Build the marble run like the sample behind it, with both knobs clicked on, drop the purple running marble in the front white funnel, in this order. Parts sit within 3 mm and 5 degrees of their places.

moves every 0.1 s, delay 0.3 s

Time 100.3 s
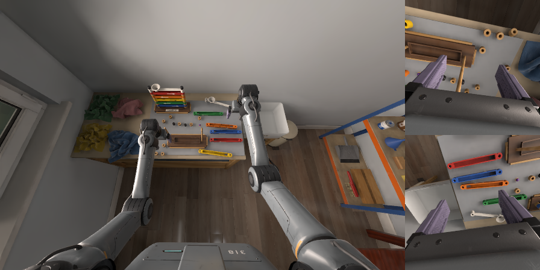C568 R549678348500600500400500500094e556633259 L435704319500600500400500500094e437649228

hold
L501500501
L503498503502502500500
L506496508504506501500
L510493513506509502500
L516490519509513503500
L522487523512517504500
L528484525514520504500
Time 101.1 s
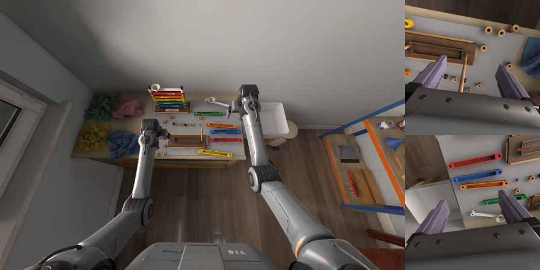C568 R549678348500600500400500500094e556633259 L436703320499600503400499504094e437649228

L535480527516523505500e498500501
L541477527519527506500
L540475526520532509500
L533476525520537515500e479496507
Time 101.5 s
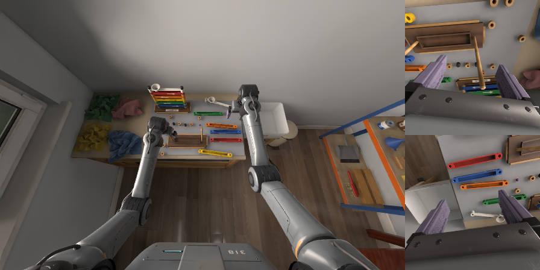C568 R549678348500600500400500500094e556633259 L445698330496598521405491528094e435648229

L525477524521540521500e472494509
L524482518521543524500e467492509
L526488510520545527500e463489509
L527494500520546529500e461487508
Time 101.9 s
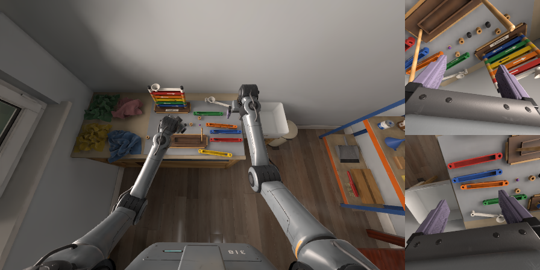C568 R549678348500600500400500500094e556633259 L462687342499587549432463563094e429647231

L525502489519547529500e460485506
L523510478518548530500e459482505
L521516470517547530500e461479506
L520521462516546528500e465479506
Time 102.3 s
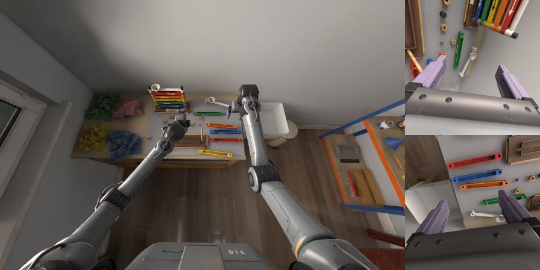C568 R549678348500600500400500500094e556633259 L474681347509569572504428569094e414643235

L516523455515544526500e468478506
L508526449515543524500e470477505
L500528445514541522500e471476503
L491530441512539520500e473476501
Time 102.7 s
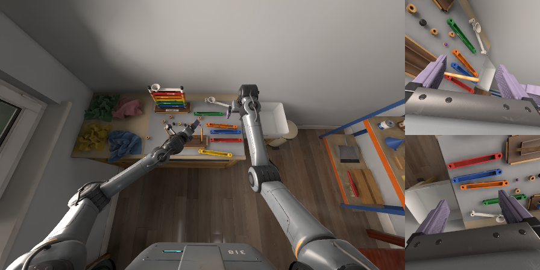C568 R549678348500600500400500500094e556633259 L484687334534559573573434519094e397634238

L484529439511537517500e474476499
L478527439510535514500e476477498
L474524440508532512500e478478497
L472519442507528509500e480478496
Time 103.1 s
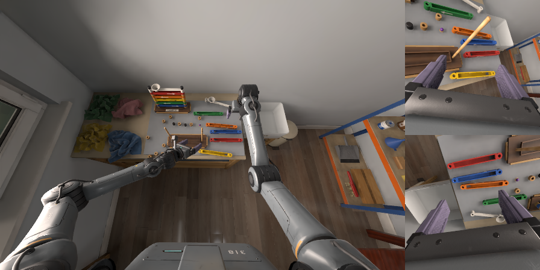C568 R549678348500600500400500500094e556633259 L485700310555561557583466456094e384624239

L471515445506525507500e483480495
L472512449505522505500e485482494
L475508455504519503500e487484494
L477505460503516502500e489486495
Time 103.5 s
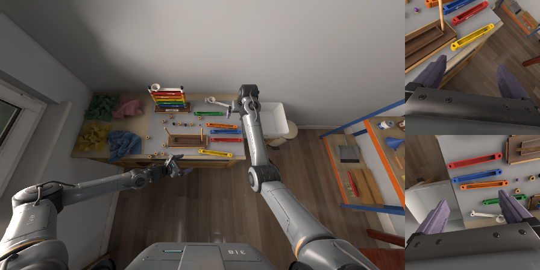C568 R549678348500600500400500500094e556633259 L474710283566566535556488418094e374614237

L480503467503513501500e491488495
L485502473502510501500e493491496
L489501480501507500500e495493497
L493500487501505500500
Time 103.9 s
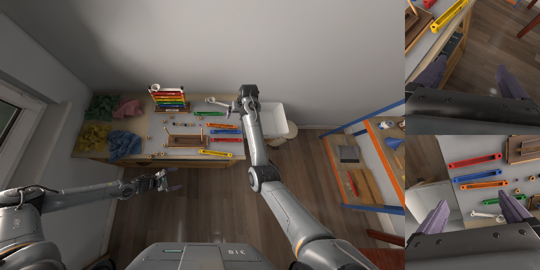C568 R549678348500600500400500500094e556633259 L462714262570568519529497404094e368607235

L496500494
hold
hold
hold
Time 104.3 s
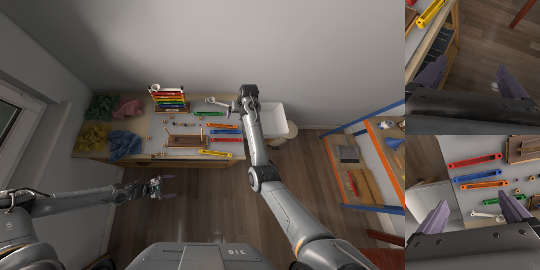C568 R549678348500600500400500500094e556633259 L457714252572568513517500402094e366603233

B505502500
B514506500
B525510500
B534514499
B543518499
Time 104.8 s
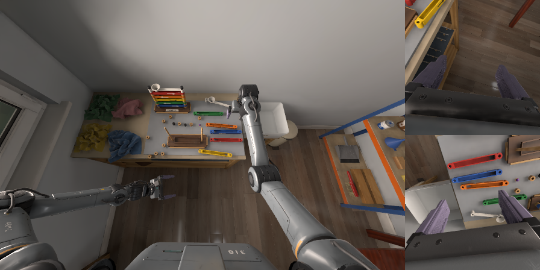C568 R549678348500600500400500500094e556633259 L457715251572568512517500401094e366603233

B550520499
B555522500
B558524500
B559525499
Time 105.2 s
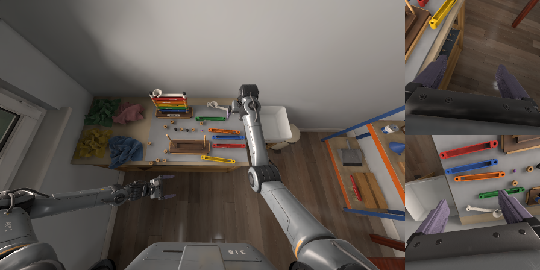C568 R549678348500600500400500500094e556633259 L457714252572568513517500401094e366603233

B558524499
B555523499
B551521499
B546519499
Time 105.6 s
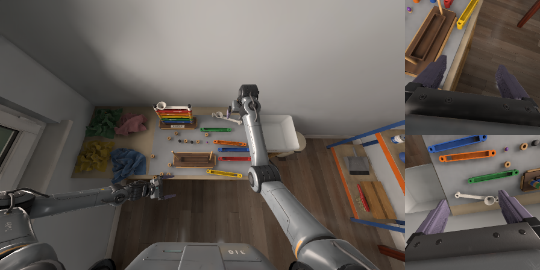C568 R549678348500600500400500500094e556633259 L457714252572568513517500401094e366603233

B538516500
B529512500
B519508500
B509503500
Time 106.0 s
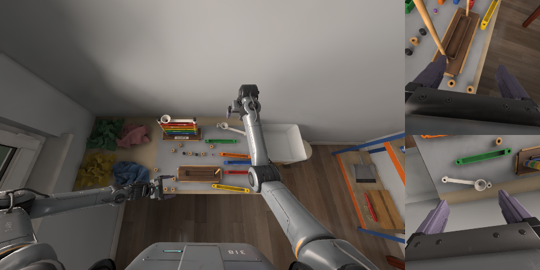C568 R548678349500600500400500500094e556633259 L457714252572568513517500401094e366603233

hold
hold
hold
hold
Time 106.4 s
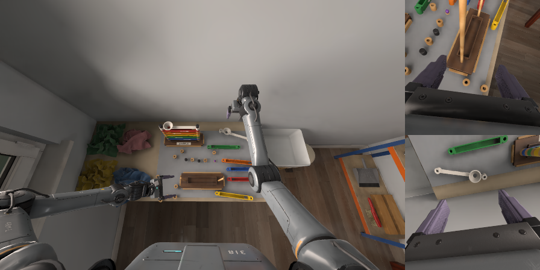C568 R548678349500600500400500500094e556633259 L457714252572568513517500401094e366603233

hold
hold
R500503500e500503500 L500503500e500503500
R500511500e500511500 L500511500e500511500
R500519500e500518500 L500518500e500518500
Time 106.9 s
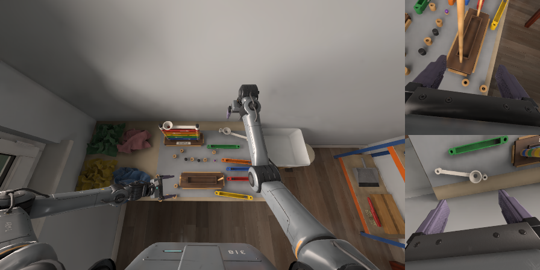C568 R549678348500600500400500500094e556633259 L457714252572568513517500401094e366603233

R500522499e500521500 L500522499e501522500
R500522500e500520500 L500522500e501522500
R500519500e500520500 L500519500e500519500
R500511500e500515500 L500512500e498513500
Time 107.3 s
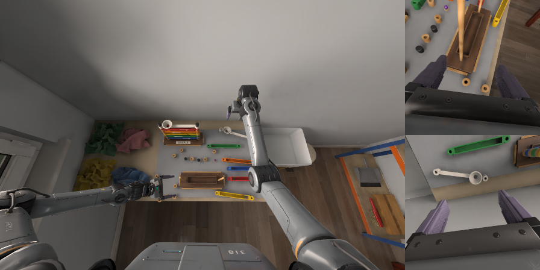C568 R549679348500600500400500500094e556632259 L457715252572568513517500401094e366602233

hold
hold
hold
R500501500
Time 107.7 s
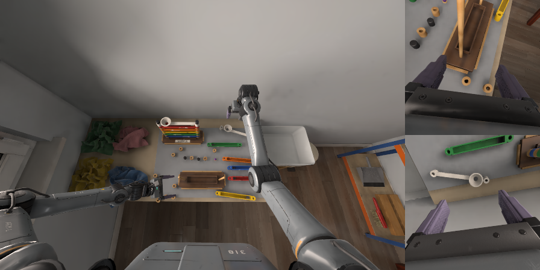C568 R549678348500600500400500500094e556633259 L457714252572568513517500401094e366603233

hold
R501500501
R504499503502499498500
R510498507505496495500
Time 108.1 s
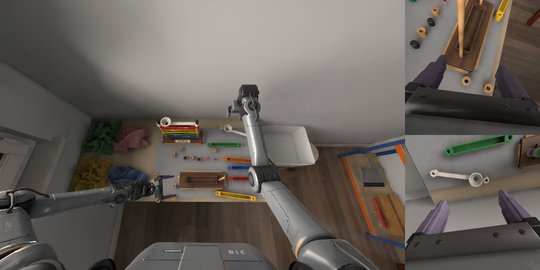C568 R549678348500600500400500500094e556633259 L457715252572568513517500401094e366603233

R515498511508492492500
R520496516511489489500
R522495518513485486500
R520495518514481485500
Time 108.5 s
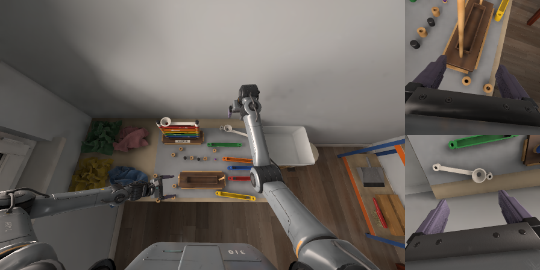C568 R552678351505600505400505496094e558633258 L457715252572568513517500401094e366603233

R515497515514477485500e537501492
R511500511513474485500e543498491
R509505504511473487500e544496488
R503512494507471489500e544494486
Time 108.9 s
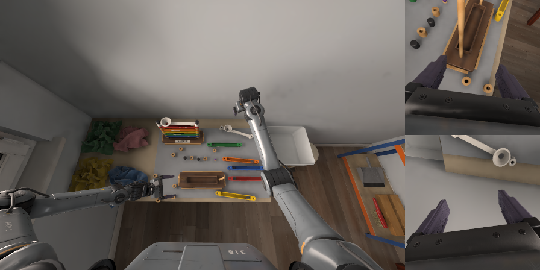C568 R560675359522593529408529474094e569635256 L457715252572568513517500401094e366603233

R501521481502469491500e545491484
R500530467497469493500e545488482
R502538452492470495500e544486481
R506543438487472496500e541484481
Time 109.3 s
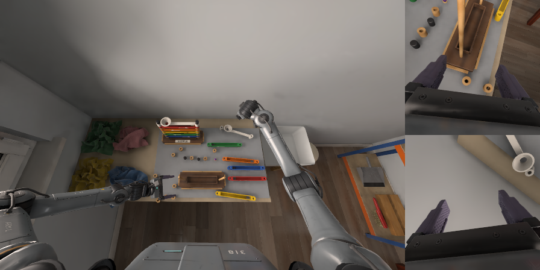C568 R563679358521583551434551445094e589633252 L457715252572568513517500401094e366603233

R512543427483475497500e538481481
R518540420480478499500e534480482
R522535418479482499500e530480483
R524527421479487499500e524482485
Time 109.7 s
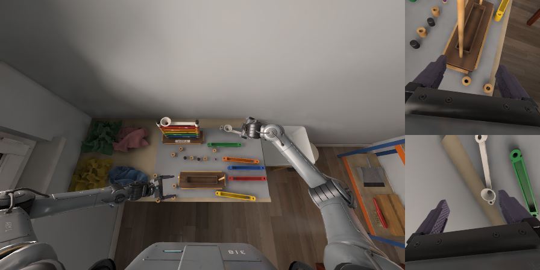C568 R565696335506589545470545416094e608626244 L457714252572568513517500401094e366603233

R524519429480490499500e519484488
R522513440483493500500e515486490
R516507455488496500500e511490493
R510503473492498499500e506494497
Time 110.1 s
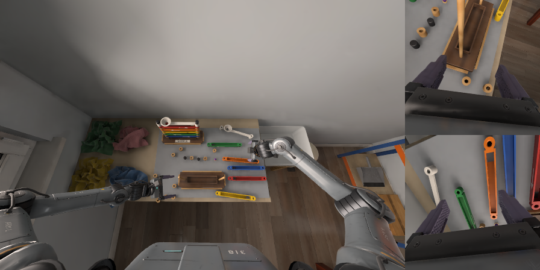C568 R575710299500599516494516402094e622618236 L457715252572568513517500401094e366603233

R504501490
hold
hold
R500500500
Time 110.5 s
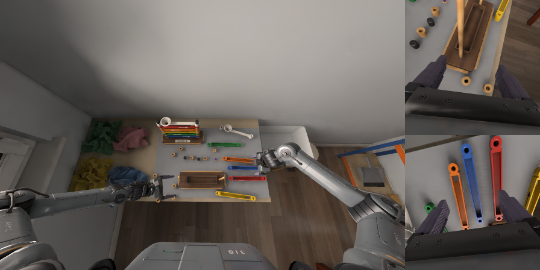C568 R582713282500600500500500400094e627613232 L457714252572568513517500401094e366603233

L500500500500500500468
R500501500500495500500 L499508501500496500500
R499501501500488500495 L497519502500489500460
R500501500500484500500 L497526502500488500460
R500502500500482500500 L497527502500490500460
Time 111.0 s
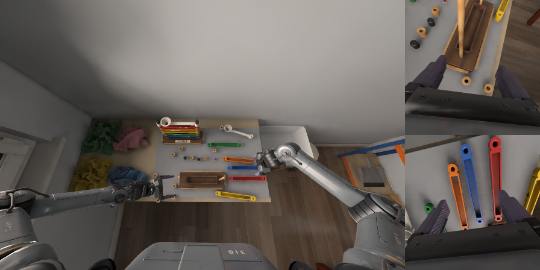C568 R582713282500600500501500400094e627613232 L457715252572568513518500402094e366603233

R500501501500487500500 L498519501500493500468
L499508500
hold
hold
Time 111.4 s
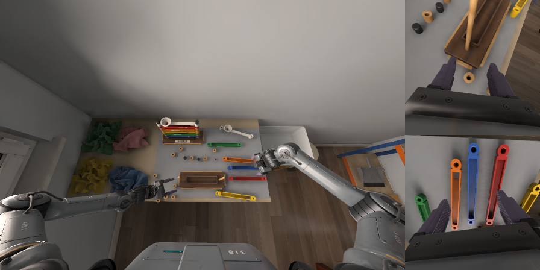C568 R582714282500600500525500403089e627612233 L455726253569568524533500406052e370611231

hold
hold
L500515500
L500529499500500499476
L501527499
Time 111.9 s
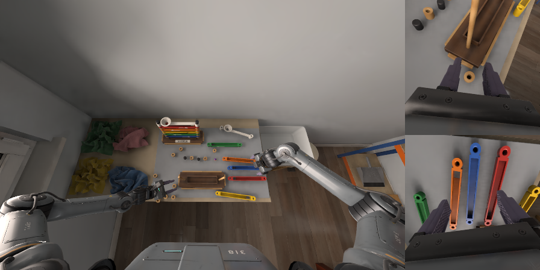C568 R581714282500600500527500404089e627612233 L455727253569568525534500406042e371613230

L500518500
L499508501
hold
hold
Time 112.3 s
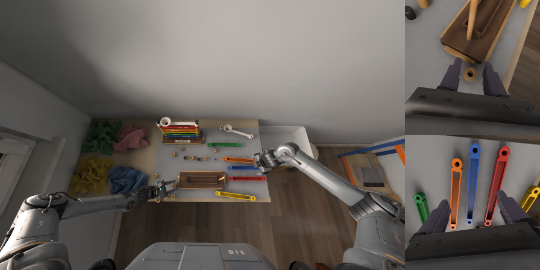C568 R582714282500600500527500404089e627612233 L455737253569568525534500406042e375619230

hold
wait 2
R500501500500493500497 L501483500500500500490
R499502500500486500495 L501464500
R498502500500483501500 L501453502
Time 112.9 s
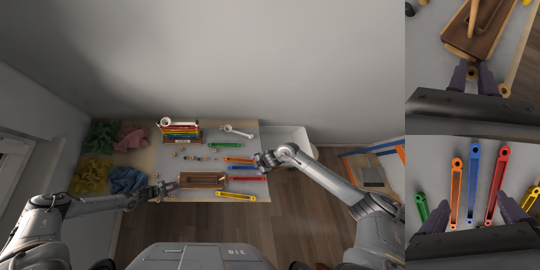C568 R581714282500600500527500404089e627612233 L455738253569568525534500406025e377621230

R499502500500482500500 L505448503500500500500
R501502500500482500500 L507446503
R500502500500482500495 L506446503
R500501500500483500500 L506446504
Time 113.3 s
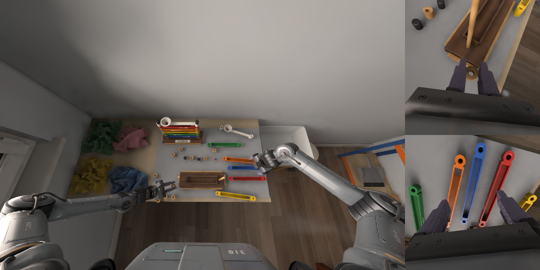C568 R581715282500600500543500410089e627612234 L456724253569568525535500406025e370612230

R499501500500483500500 L507446504e485468491
R499502500500482500500 L507446504e487468490
R500502500500482500495 L507447504
R500502500500482500500 L511450507
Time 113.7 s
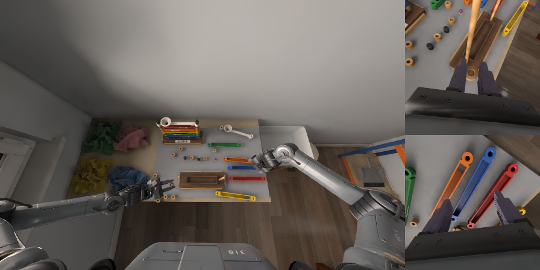C568 R581715282500600500566500425079e627611235 L458700255568568526535500406025e361597226

R500502500500482500497 L517457510
R500502501500483500500 L525476514
R500502500500484500500 L528495516
R500500500500490500500 L519502511500500499500
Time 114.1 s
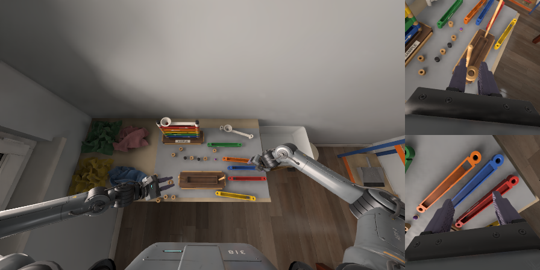C568 R581716282500600500585500447074e627611236 L462677257569568526535500406025e356584221

L506501504
hold
R500501500500500500500
R500500500
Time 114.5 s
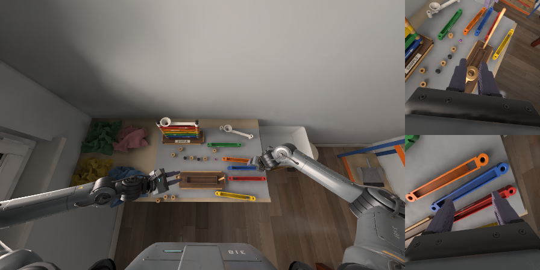C568 R581717282500600500594500467071e627611237 L472671262569568525535500406025e358588228

R499500500500499500497 L500502500
R500501500500493500497 L500509500
R500501500500487500500 L500517500
R500501500500483500500 L500526500
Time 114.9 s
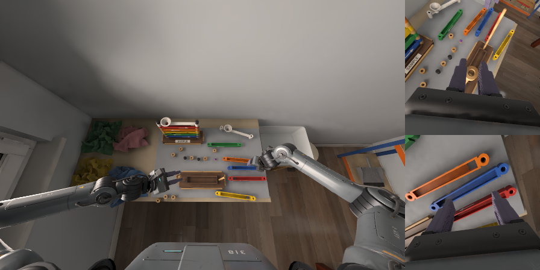C568 R581717282500600500594500467071e627611237 L472671263569568526535500406025e358588228

R500502500500482500496 L500534500e509517511
R500502500500482500500 L500542500501500501500
R499502500500482500497 L500547501
R499502500500482500500 L500549500500500500500
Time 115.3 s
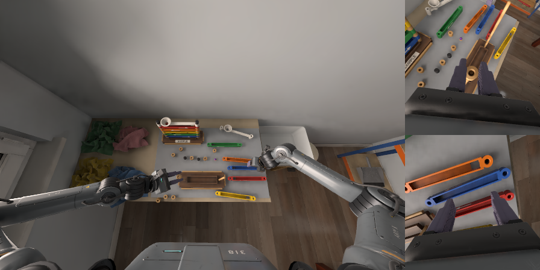C568 R581717282500600500599500485068e627610237 L472678263569567525535500406025e360592230

R500502500500482500500 L499549500
R500502500500483500500 L499549500
R500502500500482500495 L500550500
R499502500500482500500 L500549500
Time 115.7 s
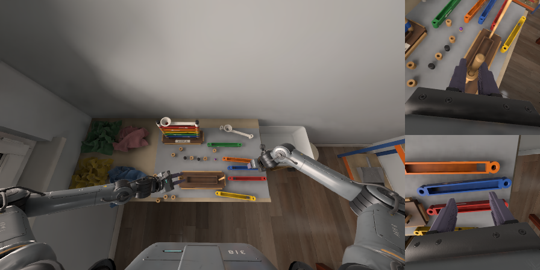C568 R580718282500600500599500513061e626610238 L472698263569568526534500406025e366603234

R500501500500482500500 L500546500500500501517e524526505
R500502500500482500500 L500538500e521521504
R500502501500484500500 L500527500
R499501500500490501500 L499514499
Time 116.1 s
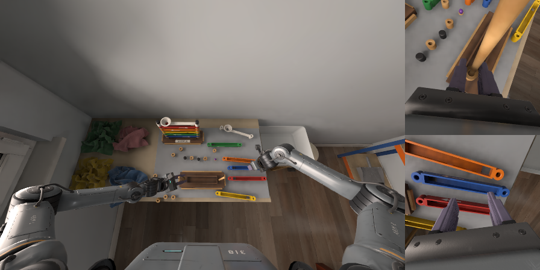C568 R580719282500600500592500540056e626609240 L472721263569567525534500406025e375616236

R499500500500497501497 L499504500
R500500500500500500500 L500500500500500500500
L500500500
hold
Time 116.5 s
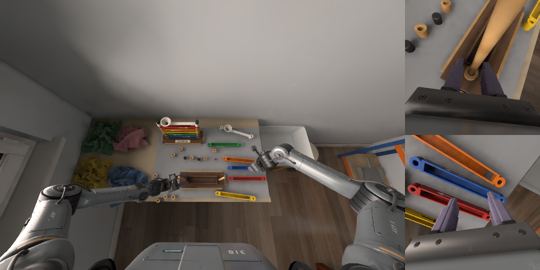C568 R580720282500600500580500560056e626609240 L472733263569568525534500406041e382623237

hold
hold
R500501499500493500500 L485490498
R499501499500486500495 L472482500500501500500
R497502500500483500500 L471485519500503500500
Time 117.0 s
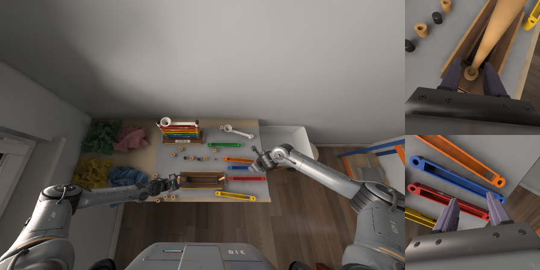C568 R580720282500600500580500560053e626609240 L472733263569568525534500406042e382623237

R499502501500482500500 L485491539500504500500
R502501502500481500500 L505494549500504500500
R501501501500482500495 L521496546500504500500
R500502499500482500500 L534496540500504500500
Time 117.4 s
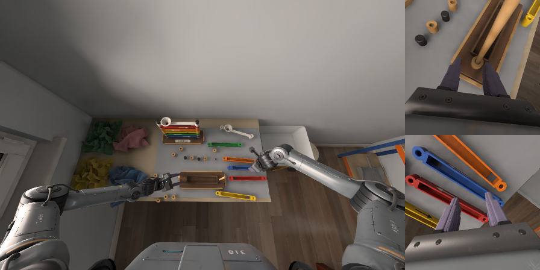C568 R579721282500600500569500573048e626608241 L463728265569568524532500405042e376616237

R500502500500482500500 L541496534499503500500
R500502500500482500500 L546497527500503500500
R500502500500482500495 L549497522500504500500
R500502500500482500500 L551497515500504501500
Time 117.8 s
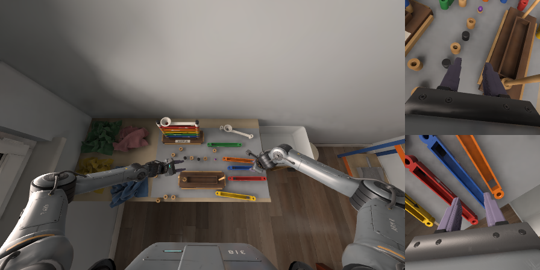C568 R580721282500600500545500589043e626608242 L470726285571568520526500404042e383617248

R500503500500482500500 L551497511500503501500
R499507500500484500500 L544503506500503500500
R499511499500488500500 L533509505500502500500
R499508500500493500500 L518507502
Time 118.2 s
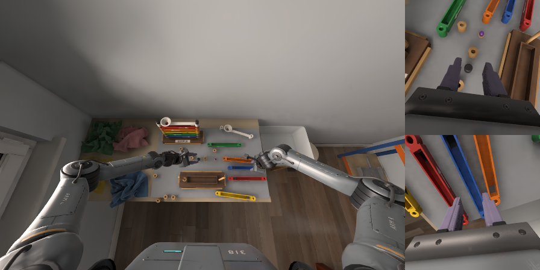C568 R580722282500600500518500598038e625607244 L492725296572568515521500402042e398621258

R500503500500498500497
R499500500500500500497
R500500499500500500497 L499500500
R501500500500500500497
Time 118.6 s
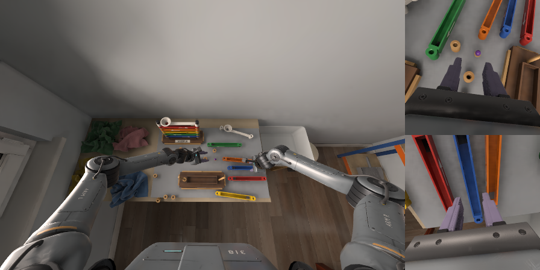C568 R579726282500600500499500600038e624608245 L507727298572568513518500402042e411625262

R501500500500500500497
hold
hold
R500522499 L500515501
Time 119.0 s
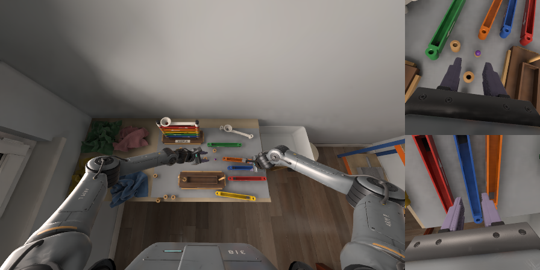C568 R580726282500600500499500600035e624608245 L507727298572568513518500402042e410625262

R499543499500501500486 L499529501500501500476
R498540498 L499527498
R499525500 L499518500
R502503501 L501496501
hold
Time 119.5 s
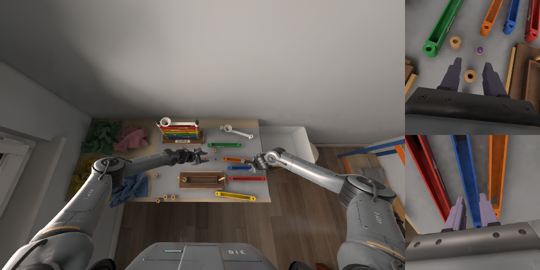C568 R579735282500600500500500600021e620613246 L506733298572568513517500402042e415628261

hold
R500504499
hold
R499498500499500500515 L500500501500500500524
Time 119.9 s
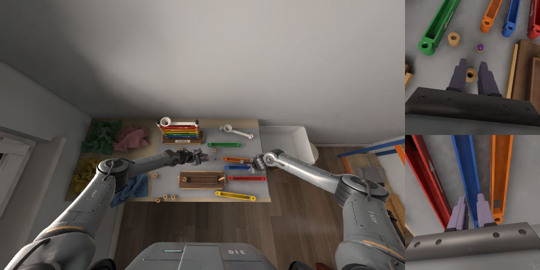C568 R579737282500600501500499600021e619614245 L506735298572568513517500402018e417629260

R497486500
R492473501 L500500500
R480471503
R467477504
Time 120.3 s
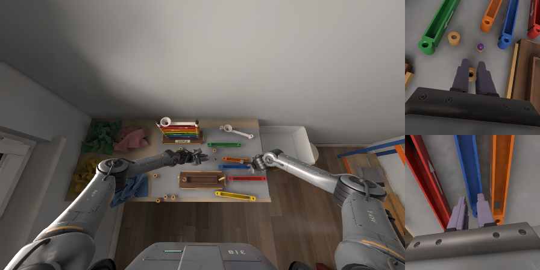C568 R579737282500600500500500600021e619614246 L506735298572568513517500401018e417629260

R466489504
R474499503
R486502502
L500500500
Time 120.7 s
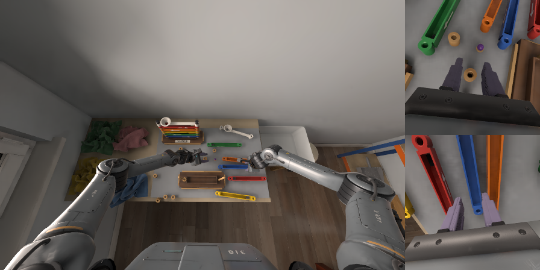C568 R570726283500600500500500600036e619611248 L506735298572568513517500401042e417629260

hold
hold
R500522500 L500504500
R500543500501500500485 L500508500500499500476
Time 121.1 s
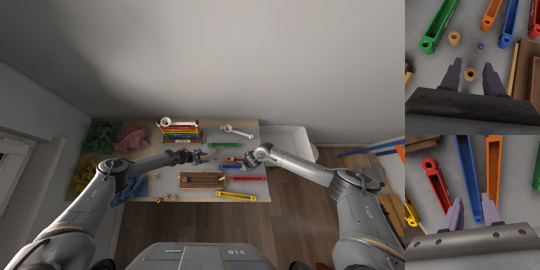C568 R563726284500600499500501600036e615614251 L506735298572568513517500401042e417629260

R499540498 L500507499
R500526499 L500505500
R501512501
hold
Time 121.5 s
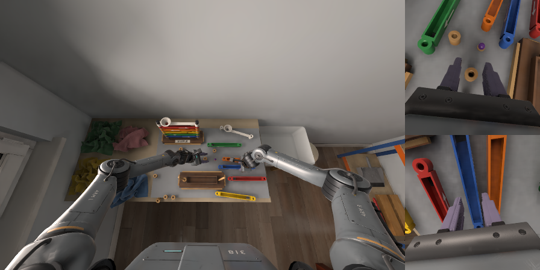C568 R563735284500600500500500600036e611618251 L506737298572568513518500402042e418630259

hold
hold
R500500500500500500493
R500500500500500500504
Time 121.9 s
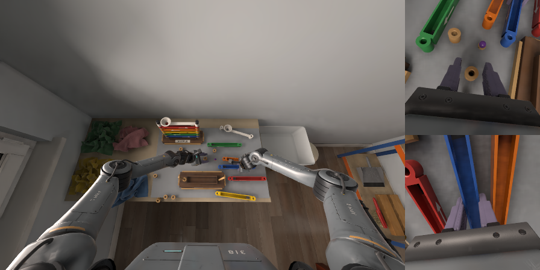C568 R563742284500600500500500600026e608621251 L506738298572568513518500402039e419630259

hold
L500500500500500500490
hold
R500498500 L500498500
R501484500500504500500 L501485500500499500500
R503469499500508500500 L502470499500498500500
R505467499500513500500 L507460498500495500500
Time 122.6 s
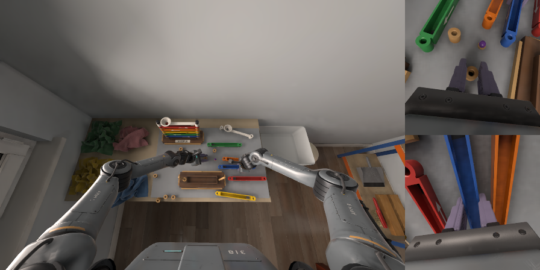C568 R563742284500600500500500600026e608621251 L506738298572568513518500402025e419630259

R507472498499517500500 L511455495500491500500
R509477497499518500500 L514454493500489500500
R509479497500518500500 L516454493500489499500
R509480496500517500500 L517454493500489499500
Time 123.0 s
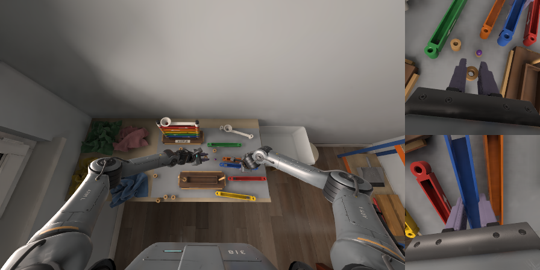C568 R565732283500600501512499599026e614617249 L508726298571568517522500403025e410626261

R509480496500518500500 L516454493500488500500
R509480497500518500500 L515454493500488500500
R509480497499518500500 L515455492500488500500
R509481497499518500500 L515456490500488500500
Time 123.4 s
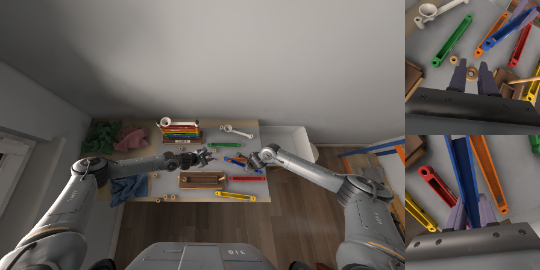C568 R568722282500600500539500592026e621612245 L514706295568568528539500408025e402622260

R509481497500518500500 L515458487500488500500
R509480496500518500500 L513464477500488500500
R509480496500517500500 L512471468500488500500
R509481496500517500500 L510481463500488500500
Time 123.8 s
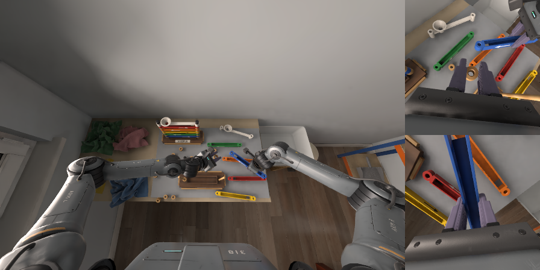C568 R572713280500600500563500578026e626608242 L521685291561568541555500417025e401621260

R509482497500517500500 L508489462500490500500
R508481498500517500500 L506496463500492500500
R508480498500517500500 L505501468501493500500
R510480497500517500500 L502502481501495500500
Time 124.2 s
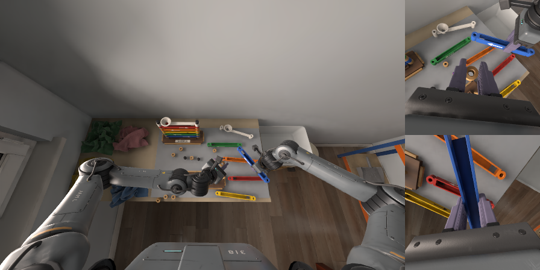C568 R577704279500600500582500557026e630603238 L526672278553568551570499428025e408625260

R510480497500518500500
R508481496499518500500
R508480497500518500500
R509479498500518500500 L501500501
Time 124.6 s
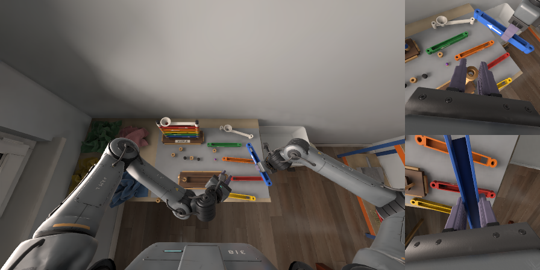C568 R581695278500600500594500534026e634598235 L529671264548568556577499436025e430614276

R509480497500518500500
R508481497500517500500
R508482497500516500500 L501500500
R506488498500511500500
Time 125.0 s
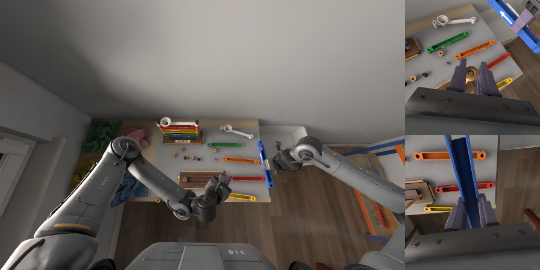C568 R585686276500600500600500506026e637592232 L528671264547568556577499436025e430614276

hold
hold
hold
hold
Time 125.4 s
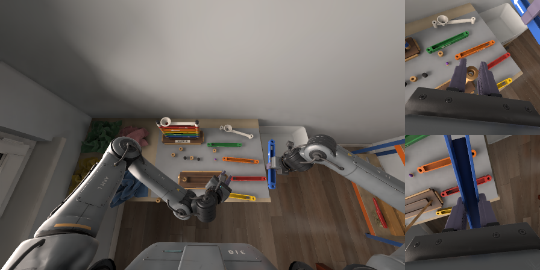C568 R588678275500600500599500483026e640587229 L529671264547568556577499436025e430614276

L500508500500500501500
L500518500
L500529499
L500538500
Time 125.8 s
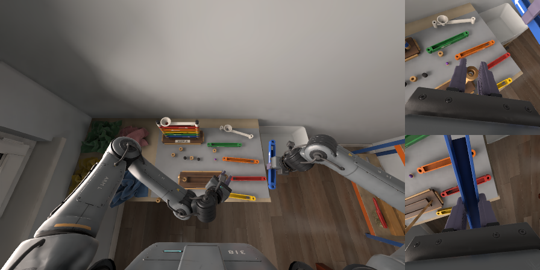C568 R588678275500600500599500483026e640588229 L529672264547568556577500436025e430614276

L500543500e498520484
L499547500e498522481
L499547500
L500547500e500523477
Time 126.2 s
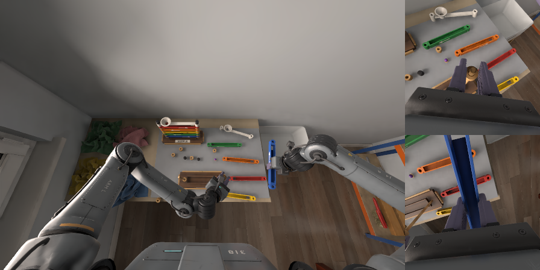C568 R588679275500600500599500483026e640588229 L529686264547568556577500436024e431619272

L500547500e495529467
L499547499e496527465
L499546499e504520472
L500544500500500500519
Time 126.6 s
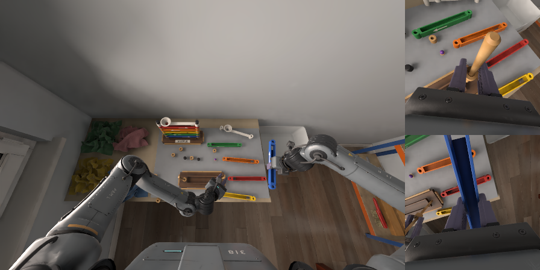C568 R588678275500600500599500483026e640587229 L529707264547568556577500436024e431629263

L500536500
L500525500
L500513500
hold
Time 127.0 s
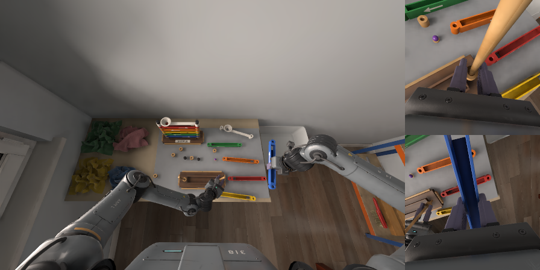C568 R588679275500600500599500483026e640588229 L529728264547568556577500436023e433639250

hold
hold
hold
R486498498500506501500 L490492490e486502496
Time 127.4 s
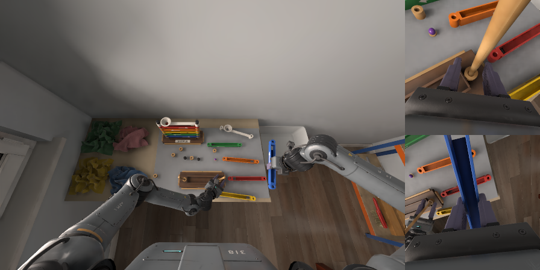C568 R588679275500600500599500483026e640588229 L529732264547568556577500436042e435641247

R471495497500513501500e493506518 L478485480500501500500e470504489
R461495495500515500500e489506528 L464487478e458503483
R461494496500516500500e485506532 L457490483500502500500e454499484
R461494495500517500500e483505534 L452494486e455493490
R461494495500517500500e480503537 L450498489501502499500e455491487
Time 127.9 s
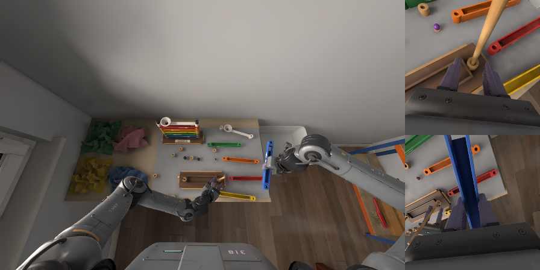C568 R580677274499600501595501470026e638589232 L522728258547569556576500435042e429642245

R460494495499517500500e476502539 L450500490501502499500e456488488
R460495495499518500500e473499541 L449500490500502500500e457485487
R460494495500518500500e469495541 L449499492500502500500e457483485
R461494495500517500500e466493540 L449500493500503500500
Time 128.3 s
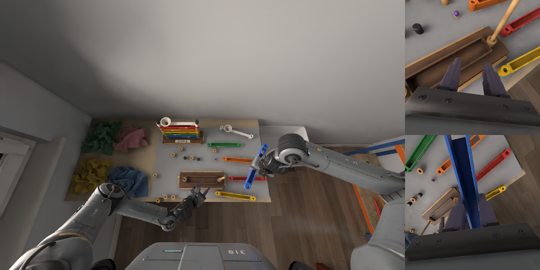C568 R562675271499600501585501447026e631591247 L501726252549568554574500433042e409640238

R461494495500517500500e463491539 L450500496e464478489
R461494496500517500500e459487537 L450499501500502500500e464476486
R460495494499517500500e456484536 L450500504500503500500
R460495495499517501500e454482531 L450500510500503500500
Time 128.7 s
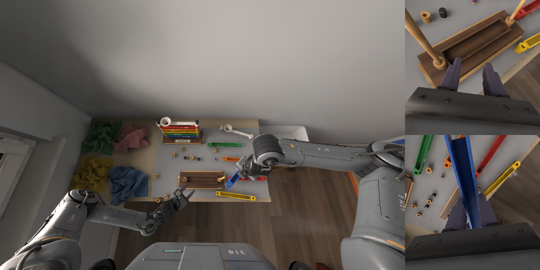C568 R544672269500600501568501427026e617589265 L478726248551568552572500430042e390632233

R461497496500517500500e452484527 L452499516500502500500
R461499495500518500500e450483523 L453500519500502500500e478474496
R460502494500518500500e449483519 L454500523500502500500e481477493
R461503495500517500500e447484514 L456499525500502500500
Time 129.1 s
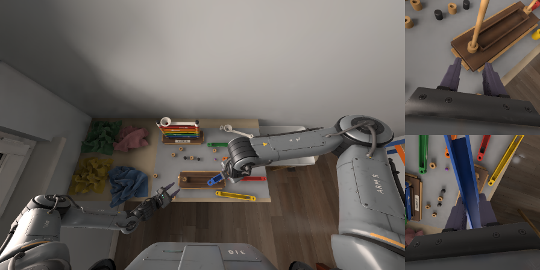C568 R527670267500600501546501411026e597583281 L456726251553568550569500428042e376621229

R459504495500517501500e446481510 L456499527500503500500
R458505495500516501500e449485506 L458501526
R461505496500514500500e456499501 L465506521500502500500
R467505495500512500500e467507499 L475510516
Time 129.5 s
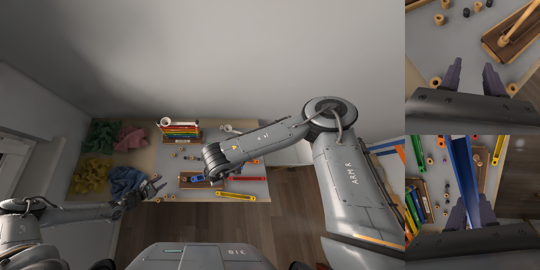C568 R509671264500600501521501402026e574575289 L435725261555568549567500425042e368610228

R481503496 L487507508
R494500499
hold
L501501500
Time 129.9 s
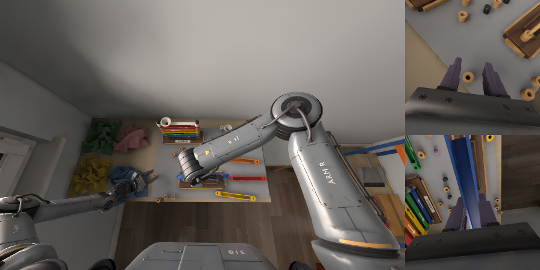C568 R493673262500600501501501400026e554573290 L421728270556568547565500424042e366606229

hold
R500501500499501500500 L500500500
R501505501
R501511502499501500500
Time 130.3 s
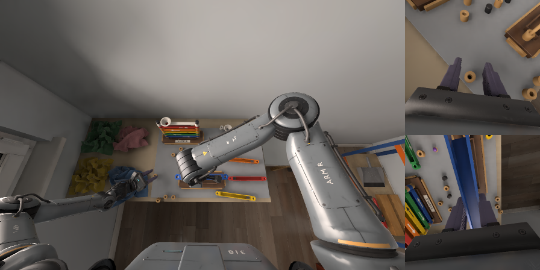C568 R492673262500600501501501400026e552574290 L421728270556568547565500424042e366607229

R500516501
R500521500
R500533500
R500544500
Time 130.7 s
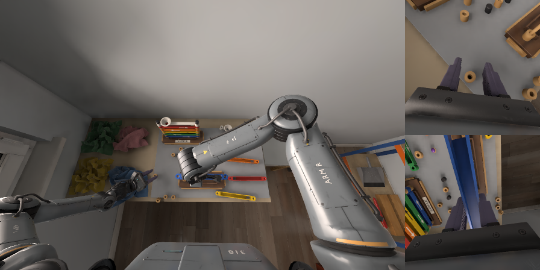C568 R493677262500600499500499400026e553576290 L421728270556568547565500424042e366607229

R500549500e493530492
R500551501e493529491
R500551501e493530489
R500551500e494533487 L500503500
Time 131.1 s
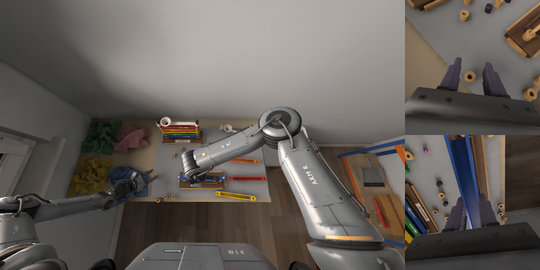C568 R493693262500600499500499400026e552586288 L421728270556568547565500424042e366607229

R499551500e499539483 L500515499
R500549501500500500517e502541479 L501527499500500500476
R500541501e502534480 L501526499
R500530501e503526483 L500518500
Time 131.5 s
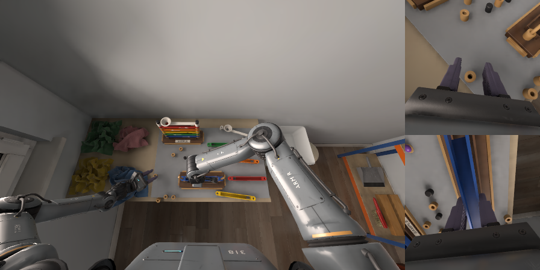C568 R493716262500600499500499400027e548599283 L421730270556568547565500424042e367607229

R500515501e504515490 L499508501
R501504499e502505497 L500503500
hold
hold
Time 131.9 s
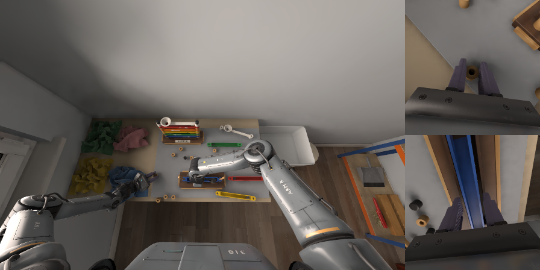C568 R493733262501600499500499400044e549615275 L421739269556568547565500424025e373617230

L500502500499500501490
hold
hold
R500484503 L502485500500501500500
R499467506 L506466499500502500500
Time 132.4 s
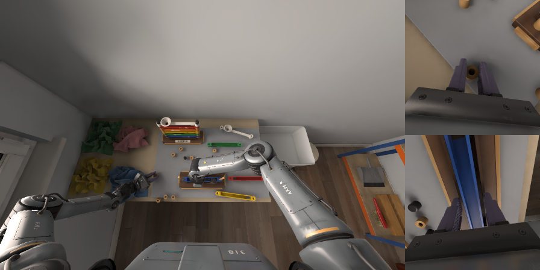C568 R493733262500600499500499400044e550616274 L421739269556568547565500424025e373617229

R497459516 L512454500500504500500
R497458523e506473517 L521451497500506500500
R501461530500500500500e507471516 L526451497500507500500
R506468535e511474513 L527452496500507499500
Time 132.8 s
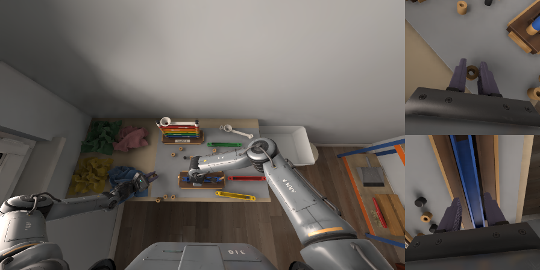C568 R493726263500600499500499400044e552613277 L422732269556568547564500423025e369610230

R516482538e516481509 L528452496500507499500
R526497540e521488506 L528452496500507499500
R532508539501500500500e522495502 L528452496500507499500
R534513536e521497500 L528452496500507500500
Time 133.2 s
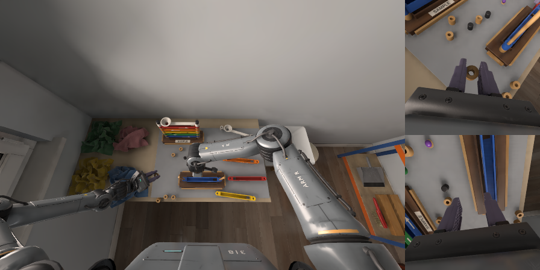C568 R493709276500600500500500400044e556601283 L433710268560568541556500417025e360594227

R534514535 L529453496500507500500
R534514537 L531456496499507499500
R534515536 L537464495499507499500
R534515535 L543475495500506500500
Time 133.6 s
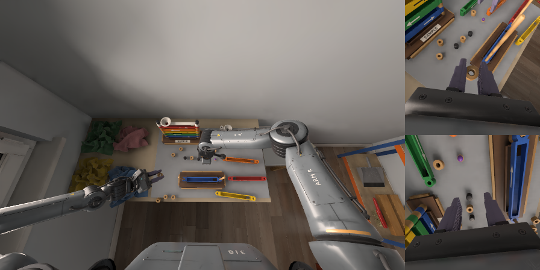C568 R506711293500600500500500400044e565597285 L445688266564568535547500412025e356583222

R535514536 L543488495500505500500
R533514535 L538498495500504499500
R527517528 L522501497
R519518520501500500500 L506501499
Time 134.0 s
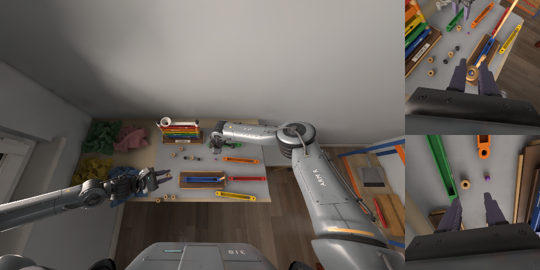C568 R521717310500600500500500400044e570598284 L461672264568568528538500407025e356581224

R508512510
R503504503
hold
hold
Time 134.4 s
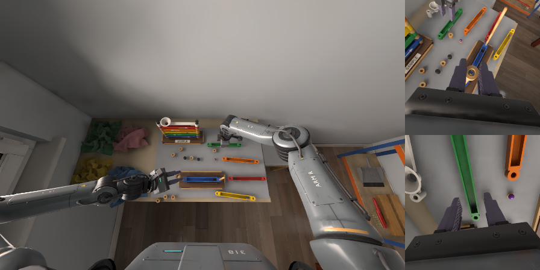C568 R533725323500600500500500400044e568603282 L472672263569568525535500406025e359587232

hold
hold
L500508500
L500518501501500501500e506508510
L501528501
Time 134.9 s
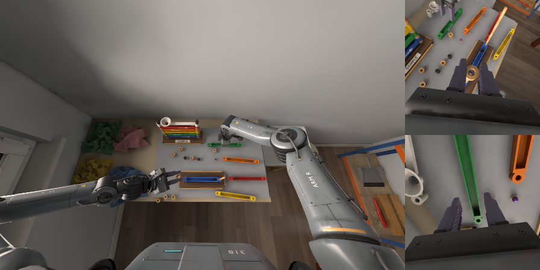C568 R534726323500600501500501400044e568604282 L472672263569568525535500406025e359587231

L500535501
L500543500
L500548500500500500500
L499550500
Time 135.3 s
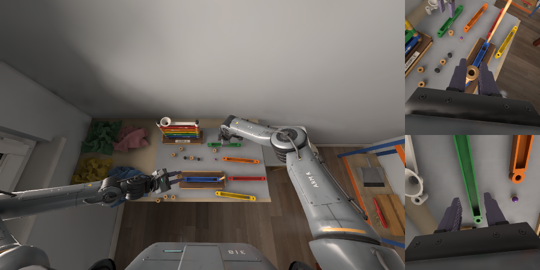C568 R534725323500600501500501400044e568603282 L472679263569568526535500406025e361590235

L499550500
L500550500e522528510
L500548500500500501517
L500539500
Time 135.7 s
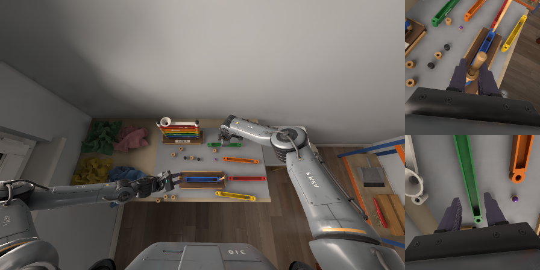C568 R534725323500600501500501400044e568603282 L472700263569568525534500406025e368602239

L499528500
L499515500
hold
hold
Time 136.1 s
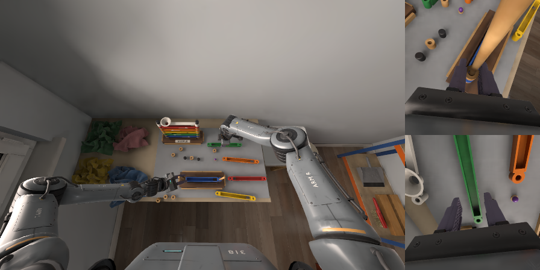C568 R534726323500600501500501400044e568604282 L472721263569568525534500406025e377614243

hold
hold
hold
L487492497
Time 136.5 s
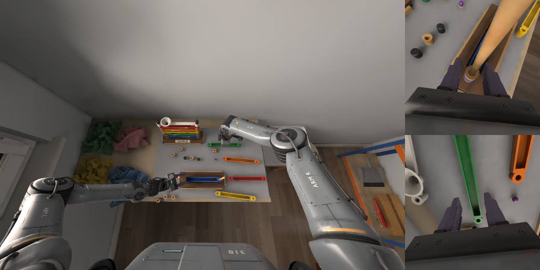C568 R534726323500600501500501400044e568604282 L472725263569568525534500406042e379616242

L474485496
L468488510
L474494528
L495500539500500499500
L515506540
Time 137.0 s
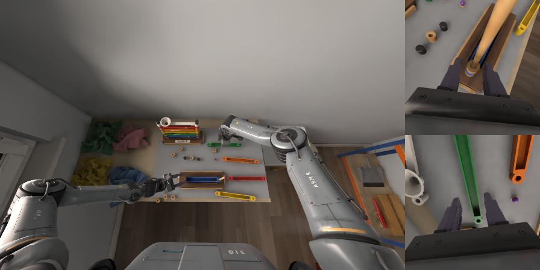C568 R534726323500600501500501400044e568604282 L466721262568569525534500406042e374612240

L529508540
L532507539e528512526
L532507538
L531508536
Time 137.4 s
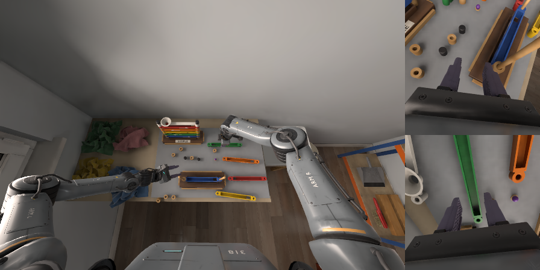C568 R534726323500600501500501400044e568604282 L463721277569568525534500406042e376610245

L526511529
R500500500 L519514522
L509510511
hold
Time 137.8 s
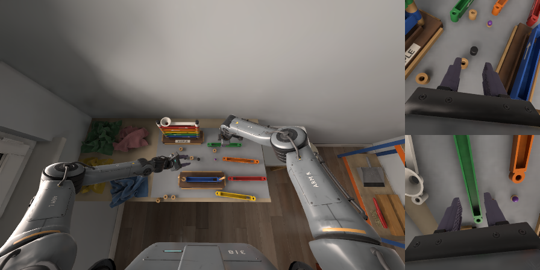C568 R534725323500600501500501400044e568603282 L477724294569568525534500406042e389616255

hold
L500500500
L501503500
L500515499
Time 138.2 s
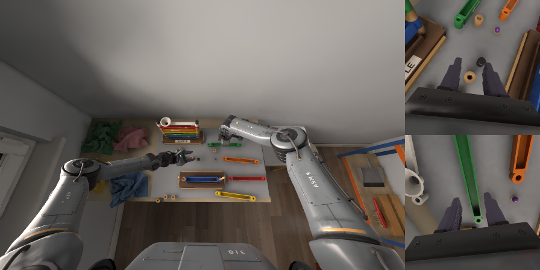C568 R534725323500600501500501400044e568603282 L482728300569568525534500406042e396619258

L500527499499500501476
L501526499
L500518500
L498509500
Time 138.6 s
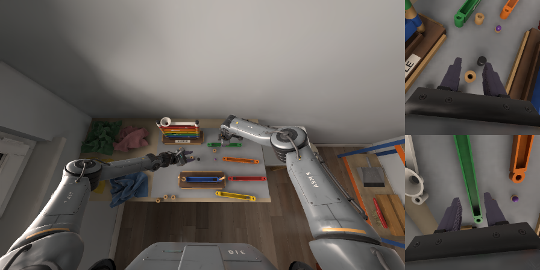C568 R534725324500600501500501400044e568603282 L482731300569568525534500406042e398621257

hold
hold
hold
hold
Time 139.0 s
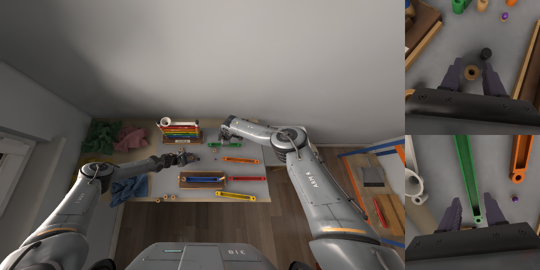C568 R534725323500600501500501400044e568603282 L482740300568569525534499406035e404626256

L500500500500500500493
L500500500500500500504
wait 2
L501483499500499500500
L503465498500497500500
L506455496500495500500
L512451492500494499500
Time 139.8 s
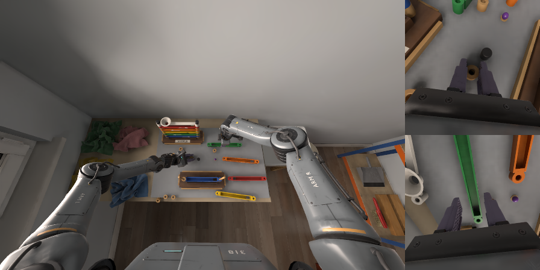C568 R534725323500600501500501400044e568603282 L482740300568569525534500406023e404626256

L515450490500493499500
L515450490500492500500e481482499
L516450489500491500500e485485499
L517452487500491500500e489489499
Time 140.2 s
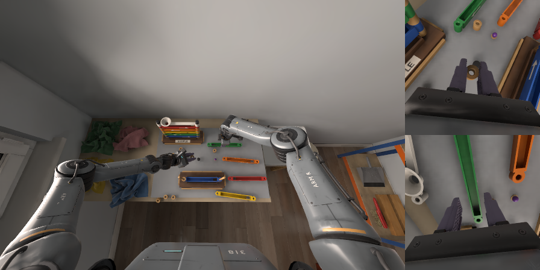C568 R534725323500600501500501400044e568603282 L485721297566569530541500409023e392617257

L521454484500491500500e495494500
L525457482500491499500e502500501
L529463479500491500500e510508503
L532468476500491500500e518515505
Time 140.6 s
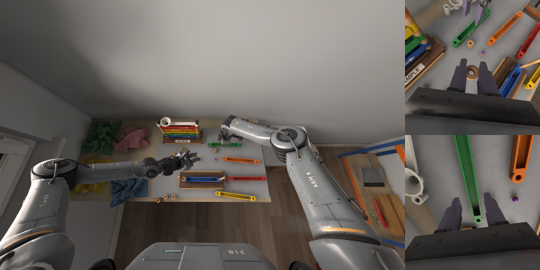C568 R534725323500600501500501400044e568603282 L492699292561569538553500415023e384610256

L535472473500491500500e527521506
L536477472501491500500e536525507
L537481471501492500500e548524512
L537486471500492500500e561516521
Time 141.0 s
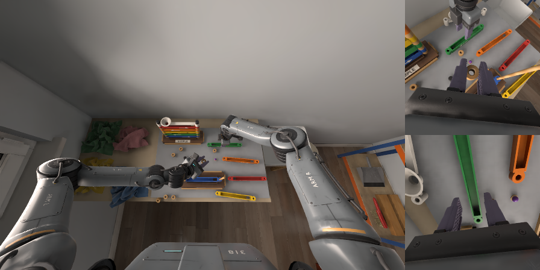C568 R534726323500600501500501400044e568604282 L504682283556569546564499423023e389613257

L534493474500493500500
L528499479500495500500
L515501488500497500500
L504501496
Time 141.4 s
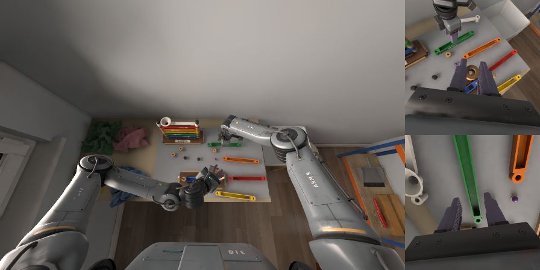C568 R534725323500600501500501400044e568603282 L521673270550569553574499432023e409622263

hold
hold
L500508501
L500517501
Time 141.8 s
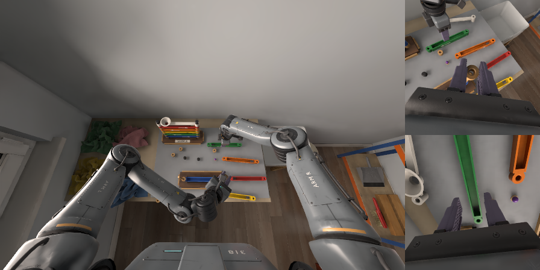C568 R534725323500600501500501400044e568603282 L528673264547569556577500436023e428620271

L500528500
L499538501
L500544500
L500547500
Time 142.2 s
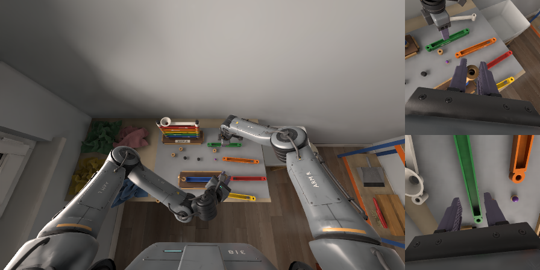C568 R534725323500600501500501400044e568603282 L529676264547569556577499436023e427622269

L500549500
R500504500 L499550500
R500523501 L499549500
R500541500499501500477e460533483 L500547500500500500519
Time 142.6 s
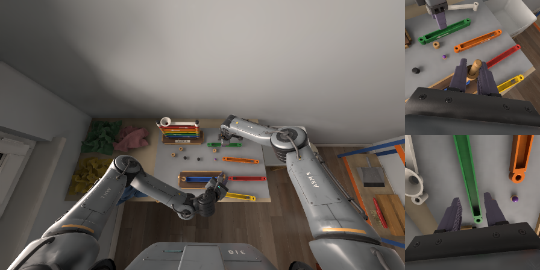C568 R534725323500600501500501400044e568603282 L529695264547569556577500436023e426629262

R499539500 L499539500
R499525502 L499527500
R500512501 L500514500
hold
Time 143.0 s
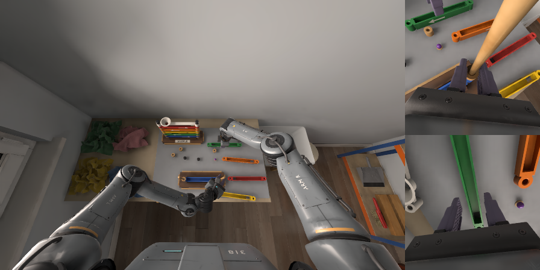C568 R534735323500600500499500400044e559611278 L529717264547568556577500436023e430636254

hold
R501500501
hold
R500500500500499500493
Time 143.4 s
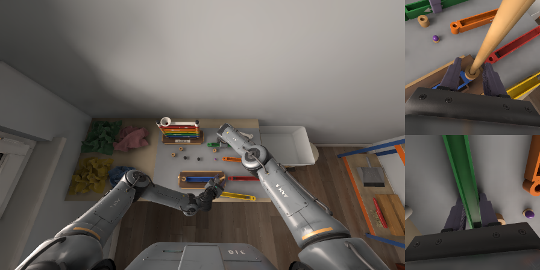C568 R534742323500600500499500400027e548619271 L529725264547568556577500436042e432639251

R500500500500499500504 L500500501
hold
hold
R500490497500501500500 L492494492500501500500e488503494
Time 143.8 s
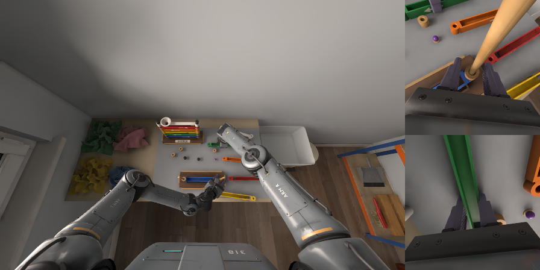C568 R534742324500600500500500400026e548620271 L529725264547569556577500436042e432639251

R498477496e542478520 L485488484e478504489
R494467494e544477516 L478487481500503500500e471503488
R487464484e542477513 L466491481501506500500e460499488
R482462476 L456497482500507500500e453494489
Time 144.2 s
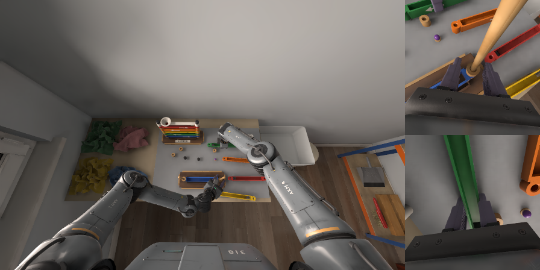C568 R534739323500600500499500400026e553617274 L526723262547569555576500435042e430639250

R480463471 L452501485500508500500e451489489
R479465470 L452503488501509500500e452485488
R479466469499499500500 L452504488500509499500e454483487
R479466469 L452504488500509499500e456480486
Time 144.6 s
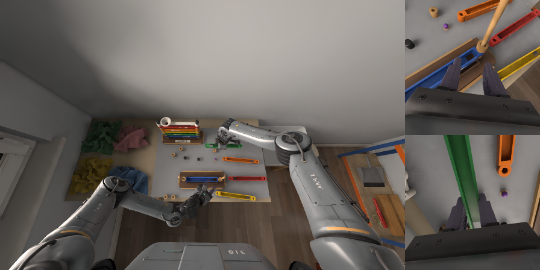C568 R528723315500600501499501400026e572607280 L510720254552569551570500429042e413638245

R479466470 L451505487500509500500e460478488
R479466470e500487506 L451505487500508500500e463477486
R480466469500500500500e496486507 L451504489500508500500e466476486
R479466470e493487507 L452504488500509500500e471475490
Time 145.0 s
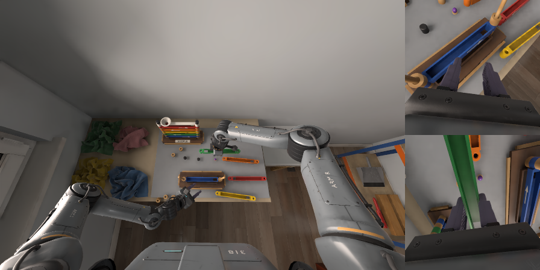C568 R519707301500600501500501400026e579600282 L489722248559568544560500420042e392631239

R479466471e489487507 L452504488500509500500e473476486
R479466470e482477510 L452504487500509500500e475477485
R479466469e475464514 L451505487500509500500e480478489
R480468470e471463512 L456507490500508500500e484483488
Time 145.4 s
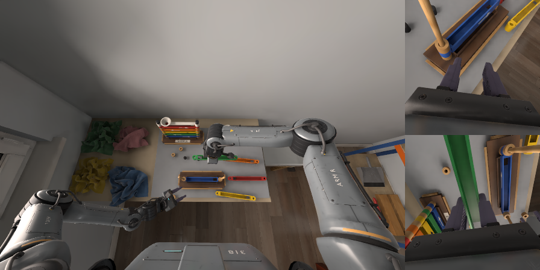C568 R510692288499600501500501400026e578594285 L467723242564568535548500413042e377620233

R478473468e467467508 L465511492499506500500e491492489
R478482467e465479504 L477511493499504500500
R480492470e469492501 L490506498500502500500
R484498477e474497499
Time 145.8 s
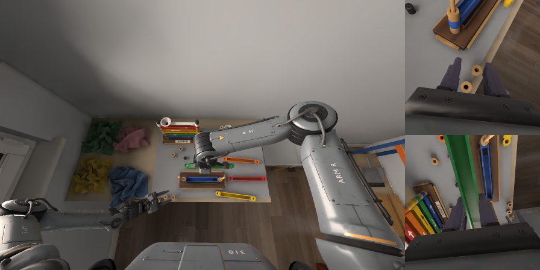C568 R501677274500600501500501400026e568580289 L447726237568568527537500407042e368610227

R492500488e488497500
Re497498500
hold
hold
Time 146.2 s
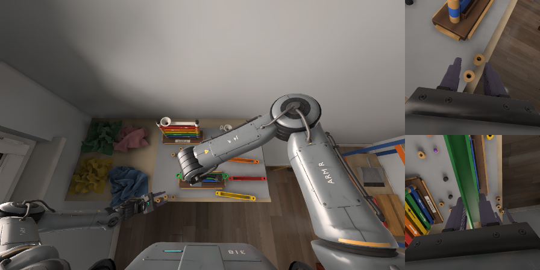C568 R493674262500600501500501400026e554575290 L442728236569568525534500406042e367610225

R500509500
R500519500
R500526499
R500530500
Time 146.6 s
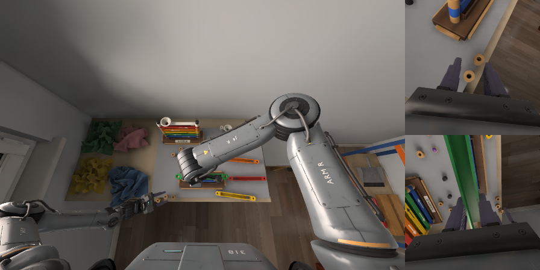C568 R493674262500600501500501400026e553574290 L443728236568568525535500406042e367610225

R500538500
R500545500e496526494
R500547500e494527492
R500547500e495528491 L500503500
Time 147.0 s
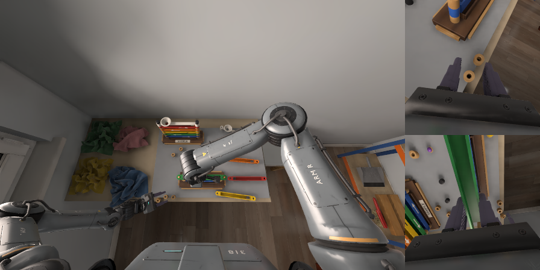C568 R493687262500600500500500400026e552582289 L443728236568568525535500406042e367610225

R501547500e495527490 L500515500
R500545500500499500518e498531487 L501527500501500499476
R500536500e500528487 L502525501
R501525500e503521490 L500517500
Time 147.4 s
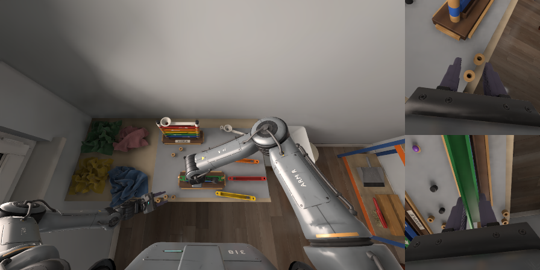C568 R493708262500600500500500400026e549594285 L442730236568569525535500406042e368610225

R500513501 L499509501
hold
hold
hold
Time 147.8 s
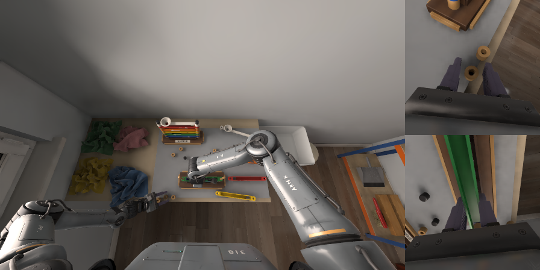C568 R493723262500600500501500400033e549606280 L443739236569568526535500406040e373619225

R500500500
L500500500500500500491
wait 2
R503485498 L501483501
R507471494500501500500 L502466502
R516469487500502500500 L505457507
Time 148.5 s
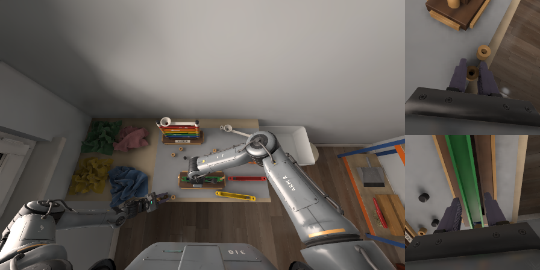C568 R493723262500600500501500400044e549607280 L443739236569568526535500406024e374619225

R529473478500502500500 L511453509
R535477474500502500500e528488506 L515452512
R537480473500502500500e527490504 L515452513
R538485474499502500500e529493501 L515452513
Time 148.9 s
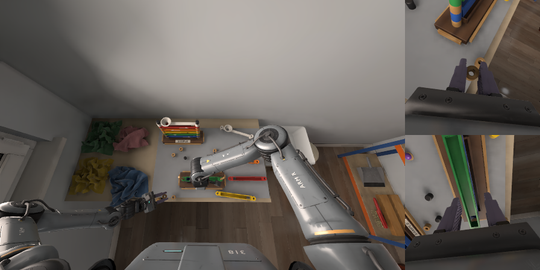C568 R498712258500600500499500400044e554603283 L444724238569568526535500406024e367610226

R541490475499503499500e533499497 L516452513
R543497479500503499500e545510488 L516452514
R544505482500502500500e559519476 L515453514
R545514487500502500500e565519468 L516454514
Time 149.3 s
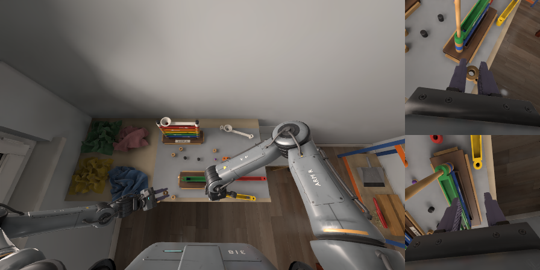C568 R515704246499600500496500400044e567598284 L451703244569568526535500406024e360595224

R543521492500503500500e565517459 L517456516
R541525495500503500500e559511456 L522463520
R541528497e550505457 L528473524
R537526499500502500500e539502463 L529487526
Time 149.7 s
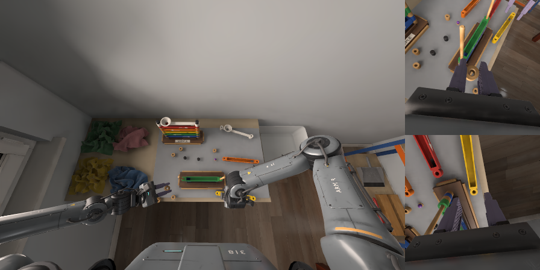C568 R535707239500600500492500400044e592604275 L458681250569568526535500406024e356584219

R529520499e529501468 L525498523
R516511499 L515501513
R505504499501500500500
hold
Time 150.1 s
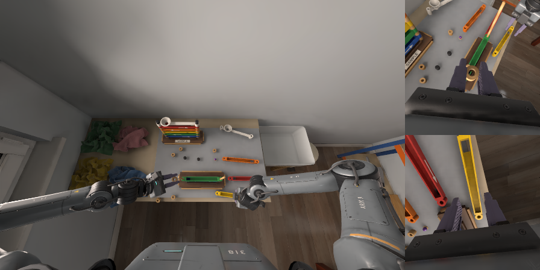C568 R552719238500600500488500401044e614608257 L470672261569568525534500406024e357585226

L499501500
L500502500
L500508500
L500517500
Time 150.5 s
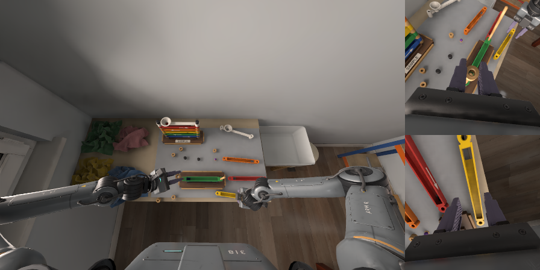C568 R554721238500600501488501401044e619608252 L472672263569568526535500406024e359587231

L501528500
L499539500500500500504
L497549499e514524513
L498551500
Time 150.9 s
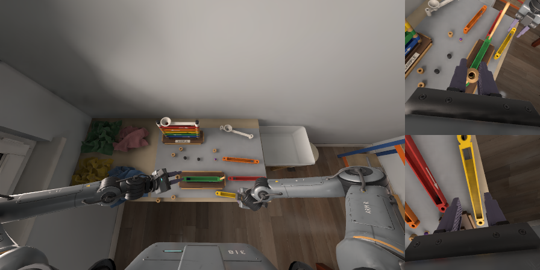C568 R554721238500600501488501401044e619608252 L473677263570567525534500406024e360590232

L498552500
L498551500500499501518
L499542500
L500529500
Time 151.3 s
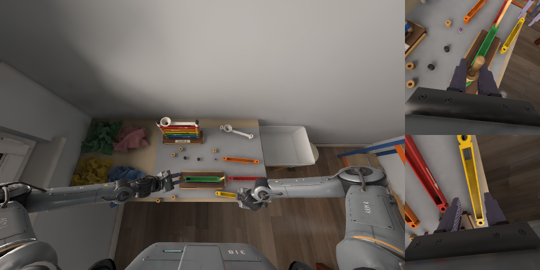C568 R554721238500600501488501401044e619608252 L472698263570567525534499406024e366600237

L500515500
hold
hold
hold
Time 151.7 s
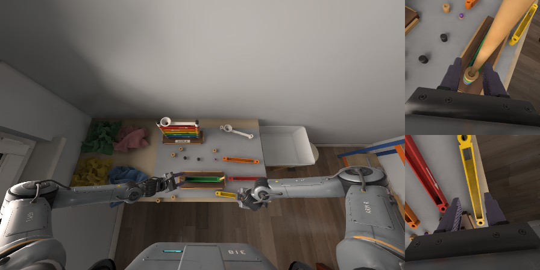C568 R554720238500600501488501401044e618608253 L472715263569567526535500406042e373611240

L486492497
L472484497
R498500500 L463486509500499500500
L467492524500498500500
L487499536500497500500e501493510
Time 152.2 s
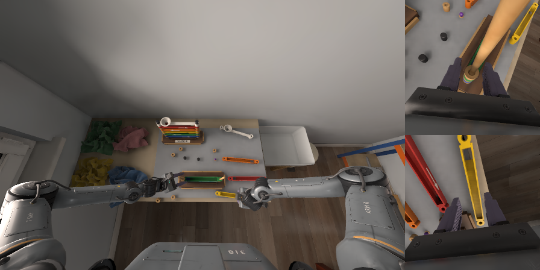C568 R555720238500600501488501401044e618608252 L470713262569567526535500406042e372609238

L510506540500497500500
L527509539500497500500
L535510535
L538510532500498501500
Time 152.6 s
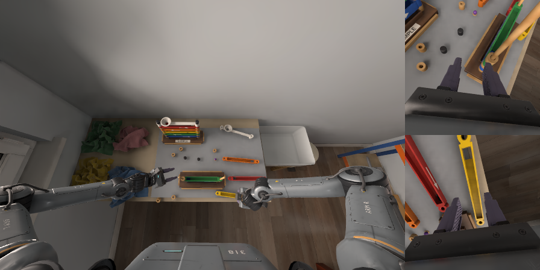C568 R554721238500600501488501401044e619608253 L457710271568568528538500407042e367602237

L539510532500497501500
L540510529500497500500
L541510526500497500500
L543509525500497500500
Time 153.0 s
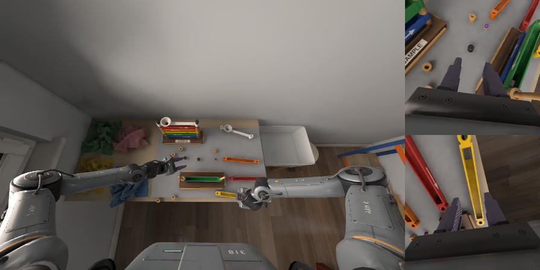C568 R554721238500600501488501401044e618608253 L472714288567568530541500409042e378610248

L545509523500498500500
L545510521500498501500
L545510519500497501500
L546509518500497500500
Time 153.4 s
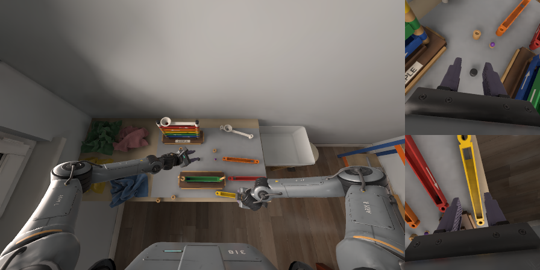C568 R554721238500600501488501401044e618608253 L490719300566568533545499411042e394619257

L544510517500497500500
L537512514
L527515510500499501500
L513510505
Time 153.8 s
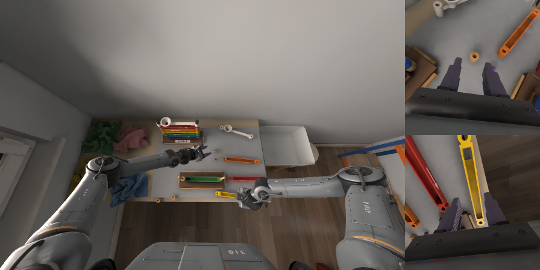C568 R554721238500600501488501401044e618608253 L511723309564568535548499412042e413626262

hold
hold
L500500500
hold
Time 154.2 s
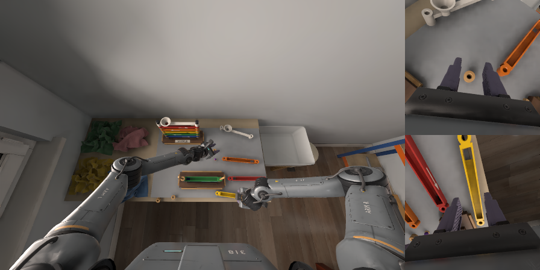C568 R555720238500600501488501401044e618608253 L523728314563568536550499413042e429630262

L500502500
L500515499501499500500
L501528499501499500476
L502526498
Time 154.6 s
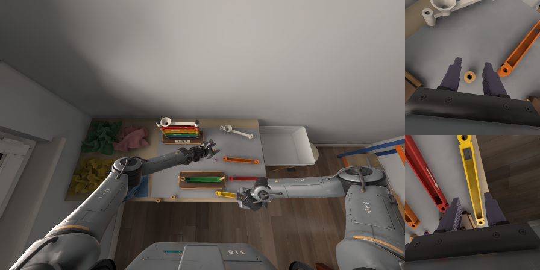C568 R554721238500600501488501401044e618608253 L523728314563568536550500413042e429630262

L500517500
L498508501
L499503500
hold
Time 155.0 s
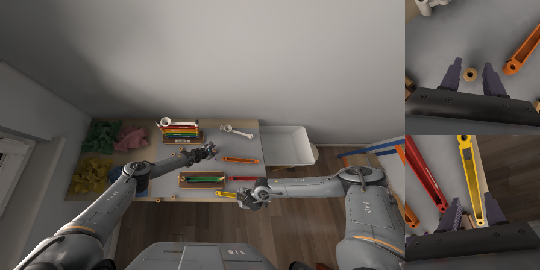C568 R554720238500600501488501401044e618608253 L523737314563568537551500414041e438634258

hold
hold
L499502499500500500490
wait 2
L500485498499499500500
L500467494499498500500
L500454488500497500500
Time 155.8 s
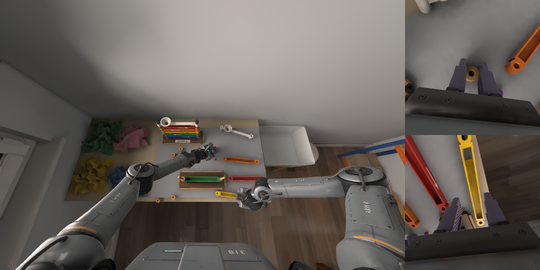C568 R554721238500600501488501401044e619608253 L523739314563568538551500414025e440635257

L502451480500495500500
L503451475500494500500e466487505
L503452474500494500500
L503452474500493499500
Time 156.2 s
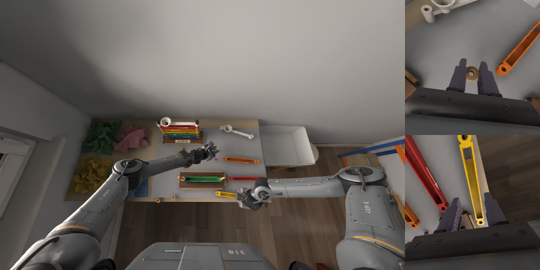C568 R554720238500600501488501401044e619608252 L523727311562568539553500415024e426631261

L504452474500493499500
L503452474500493500500
L503453474500493500500
L504454472500494500500
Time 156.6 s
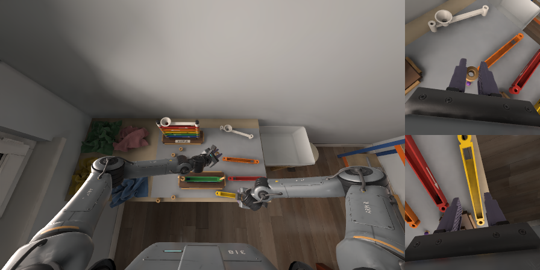C568 R554721238500600501488501401044e619608252 L525705300558568545562500421024e413626262

L504456470500494500500
L505464465501493500500
L506474458501493499500
L506488457500495500500
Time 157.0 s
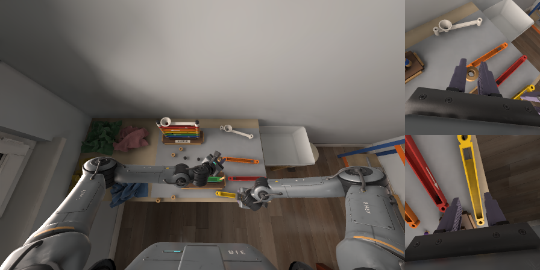C568 R554721238500600501488501401044e619608253 L526683287553568551569500428024e409625261

L504500464500496501500
L502503479
hold
hold
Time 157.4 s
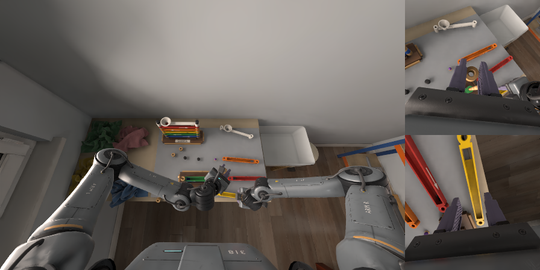C568 R554721238500600501488501401044e619608253 L528671270549568556576499435024e420620270

hold
hold
hold
L500509500
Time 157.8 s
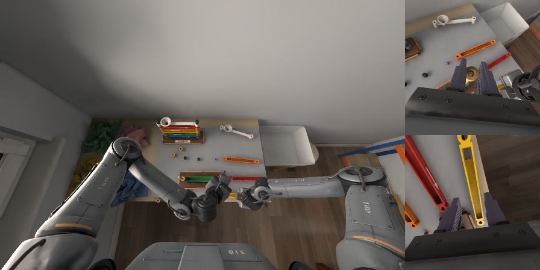C568 R554721238500600501488501401044e619608253 L529672264547568557577500436024e431615275

L500519500
L500529500500500499500
L500538500
L500545500
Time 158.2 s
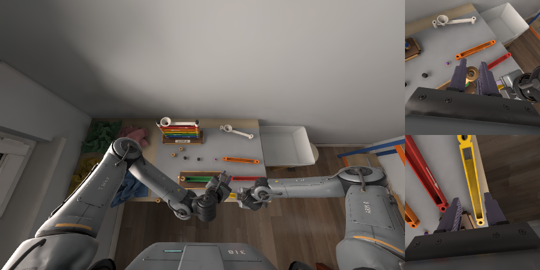C568 R554721238500600501488501401044e618608253 L529674265547568557577500436024e431615275

L500549500e499523480
L500550500500501500494e494530471
L499548500500500500519e491532464
L499540499e496523472
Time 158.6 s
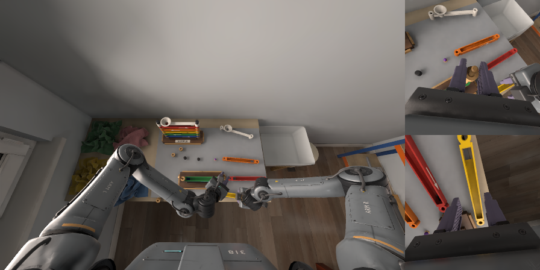C568 R554721238500600501488501401044e618608253 L529690265547567557577500436023e432622270

L499529499e501513484
L499515500
hold
hold
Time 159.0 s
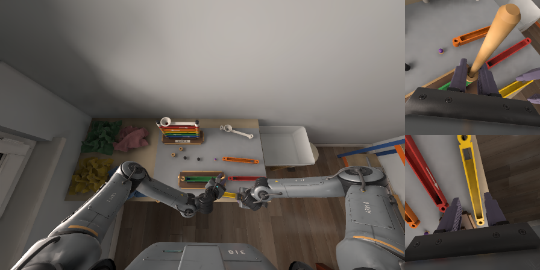C568 R554721238500600501488501401044e618608253 L529711265547567557577500436023e430634257

hold
hold
hold
R490503500 L490492490500502500500e487502495
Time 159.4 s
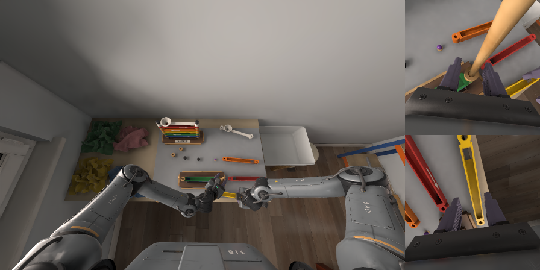C568 R554720238500600501488501401044e619608253 L529714265547567557577500436042e430635256

R482506500 L479486479500503500500e473504488
R480511499 L464491476500505501500e459503482
R487513500 L458499479500508500500e448500477
R493509500 L454506483500509500500e446493480
R497503500 L452510484500510500500e449488483
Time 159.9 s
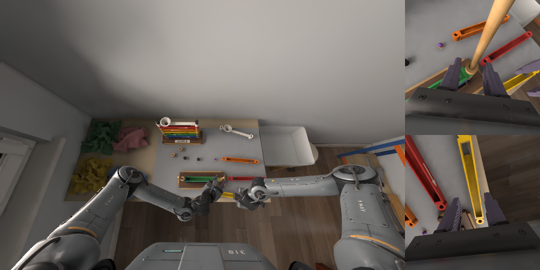C568 R550722238500600501488501401044e615611254 L524711260549567556575500434042e424636253

L454512485500510500500e453484485
L453512486500510500500e456481484
L452512486500510500500e460479484
L452513485500510500500e463478483
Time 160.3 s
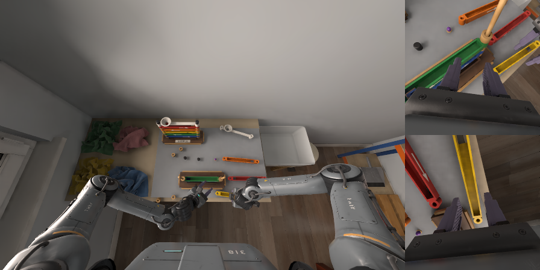C568 R547726238500600501488501401044e611614255 L505713252555568548566500425042e402633244

L452512485500510500500e467478484
L452512486500510500500e472478489
L453512486500510500500e475479488
L455512487500510500500e479482486
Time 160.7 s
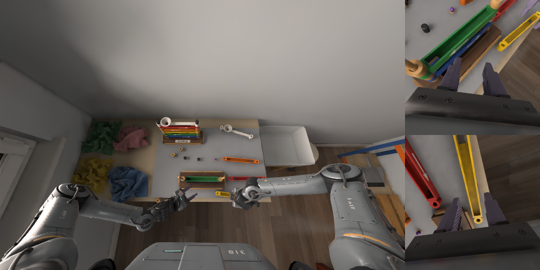C568 R547726238500600501488501401044e611614255 L483718245562568539554500416042e384625237

L461516488499508500500
L472517492499506500500
L486511495
L496504499
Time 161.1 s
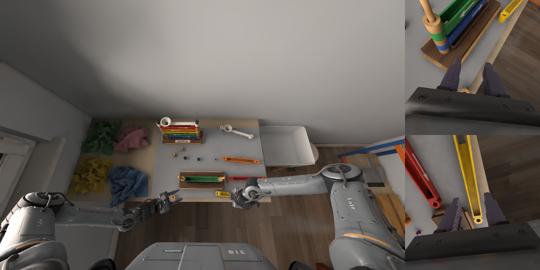C568 R547725238500600501488501401044e611614255 L462723238567568529540500408042e373616231

hold
hold
hold
hold
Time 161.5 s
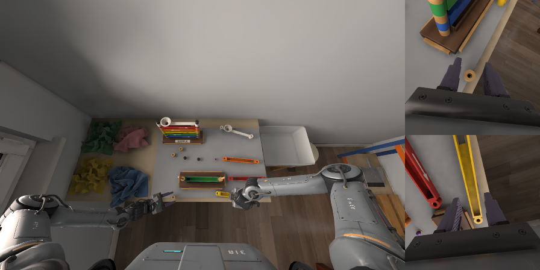C568 R547725238500600501488501401044e611614255 L454728236569568525535499406042e372615230

R500522501499500500500
R500543501499500500477
R500539499
R500525499
R501512501
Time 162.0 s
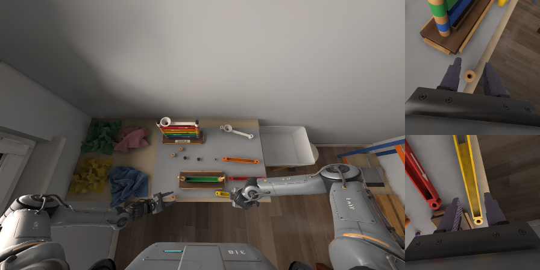C568 R547729239500600500488500401044e610616255 L455728236569568525535499406042e372615230

R500503500
hold
hold
R500500501500500500493
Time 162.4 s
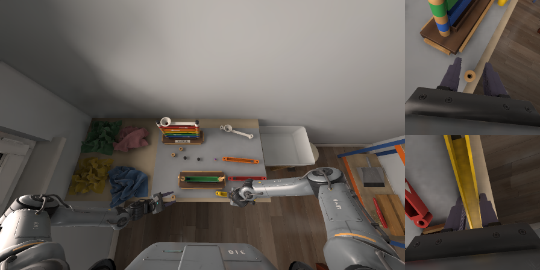C568 R547742238500600500488500401027e605622253 L455728236569568525535499406042e372615230

R500500501500500500504
hold
R500500500
hold
R499491500e502495504
R497475500e507488506
R491463502500499500500e508487507
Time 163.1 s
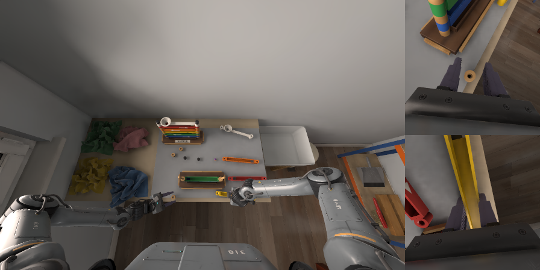C568 R547742238500600500488500401026e605622253 L455728236569568525535499406042e372615230

R481457503e501490510
R474456504499498500500e491495513
R470456505500498500500e482498517
R470456505500498499500e475500520
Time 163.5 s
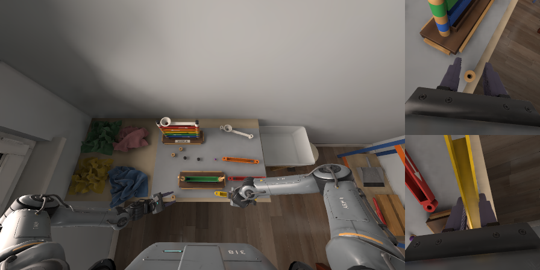C568 R544730239500600500489500401026e607618255 L455728236569568525535499406042e372615230

R469456505500498500500e467497525
R469457505500498500500e457486536
R469457505500498499500e447473544
R469457505500497499500e442461544
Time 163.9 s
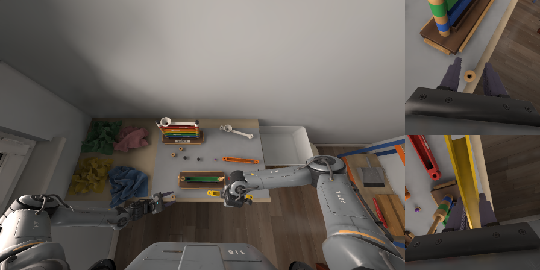C568 R531710241500600500492500400026e601616262 L455728236569568525535499406042e372615230

R470457504e442450540
R470458508499498499500e446443532
R469462515500497500500e453438523
R467469522500498500500e461442514
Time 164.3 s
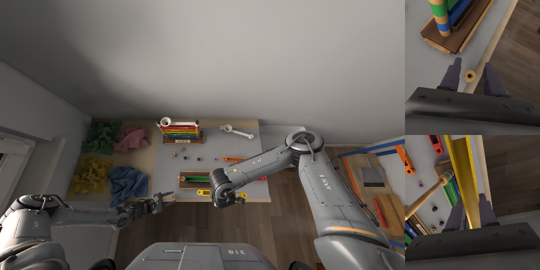C568 R517691243500600501495501400026e579605279 L455728236569568525535499406042e372615230

R467478530499498500500e476459506
R469488533499498500500e487479502
R473496531
R480500522501499501500
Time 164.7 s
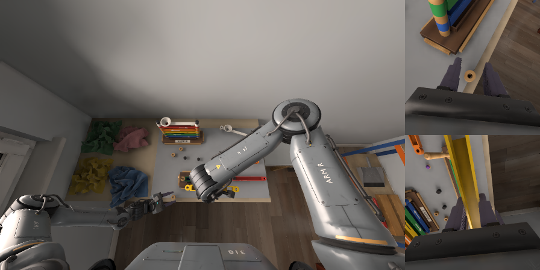C568 R503675251500600501498501400026e558579290 L455728236569568525535499406042e372615230

R491501510
hold
R501500500500500500500
R500500500
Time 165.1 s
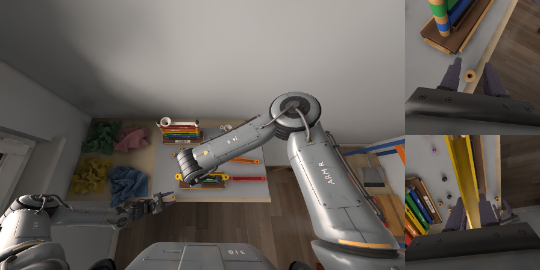C568 R493673262500600501501501400026e553573290 L455728236569568525535499406042e372615230

R500505500
R500514499499500499500
R500523499
R500528499
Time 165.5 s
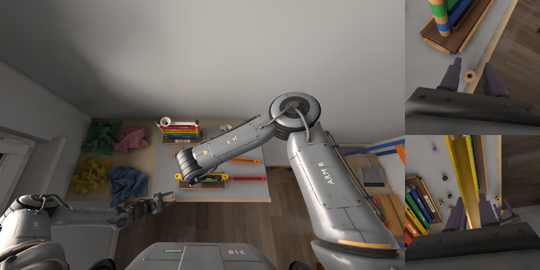C568 R493674262500600501501501400026e553573290 L455728236569568525535499406042e372615230

R500535500
R500542500e495526494
R500547500e494527493 L500508499
R500548500e494528491 L501522499501501500500
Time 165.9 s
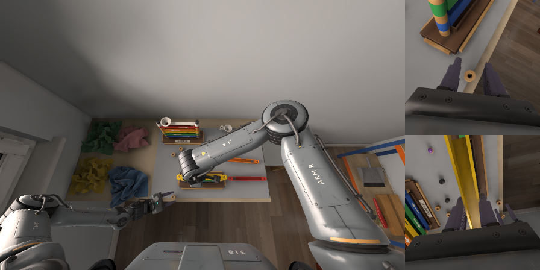C568 R493685262501600500500500400026e551580289 L455728236569568525535499406042e372615230

R500542500500500500518 L503527499501501500476
R500532500 L502522500
R500520500 L499513500
R500508500 L499505500
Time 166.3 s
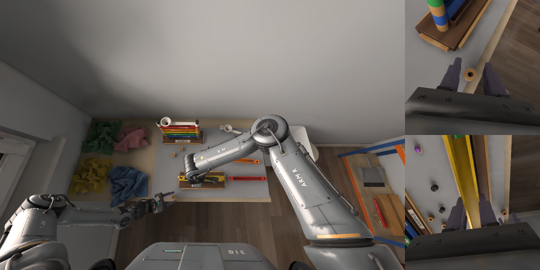C568 R493706262501600500500500400026e549593286 L455735236569568525534500406042e374619230

R500501501
hold
L500501501500500501492
hold
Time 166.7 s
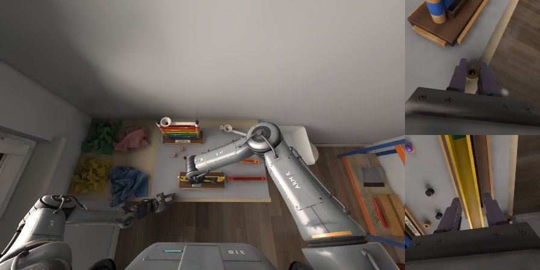C568 R493713262501600500501500400044e547599283 L455740235569568525534500406024e378623229

hold
R503484503 L501485502
R507468507 L501468503
R515465518500501500500e521472512 L503458507
R525470526500501500500e530468512 L505454509
R532474531500501500500 L508452511500500499500
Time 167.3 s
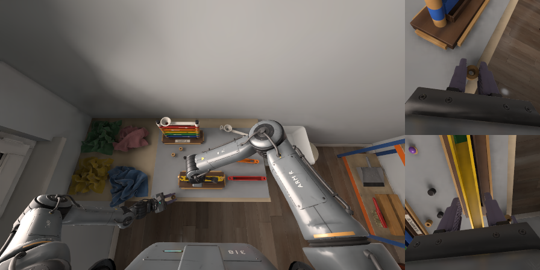C568 R494708263501600500501500400044e548597284 L455735236568569525534500406024e377621229

R534479532500502500500 L508452512
R539490530500502500500 L508452512e482470489
R542501526500502500500 L508453512
R543513520 L508453512
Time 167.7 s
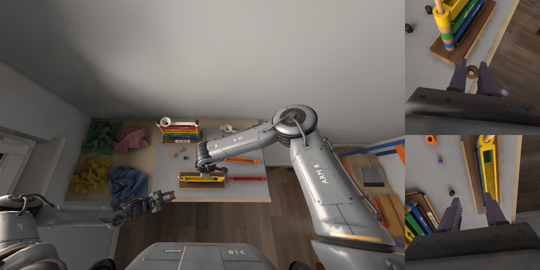C568 R505695275501600500499500400044e561584289 L458714240568569525534500406024e367607230

R543521516500501500500e540514488 L508453513
R543526513501501500500e542523483 L508453513
R543529511501502500500e538523481 L510454514
R542530510 L513461520
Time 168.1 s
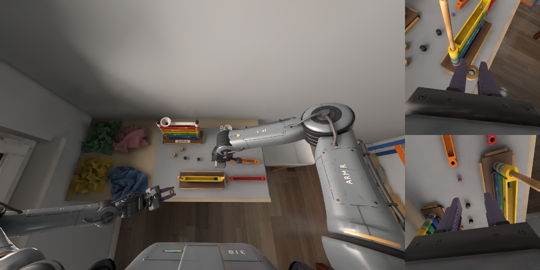C568 R524697286501600500496500400044e578580288 L461693246568568525534500406024e360594225

R542529511500501500500e528518481 L517471527
R542529511500502500500 L519486529
R541529510 L517499526
R533528508501501501500 L510502516
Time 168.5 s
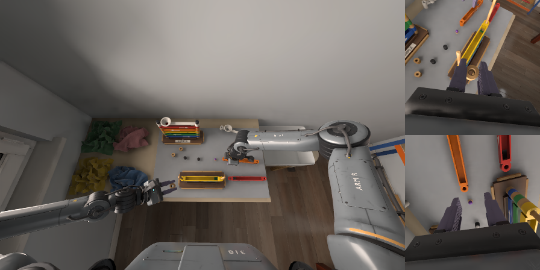C568 R543710291500600500494500400044e595589281 L466674254568568525534500406024e356584222

R524526506e509516487 L503501506
R512516502e504514491
R503505500e501505497
Re500501500
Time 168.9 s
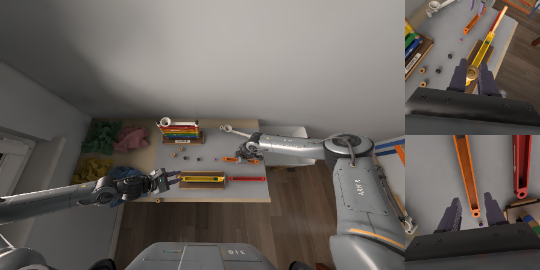C568 R559723295500600501492501400044e603596274 L472672263569568525534500406024e359587231

hold
L500501500
L500508500
L500518499499500500500
L500530499
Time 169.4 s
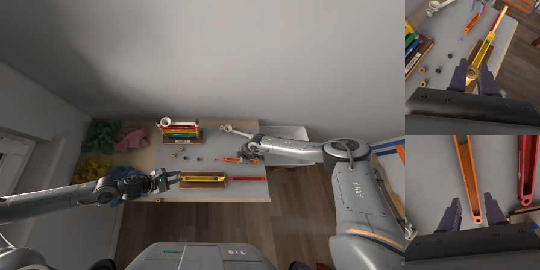C568 R561726295500600501492501400044e604599271 L472672263569568525534500406024e359587231

L500540500e512520513
L500547500e515524514
L500549500501500500518e516527512
L500541499
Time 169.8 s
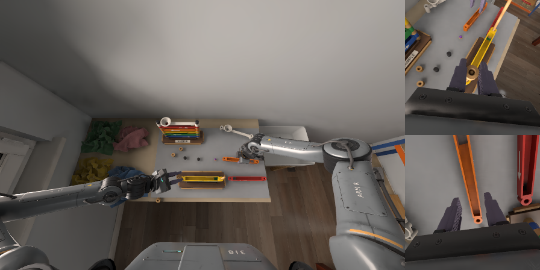C568 R561725295500600501492501400044e604599271 L472680263569569524534499406024e361592233

L500530500
L500516500
hold
L499500500
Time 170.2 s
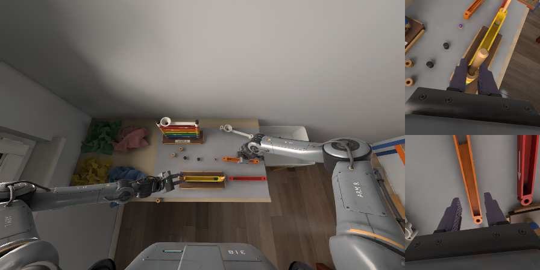C568 R561725295500600501492501400044e604599271 L472700263569568525534500406026e368602238

hold
hold
hold
L485491499500498500500
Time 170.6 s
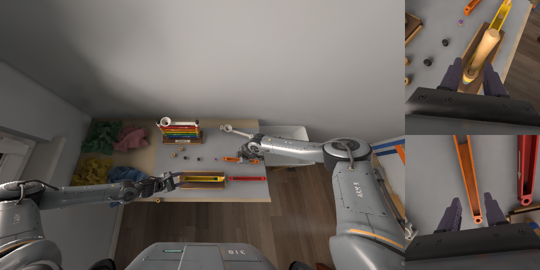C568 R561725295500600501492501400044e604599271 L472705263569568525534500406042e369605239

L471485500500496500500
L469494517499494500500
L476506538500492500500
L482512550500491500500
L483516551500491500500
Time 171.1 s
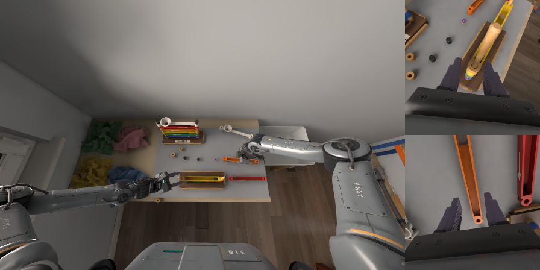C568 R561725295499600501492501400044e604599271 L465701262568568527537500407042e365600235

L484520549500491500500e513510516
L486523547500491500500e516513517
L488529543500491500500e519519515
L488536537500491500500
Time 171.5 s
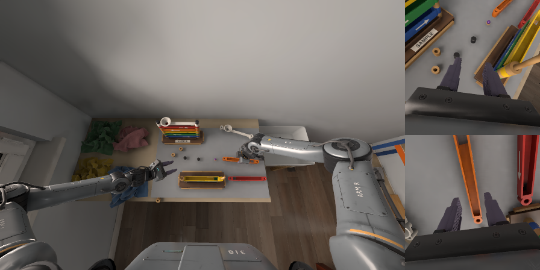C568 R561725295500600501492501400044e604599271 L456706282564568535549500413042e366600237

L491538527501492501500
L494534518501494501500
L497520508
hold
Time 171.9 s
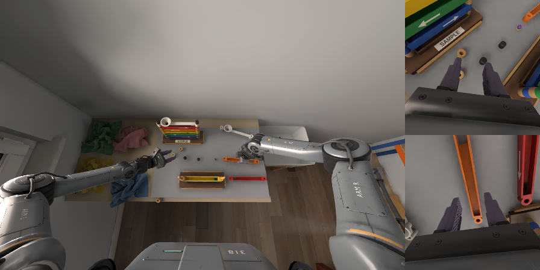C568 R561726295500600501492501400044e604599271 L450719301559568544560499420042e375609244

L499500500
hold
R500504500 L501503500
R500522501500501499500 L501515499
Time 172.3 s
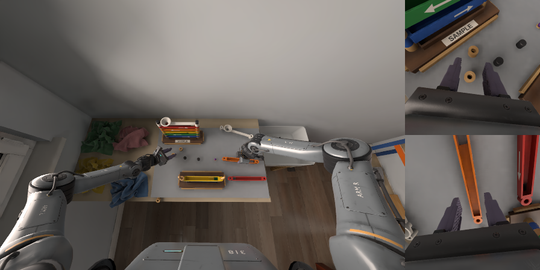C568 R561726295500600501492501400044e604599271 L448728306556568547564500423042e381616246

R500540501499501499477 L501527499499499500476
R499538499 L500526498
R499525500 L500517500
R500512501 L500509500
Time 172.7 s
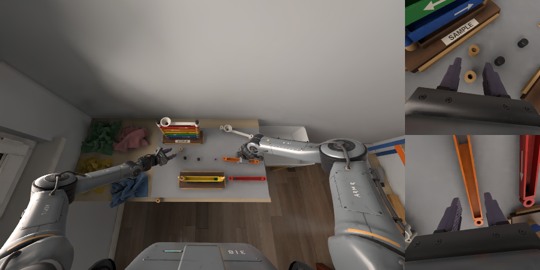C568 R561730296500600501491501400044e602602271 L448731306556568547564500423042e383618246

R500504501
hold
R500503500501500500493 L499502500500500501493
R500503500501500500504 L499502500500500501504
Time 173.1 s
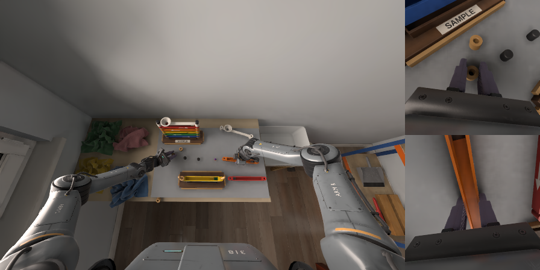C568 R560742296501600500491500400027e595610270 L448739306556568547565499424024e389624245

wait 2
R501487500500496500500 L502486499
R503471499500492500500e517477505 L507470498
R506466499500488500500e521473503 L518461497500499500500
R509471496500484500500e522480497 L529461492500498499500
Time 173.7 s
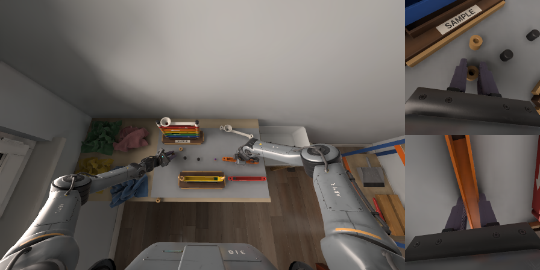C568 R560741296501600500491500400026e595610270 L448739306556568547565499424023e388624245

R510476494500482500500e520482496 L535463489500498499500
R510478494500482500500 L536465490500498500500
R510479496500482500500 L536465491500498500500
R510480495499482500500e517488492 L537465491500498500500e501494507
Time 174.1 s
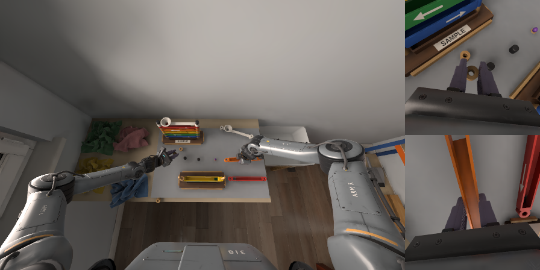C568 R563729295501600501510501400026e604601271 L456724304554569548566500425023e380615246

R510480495499482500500e517489490 L537466490500498500500e504497508
R510480495500482500500 L538466489500498499500e506500508
R510480496500482500500 L537467487500498499500
R510480495500482500500e516489489 L537468485500498500500
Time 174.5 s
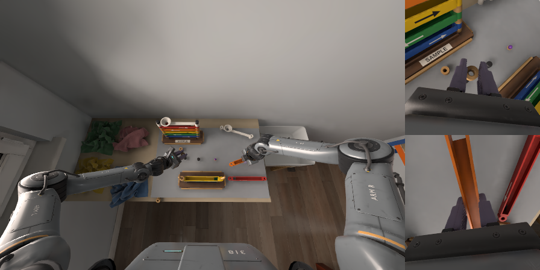C568 R567719292500600500537500407026e611593269 L472708300553569550569500428023e379612247

R510480495500482500500e517491486 L537469482500498500500
R511480494500482500500e513487490 L537471479500497500500
R510480496500483500500 L537473476
R510480495500483500500 L537475473500498500500
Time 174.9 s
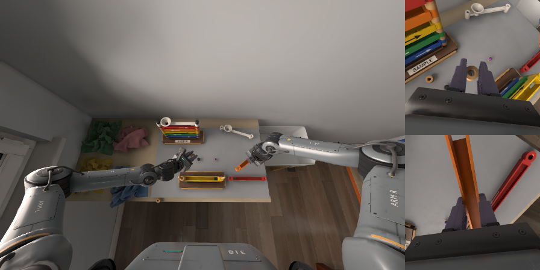C568 R572710290500600501562501421026e618587265 L489693294551569552571500430023e382613251

R510480494500482500500e514492485 L536477472500497500500
R510480494500482500500e514492484 L536478471
R510480495500482500500e512490486 L536481470501498500500
R509480496500482500500e510488488 L535486471501497500500
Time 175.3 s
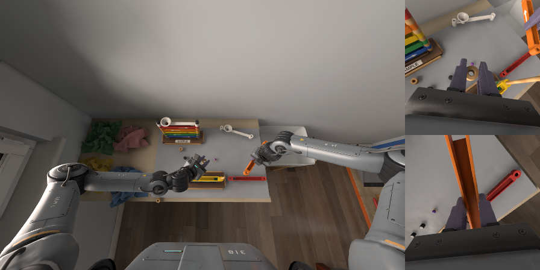C568 R576701288500600501581501441026e624581260 L505681283549569553574500432023e391619254

R510480495500482500500 L532494474500498500500
R510480495500482500500 L526500479
R510480495499483500500 L514501488500499500500
R509480495500483500500 L504500496
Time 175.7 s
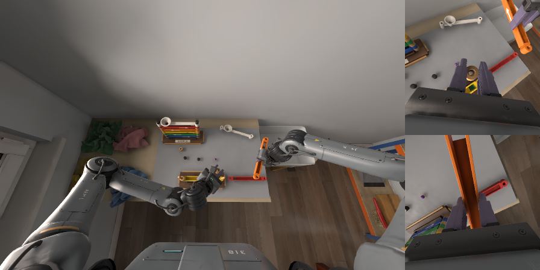C568 R581692286500600501594501467026e630576254 L521672270548568555576500435023e412625263

R509481496500483500500
R508483495500484500500
R505489498500491500500
hold
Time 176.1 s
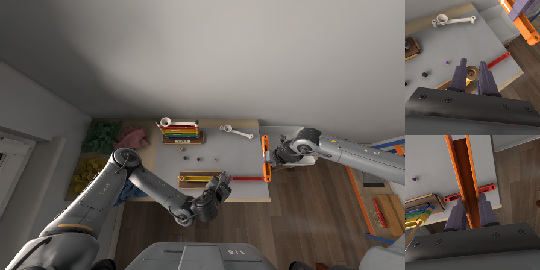C568 R585683283499600501600501494026e635572247 L529672264547568556577500436023e428623268

hold
R500501500500500500500
R500500499
L500501500
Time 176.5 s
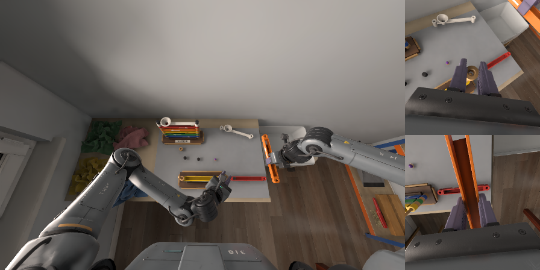C568 R588678282499600501600501508026e637570243 L529672264547568556577500436023e428623268

L501509500
L501518500
L500529500
L500541500
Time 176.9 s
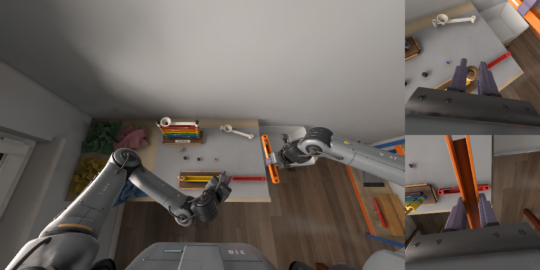C568 R588678282499600501600501508026e637570243 L529672264547568556577500436023e428624268

R500500500 L500547500
L500549500500500500519
L500542500
L500530499
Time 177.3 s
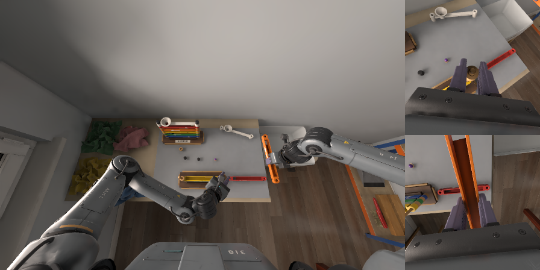C568 R588678282499600500600501508026e637570243 L529685264547568556577500436023e425629262

L500515500
L500505500
L500500500
hold
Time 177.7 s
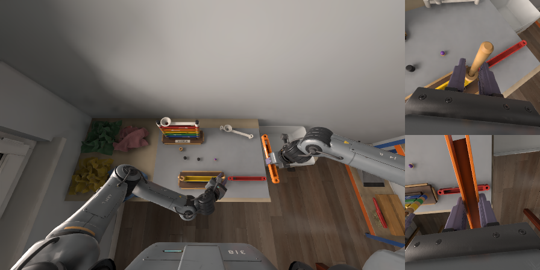C568 R588678282499600501600501508026e637570243 L529703264547568556577500436035e425635255

hold
hold
R487498497500493500500 L489492489502501500500
R473496494500485500500 L477485478503502501500e494498503
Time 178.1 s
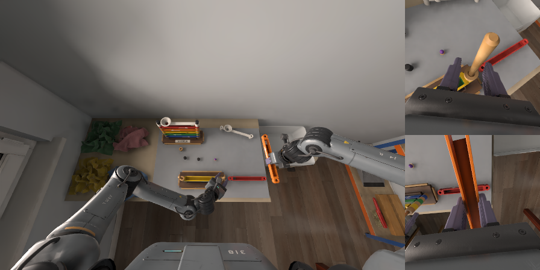C568 R588678282499600501600501508026e637570243 L529705264547568556577500436042e425635254

R466496492500483500500e487497523 L463492477504502502500e481505489
R466495492500483500500 L455502480506503501497e466510472
R466495492500482500500 L451510482508504501500e456509463
R466495492499482500500 L450514484509504502500e452504459
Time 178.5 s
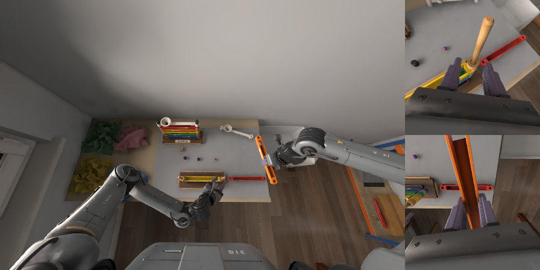C568 R580677280499600501597501523026e635569246 L522700258547567557576502435042e424634255

R466495493499482500500 L450515485508504502500e453498460
R465495493500482500500 L450514486508504501500e458493467
R465495492500482500500 L450514485508505501500e462489471
R466495492500483500500 L452514485508505501500e467488474
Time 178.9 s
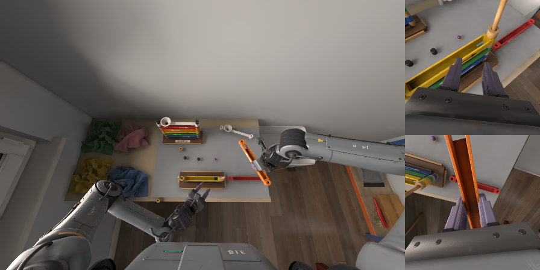C568 R565674277499600500587501549026e628568258 L501705250549562561571512431039e406638241

R466495492500483501500 L452515485508505501500e472487475
R466495492500482501500 L451515485508505501497e476487477
R466495492500482500500 L451515485508505500500e481488480
R466496492500482500500 L452514485508505500500e483490478
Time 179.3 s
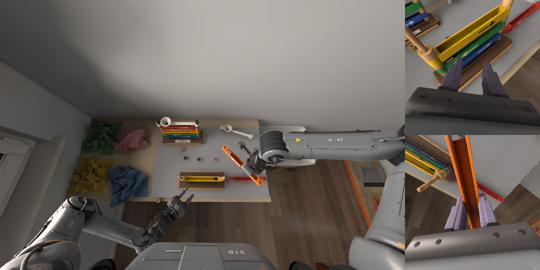C568 R549672273499600500571500571026e616568270 L479711243553555565566522428039e389633227

R466497493500482500500 L452514485508505501500e485491474
R466499492500483500500 L452515484507506501500e490494475
R466500492500483500500 L452515485507506500500e496498479
R466502492500482500500 L453515486508505500500e501502476
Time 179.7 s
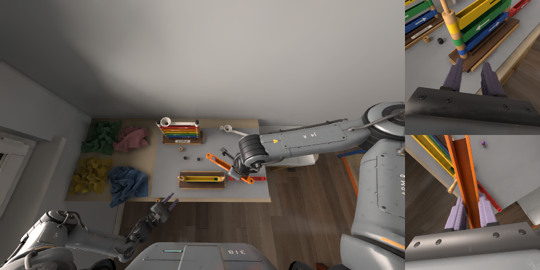C568 R534670269499600500548501588026e601568281 L457718236558547567560532426036e380628217

R465504492500482500500 L461517488507504501500e509509475
R463504492500483500500 L472519490504503501500e515512477
R463504492500484500500 L486512496502502500500e511509485
R467504492500486501500 L495504499
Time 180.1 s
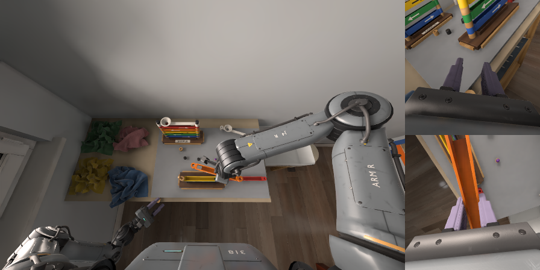C568 R519671265500600500522500597026e583569288 L436724229563540566553541425036e378627206

R480503496500492501500
R494501499
hold
hold
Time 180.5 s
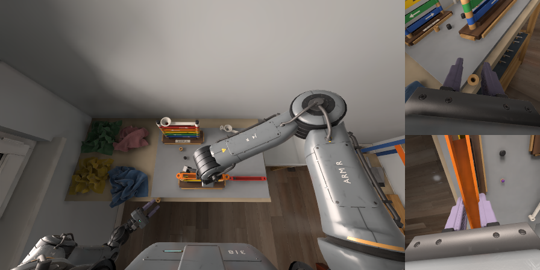C568 R503673262499600499500501600026e565572291 L430729227565538566551543425036e382630199

R500509500 L500500500
R501520501
R501527500
R500532500 L500502501
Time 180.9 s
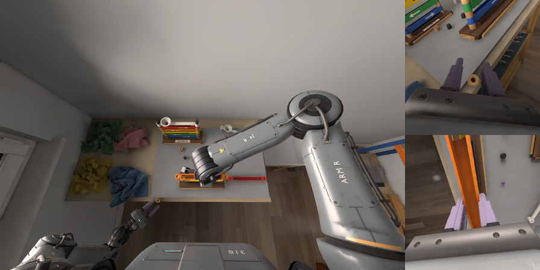C568 R503673262499600499499500600026e563572291 L430729228565538566551543425036e382630199

R500540501 L501515504501500500500e516512488
R500545500501500500518 L501527506502500500482e534524479
R501538500501500500500 L502525505e534523481
R500527501 L500517504500499500500e524514488
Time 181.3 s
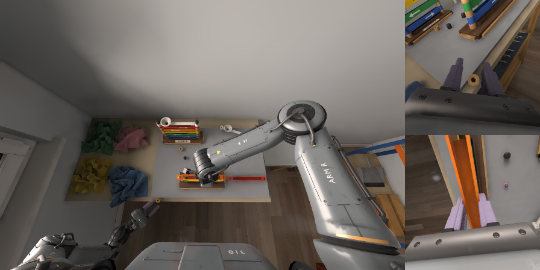C568 R503687262499600499499501600026e562580290 L430730228565538566551543425036e382631199

R500514501 L499509503e512507494
hold
hold
R500500500
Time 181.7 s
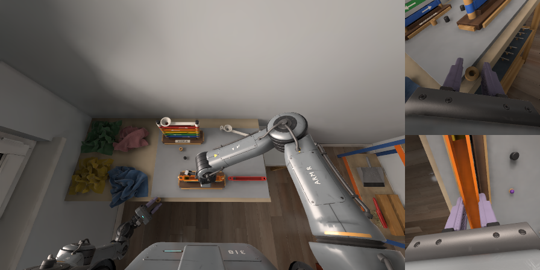C568 R503702262500600500499500600032e560591287 L430739230565537567551544426034e395639192

hold
L500500500500500500493
L499500500500500500504
hold
hold
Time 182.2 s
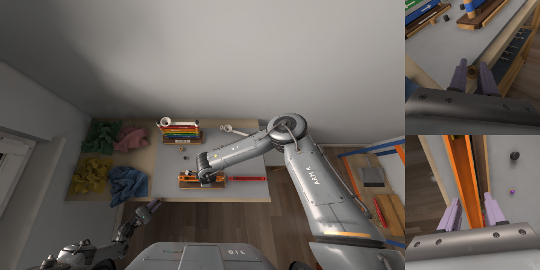C568 R503702262500600500499500600044e560592287 L430740230564537567551544426023e396639192

R503487496 L502485499
R506474492 L504471497499501500500
R513478484 L505464501496501500500
R524491472 L512461506493502500500e455462536
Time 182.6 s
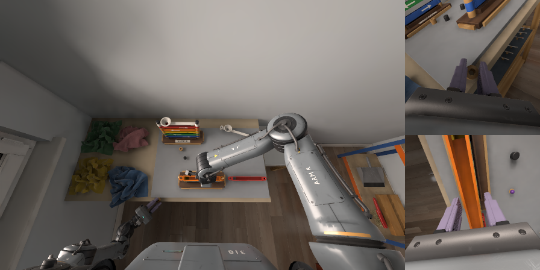C568 R503702262499600500499500600044e560592287 L430740230564537567551544426023e396639192

R531498466 L516460510492502500500e462460536
R532501464 L517458514491502500500
R535504465 L520457515491503500500
R539507469e537521487 L521457516491504500500
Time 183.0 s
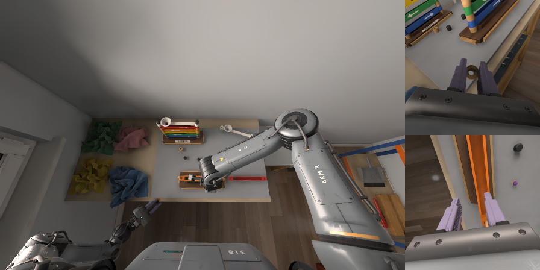C568 R510694254499600500499500600044e565588288 L434725231565541564550540423023e376625204

R543510480e560528475 L522457517491503500500
R547515492e577524462 L522456517490503500500
R546519505e578513455 L522457516490504500500
R543521517e567502454 L521457516491504501500
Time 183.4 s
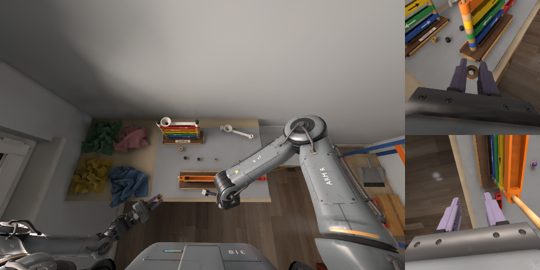C568 R526696240499600500499500600044e577594285 L442706238566550555547529417023e362606213

R541521523500500499500e553496459 L522458517491504501500
R540521526 L524460520491504501500
R539522527 L527467523491504502500
R538521527e524494475 L530476525491504502500
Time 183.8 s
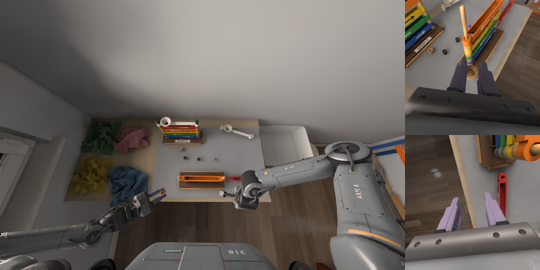C568 R545703241500600500500500600044e609600267 L451687245568559544543517411023e356588214

R538521526e519497477 L531486526492503502500
R539521525 L529496524494503502500
R534522524 L521501518496502501500
R526523518 L509501508
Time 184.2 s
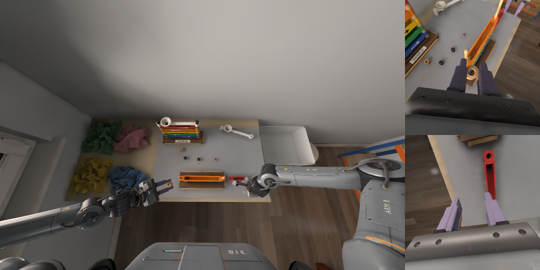C568 R563713253500600500500500600044e624597255 L463672255569566531537506407023e355583217

R515519510
R506509504
hold
hold
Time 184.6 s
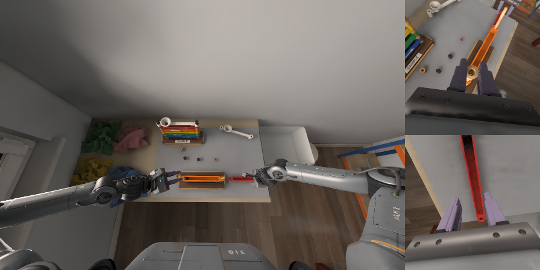C568 R578723263500600500500500600044e626597251 L472671263568569525535500406023e358589228

hold
L500507500
L500515500
L501520500
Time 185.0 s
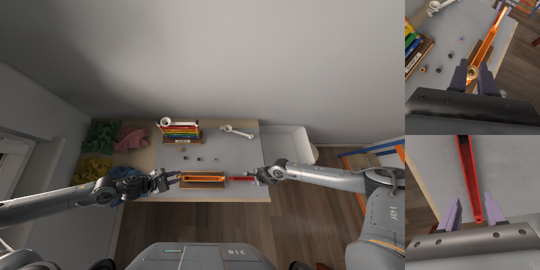C568 R579726264500600500499500600044e626597251 L472671263568569525535500406023e358589228

L500525500
L500532500
L500536500500500500519
L500530500
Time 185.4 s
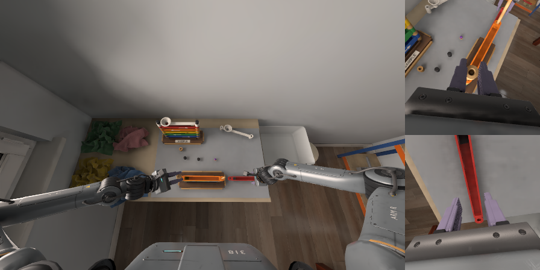C568 R579726264500600500500500600044e626597251 L472679263568569525535500406023e360592229

L500522500
L500512500500500500500
hold
hold
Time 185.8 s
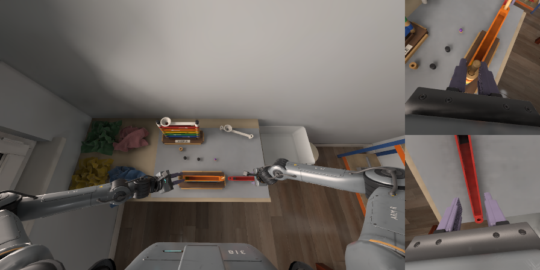C568 R579725264500600500500500600044e626597251 L472692263568569525535500406032e363600231

hold
hold
L486492498500498500500
L473487498500495500500
L468497510500490500500
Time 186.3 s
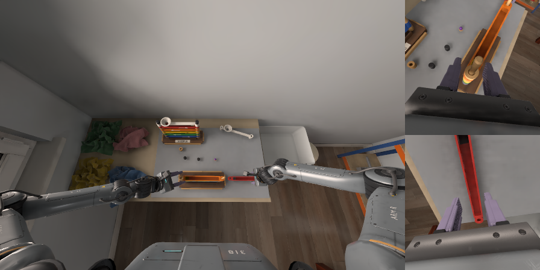C568 R579725264500600500499500600044e626597251 L472694263568568525535500406042e364601232

L472509525500485500500
L478518535500484500500
L483523539500483500500
L490525540500483500500
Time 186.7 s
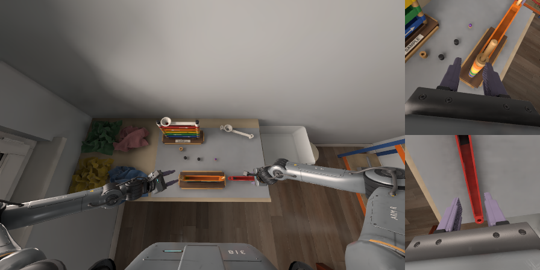C568 R579726264500600500500500600044e626597251 L461692265565569533545500411042e360595226

L495526539500484500500
L501526540501484500500
L505525540501483500500
L508526540500483500500
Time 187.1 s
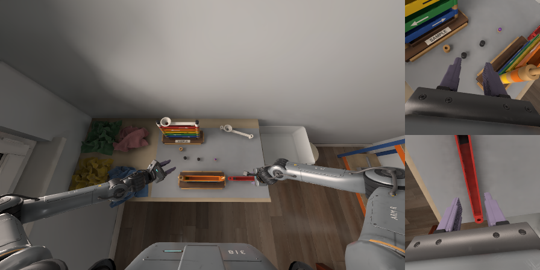C568 R579725264500600500500500600044e626597251 L454703283555569548566499425042e363601229

L509526540500483501500e530528518
L509525540500483501500
L509525538500484500500
L507526530500487500500
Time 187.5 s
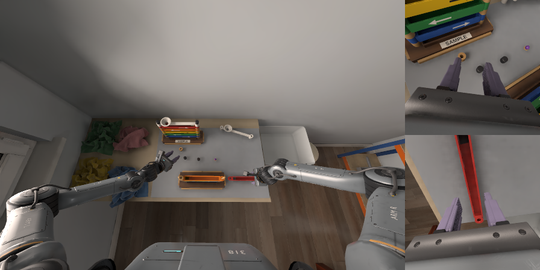C568 R579725264500600500500500600044e626597251 L456715301541568561583499444042e374614235

L505524521500491501500
L502515510500495501500
hold
hold
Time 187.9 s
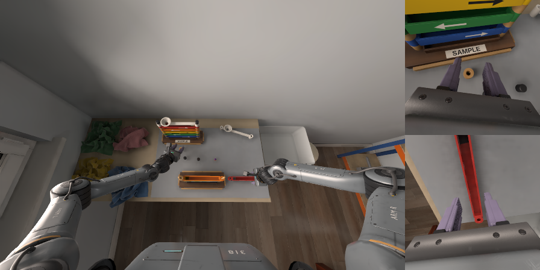C568 R579725264500600500500500600044e626597251 L460726316527568568593499464042e389626242

hold
R501522501 L500515500
R501543502500500500477 L499528500500501500476
R499539500 L500526499
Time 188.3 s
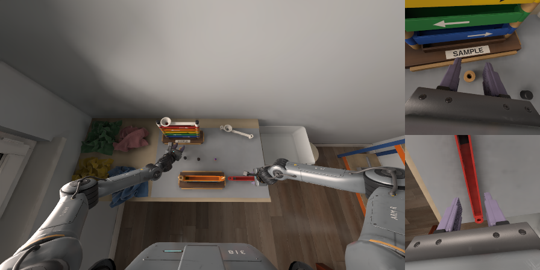C568 R579725264500600500499500600044e626597251 L460728317525568569594500466042e393629242

R500525500 L500517500
R501513501 L501508500
hold
hold
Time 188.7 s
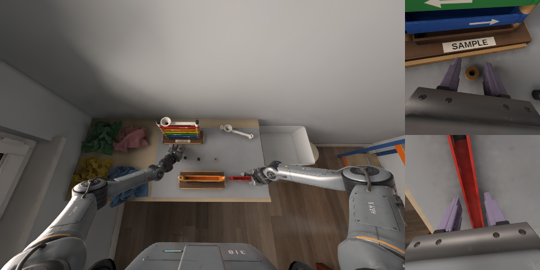C568 R579740265500600500499500600044e620606253 L460738318525568569594500466042e399633242

hold
R500500500500500500493
R500500500500500500504 L500500500500500500492
hold
hold
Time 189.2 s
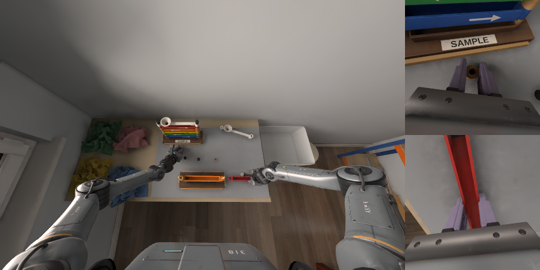C568 R580742265500600500499500600026e618608253 L460739317525568569594500466024e401634242

R500483500500504500500 L501484499
R501467500500509500500 L503467498500501500500
R502466501500513500500 L506457496500502500504
R502473500500516500500 L511454492500503500500
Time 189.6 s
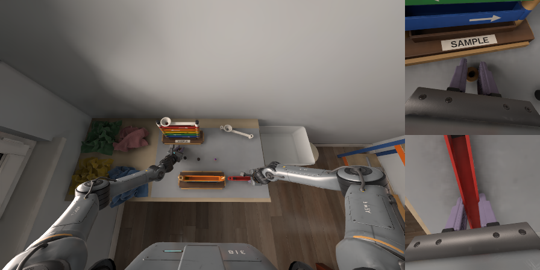C568 R580742265500600500499500600026e618608253 L460739317525568569594500466023e401634242

R503477499500518500500 L514454489500504500500
R503479499500518500500 L518454487500505499500
R503480499500518500500 L522457484500505500500
R503480500500518500500 L525461480500505500500
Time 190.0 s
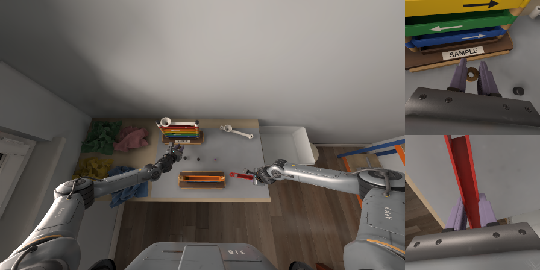C568 R580729265500600500518500598026e626600249 L463722315527568568593500463023e389626242

R504480500500518500500 L531467477500505500500
R503481500500518500500 L534472474500505500500e503500505
R503481499500517500500 L536475472500505499500
R503480499499517500500 L536477472500505499500
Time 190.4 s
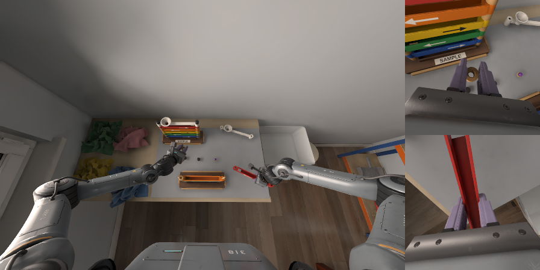C568 R582719264500600500545500589026e631595245 L472702308532568566590500456023e382620242

R503480500499518500500e507488494 L537478471500505500500
R503480500500518500500e507487494 L537478471500504500500
R503480499500518500500 L537479471500504500500
R503480499500518500500 L537479471500505500500
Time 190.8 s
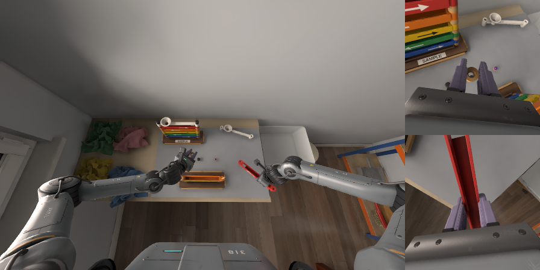C568 R583710264500600500568500573026e635591241 L488690296537568563586499449023e385622243

R503480500500518500500 L537478471500505500500
R503480500500518500500 L537479471500504500500
R503481499500518500500 L537483471500504500500
R503481500500518500500 L536487472500504500500e551500531
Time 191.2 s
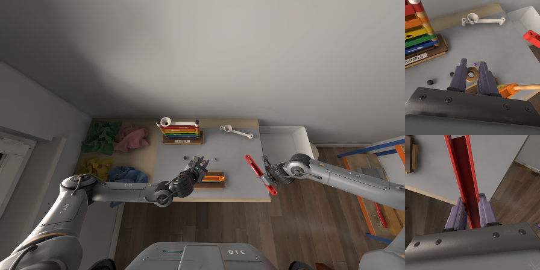C568 R584701264500600500586500551026e637586237 L504681283542568560582500443023e394628246

R503480500500517500500 L533493475500503500500
R503479500500517500500 L527498480501502500500e546496521
R503480498499518500500 L515502486500501500500e528496512
R503481500500518500500
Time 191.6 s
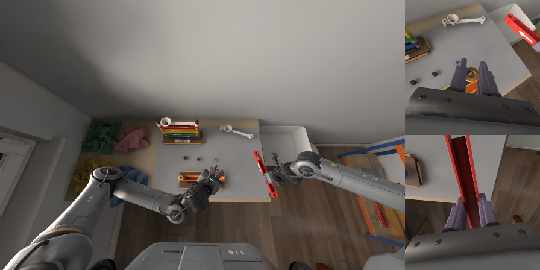C568 R586692264500600500597500525026e640582233 L521673270546568557578499438023e413631256

R502482501500517500500
R502483500500515500500 L500499500
R502490500500509500500
R501497500
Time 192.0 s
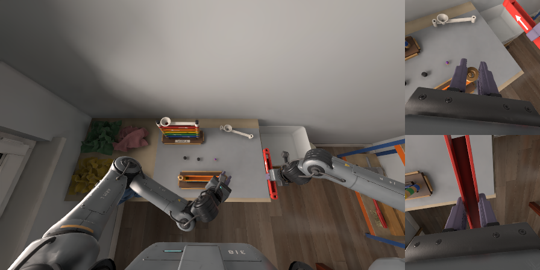C568 R587683263500600500600500498026e642578229 L528673264547568556577500436023e426630262

hold
R499500500500500500500 L500500500
hold
L501500500500500501500
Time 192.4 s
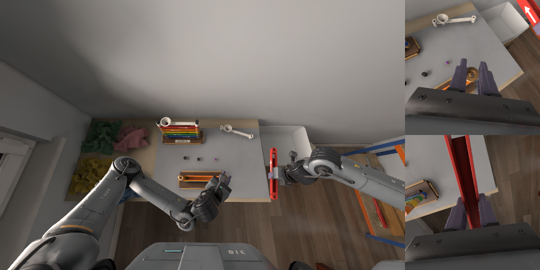C568 R588678263500600500599500483026e643576227 L528672264547568556577500436023e426630262

L502502501498500502500
L502505502496500503500
L499512501e484510484
L499520501499501501500e489504491
L500532501
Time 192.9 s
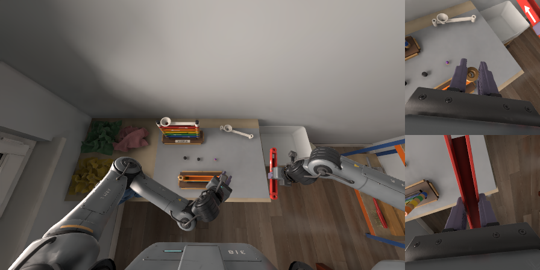C568 R588678263500600500599500483026e642576227 L529673264546570555577500436023e426631261

L500541500500500500519
L500538499
L500528500
L500516499
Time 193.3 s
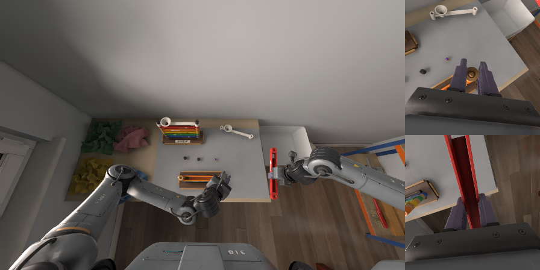C568 R588679264500600500599500483026e643576227 L529682265544572553577500436023e421635254

hold
hold
hold
hold
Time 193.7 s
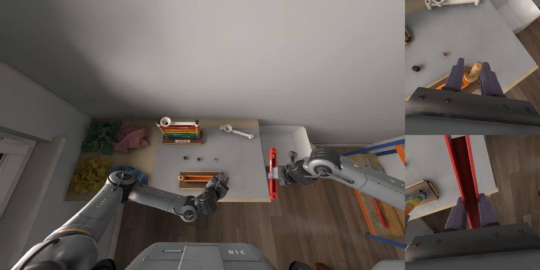C568 R588679263500600500599500483026e643576227 L529695265544572553577500436040e421638249

hold
R486497500500506500500 L490491490
R471495500500513500500 L477483479
R462495500500516500500 L463485477e486491508
R461495500500517500500 L456490479
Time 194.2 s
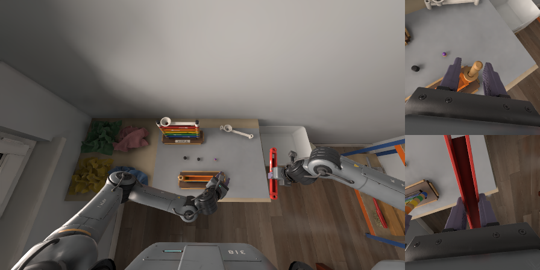C568 R588679263500600500599500483026e643576227 L529695265544572553577500436042e421638249

R461495500500517500500e481509539 L451494481e468495490
R461495499500517500500e477508541 L449497485e452498472
R461495499500517500500e473504544 L448498486e442495459
R460494500499517500500e467497547 L447497487e442485463
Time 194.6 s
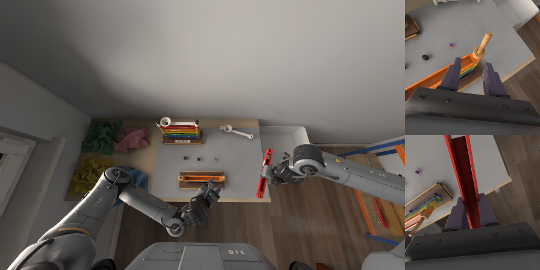C568 R573676263500600500592500461026e637581240 L515688255545572553577500436042e414634252

R460494500499517500500e462491548 L447497492e445472476
R461494500500517500500e458488545 L448497498e446462479
R461494500500517500500e455485542 L448497504e446454475
R461495500500517500500e452482538 L448497508e451447476
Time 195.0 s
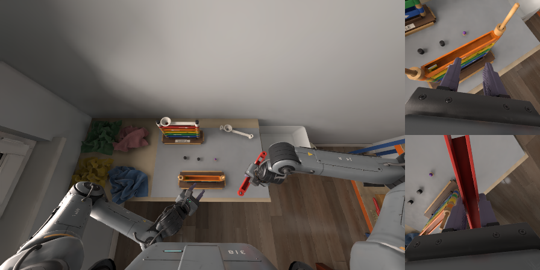C568 R555674263499600500579500439026e625582260 L492687248544572553577500436042e391630238

R461495500500518500500e450484532 L450497516e458444477
R461495500500518500500e450486526 L452497521e466445477
R461497500500517501500e451489520 L453497525
R461499499500517500500e455498516 L455497528
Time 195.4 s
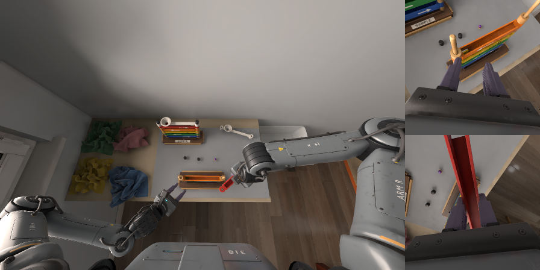C568 R538672263500600500561501421026e604576278 L468685249544572554577500436042e368610228

R461502500500517500500e456505511 L461498526
R461504499500517500500e455501509 L468498521
R459504500500517501500e455495507 L481499512
R458504500500516501500e457502503 L494499504
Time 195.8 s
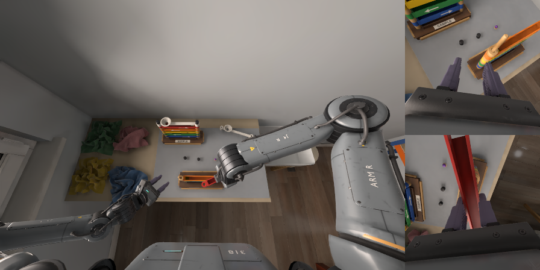C568 R520670262500600501537501407026e582572288 L447684260544572554577500436042e356588218

R462505500500514500500e462509500
R467505499500512500500e469508499
R480502500500507500500
hold
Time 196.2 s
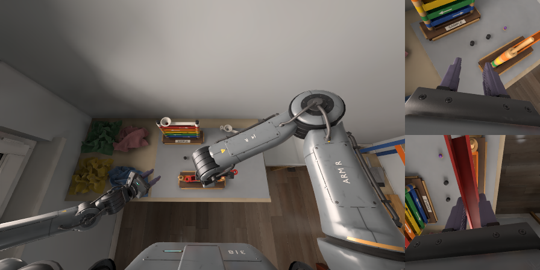C568 R502672262500600501512501401026e562573291 L438683266544572553577500436042e354581214

hold
hold
R500510500
R500521500499500500500
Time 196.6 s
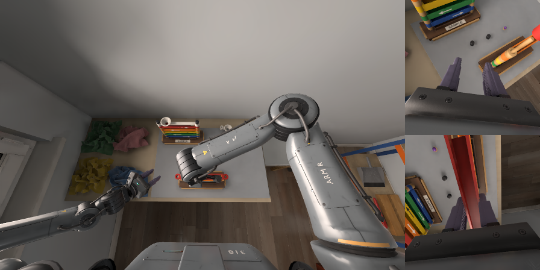C568 R492673262500600501501501400026e553575290 L438683265544572553577500436042e354580214

R500529499
R501533500500501500518
R500532500
R500527500
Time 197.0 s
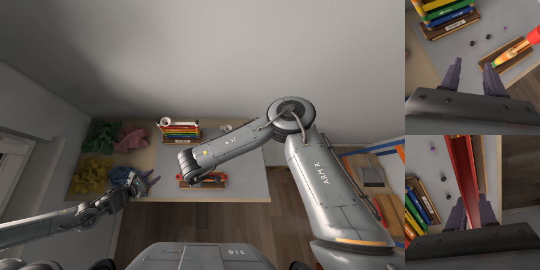C568 R492678262500600500501500400026e553578290 L438683265544572553577500436042e354580214

R500516500
hold
R500500501
hold
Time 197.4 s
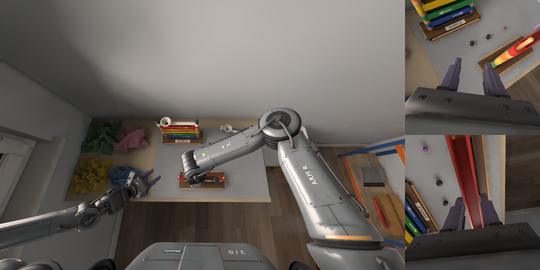C568 R492692262500600500500500400039e552587288 L438683265544572553577500436042e354580214

hold
hold
R505484502e506486504
R513470505500501500497e515477506
R529474512500502500500e533476506
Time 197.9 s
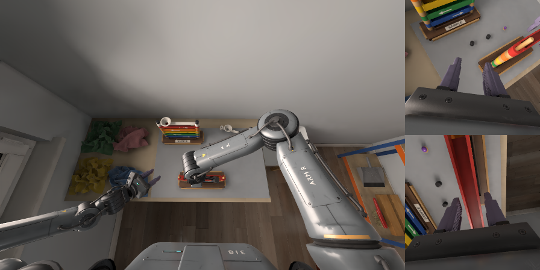C568 R492693262500600500500500400044e552588288 L438683265544572553577500436042e354580214

R542484517500503500500
R549490520500504500500
R549494522500504500500
R548499523500504500496
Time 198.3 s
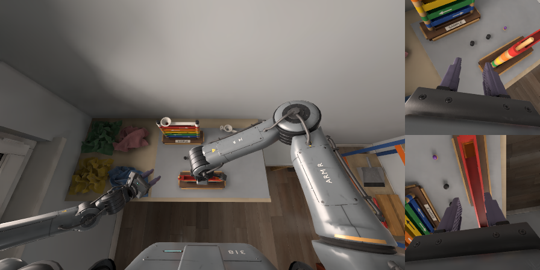C568 R502683266500600500498500400044e559581290 L438683265544572553577500436042e354581214

R547505525500504500495e546492487
R544512528500504499500e538496487
R540517531500504499500e531502487
R536523531500504500500e524507488
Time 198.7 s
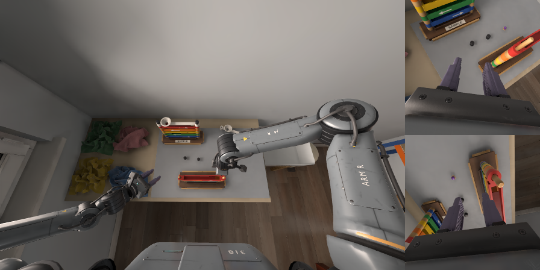C568 R523682276499600500491500400036e584575287 L438683265544572553577500436042e354581214

R534528531501504500500e517507491
R532529532501504500500e514516490
R532529533500504500500e513522489
R532529532500504500500
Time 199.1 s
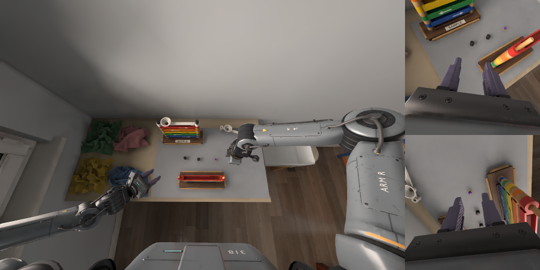C568 R541690290500600500485500401036e598575282 L438683265544572553577500436042e354581214

R532529532501504500500
R530529532501504500500e498519496
R531530532500504500500e495524496
R531529532500504500500
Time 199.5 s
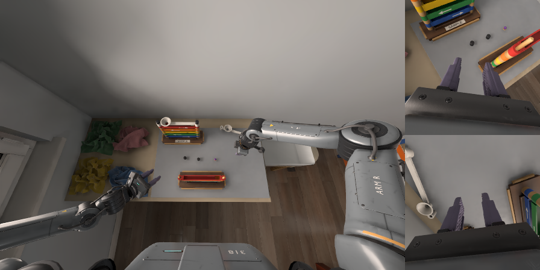C568 R555704304500600500479500402036e603583278 L438683265544572553577500436042e354581214

R531528531501504500500
R528526529501504499500
R524522523501503499500
R513512514501502500500
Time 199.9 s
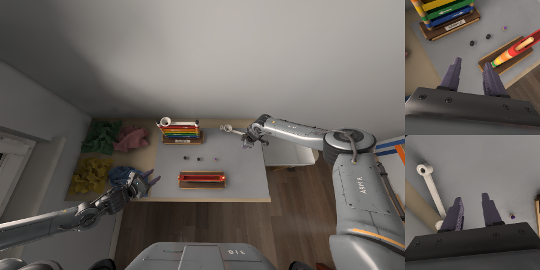C568 R569717319500600500473500404036e600592277 L438683265544572553577500436042e354581214

hold
hold
hold
B501501500
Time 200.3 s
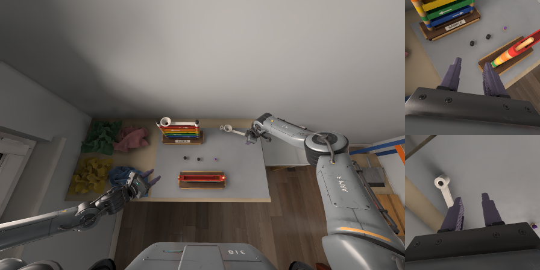C568 R577724327500600501470501405036e592600277 L438683265544572553577500436042e354581214

B508505500
B520513500
L499499503500500500500 B533520500
B539524500
B538524500
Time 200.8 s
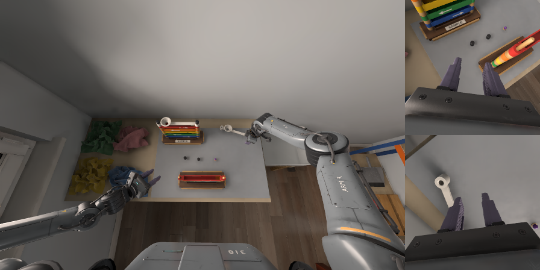C568 R577724327500600501470501405036e592600277 L439683265544572553577500436042e354580214

B530519500
B517510500
hold
hold
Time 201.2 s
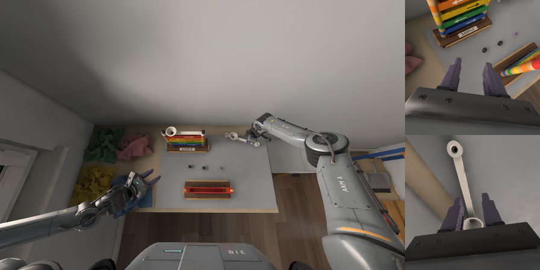C568 R577724327500600501469501405036e592600277 L438683266544572553577500436042e354581214

hold
hold
R500500501
hold
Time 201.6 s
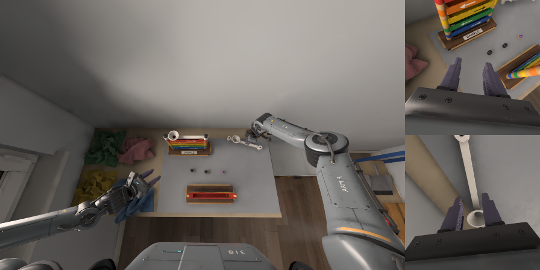C568 R577724327500600501469501405036e592600277 L438683265545572553577500436042e354580214

hold
R499520500
R498540501499500500474
R496540499
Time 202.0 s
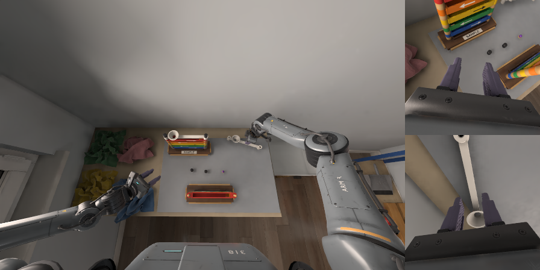C568 R577724327500600501469501405036e592600277 L438683266544572553577500436042e354581214

R498528500
R501514501
hold
hold
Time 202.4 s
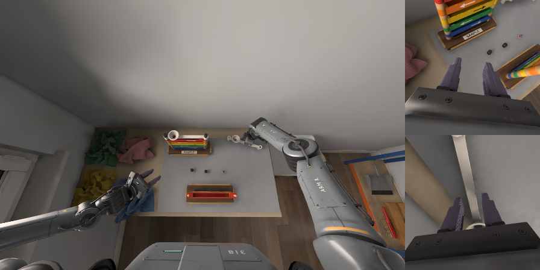C568 R576737327500600500470500405036e579613275 L438683265544572553577500436042e354580214

R501500500
hold
hold
hold
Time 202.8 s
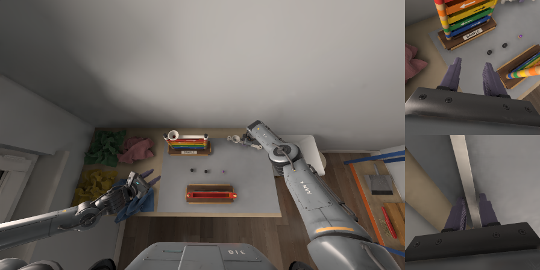C568 R576740328500600500470500405021e572618273 L438683266544572553577500436042e354581214

R500501500500500500494
R500501499500500500504
hold
hold
hold
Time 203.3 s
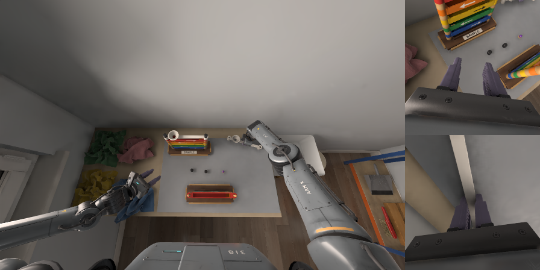C568 R576740328500600500470500405015e572618273 L438683266544572553577500436042e354581214

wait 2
R499489496
R497475494
R493466490500498500500
R482468478499497501500
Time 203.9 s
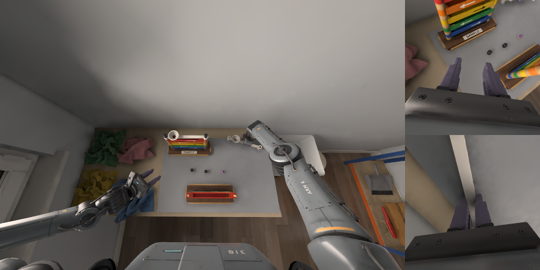C568 R576740328500600500470500405015e573618273 L438683266544572553577500436042e354581214

R475470469499497501500
R474470467500496500500
R473471466500496500500
R472473464499496501500
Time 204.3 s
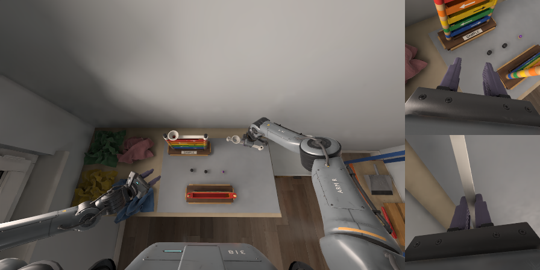C568 R572728321500600500472500404015e593604275 L438683266545572553577500436042e354580214

R472473464499496501500
R473473465499496500500
R473473465500496500500 L506507502498500502500
R473473465500496500500 L518519505493501506500
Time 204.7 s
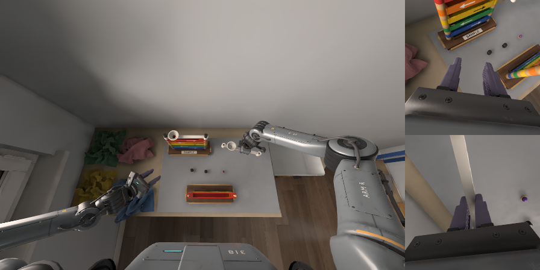C568 R561715306500600500477500403015e605596272 L438683266545572553577500436042e354580214

R474473465499496500500 L529530508489502509500
R474473466499496500500 L534535510487502511500
R474473465500496500500 L535537510486502513497
R473473465500497500500e485495512 L535537510486502513500
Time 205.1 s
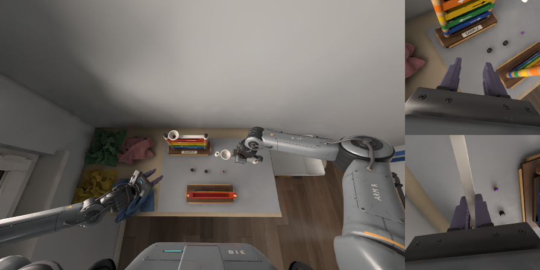C568 R549703290500600501483501401015e608592272 L442687266542576549576500435042e356585219

R473473465499497500500e479492516 L535537511486502513500
R473473466499496500500e471485521 L534536510486502513500
R473473465499496500500e462478525 L535536510486502513496
R473473465500496500500e453472526 L534536509486502514500
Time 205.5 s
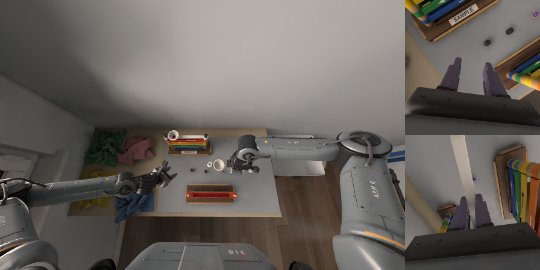C568 R537690274500600501489501401015e604591275 L458704271528591531574500433042e369601243

R474475464500496500500e447474522 L531534507488502513500
R474479464499497500500e443476517 L525532505490502510500
R473487465499497500500e442484512 L515525502493501506500
R475495468499497500500e446494506 L506511502
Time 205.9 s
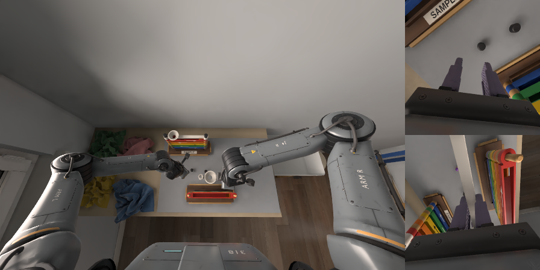C568 R525678258500600501495501400015e587581285 L473720276510599510572500431038e399615264

R482499476e461498501 L499502501500500501500
R492500490e483498500
hold
hold
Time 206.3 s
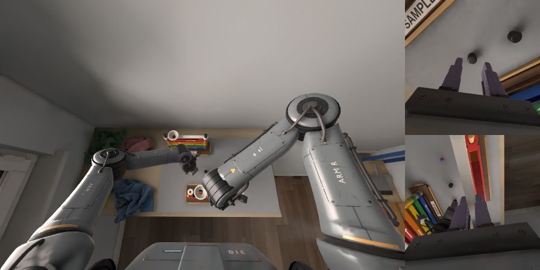C568 R514672243500600500500500400015e562574291 L481730278500600500571500430038e417621268

hold
L500500500
hold
hold
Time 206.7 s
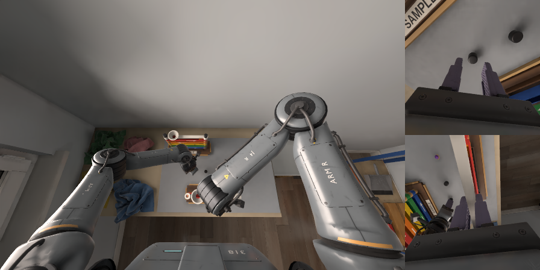C568 R512672240500600500500500400015e557574290 L480730278500600500571500430038e417621268

hold
R499508501
R499517501501499500500 L500503500
R500521500 L500516499
R500521500500500500521 L500528498500500500476
R500521500 L500526498
R500519500 L500517500
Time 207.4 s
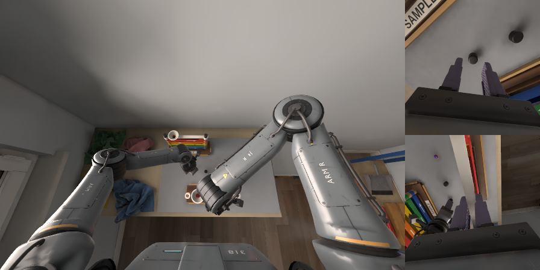C568 R512676241500600500501500400015e557577290 L480731278500600500571500430038e418622268

R500511501 L500508501
hold
R500500500
hold
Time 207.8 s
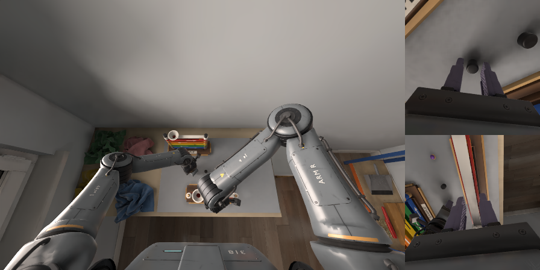C568 R512685241500600500501500400035e558584289 L480741278500600500571500430027e422626265

hold
L500501500500500500490
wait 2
R504485501 L499484498500502500500
R511472503e510475505 L498466496500504500500
R526474508e527474502 L496456493500508500500
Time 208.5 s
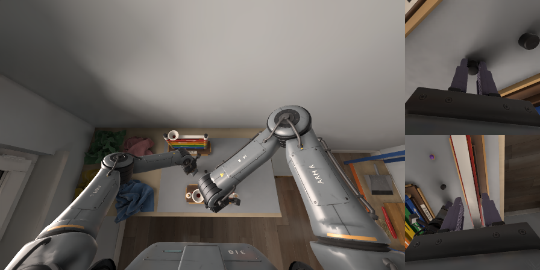C568 R512686241500600500501500400036e558585289 L480742278500600500571500430021e422626265

R540483511e549478499 L495453487500512500500
R547489512e561481493 L494451483500514500500
R548493513e567486484 L492451482499515500500
R548498513e577499473 L491451481499515501500
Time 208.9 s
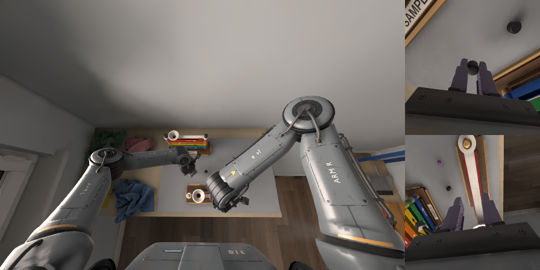C568 R520676243500600500501500400036e564577290 L479726275500600501564500423021e416621268

R548502513e582509460 L492452481499515501500e492472515
R548507512e577511450 L492452480499516500500e499458523
R547512513e568512443 L492452481500516501500e505450527
R547517513e556510441 L494452479500516501500e513447526
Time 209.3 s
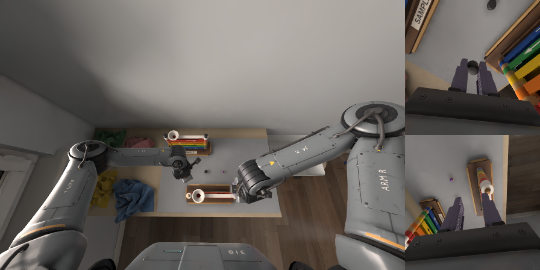C568 R541674249500600500501500400036e595571283 L476704267500600501545500411021e407611272

R546519512e544509443 L498455476499516501500e523445524
R540518510e531506453 L507464471499515501500e537457520
R532515508 L517474465499514501500e552472517
R519509505 L521488465499512501500e558485512
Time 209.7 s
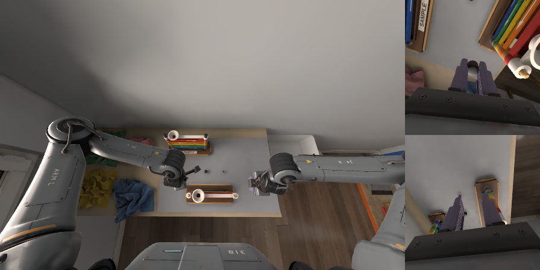C568 R562680255500600500500500400036e626576259 L473683258501600501522501403021e408591282

L519499470500509500500e549499506
L511501482
L504500494500501500500
hold
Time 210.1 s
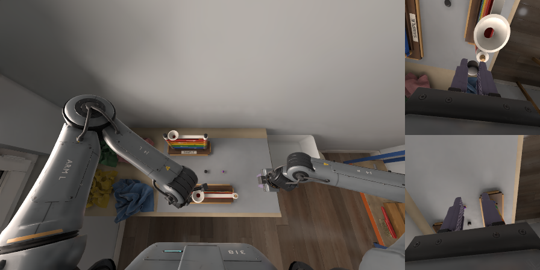C568 R574685258500600500501500400036e636577244 L480674244500600500503500400021e429577290

R500500500
L500501500
L500502500
L501504500499500500500
L501506500
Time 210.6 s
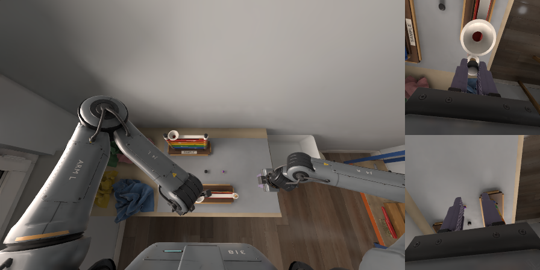C568 R573685258500600500501500400036e636577244 L482674241500600500501500400021e436578290

L500507500
L499508500
L500509500
L500510500
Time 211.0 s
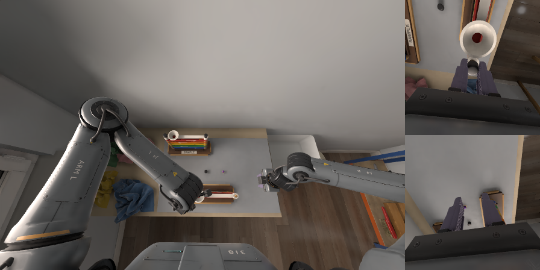C568 R574685258500600500501500400036e636577244 L483676241500600499501499400021e436579290

L500510500
L500510500
L500509500
hold
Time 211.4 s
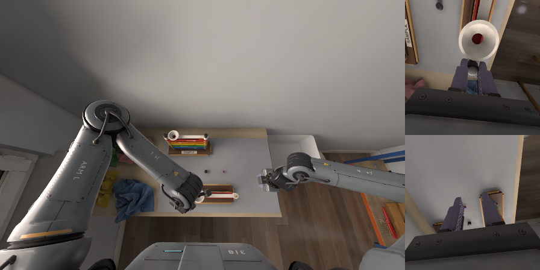C568 R573685258500600500501500400036e636577244 L482679241500600499500499400021e435582289

hold
L500504500500500500509
L500500500
L500497500
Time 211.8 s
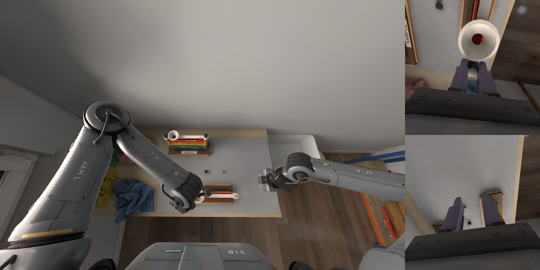C568 R573685258500600500501500400036e636577244 L482680240500600499500499400021e435583289

L500494500
L500494500
L500496500500500500509
hold
hold
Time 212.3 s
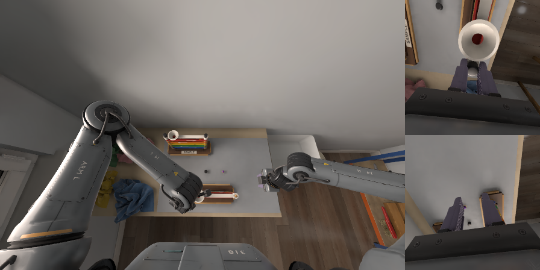C568 R574685258500600500501500400036e636577244 L482679240500600499501499400022e435582289

hold
hold
L500500500500500500512
hold
hold
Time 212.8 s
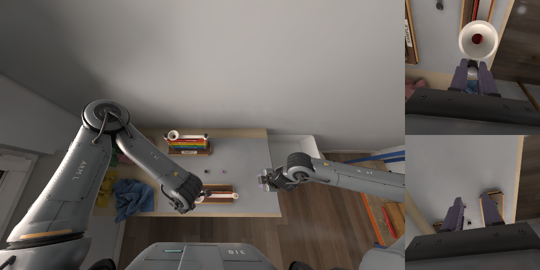C568 R573685258500600500501500400036e636577244 L482678240500600500501500400022e435581290

L500500500
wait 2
R486508505500495500500 L494489500
R472516510500489500500 L486483500
R462520514500486500500 L474500502
R460522514500485500500 L467522501
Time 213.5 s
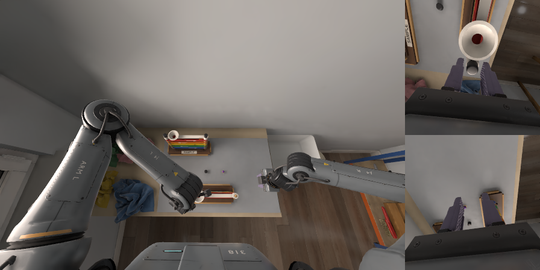C568 R574685258500600500501500400036e636577244 L483678240500600500501500400034e435581290

R457524514500485500500 L463532500
R457524514500485500500e455519536 L463533500e442529479
R457524515500484500500 L464533500e430536465
R458524515500484500500 L464532500e429533455
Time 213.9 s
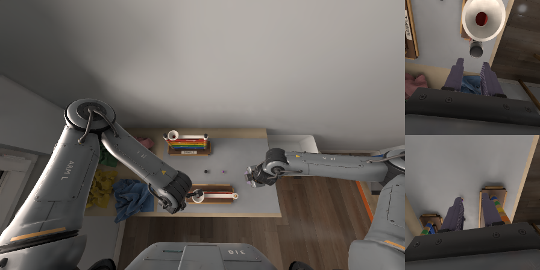C568 R559694264500600500521500402036e622585261 L472679241500600499501499400034e424581288

R458524515500484500500 L466529500501500500500e441521456
R458524515500484500500 L473524500e455513460
R458523515500484500500 L485513501e475507475
R458523515500484501500 Le492502491
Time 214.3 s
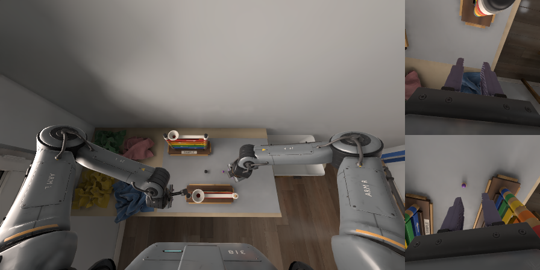C568 R539705270500600500543500410036e602594275 L456694241500600499501499400034e396595274

R459523516501485500500 L501500501
R459524515501485500500
R457524514500484500500
R459523515500484500500
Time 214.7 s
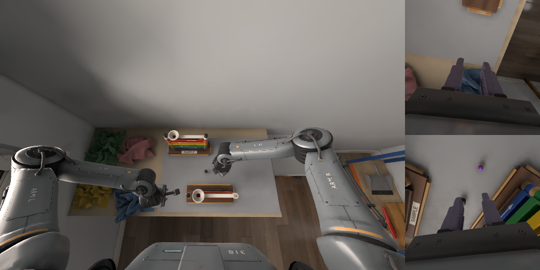C568 R520715276500600499565500424036e580602281 L449700241500600500501500400034e383598263

R463520514500486501500
R470516511500489501500
R484509506501494500500
R494503502
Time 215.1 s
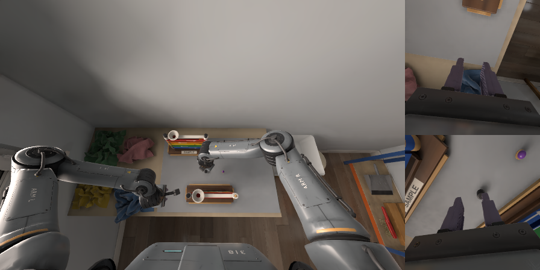C568 R501726283500600500581499442036e558608280 L449700241500600500501500400034e383599263

hold
hold
B499499500
B493492500
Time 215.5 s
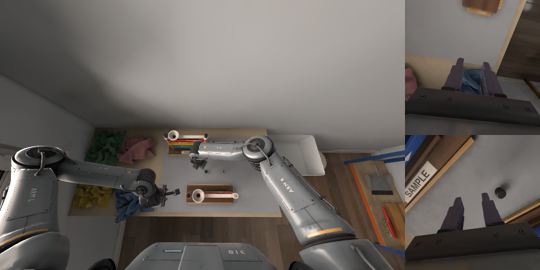C568 R493731286500600500587500451036e547611277 L449700241500600500501500400034e383598263

B484482500
B477473500
B477472500
L500500500 B483480500
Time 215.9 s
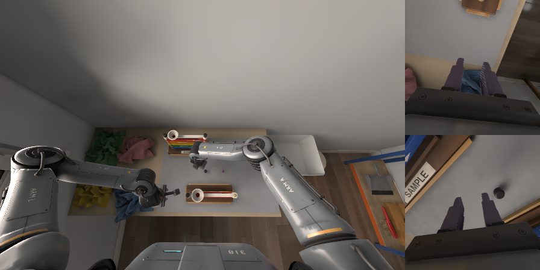C568 R492731286500600500587500450036e546611278 L448700241500600500501500400034e382599264

hold
R497499502
hold
hold
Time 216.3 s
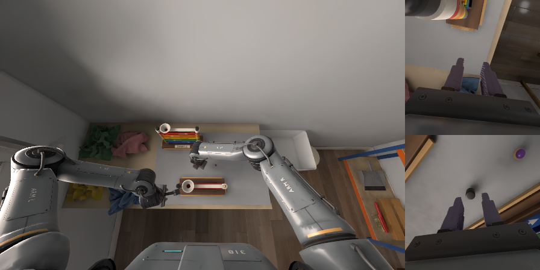C568 R493731286500600500587500450036e547611278 L449700240500600500501500400034e382598263

hold
hold
hold
R499515499
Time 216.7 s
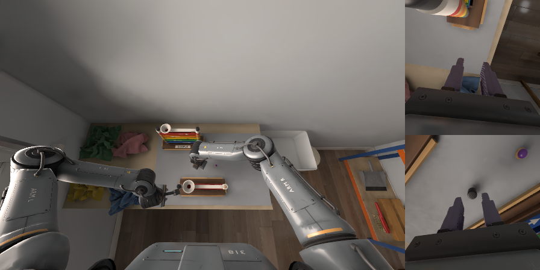C568 R493731286500600500587500450036e547611277 L449700241500600500501500400034e383598263

R499528499500500500478
R499526498
R500517500e494515487
R500508501e499510492
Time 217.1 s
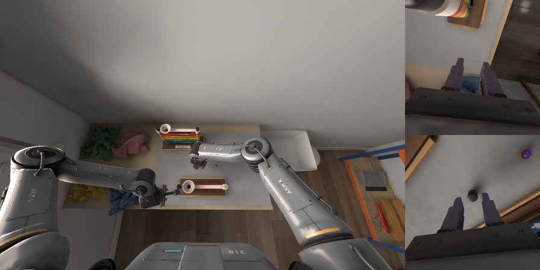C568 R493735286500600500587500450036e546613276 L449700241500600500501500400034e383598263

hold
hold
hold
hold
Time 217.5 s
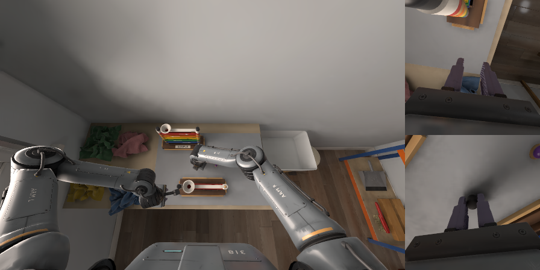C568 R492742286500600500587500450021e543619270 L449700241500600500501500400034e383598263

R501501500500500500490
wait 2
R502484499500497500500
R504466496500493500500
R509458494500488500500
R512459488499484500500
R513462486499482499500
R514464486500481499500
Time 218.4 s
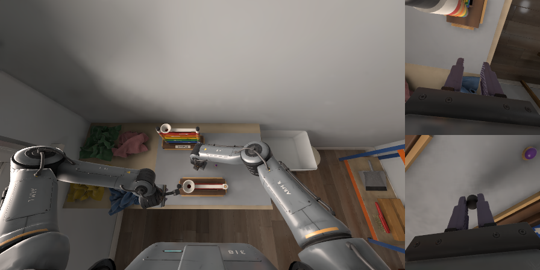C568 R493734285500600501589500455021e548615275 L449700241500600500501500400034e383598263

R514464486500481500500e517471514
R515465486499482500500e515471512
R514465486499482500500
R514466486500481500500
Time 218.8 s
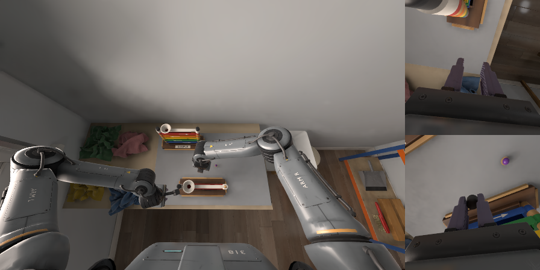C568 R499717279500600501598500480021e558603283 L449700241500600500501500400034e383598263

R514466486500481499500
R513466486499482499500
R513465486499482500500
R514465486500482500500
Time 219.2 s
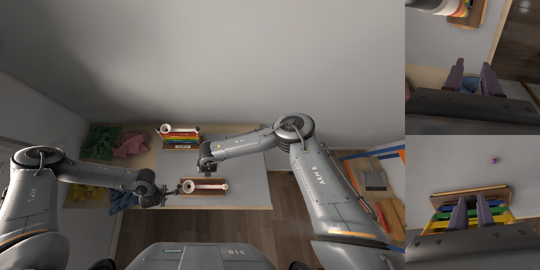C568 R505701273499600501600501509021e565590287 L449700241500600500501500400034e383598263

R516468485500482500500e511472502
R518471483500481500500
R521477478499481500500
R524483474499482499500
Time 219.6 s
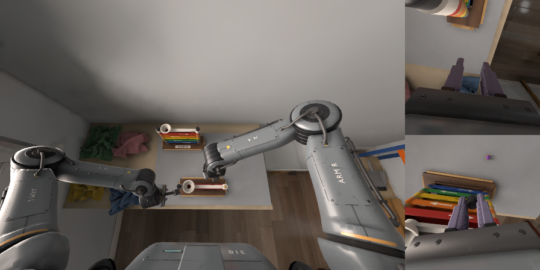C568 R512685267500600500593500537021e571578289 L449700241500600500501500400034e383598263

R526492474500484499500
R525500476500487500500
R515502484500493500500
R505501495
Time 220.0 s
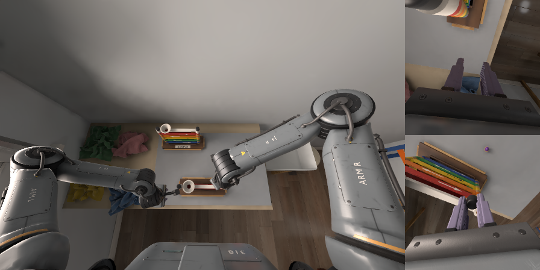C568 R521674257500600500579500562021e577569289 L449700241500600500501500400034e383598263

hold
hold
hold
hold
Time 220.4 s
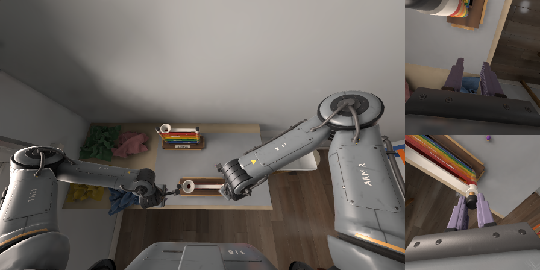C568 R528674251500600500570500571021e581570288 L449700241500600500501500400034e383598263

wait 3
R499502500
R499503500
R499505500
R500507500
R500509500
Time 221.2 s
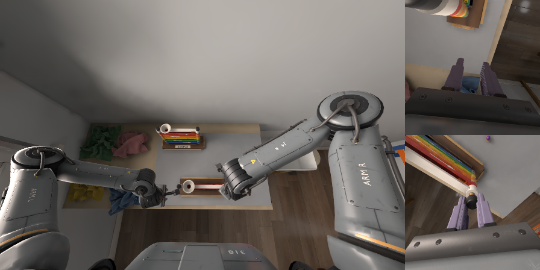C568 R528675251500600500571500571021e581570288 L449700241500600500501500400034e383598263

R500509500
R500510500
R500510500
R500510500
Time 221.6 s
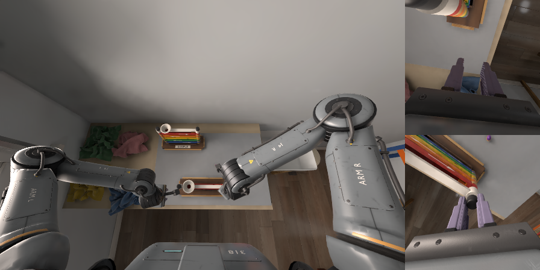C568 R528678251500600500571500571021e580572288 L449700241500600500501500400034e383598263

hold
hold
hold
R500504500499500500509
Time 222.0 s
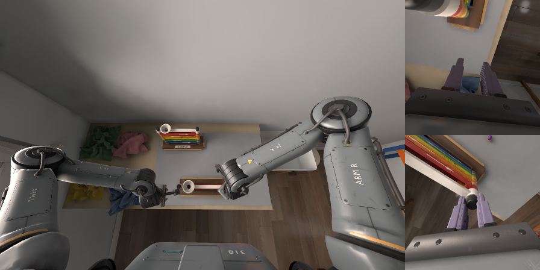C568 R528680251500600500570500571021e580574288 L449701241500600500501500400034e383599263

R500500500
R500497500
R500494500e498492501
R500494500500500500509
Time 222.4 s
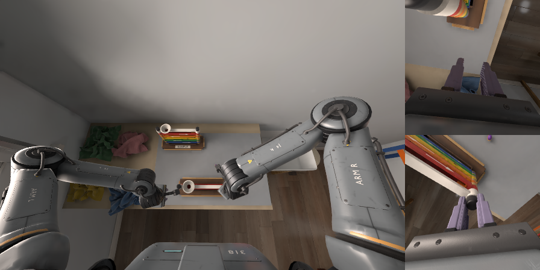C568 R528680251500600500570500571021e581574288 L449700241500600500501500400034e383598263

R500496500500500500509
R501498500500500500509
hold
hold
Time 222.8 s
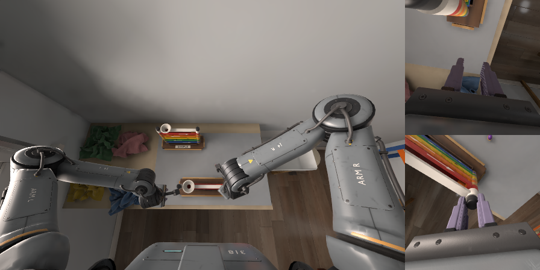C568 R528678251500600499570501571022e580572288 L449700241500600500501500400034e383598263

hold
R499499500500500500512
hold
hold
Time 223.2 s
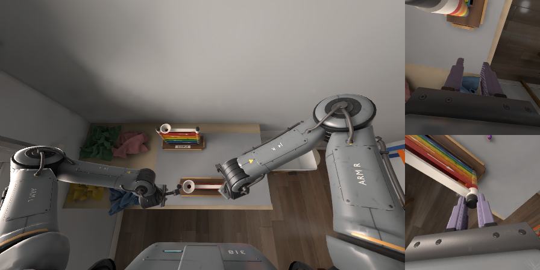C568 R528678251500600499570500571022e581572288 L449700241500600500501500400034e383598263

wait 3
R501485501 L503500516500497500500
R505474503 L507501533500493500500
R520487511 L511501544500491500500
R533507517e551503482 L513501546500490500500
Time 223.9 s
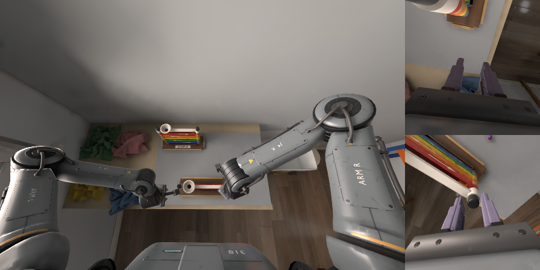C568 R528678251500600499570500571034e580572288 L449700241500600500501500400034e383598263

R540516520e565522469 L517503548500490500500
R541519520e564523464 L520505546500489500500
R541520519e551514464 L526507542500488500500
R539519520e544513463 L532510537500488500500
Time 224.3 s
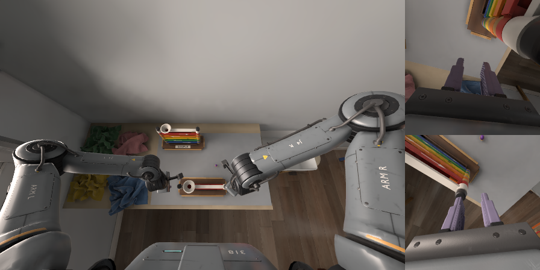C568 R536673255500600499570500571034e593567284 L453701258500600500514500401034e387596268

R536516518e534509467 L539513529500487500500
R530513514e522503476 L543516521500487500500
R516508508 L545517514501489500500
R505503502 L546518509501489500500
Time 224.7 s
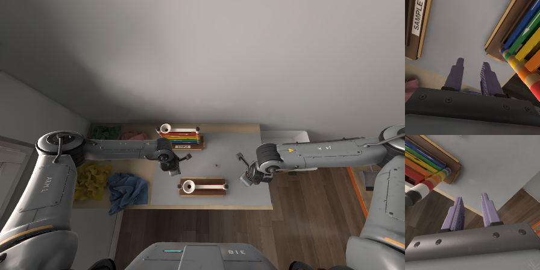C568 R553682265500600499570501571034e618575268 L464704277500600500531500405034e399598275

L546519504500490500500
L548519501500490500500
L548519500501490500500
L547519500501490500500
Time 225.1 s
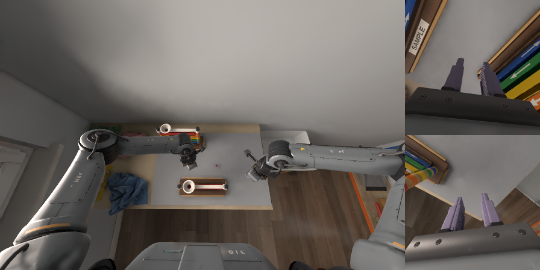C568 R562685269500600499570501571034e624576262 L484712285500600500548500412034e420606279

L547518501501490499500
L546519501501490499500
L537521501500492500500
L527520501500495500500
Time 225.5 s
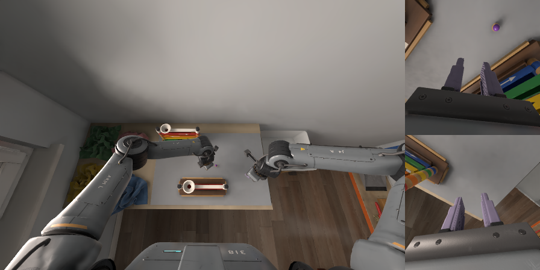C568 R562685269500600499570500571034e624576262 L505720285499600500561500421034e442614276

R499500500 L513512501501497500500
hold
hold
hold
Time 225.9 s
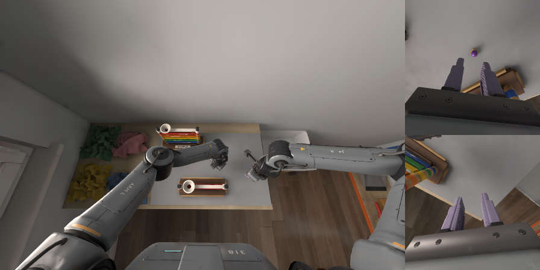C568 R562685269500600499570500571034e624576262 L522729286500600499570500429034e463619268

hold
hold
L500517501
L500531501
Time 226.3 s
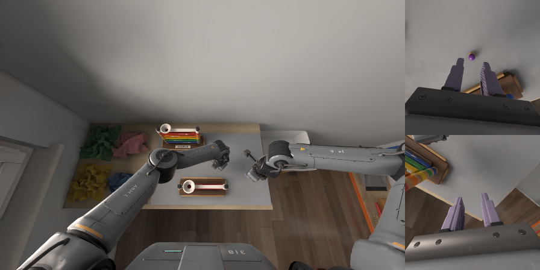C568 R561685269500600499570500571034e624576262 L523730286500600500571500430034e464619267

L501522499e517510481
L501506501500501500500e501509490
Le493510494
Le491510495
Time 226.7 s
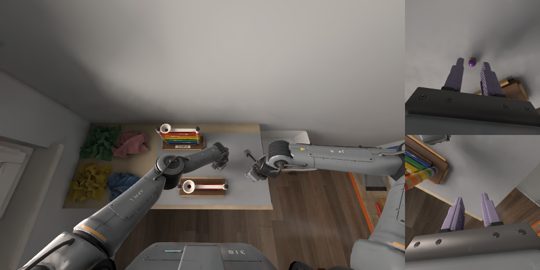C568 R562685268500600499570500571034e624576262 L523738286500600500571500430034e469621263

Le490510494
L500500500e490510493
Le490511492
Le491511491
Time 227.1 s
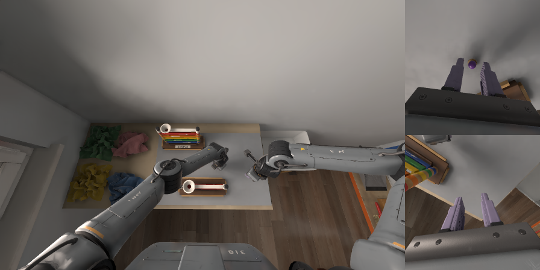C568 R561685268500600499570500571034e624576262 L523739286500600500571500429034e468625259

Le491512490
Le491512489
Le492512487
Le493511486
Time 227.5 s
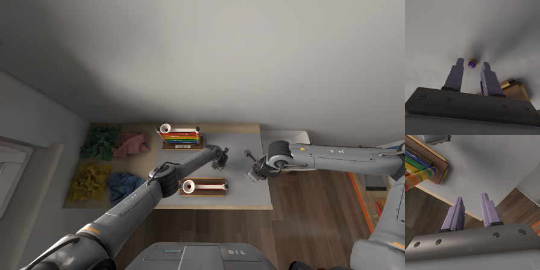C568 R561685268500600499570500571034e624576262 L523739286500600500571500429034e464630255

L500503500500500500476e497509488
L500509500e504503493
L500511500e508498498
L500507500
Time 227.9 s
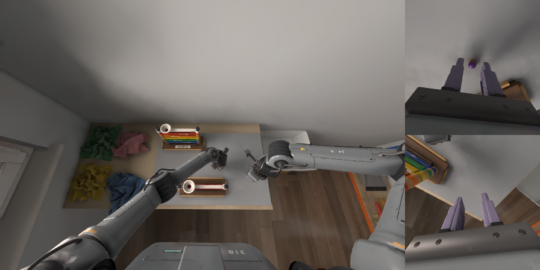C568 R561685269500600499570500571034e624576262 L523739286500600500571500429034e461635250

hold
hold
hold
hold
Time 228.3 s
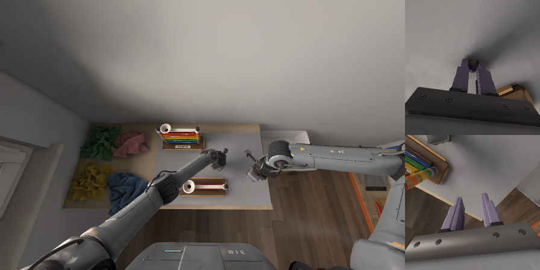C568 R561685269500600499570500571034e624576262 L523742286500600500571500429018e463636248

L500500500500500500500
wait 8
L500500500500501500510
L500500500500501500507
hold
hold
hold
hold
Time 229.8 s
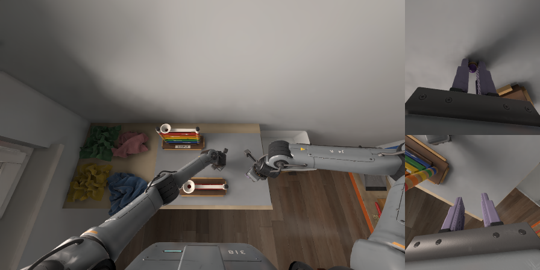C568 R561685269500600499570500571034e624576262 L523742286500600500571500430018e463636248

L500499500
L500498500
L500498500500500500485
hold
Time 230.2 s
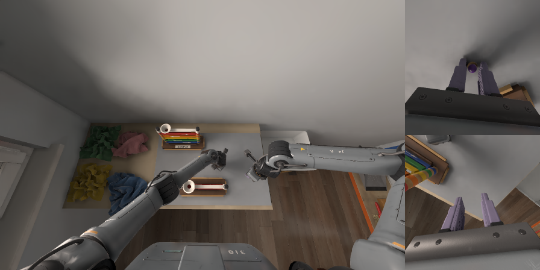C568 R561685269500600499570500571034e624576262 L523742286500600500571500429025e463636248

hold
hold
L500500500500499500495
hold
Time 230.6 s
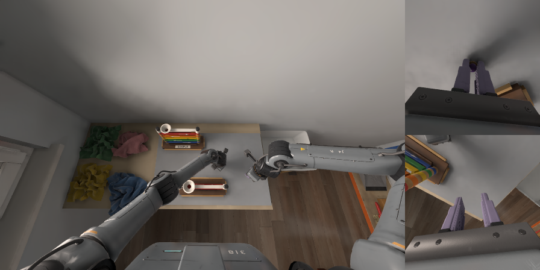C568 R561685269500600499570500571034e624576262 L523742286500600500571500429014e463636248

L500500500500500500500
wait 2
Le501498503
L501499500e504493509
Le506490512
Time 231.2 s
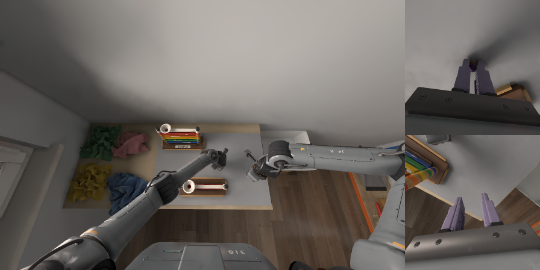C568 R561685269500600499570500571034e624576262 L523742286500600500571500430014e463636248

Le508489511
Le509489510
Le509489509
Le510489508
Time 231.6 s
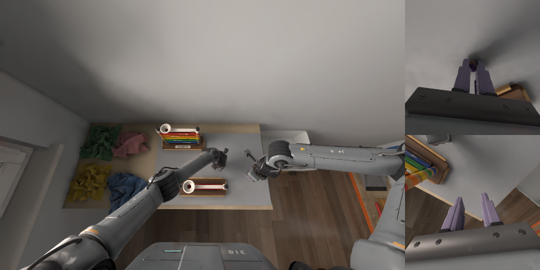C568 R561685269500600499570500571034e624576262 L523741286500600500571500430014e464633251

L500500500e510490506
L499496501e504492507
L498482500500501500500e485495515
L495467500500502500500
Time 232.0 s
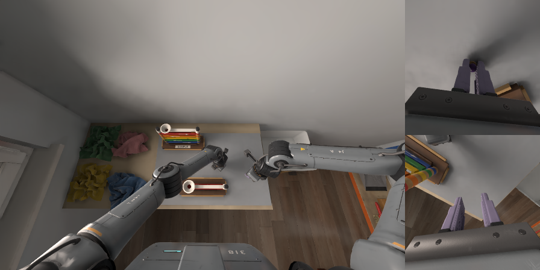C568 R561685268500600499570500571034e624576262 L523741286500600500571500430014e468629255

L487457500499503500500
L482453500499505500500
L478452500500506500500
L477452500500506500500
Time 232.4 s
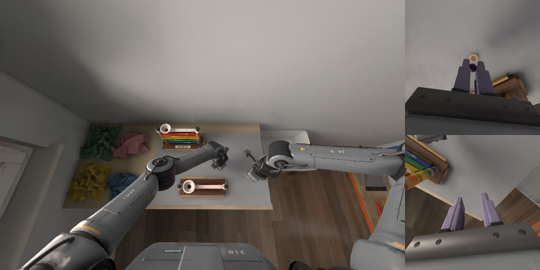C568 R561685269500600500570500571034e624576262 L521731286500600500570500428014e462626261

L477452501500506501500e471480520
L477452501499507501500e475467527
L477453501499507500500e476459529
L477453501499506500500e476454527
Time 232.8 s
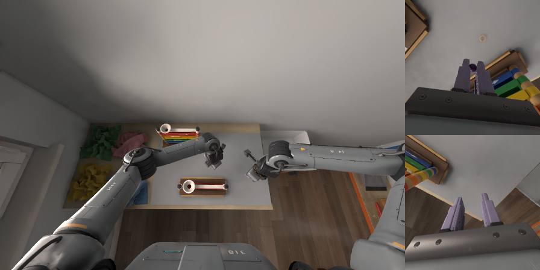C568 R561685268500600499570501571034e624576262 L511710286501600500563500422014e443623269

L477452500500506500500e478450524
L477453498500507500500e479447520
L476458489499507501500e480446516
L476465478499508500500e483449511
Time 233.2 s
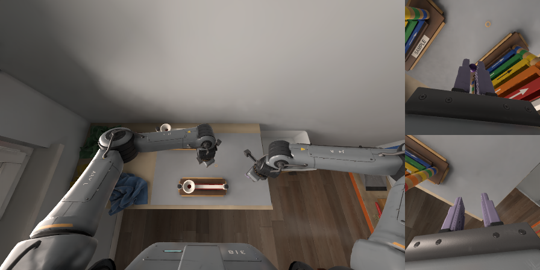C568 R561685268500600499570501571034e624576262 L501689286500600500555500417014e432606281

L479479465499508500500e489458507
L483493455499507500500e500467505
L486501451500507500500e511476504
L487505453500506500500e511491503
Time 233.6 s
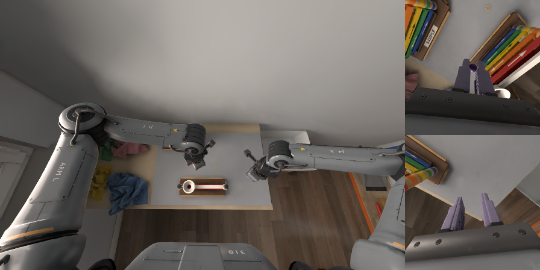C568 R561685269500600499570501571034e624576262 L490672278500600501545501411014e423583288

L489505458499504500500e509505501
L491504467499503500500e507509500
L496503482
L499501495500501500500
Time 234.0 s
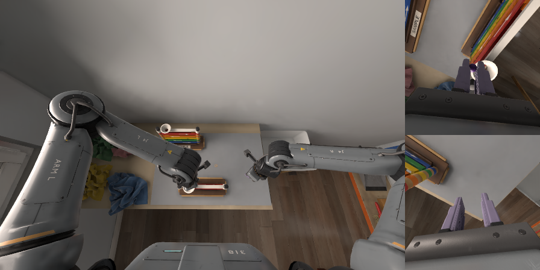C568 R561686269500600499570500571034e624576262 L484673257500600500537501407014e425573290

L500500500
hold
L500501501500500500514
L500506501
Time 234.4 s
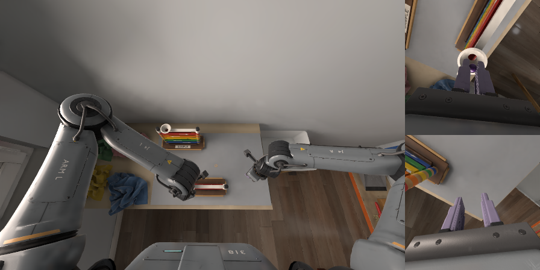C568 R561686269500600499570500571034e624576262 L482674251500600500535500406014e428576290

L500510501
hold
L500502500
hold
hold
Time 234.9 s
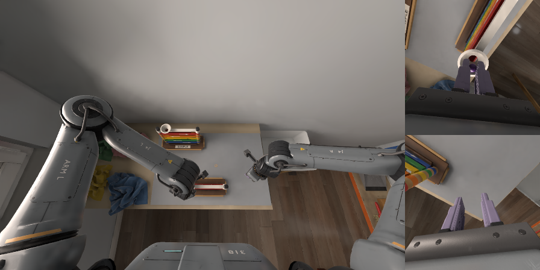C568 R561686268500600499570500571034e624576262 L482676251500600500535500406014e427578290

hold
hold
hold
hold
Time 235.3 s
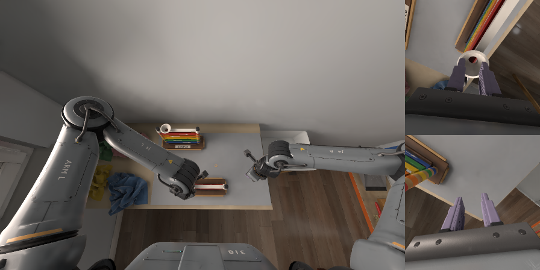C568 R561686269500600499570500571034e624576262 L482677251500600500535500406028e427578289

L496486502
L490475504500500500510
L476483510
L463496514500500500517
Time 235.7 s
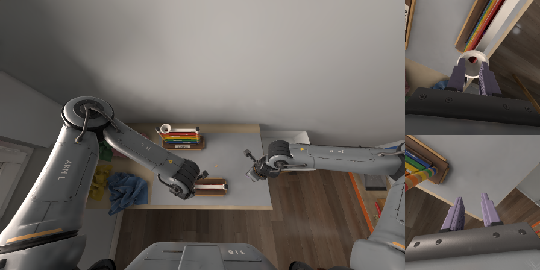C568 R561686269500600499570500571034e624576262 L482677251500600500535500406028e427578289

L456504516
L457509517500500500504
L458514516e447498476
L459517516
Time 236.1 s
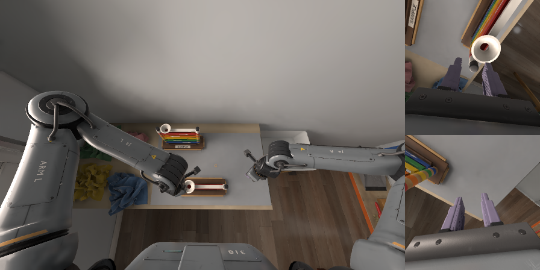C568 R561686269500600500570500571034e624576262 L472670255500600500535500406045e413571287

L460520516e452511467
L462522514e457516465
L466521513
L473517511
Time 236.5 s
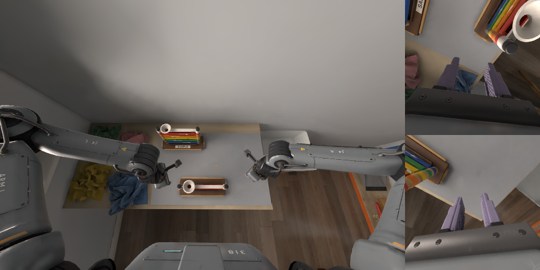C568 R561685268500600499570501571034e624576262 L453675262500600500535500406049e390571276

L485510506
hold
hold
hold
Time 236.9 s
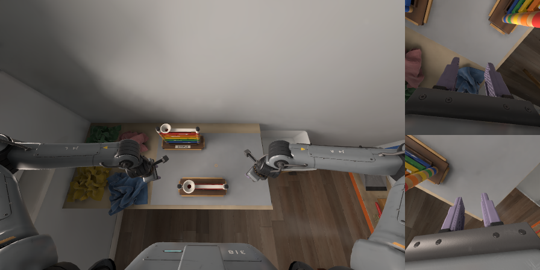C568 R561685268500600499570500571034e624576262 L438684268500600500535500406049e375575263

hold
hold
hold
hold
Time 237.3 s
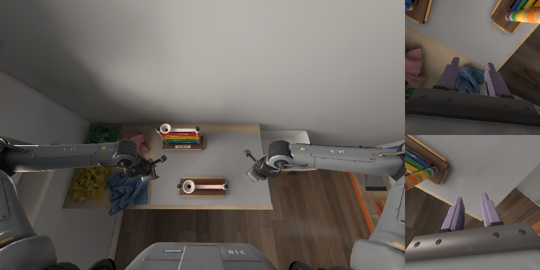C568 R561685269500600499570500571034e624576262 L436685268500600500535500406049e374576262

hold
hold
hold
hold
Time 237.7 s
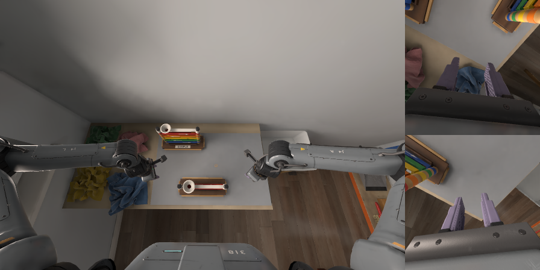C568 R561685268500600499570500571034e624576262 L437685268500600500535500406049e374576262

hold
hold
hold
hold
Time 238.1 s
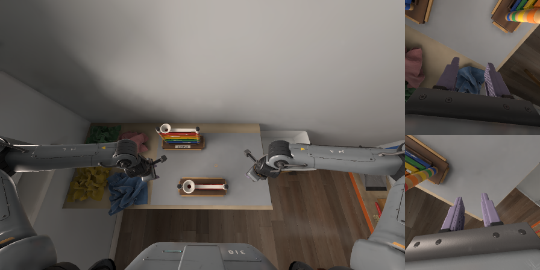C568 R561685268500600499570500571034e624576262 L437685268500600500535500406049e374576262

hold
hold
hold
hold
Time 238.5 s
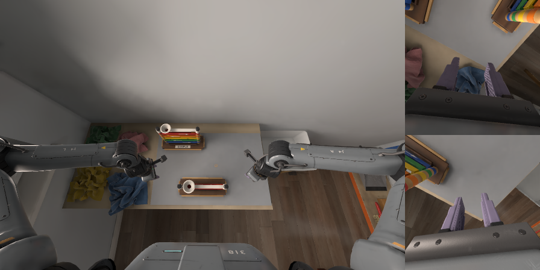C568 R561685269500600499570500571034e624576262 L437685268500600500535500406049e374576262

hold
hold
hold
hold
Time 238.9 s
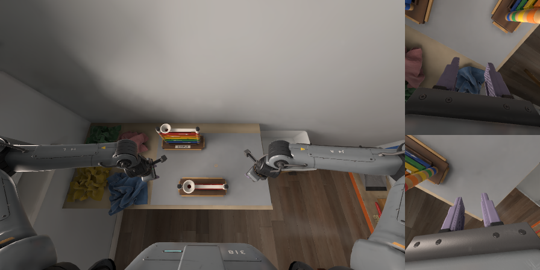C568 R561685269500600499570500571034e624576262 L437685268500600500535500406049e374576262

hold
hold
hold
hold
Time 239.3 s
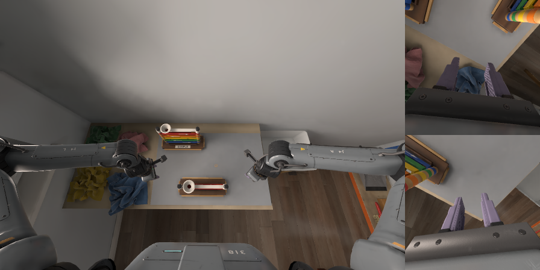C568 R561685269500600499570500571034e624576262 L437685268500600500535500406049e374576262

hold
hold
hold
hold
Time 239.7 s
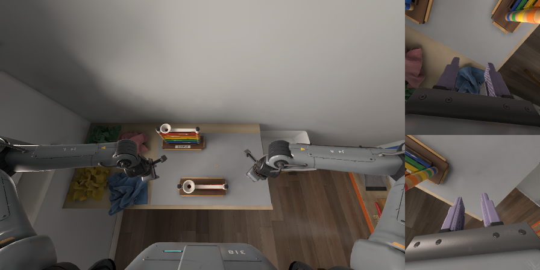C568 R561685269500600499570500571034e624576262 L437685268500600500535500406049e374576262

hold
hold
hold
hold
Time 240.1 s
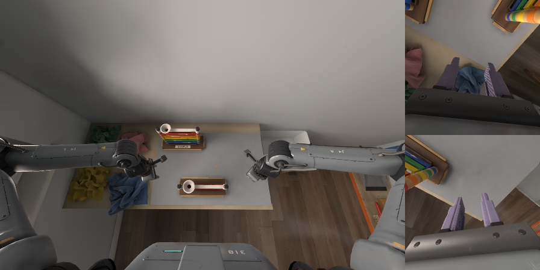C568 R561685269500600499570500571034e624576262 L437685268500600500535500406049e374576262

hold
hold
hold
hold
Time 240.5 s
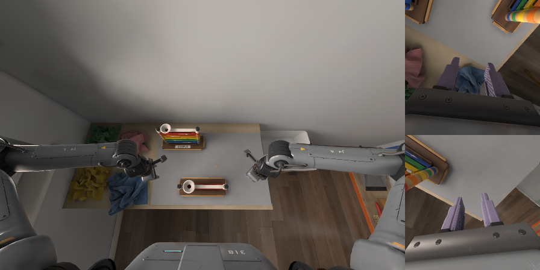C568 R561685269500600499570500571034e624576262 L437685268500600500535500406049e374576262

hold
hold
hold
hold
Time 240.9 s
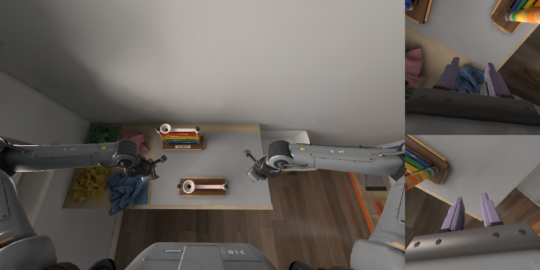C568 R561685269500600499570500571034e624576262 L437685268500600500535500406049e374576262

done
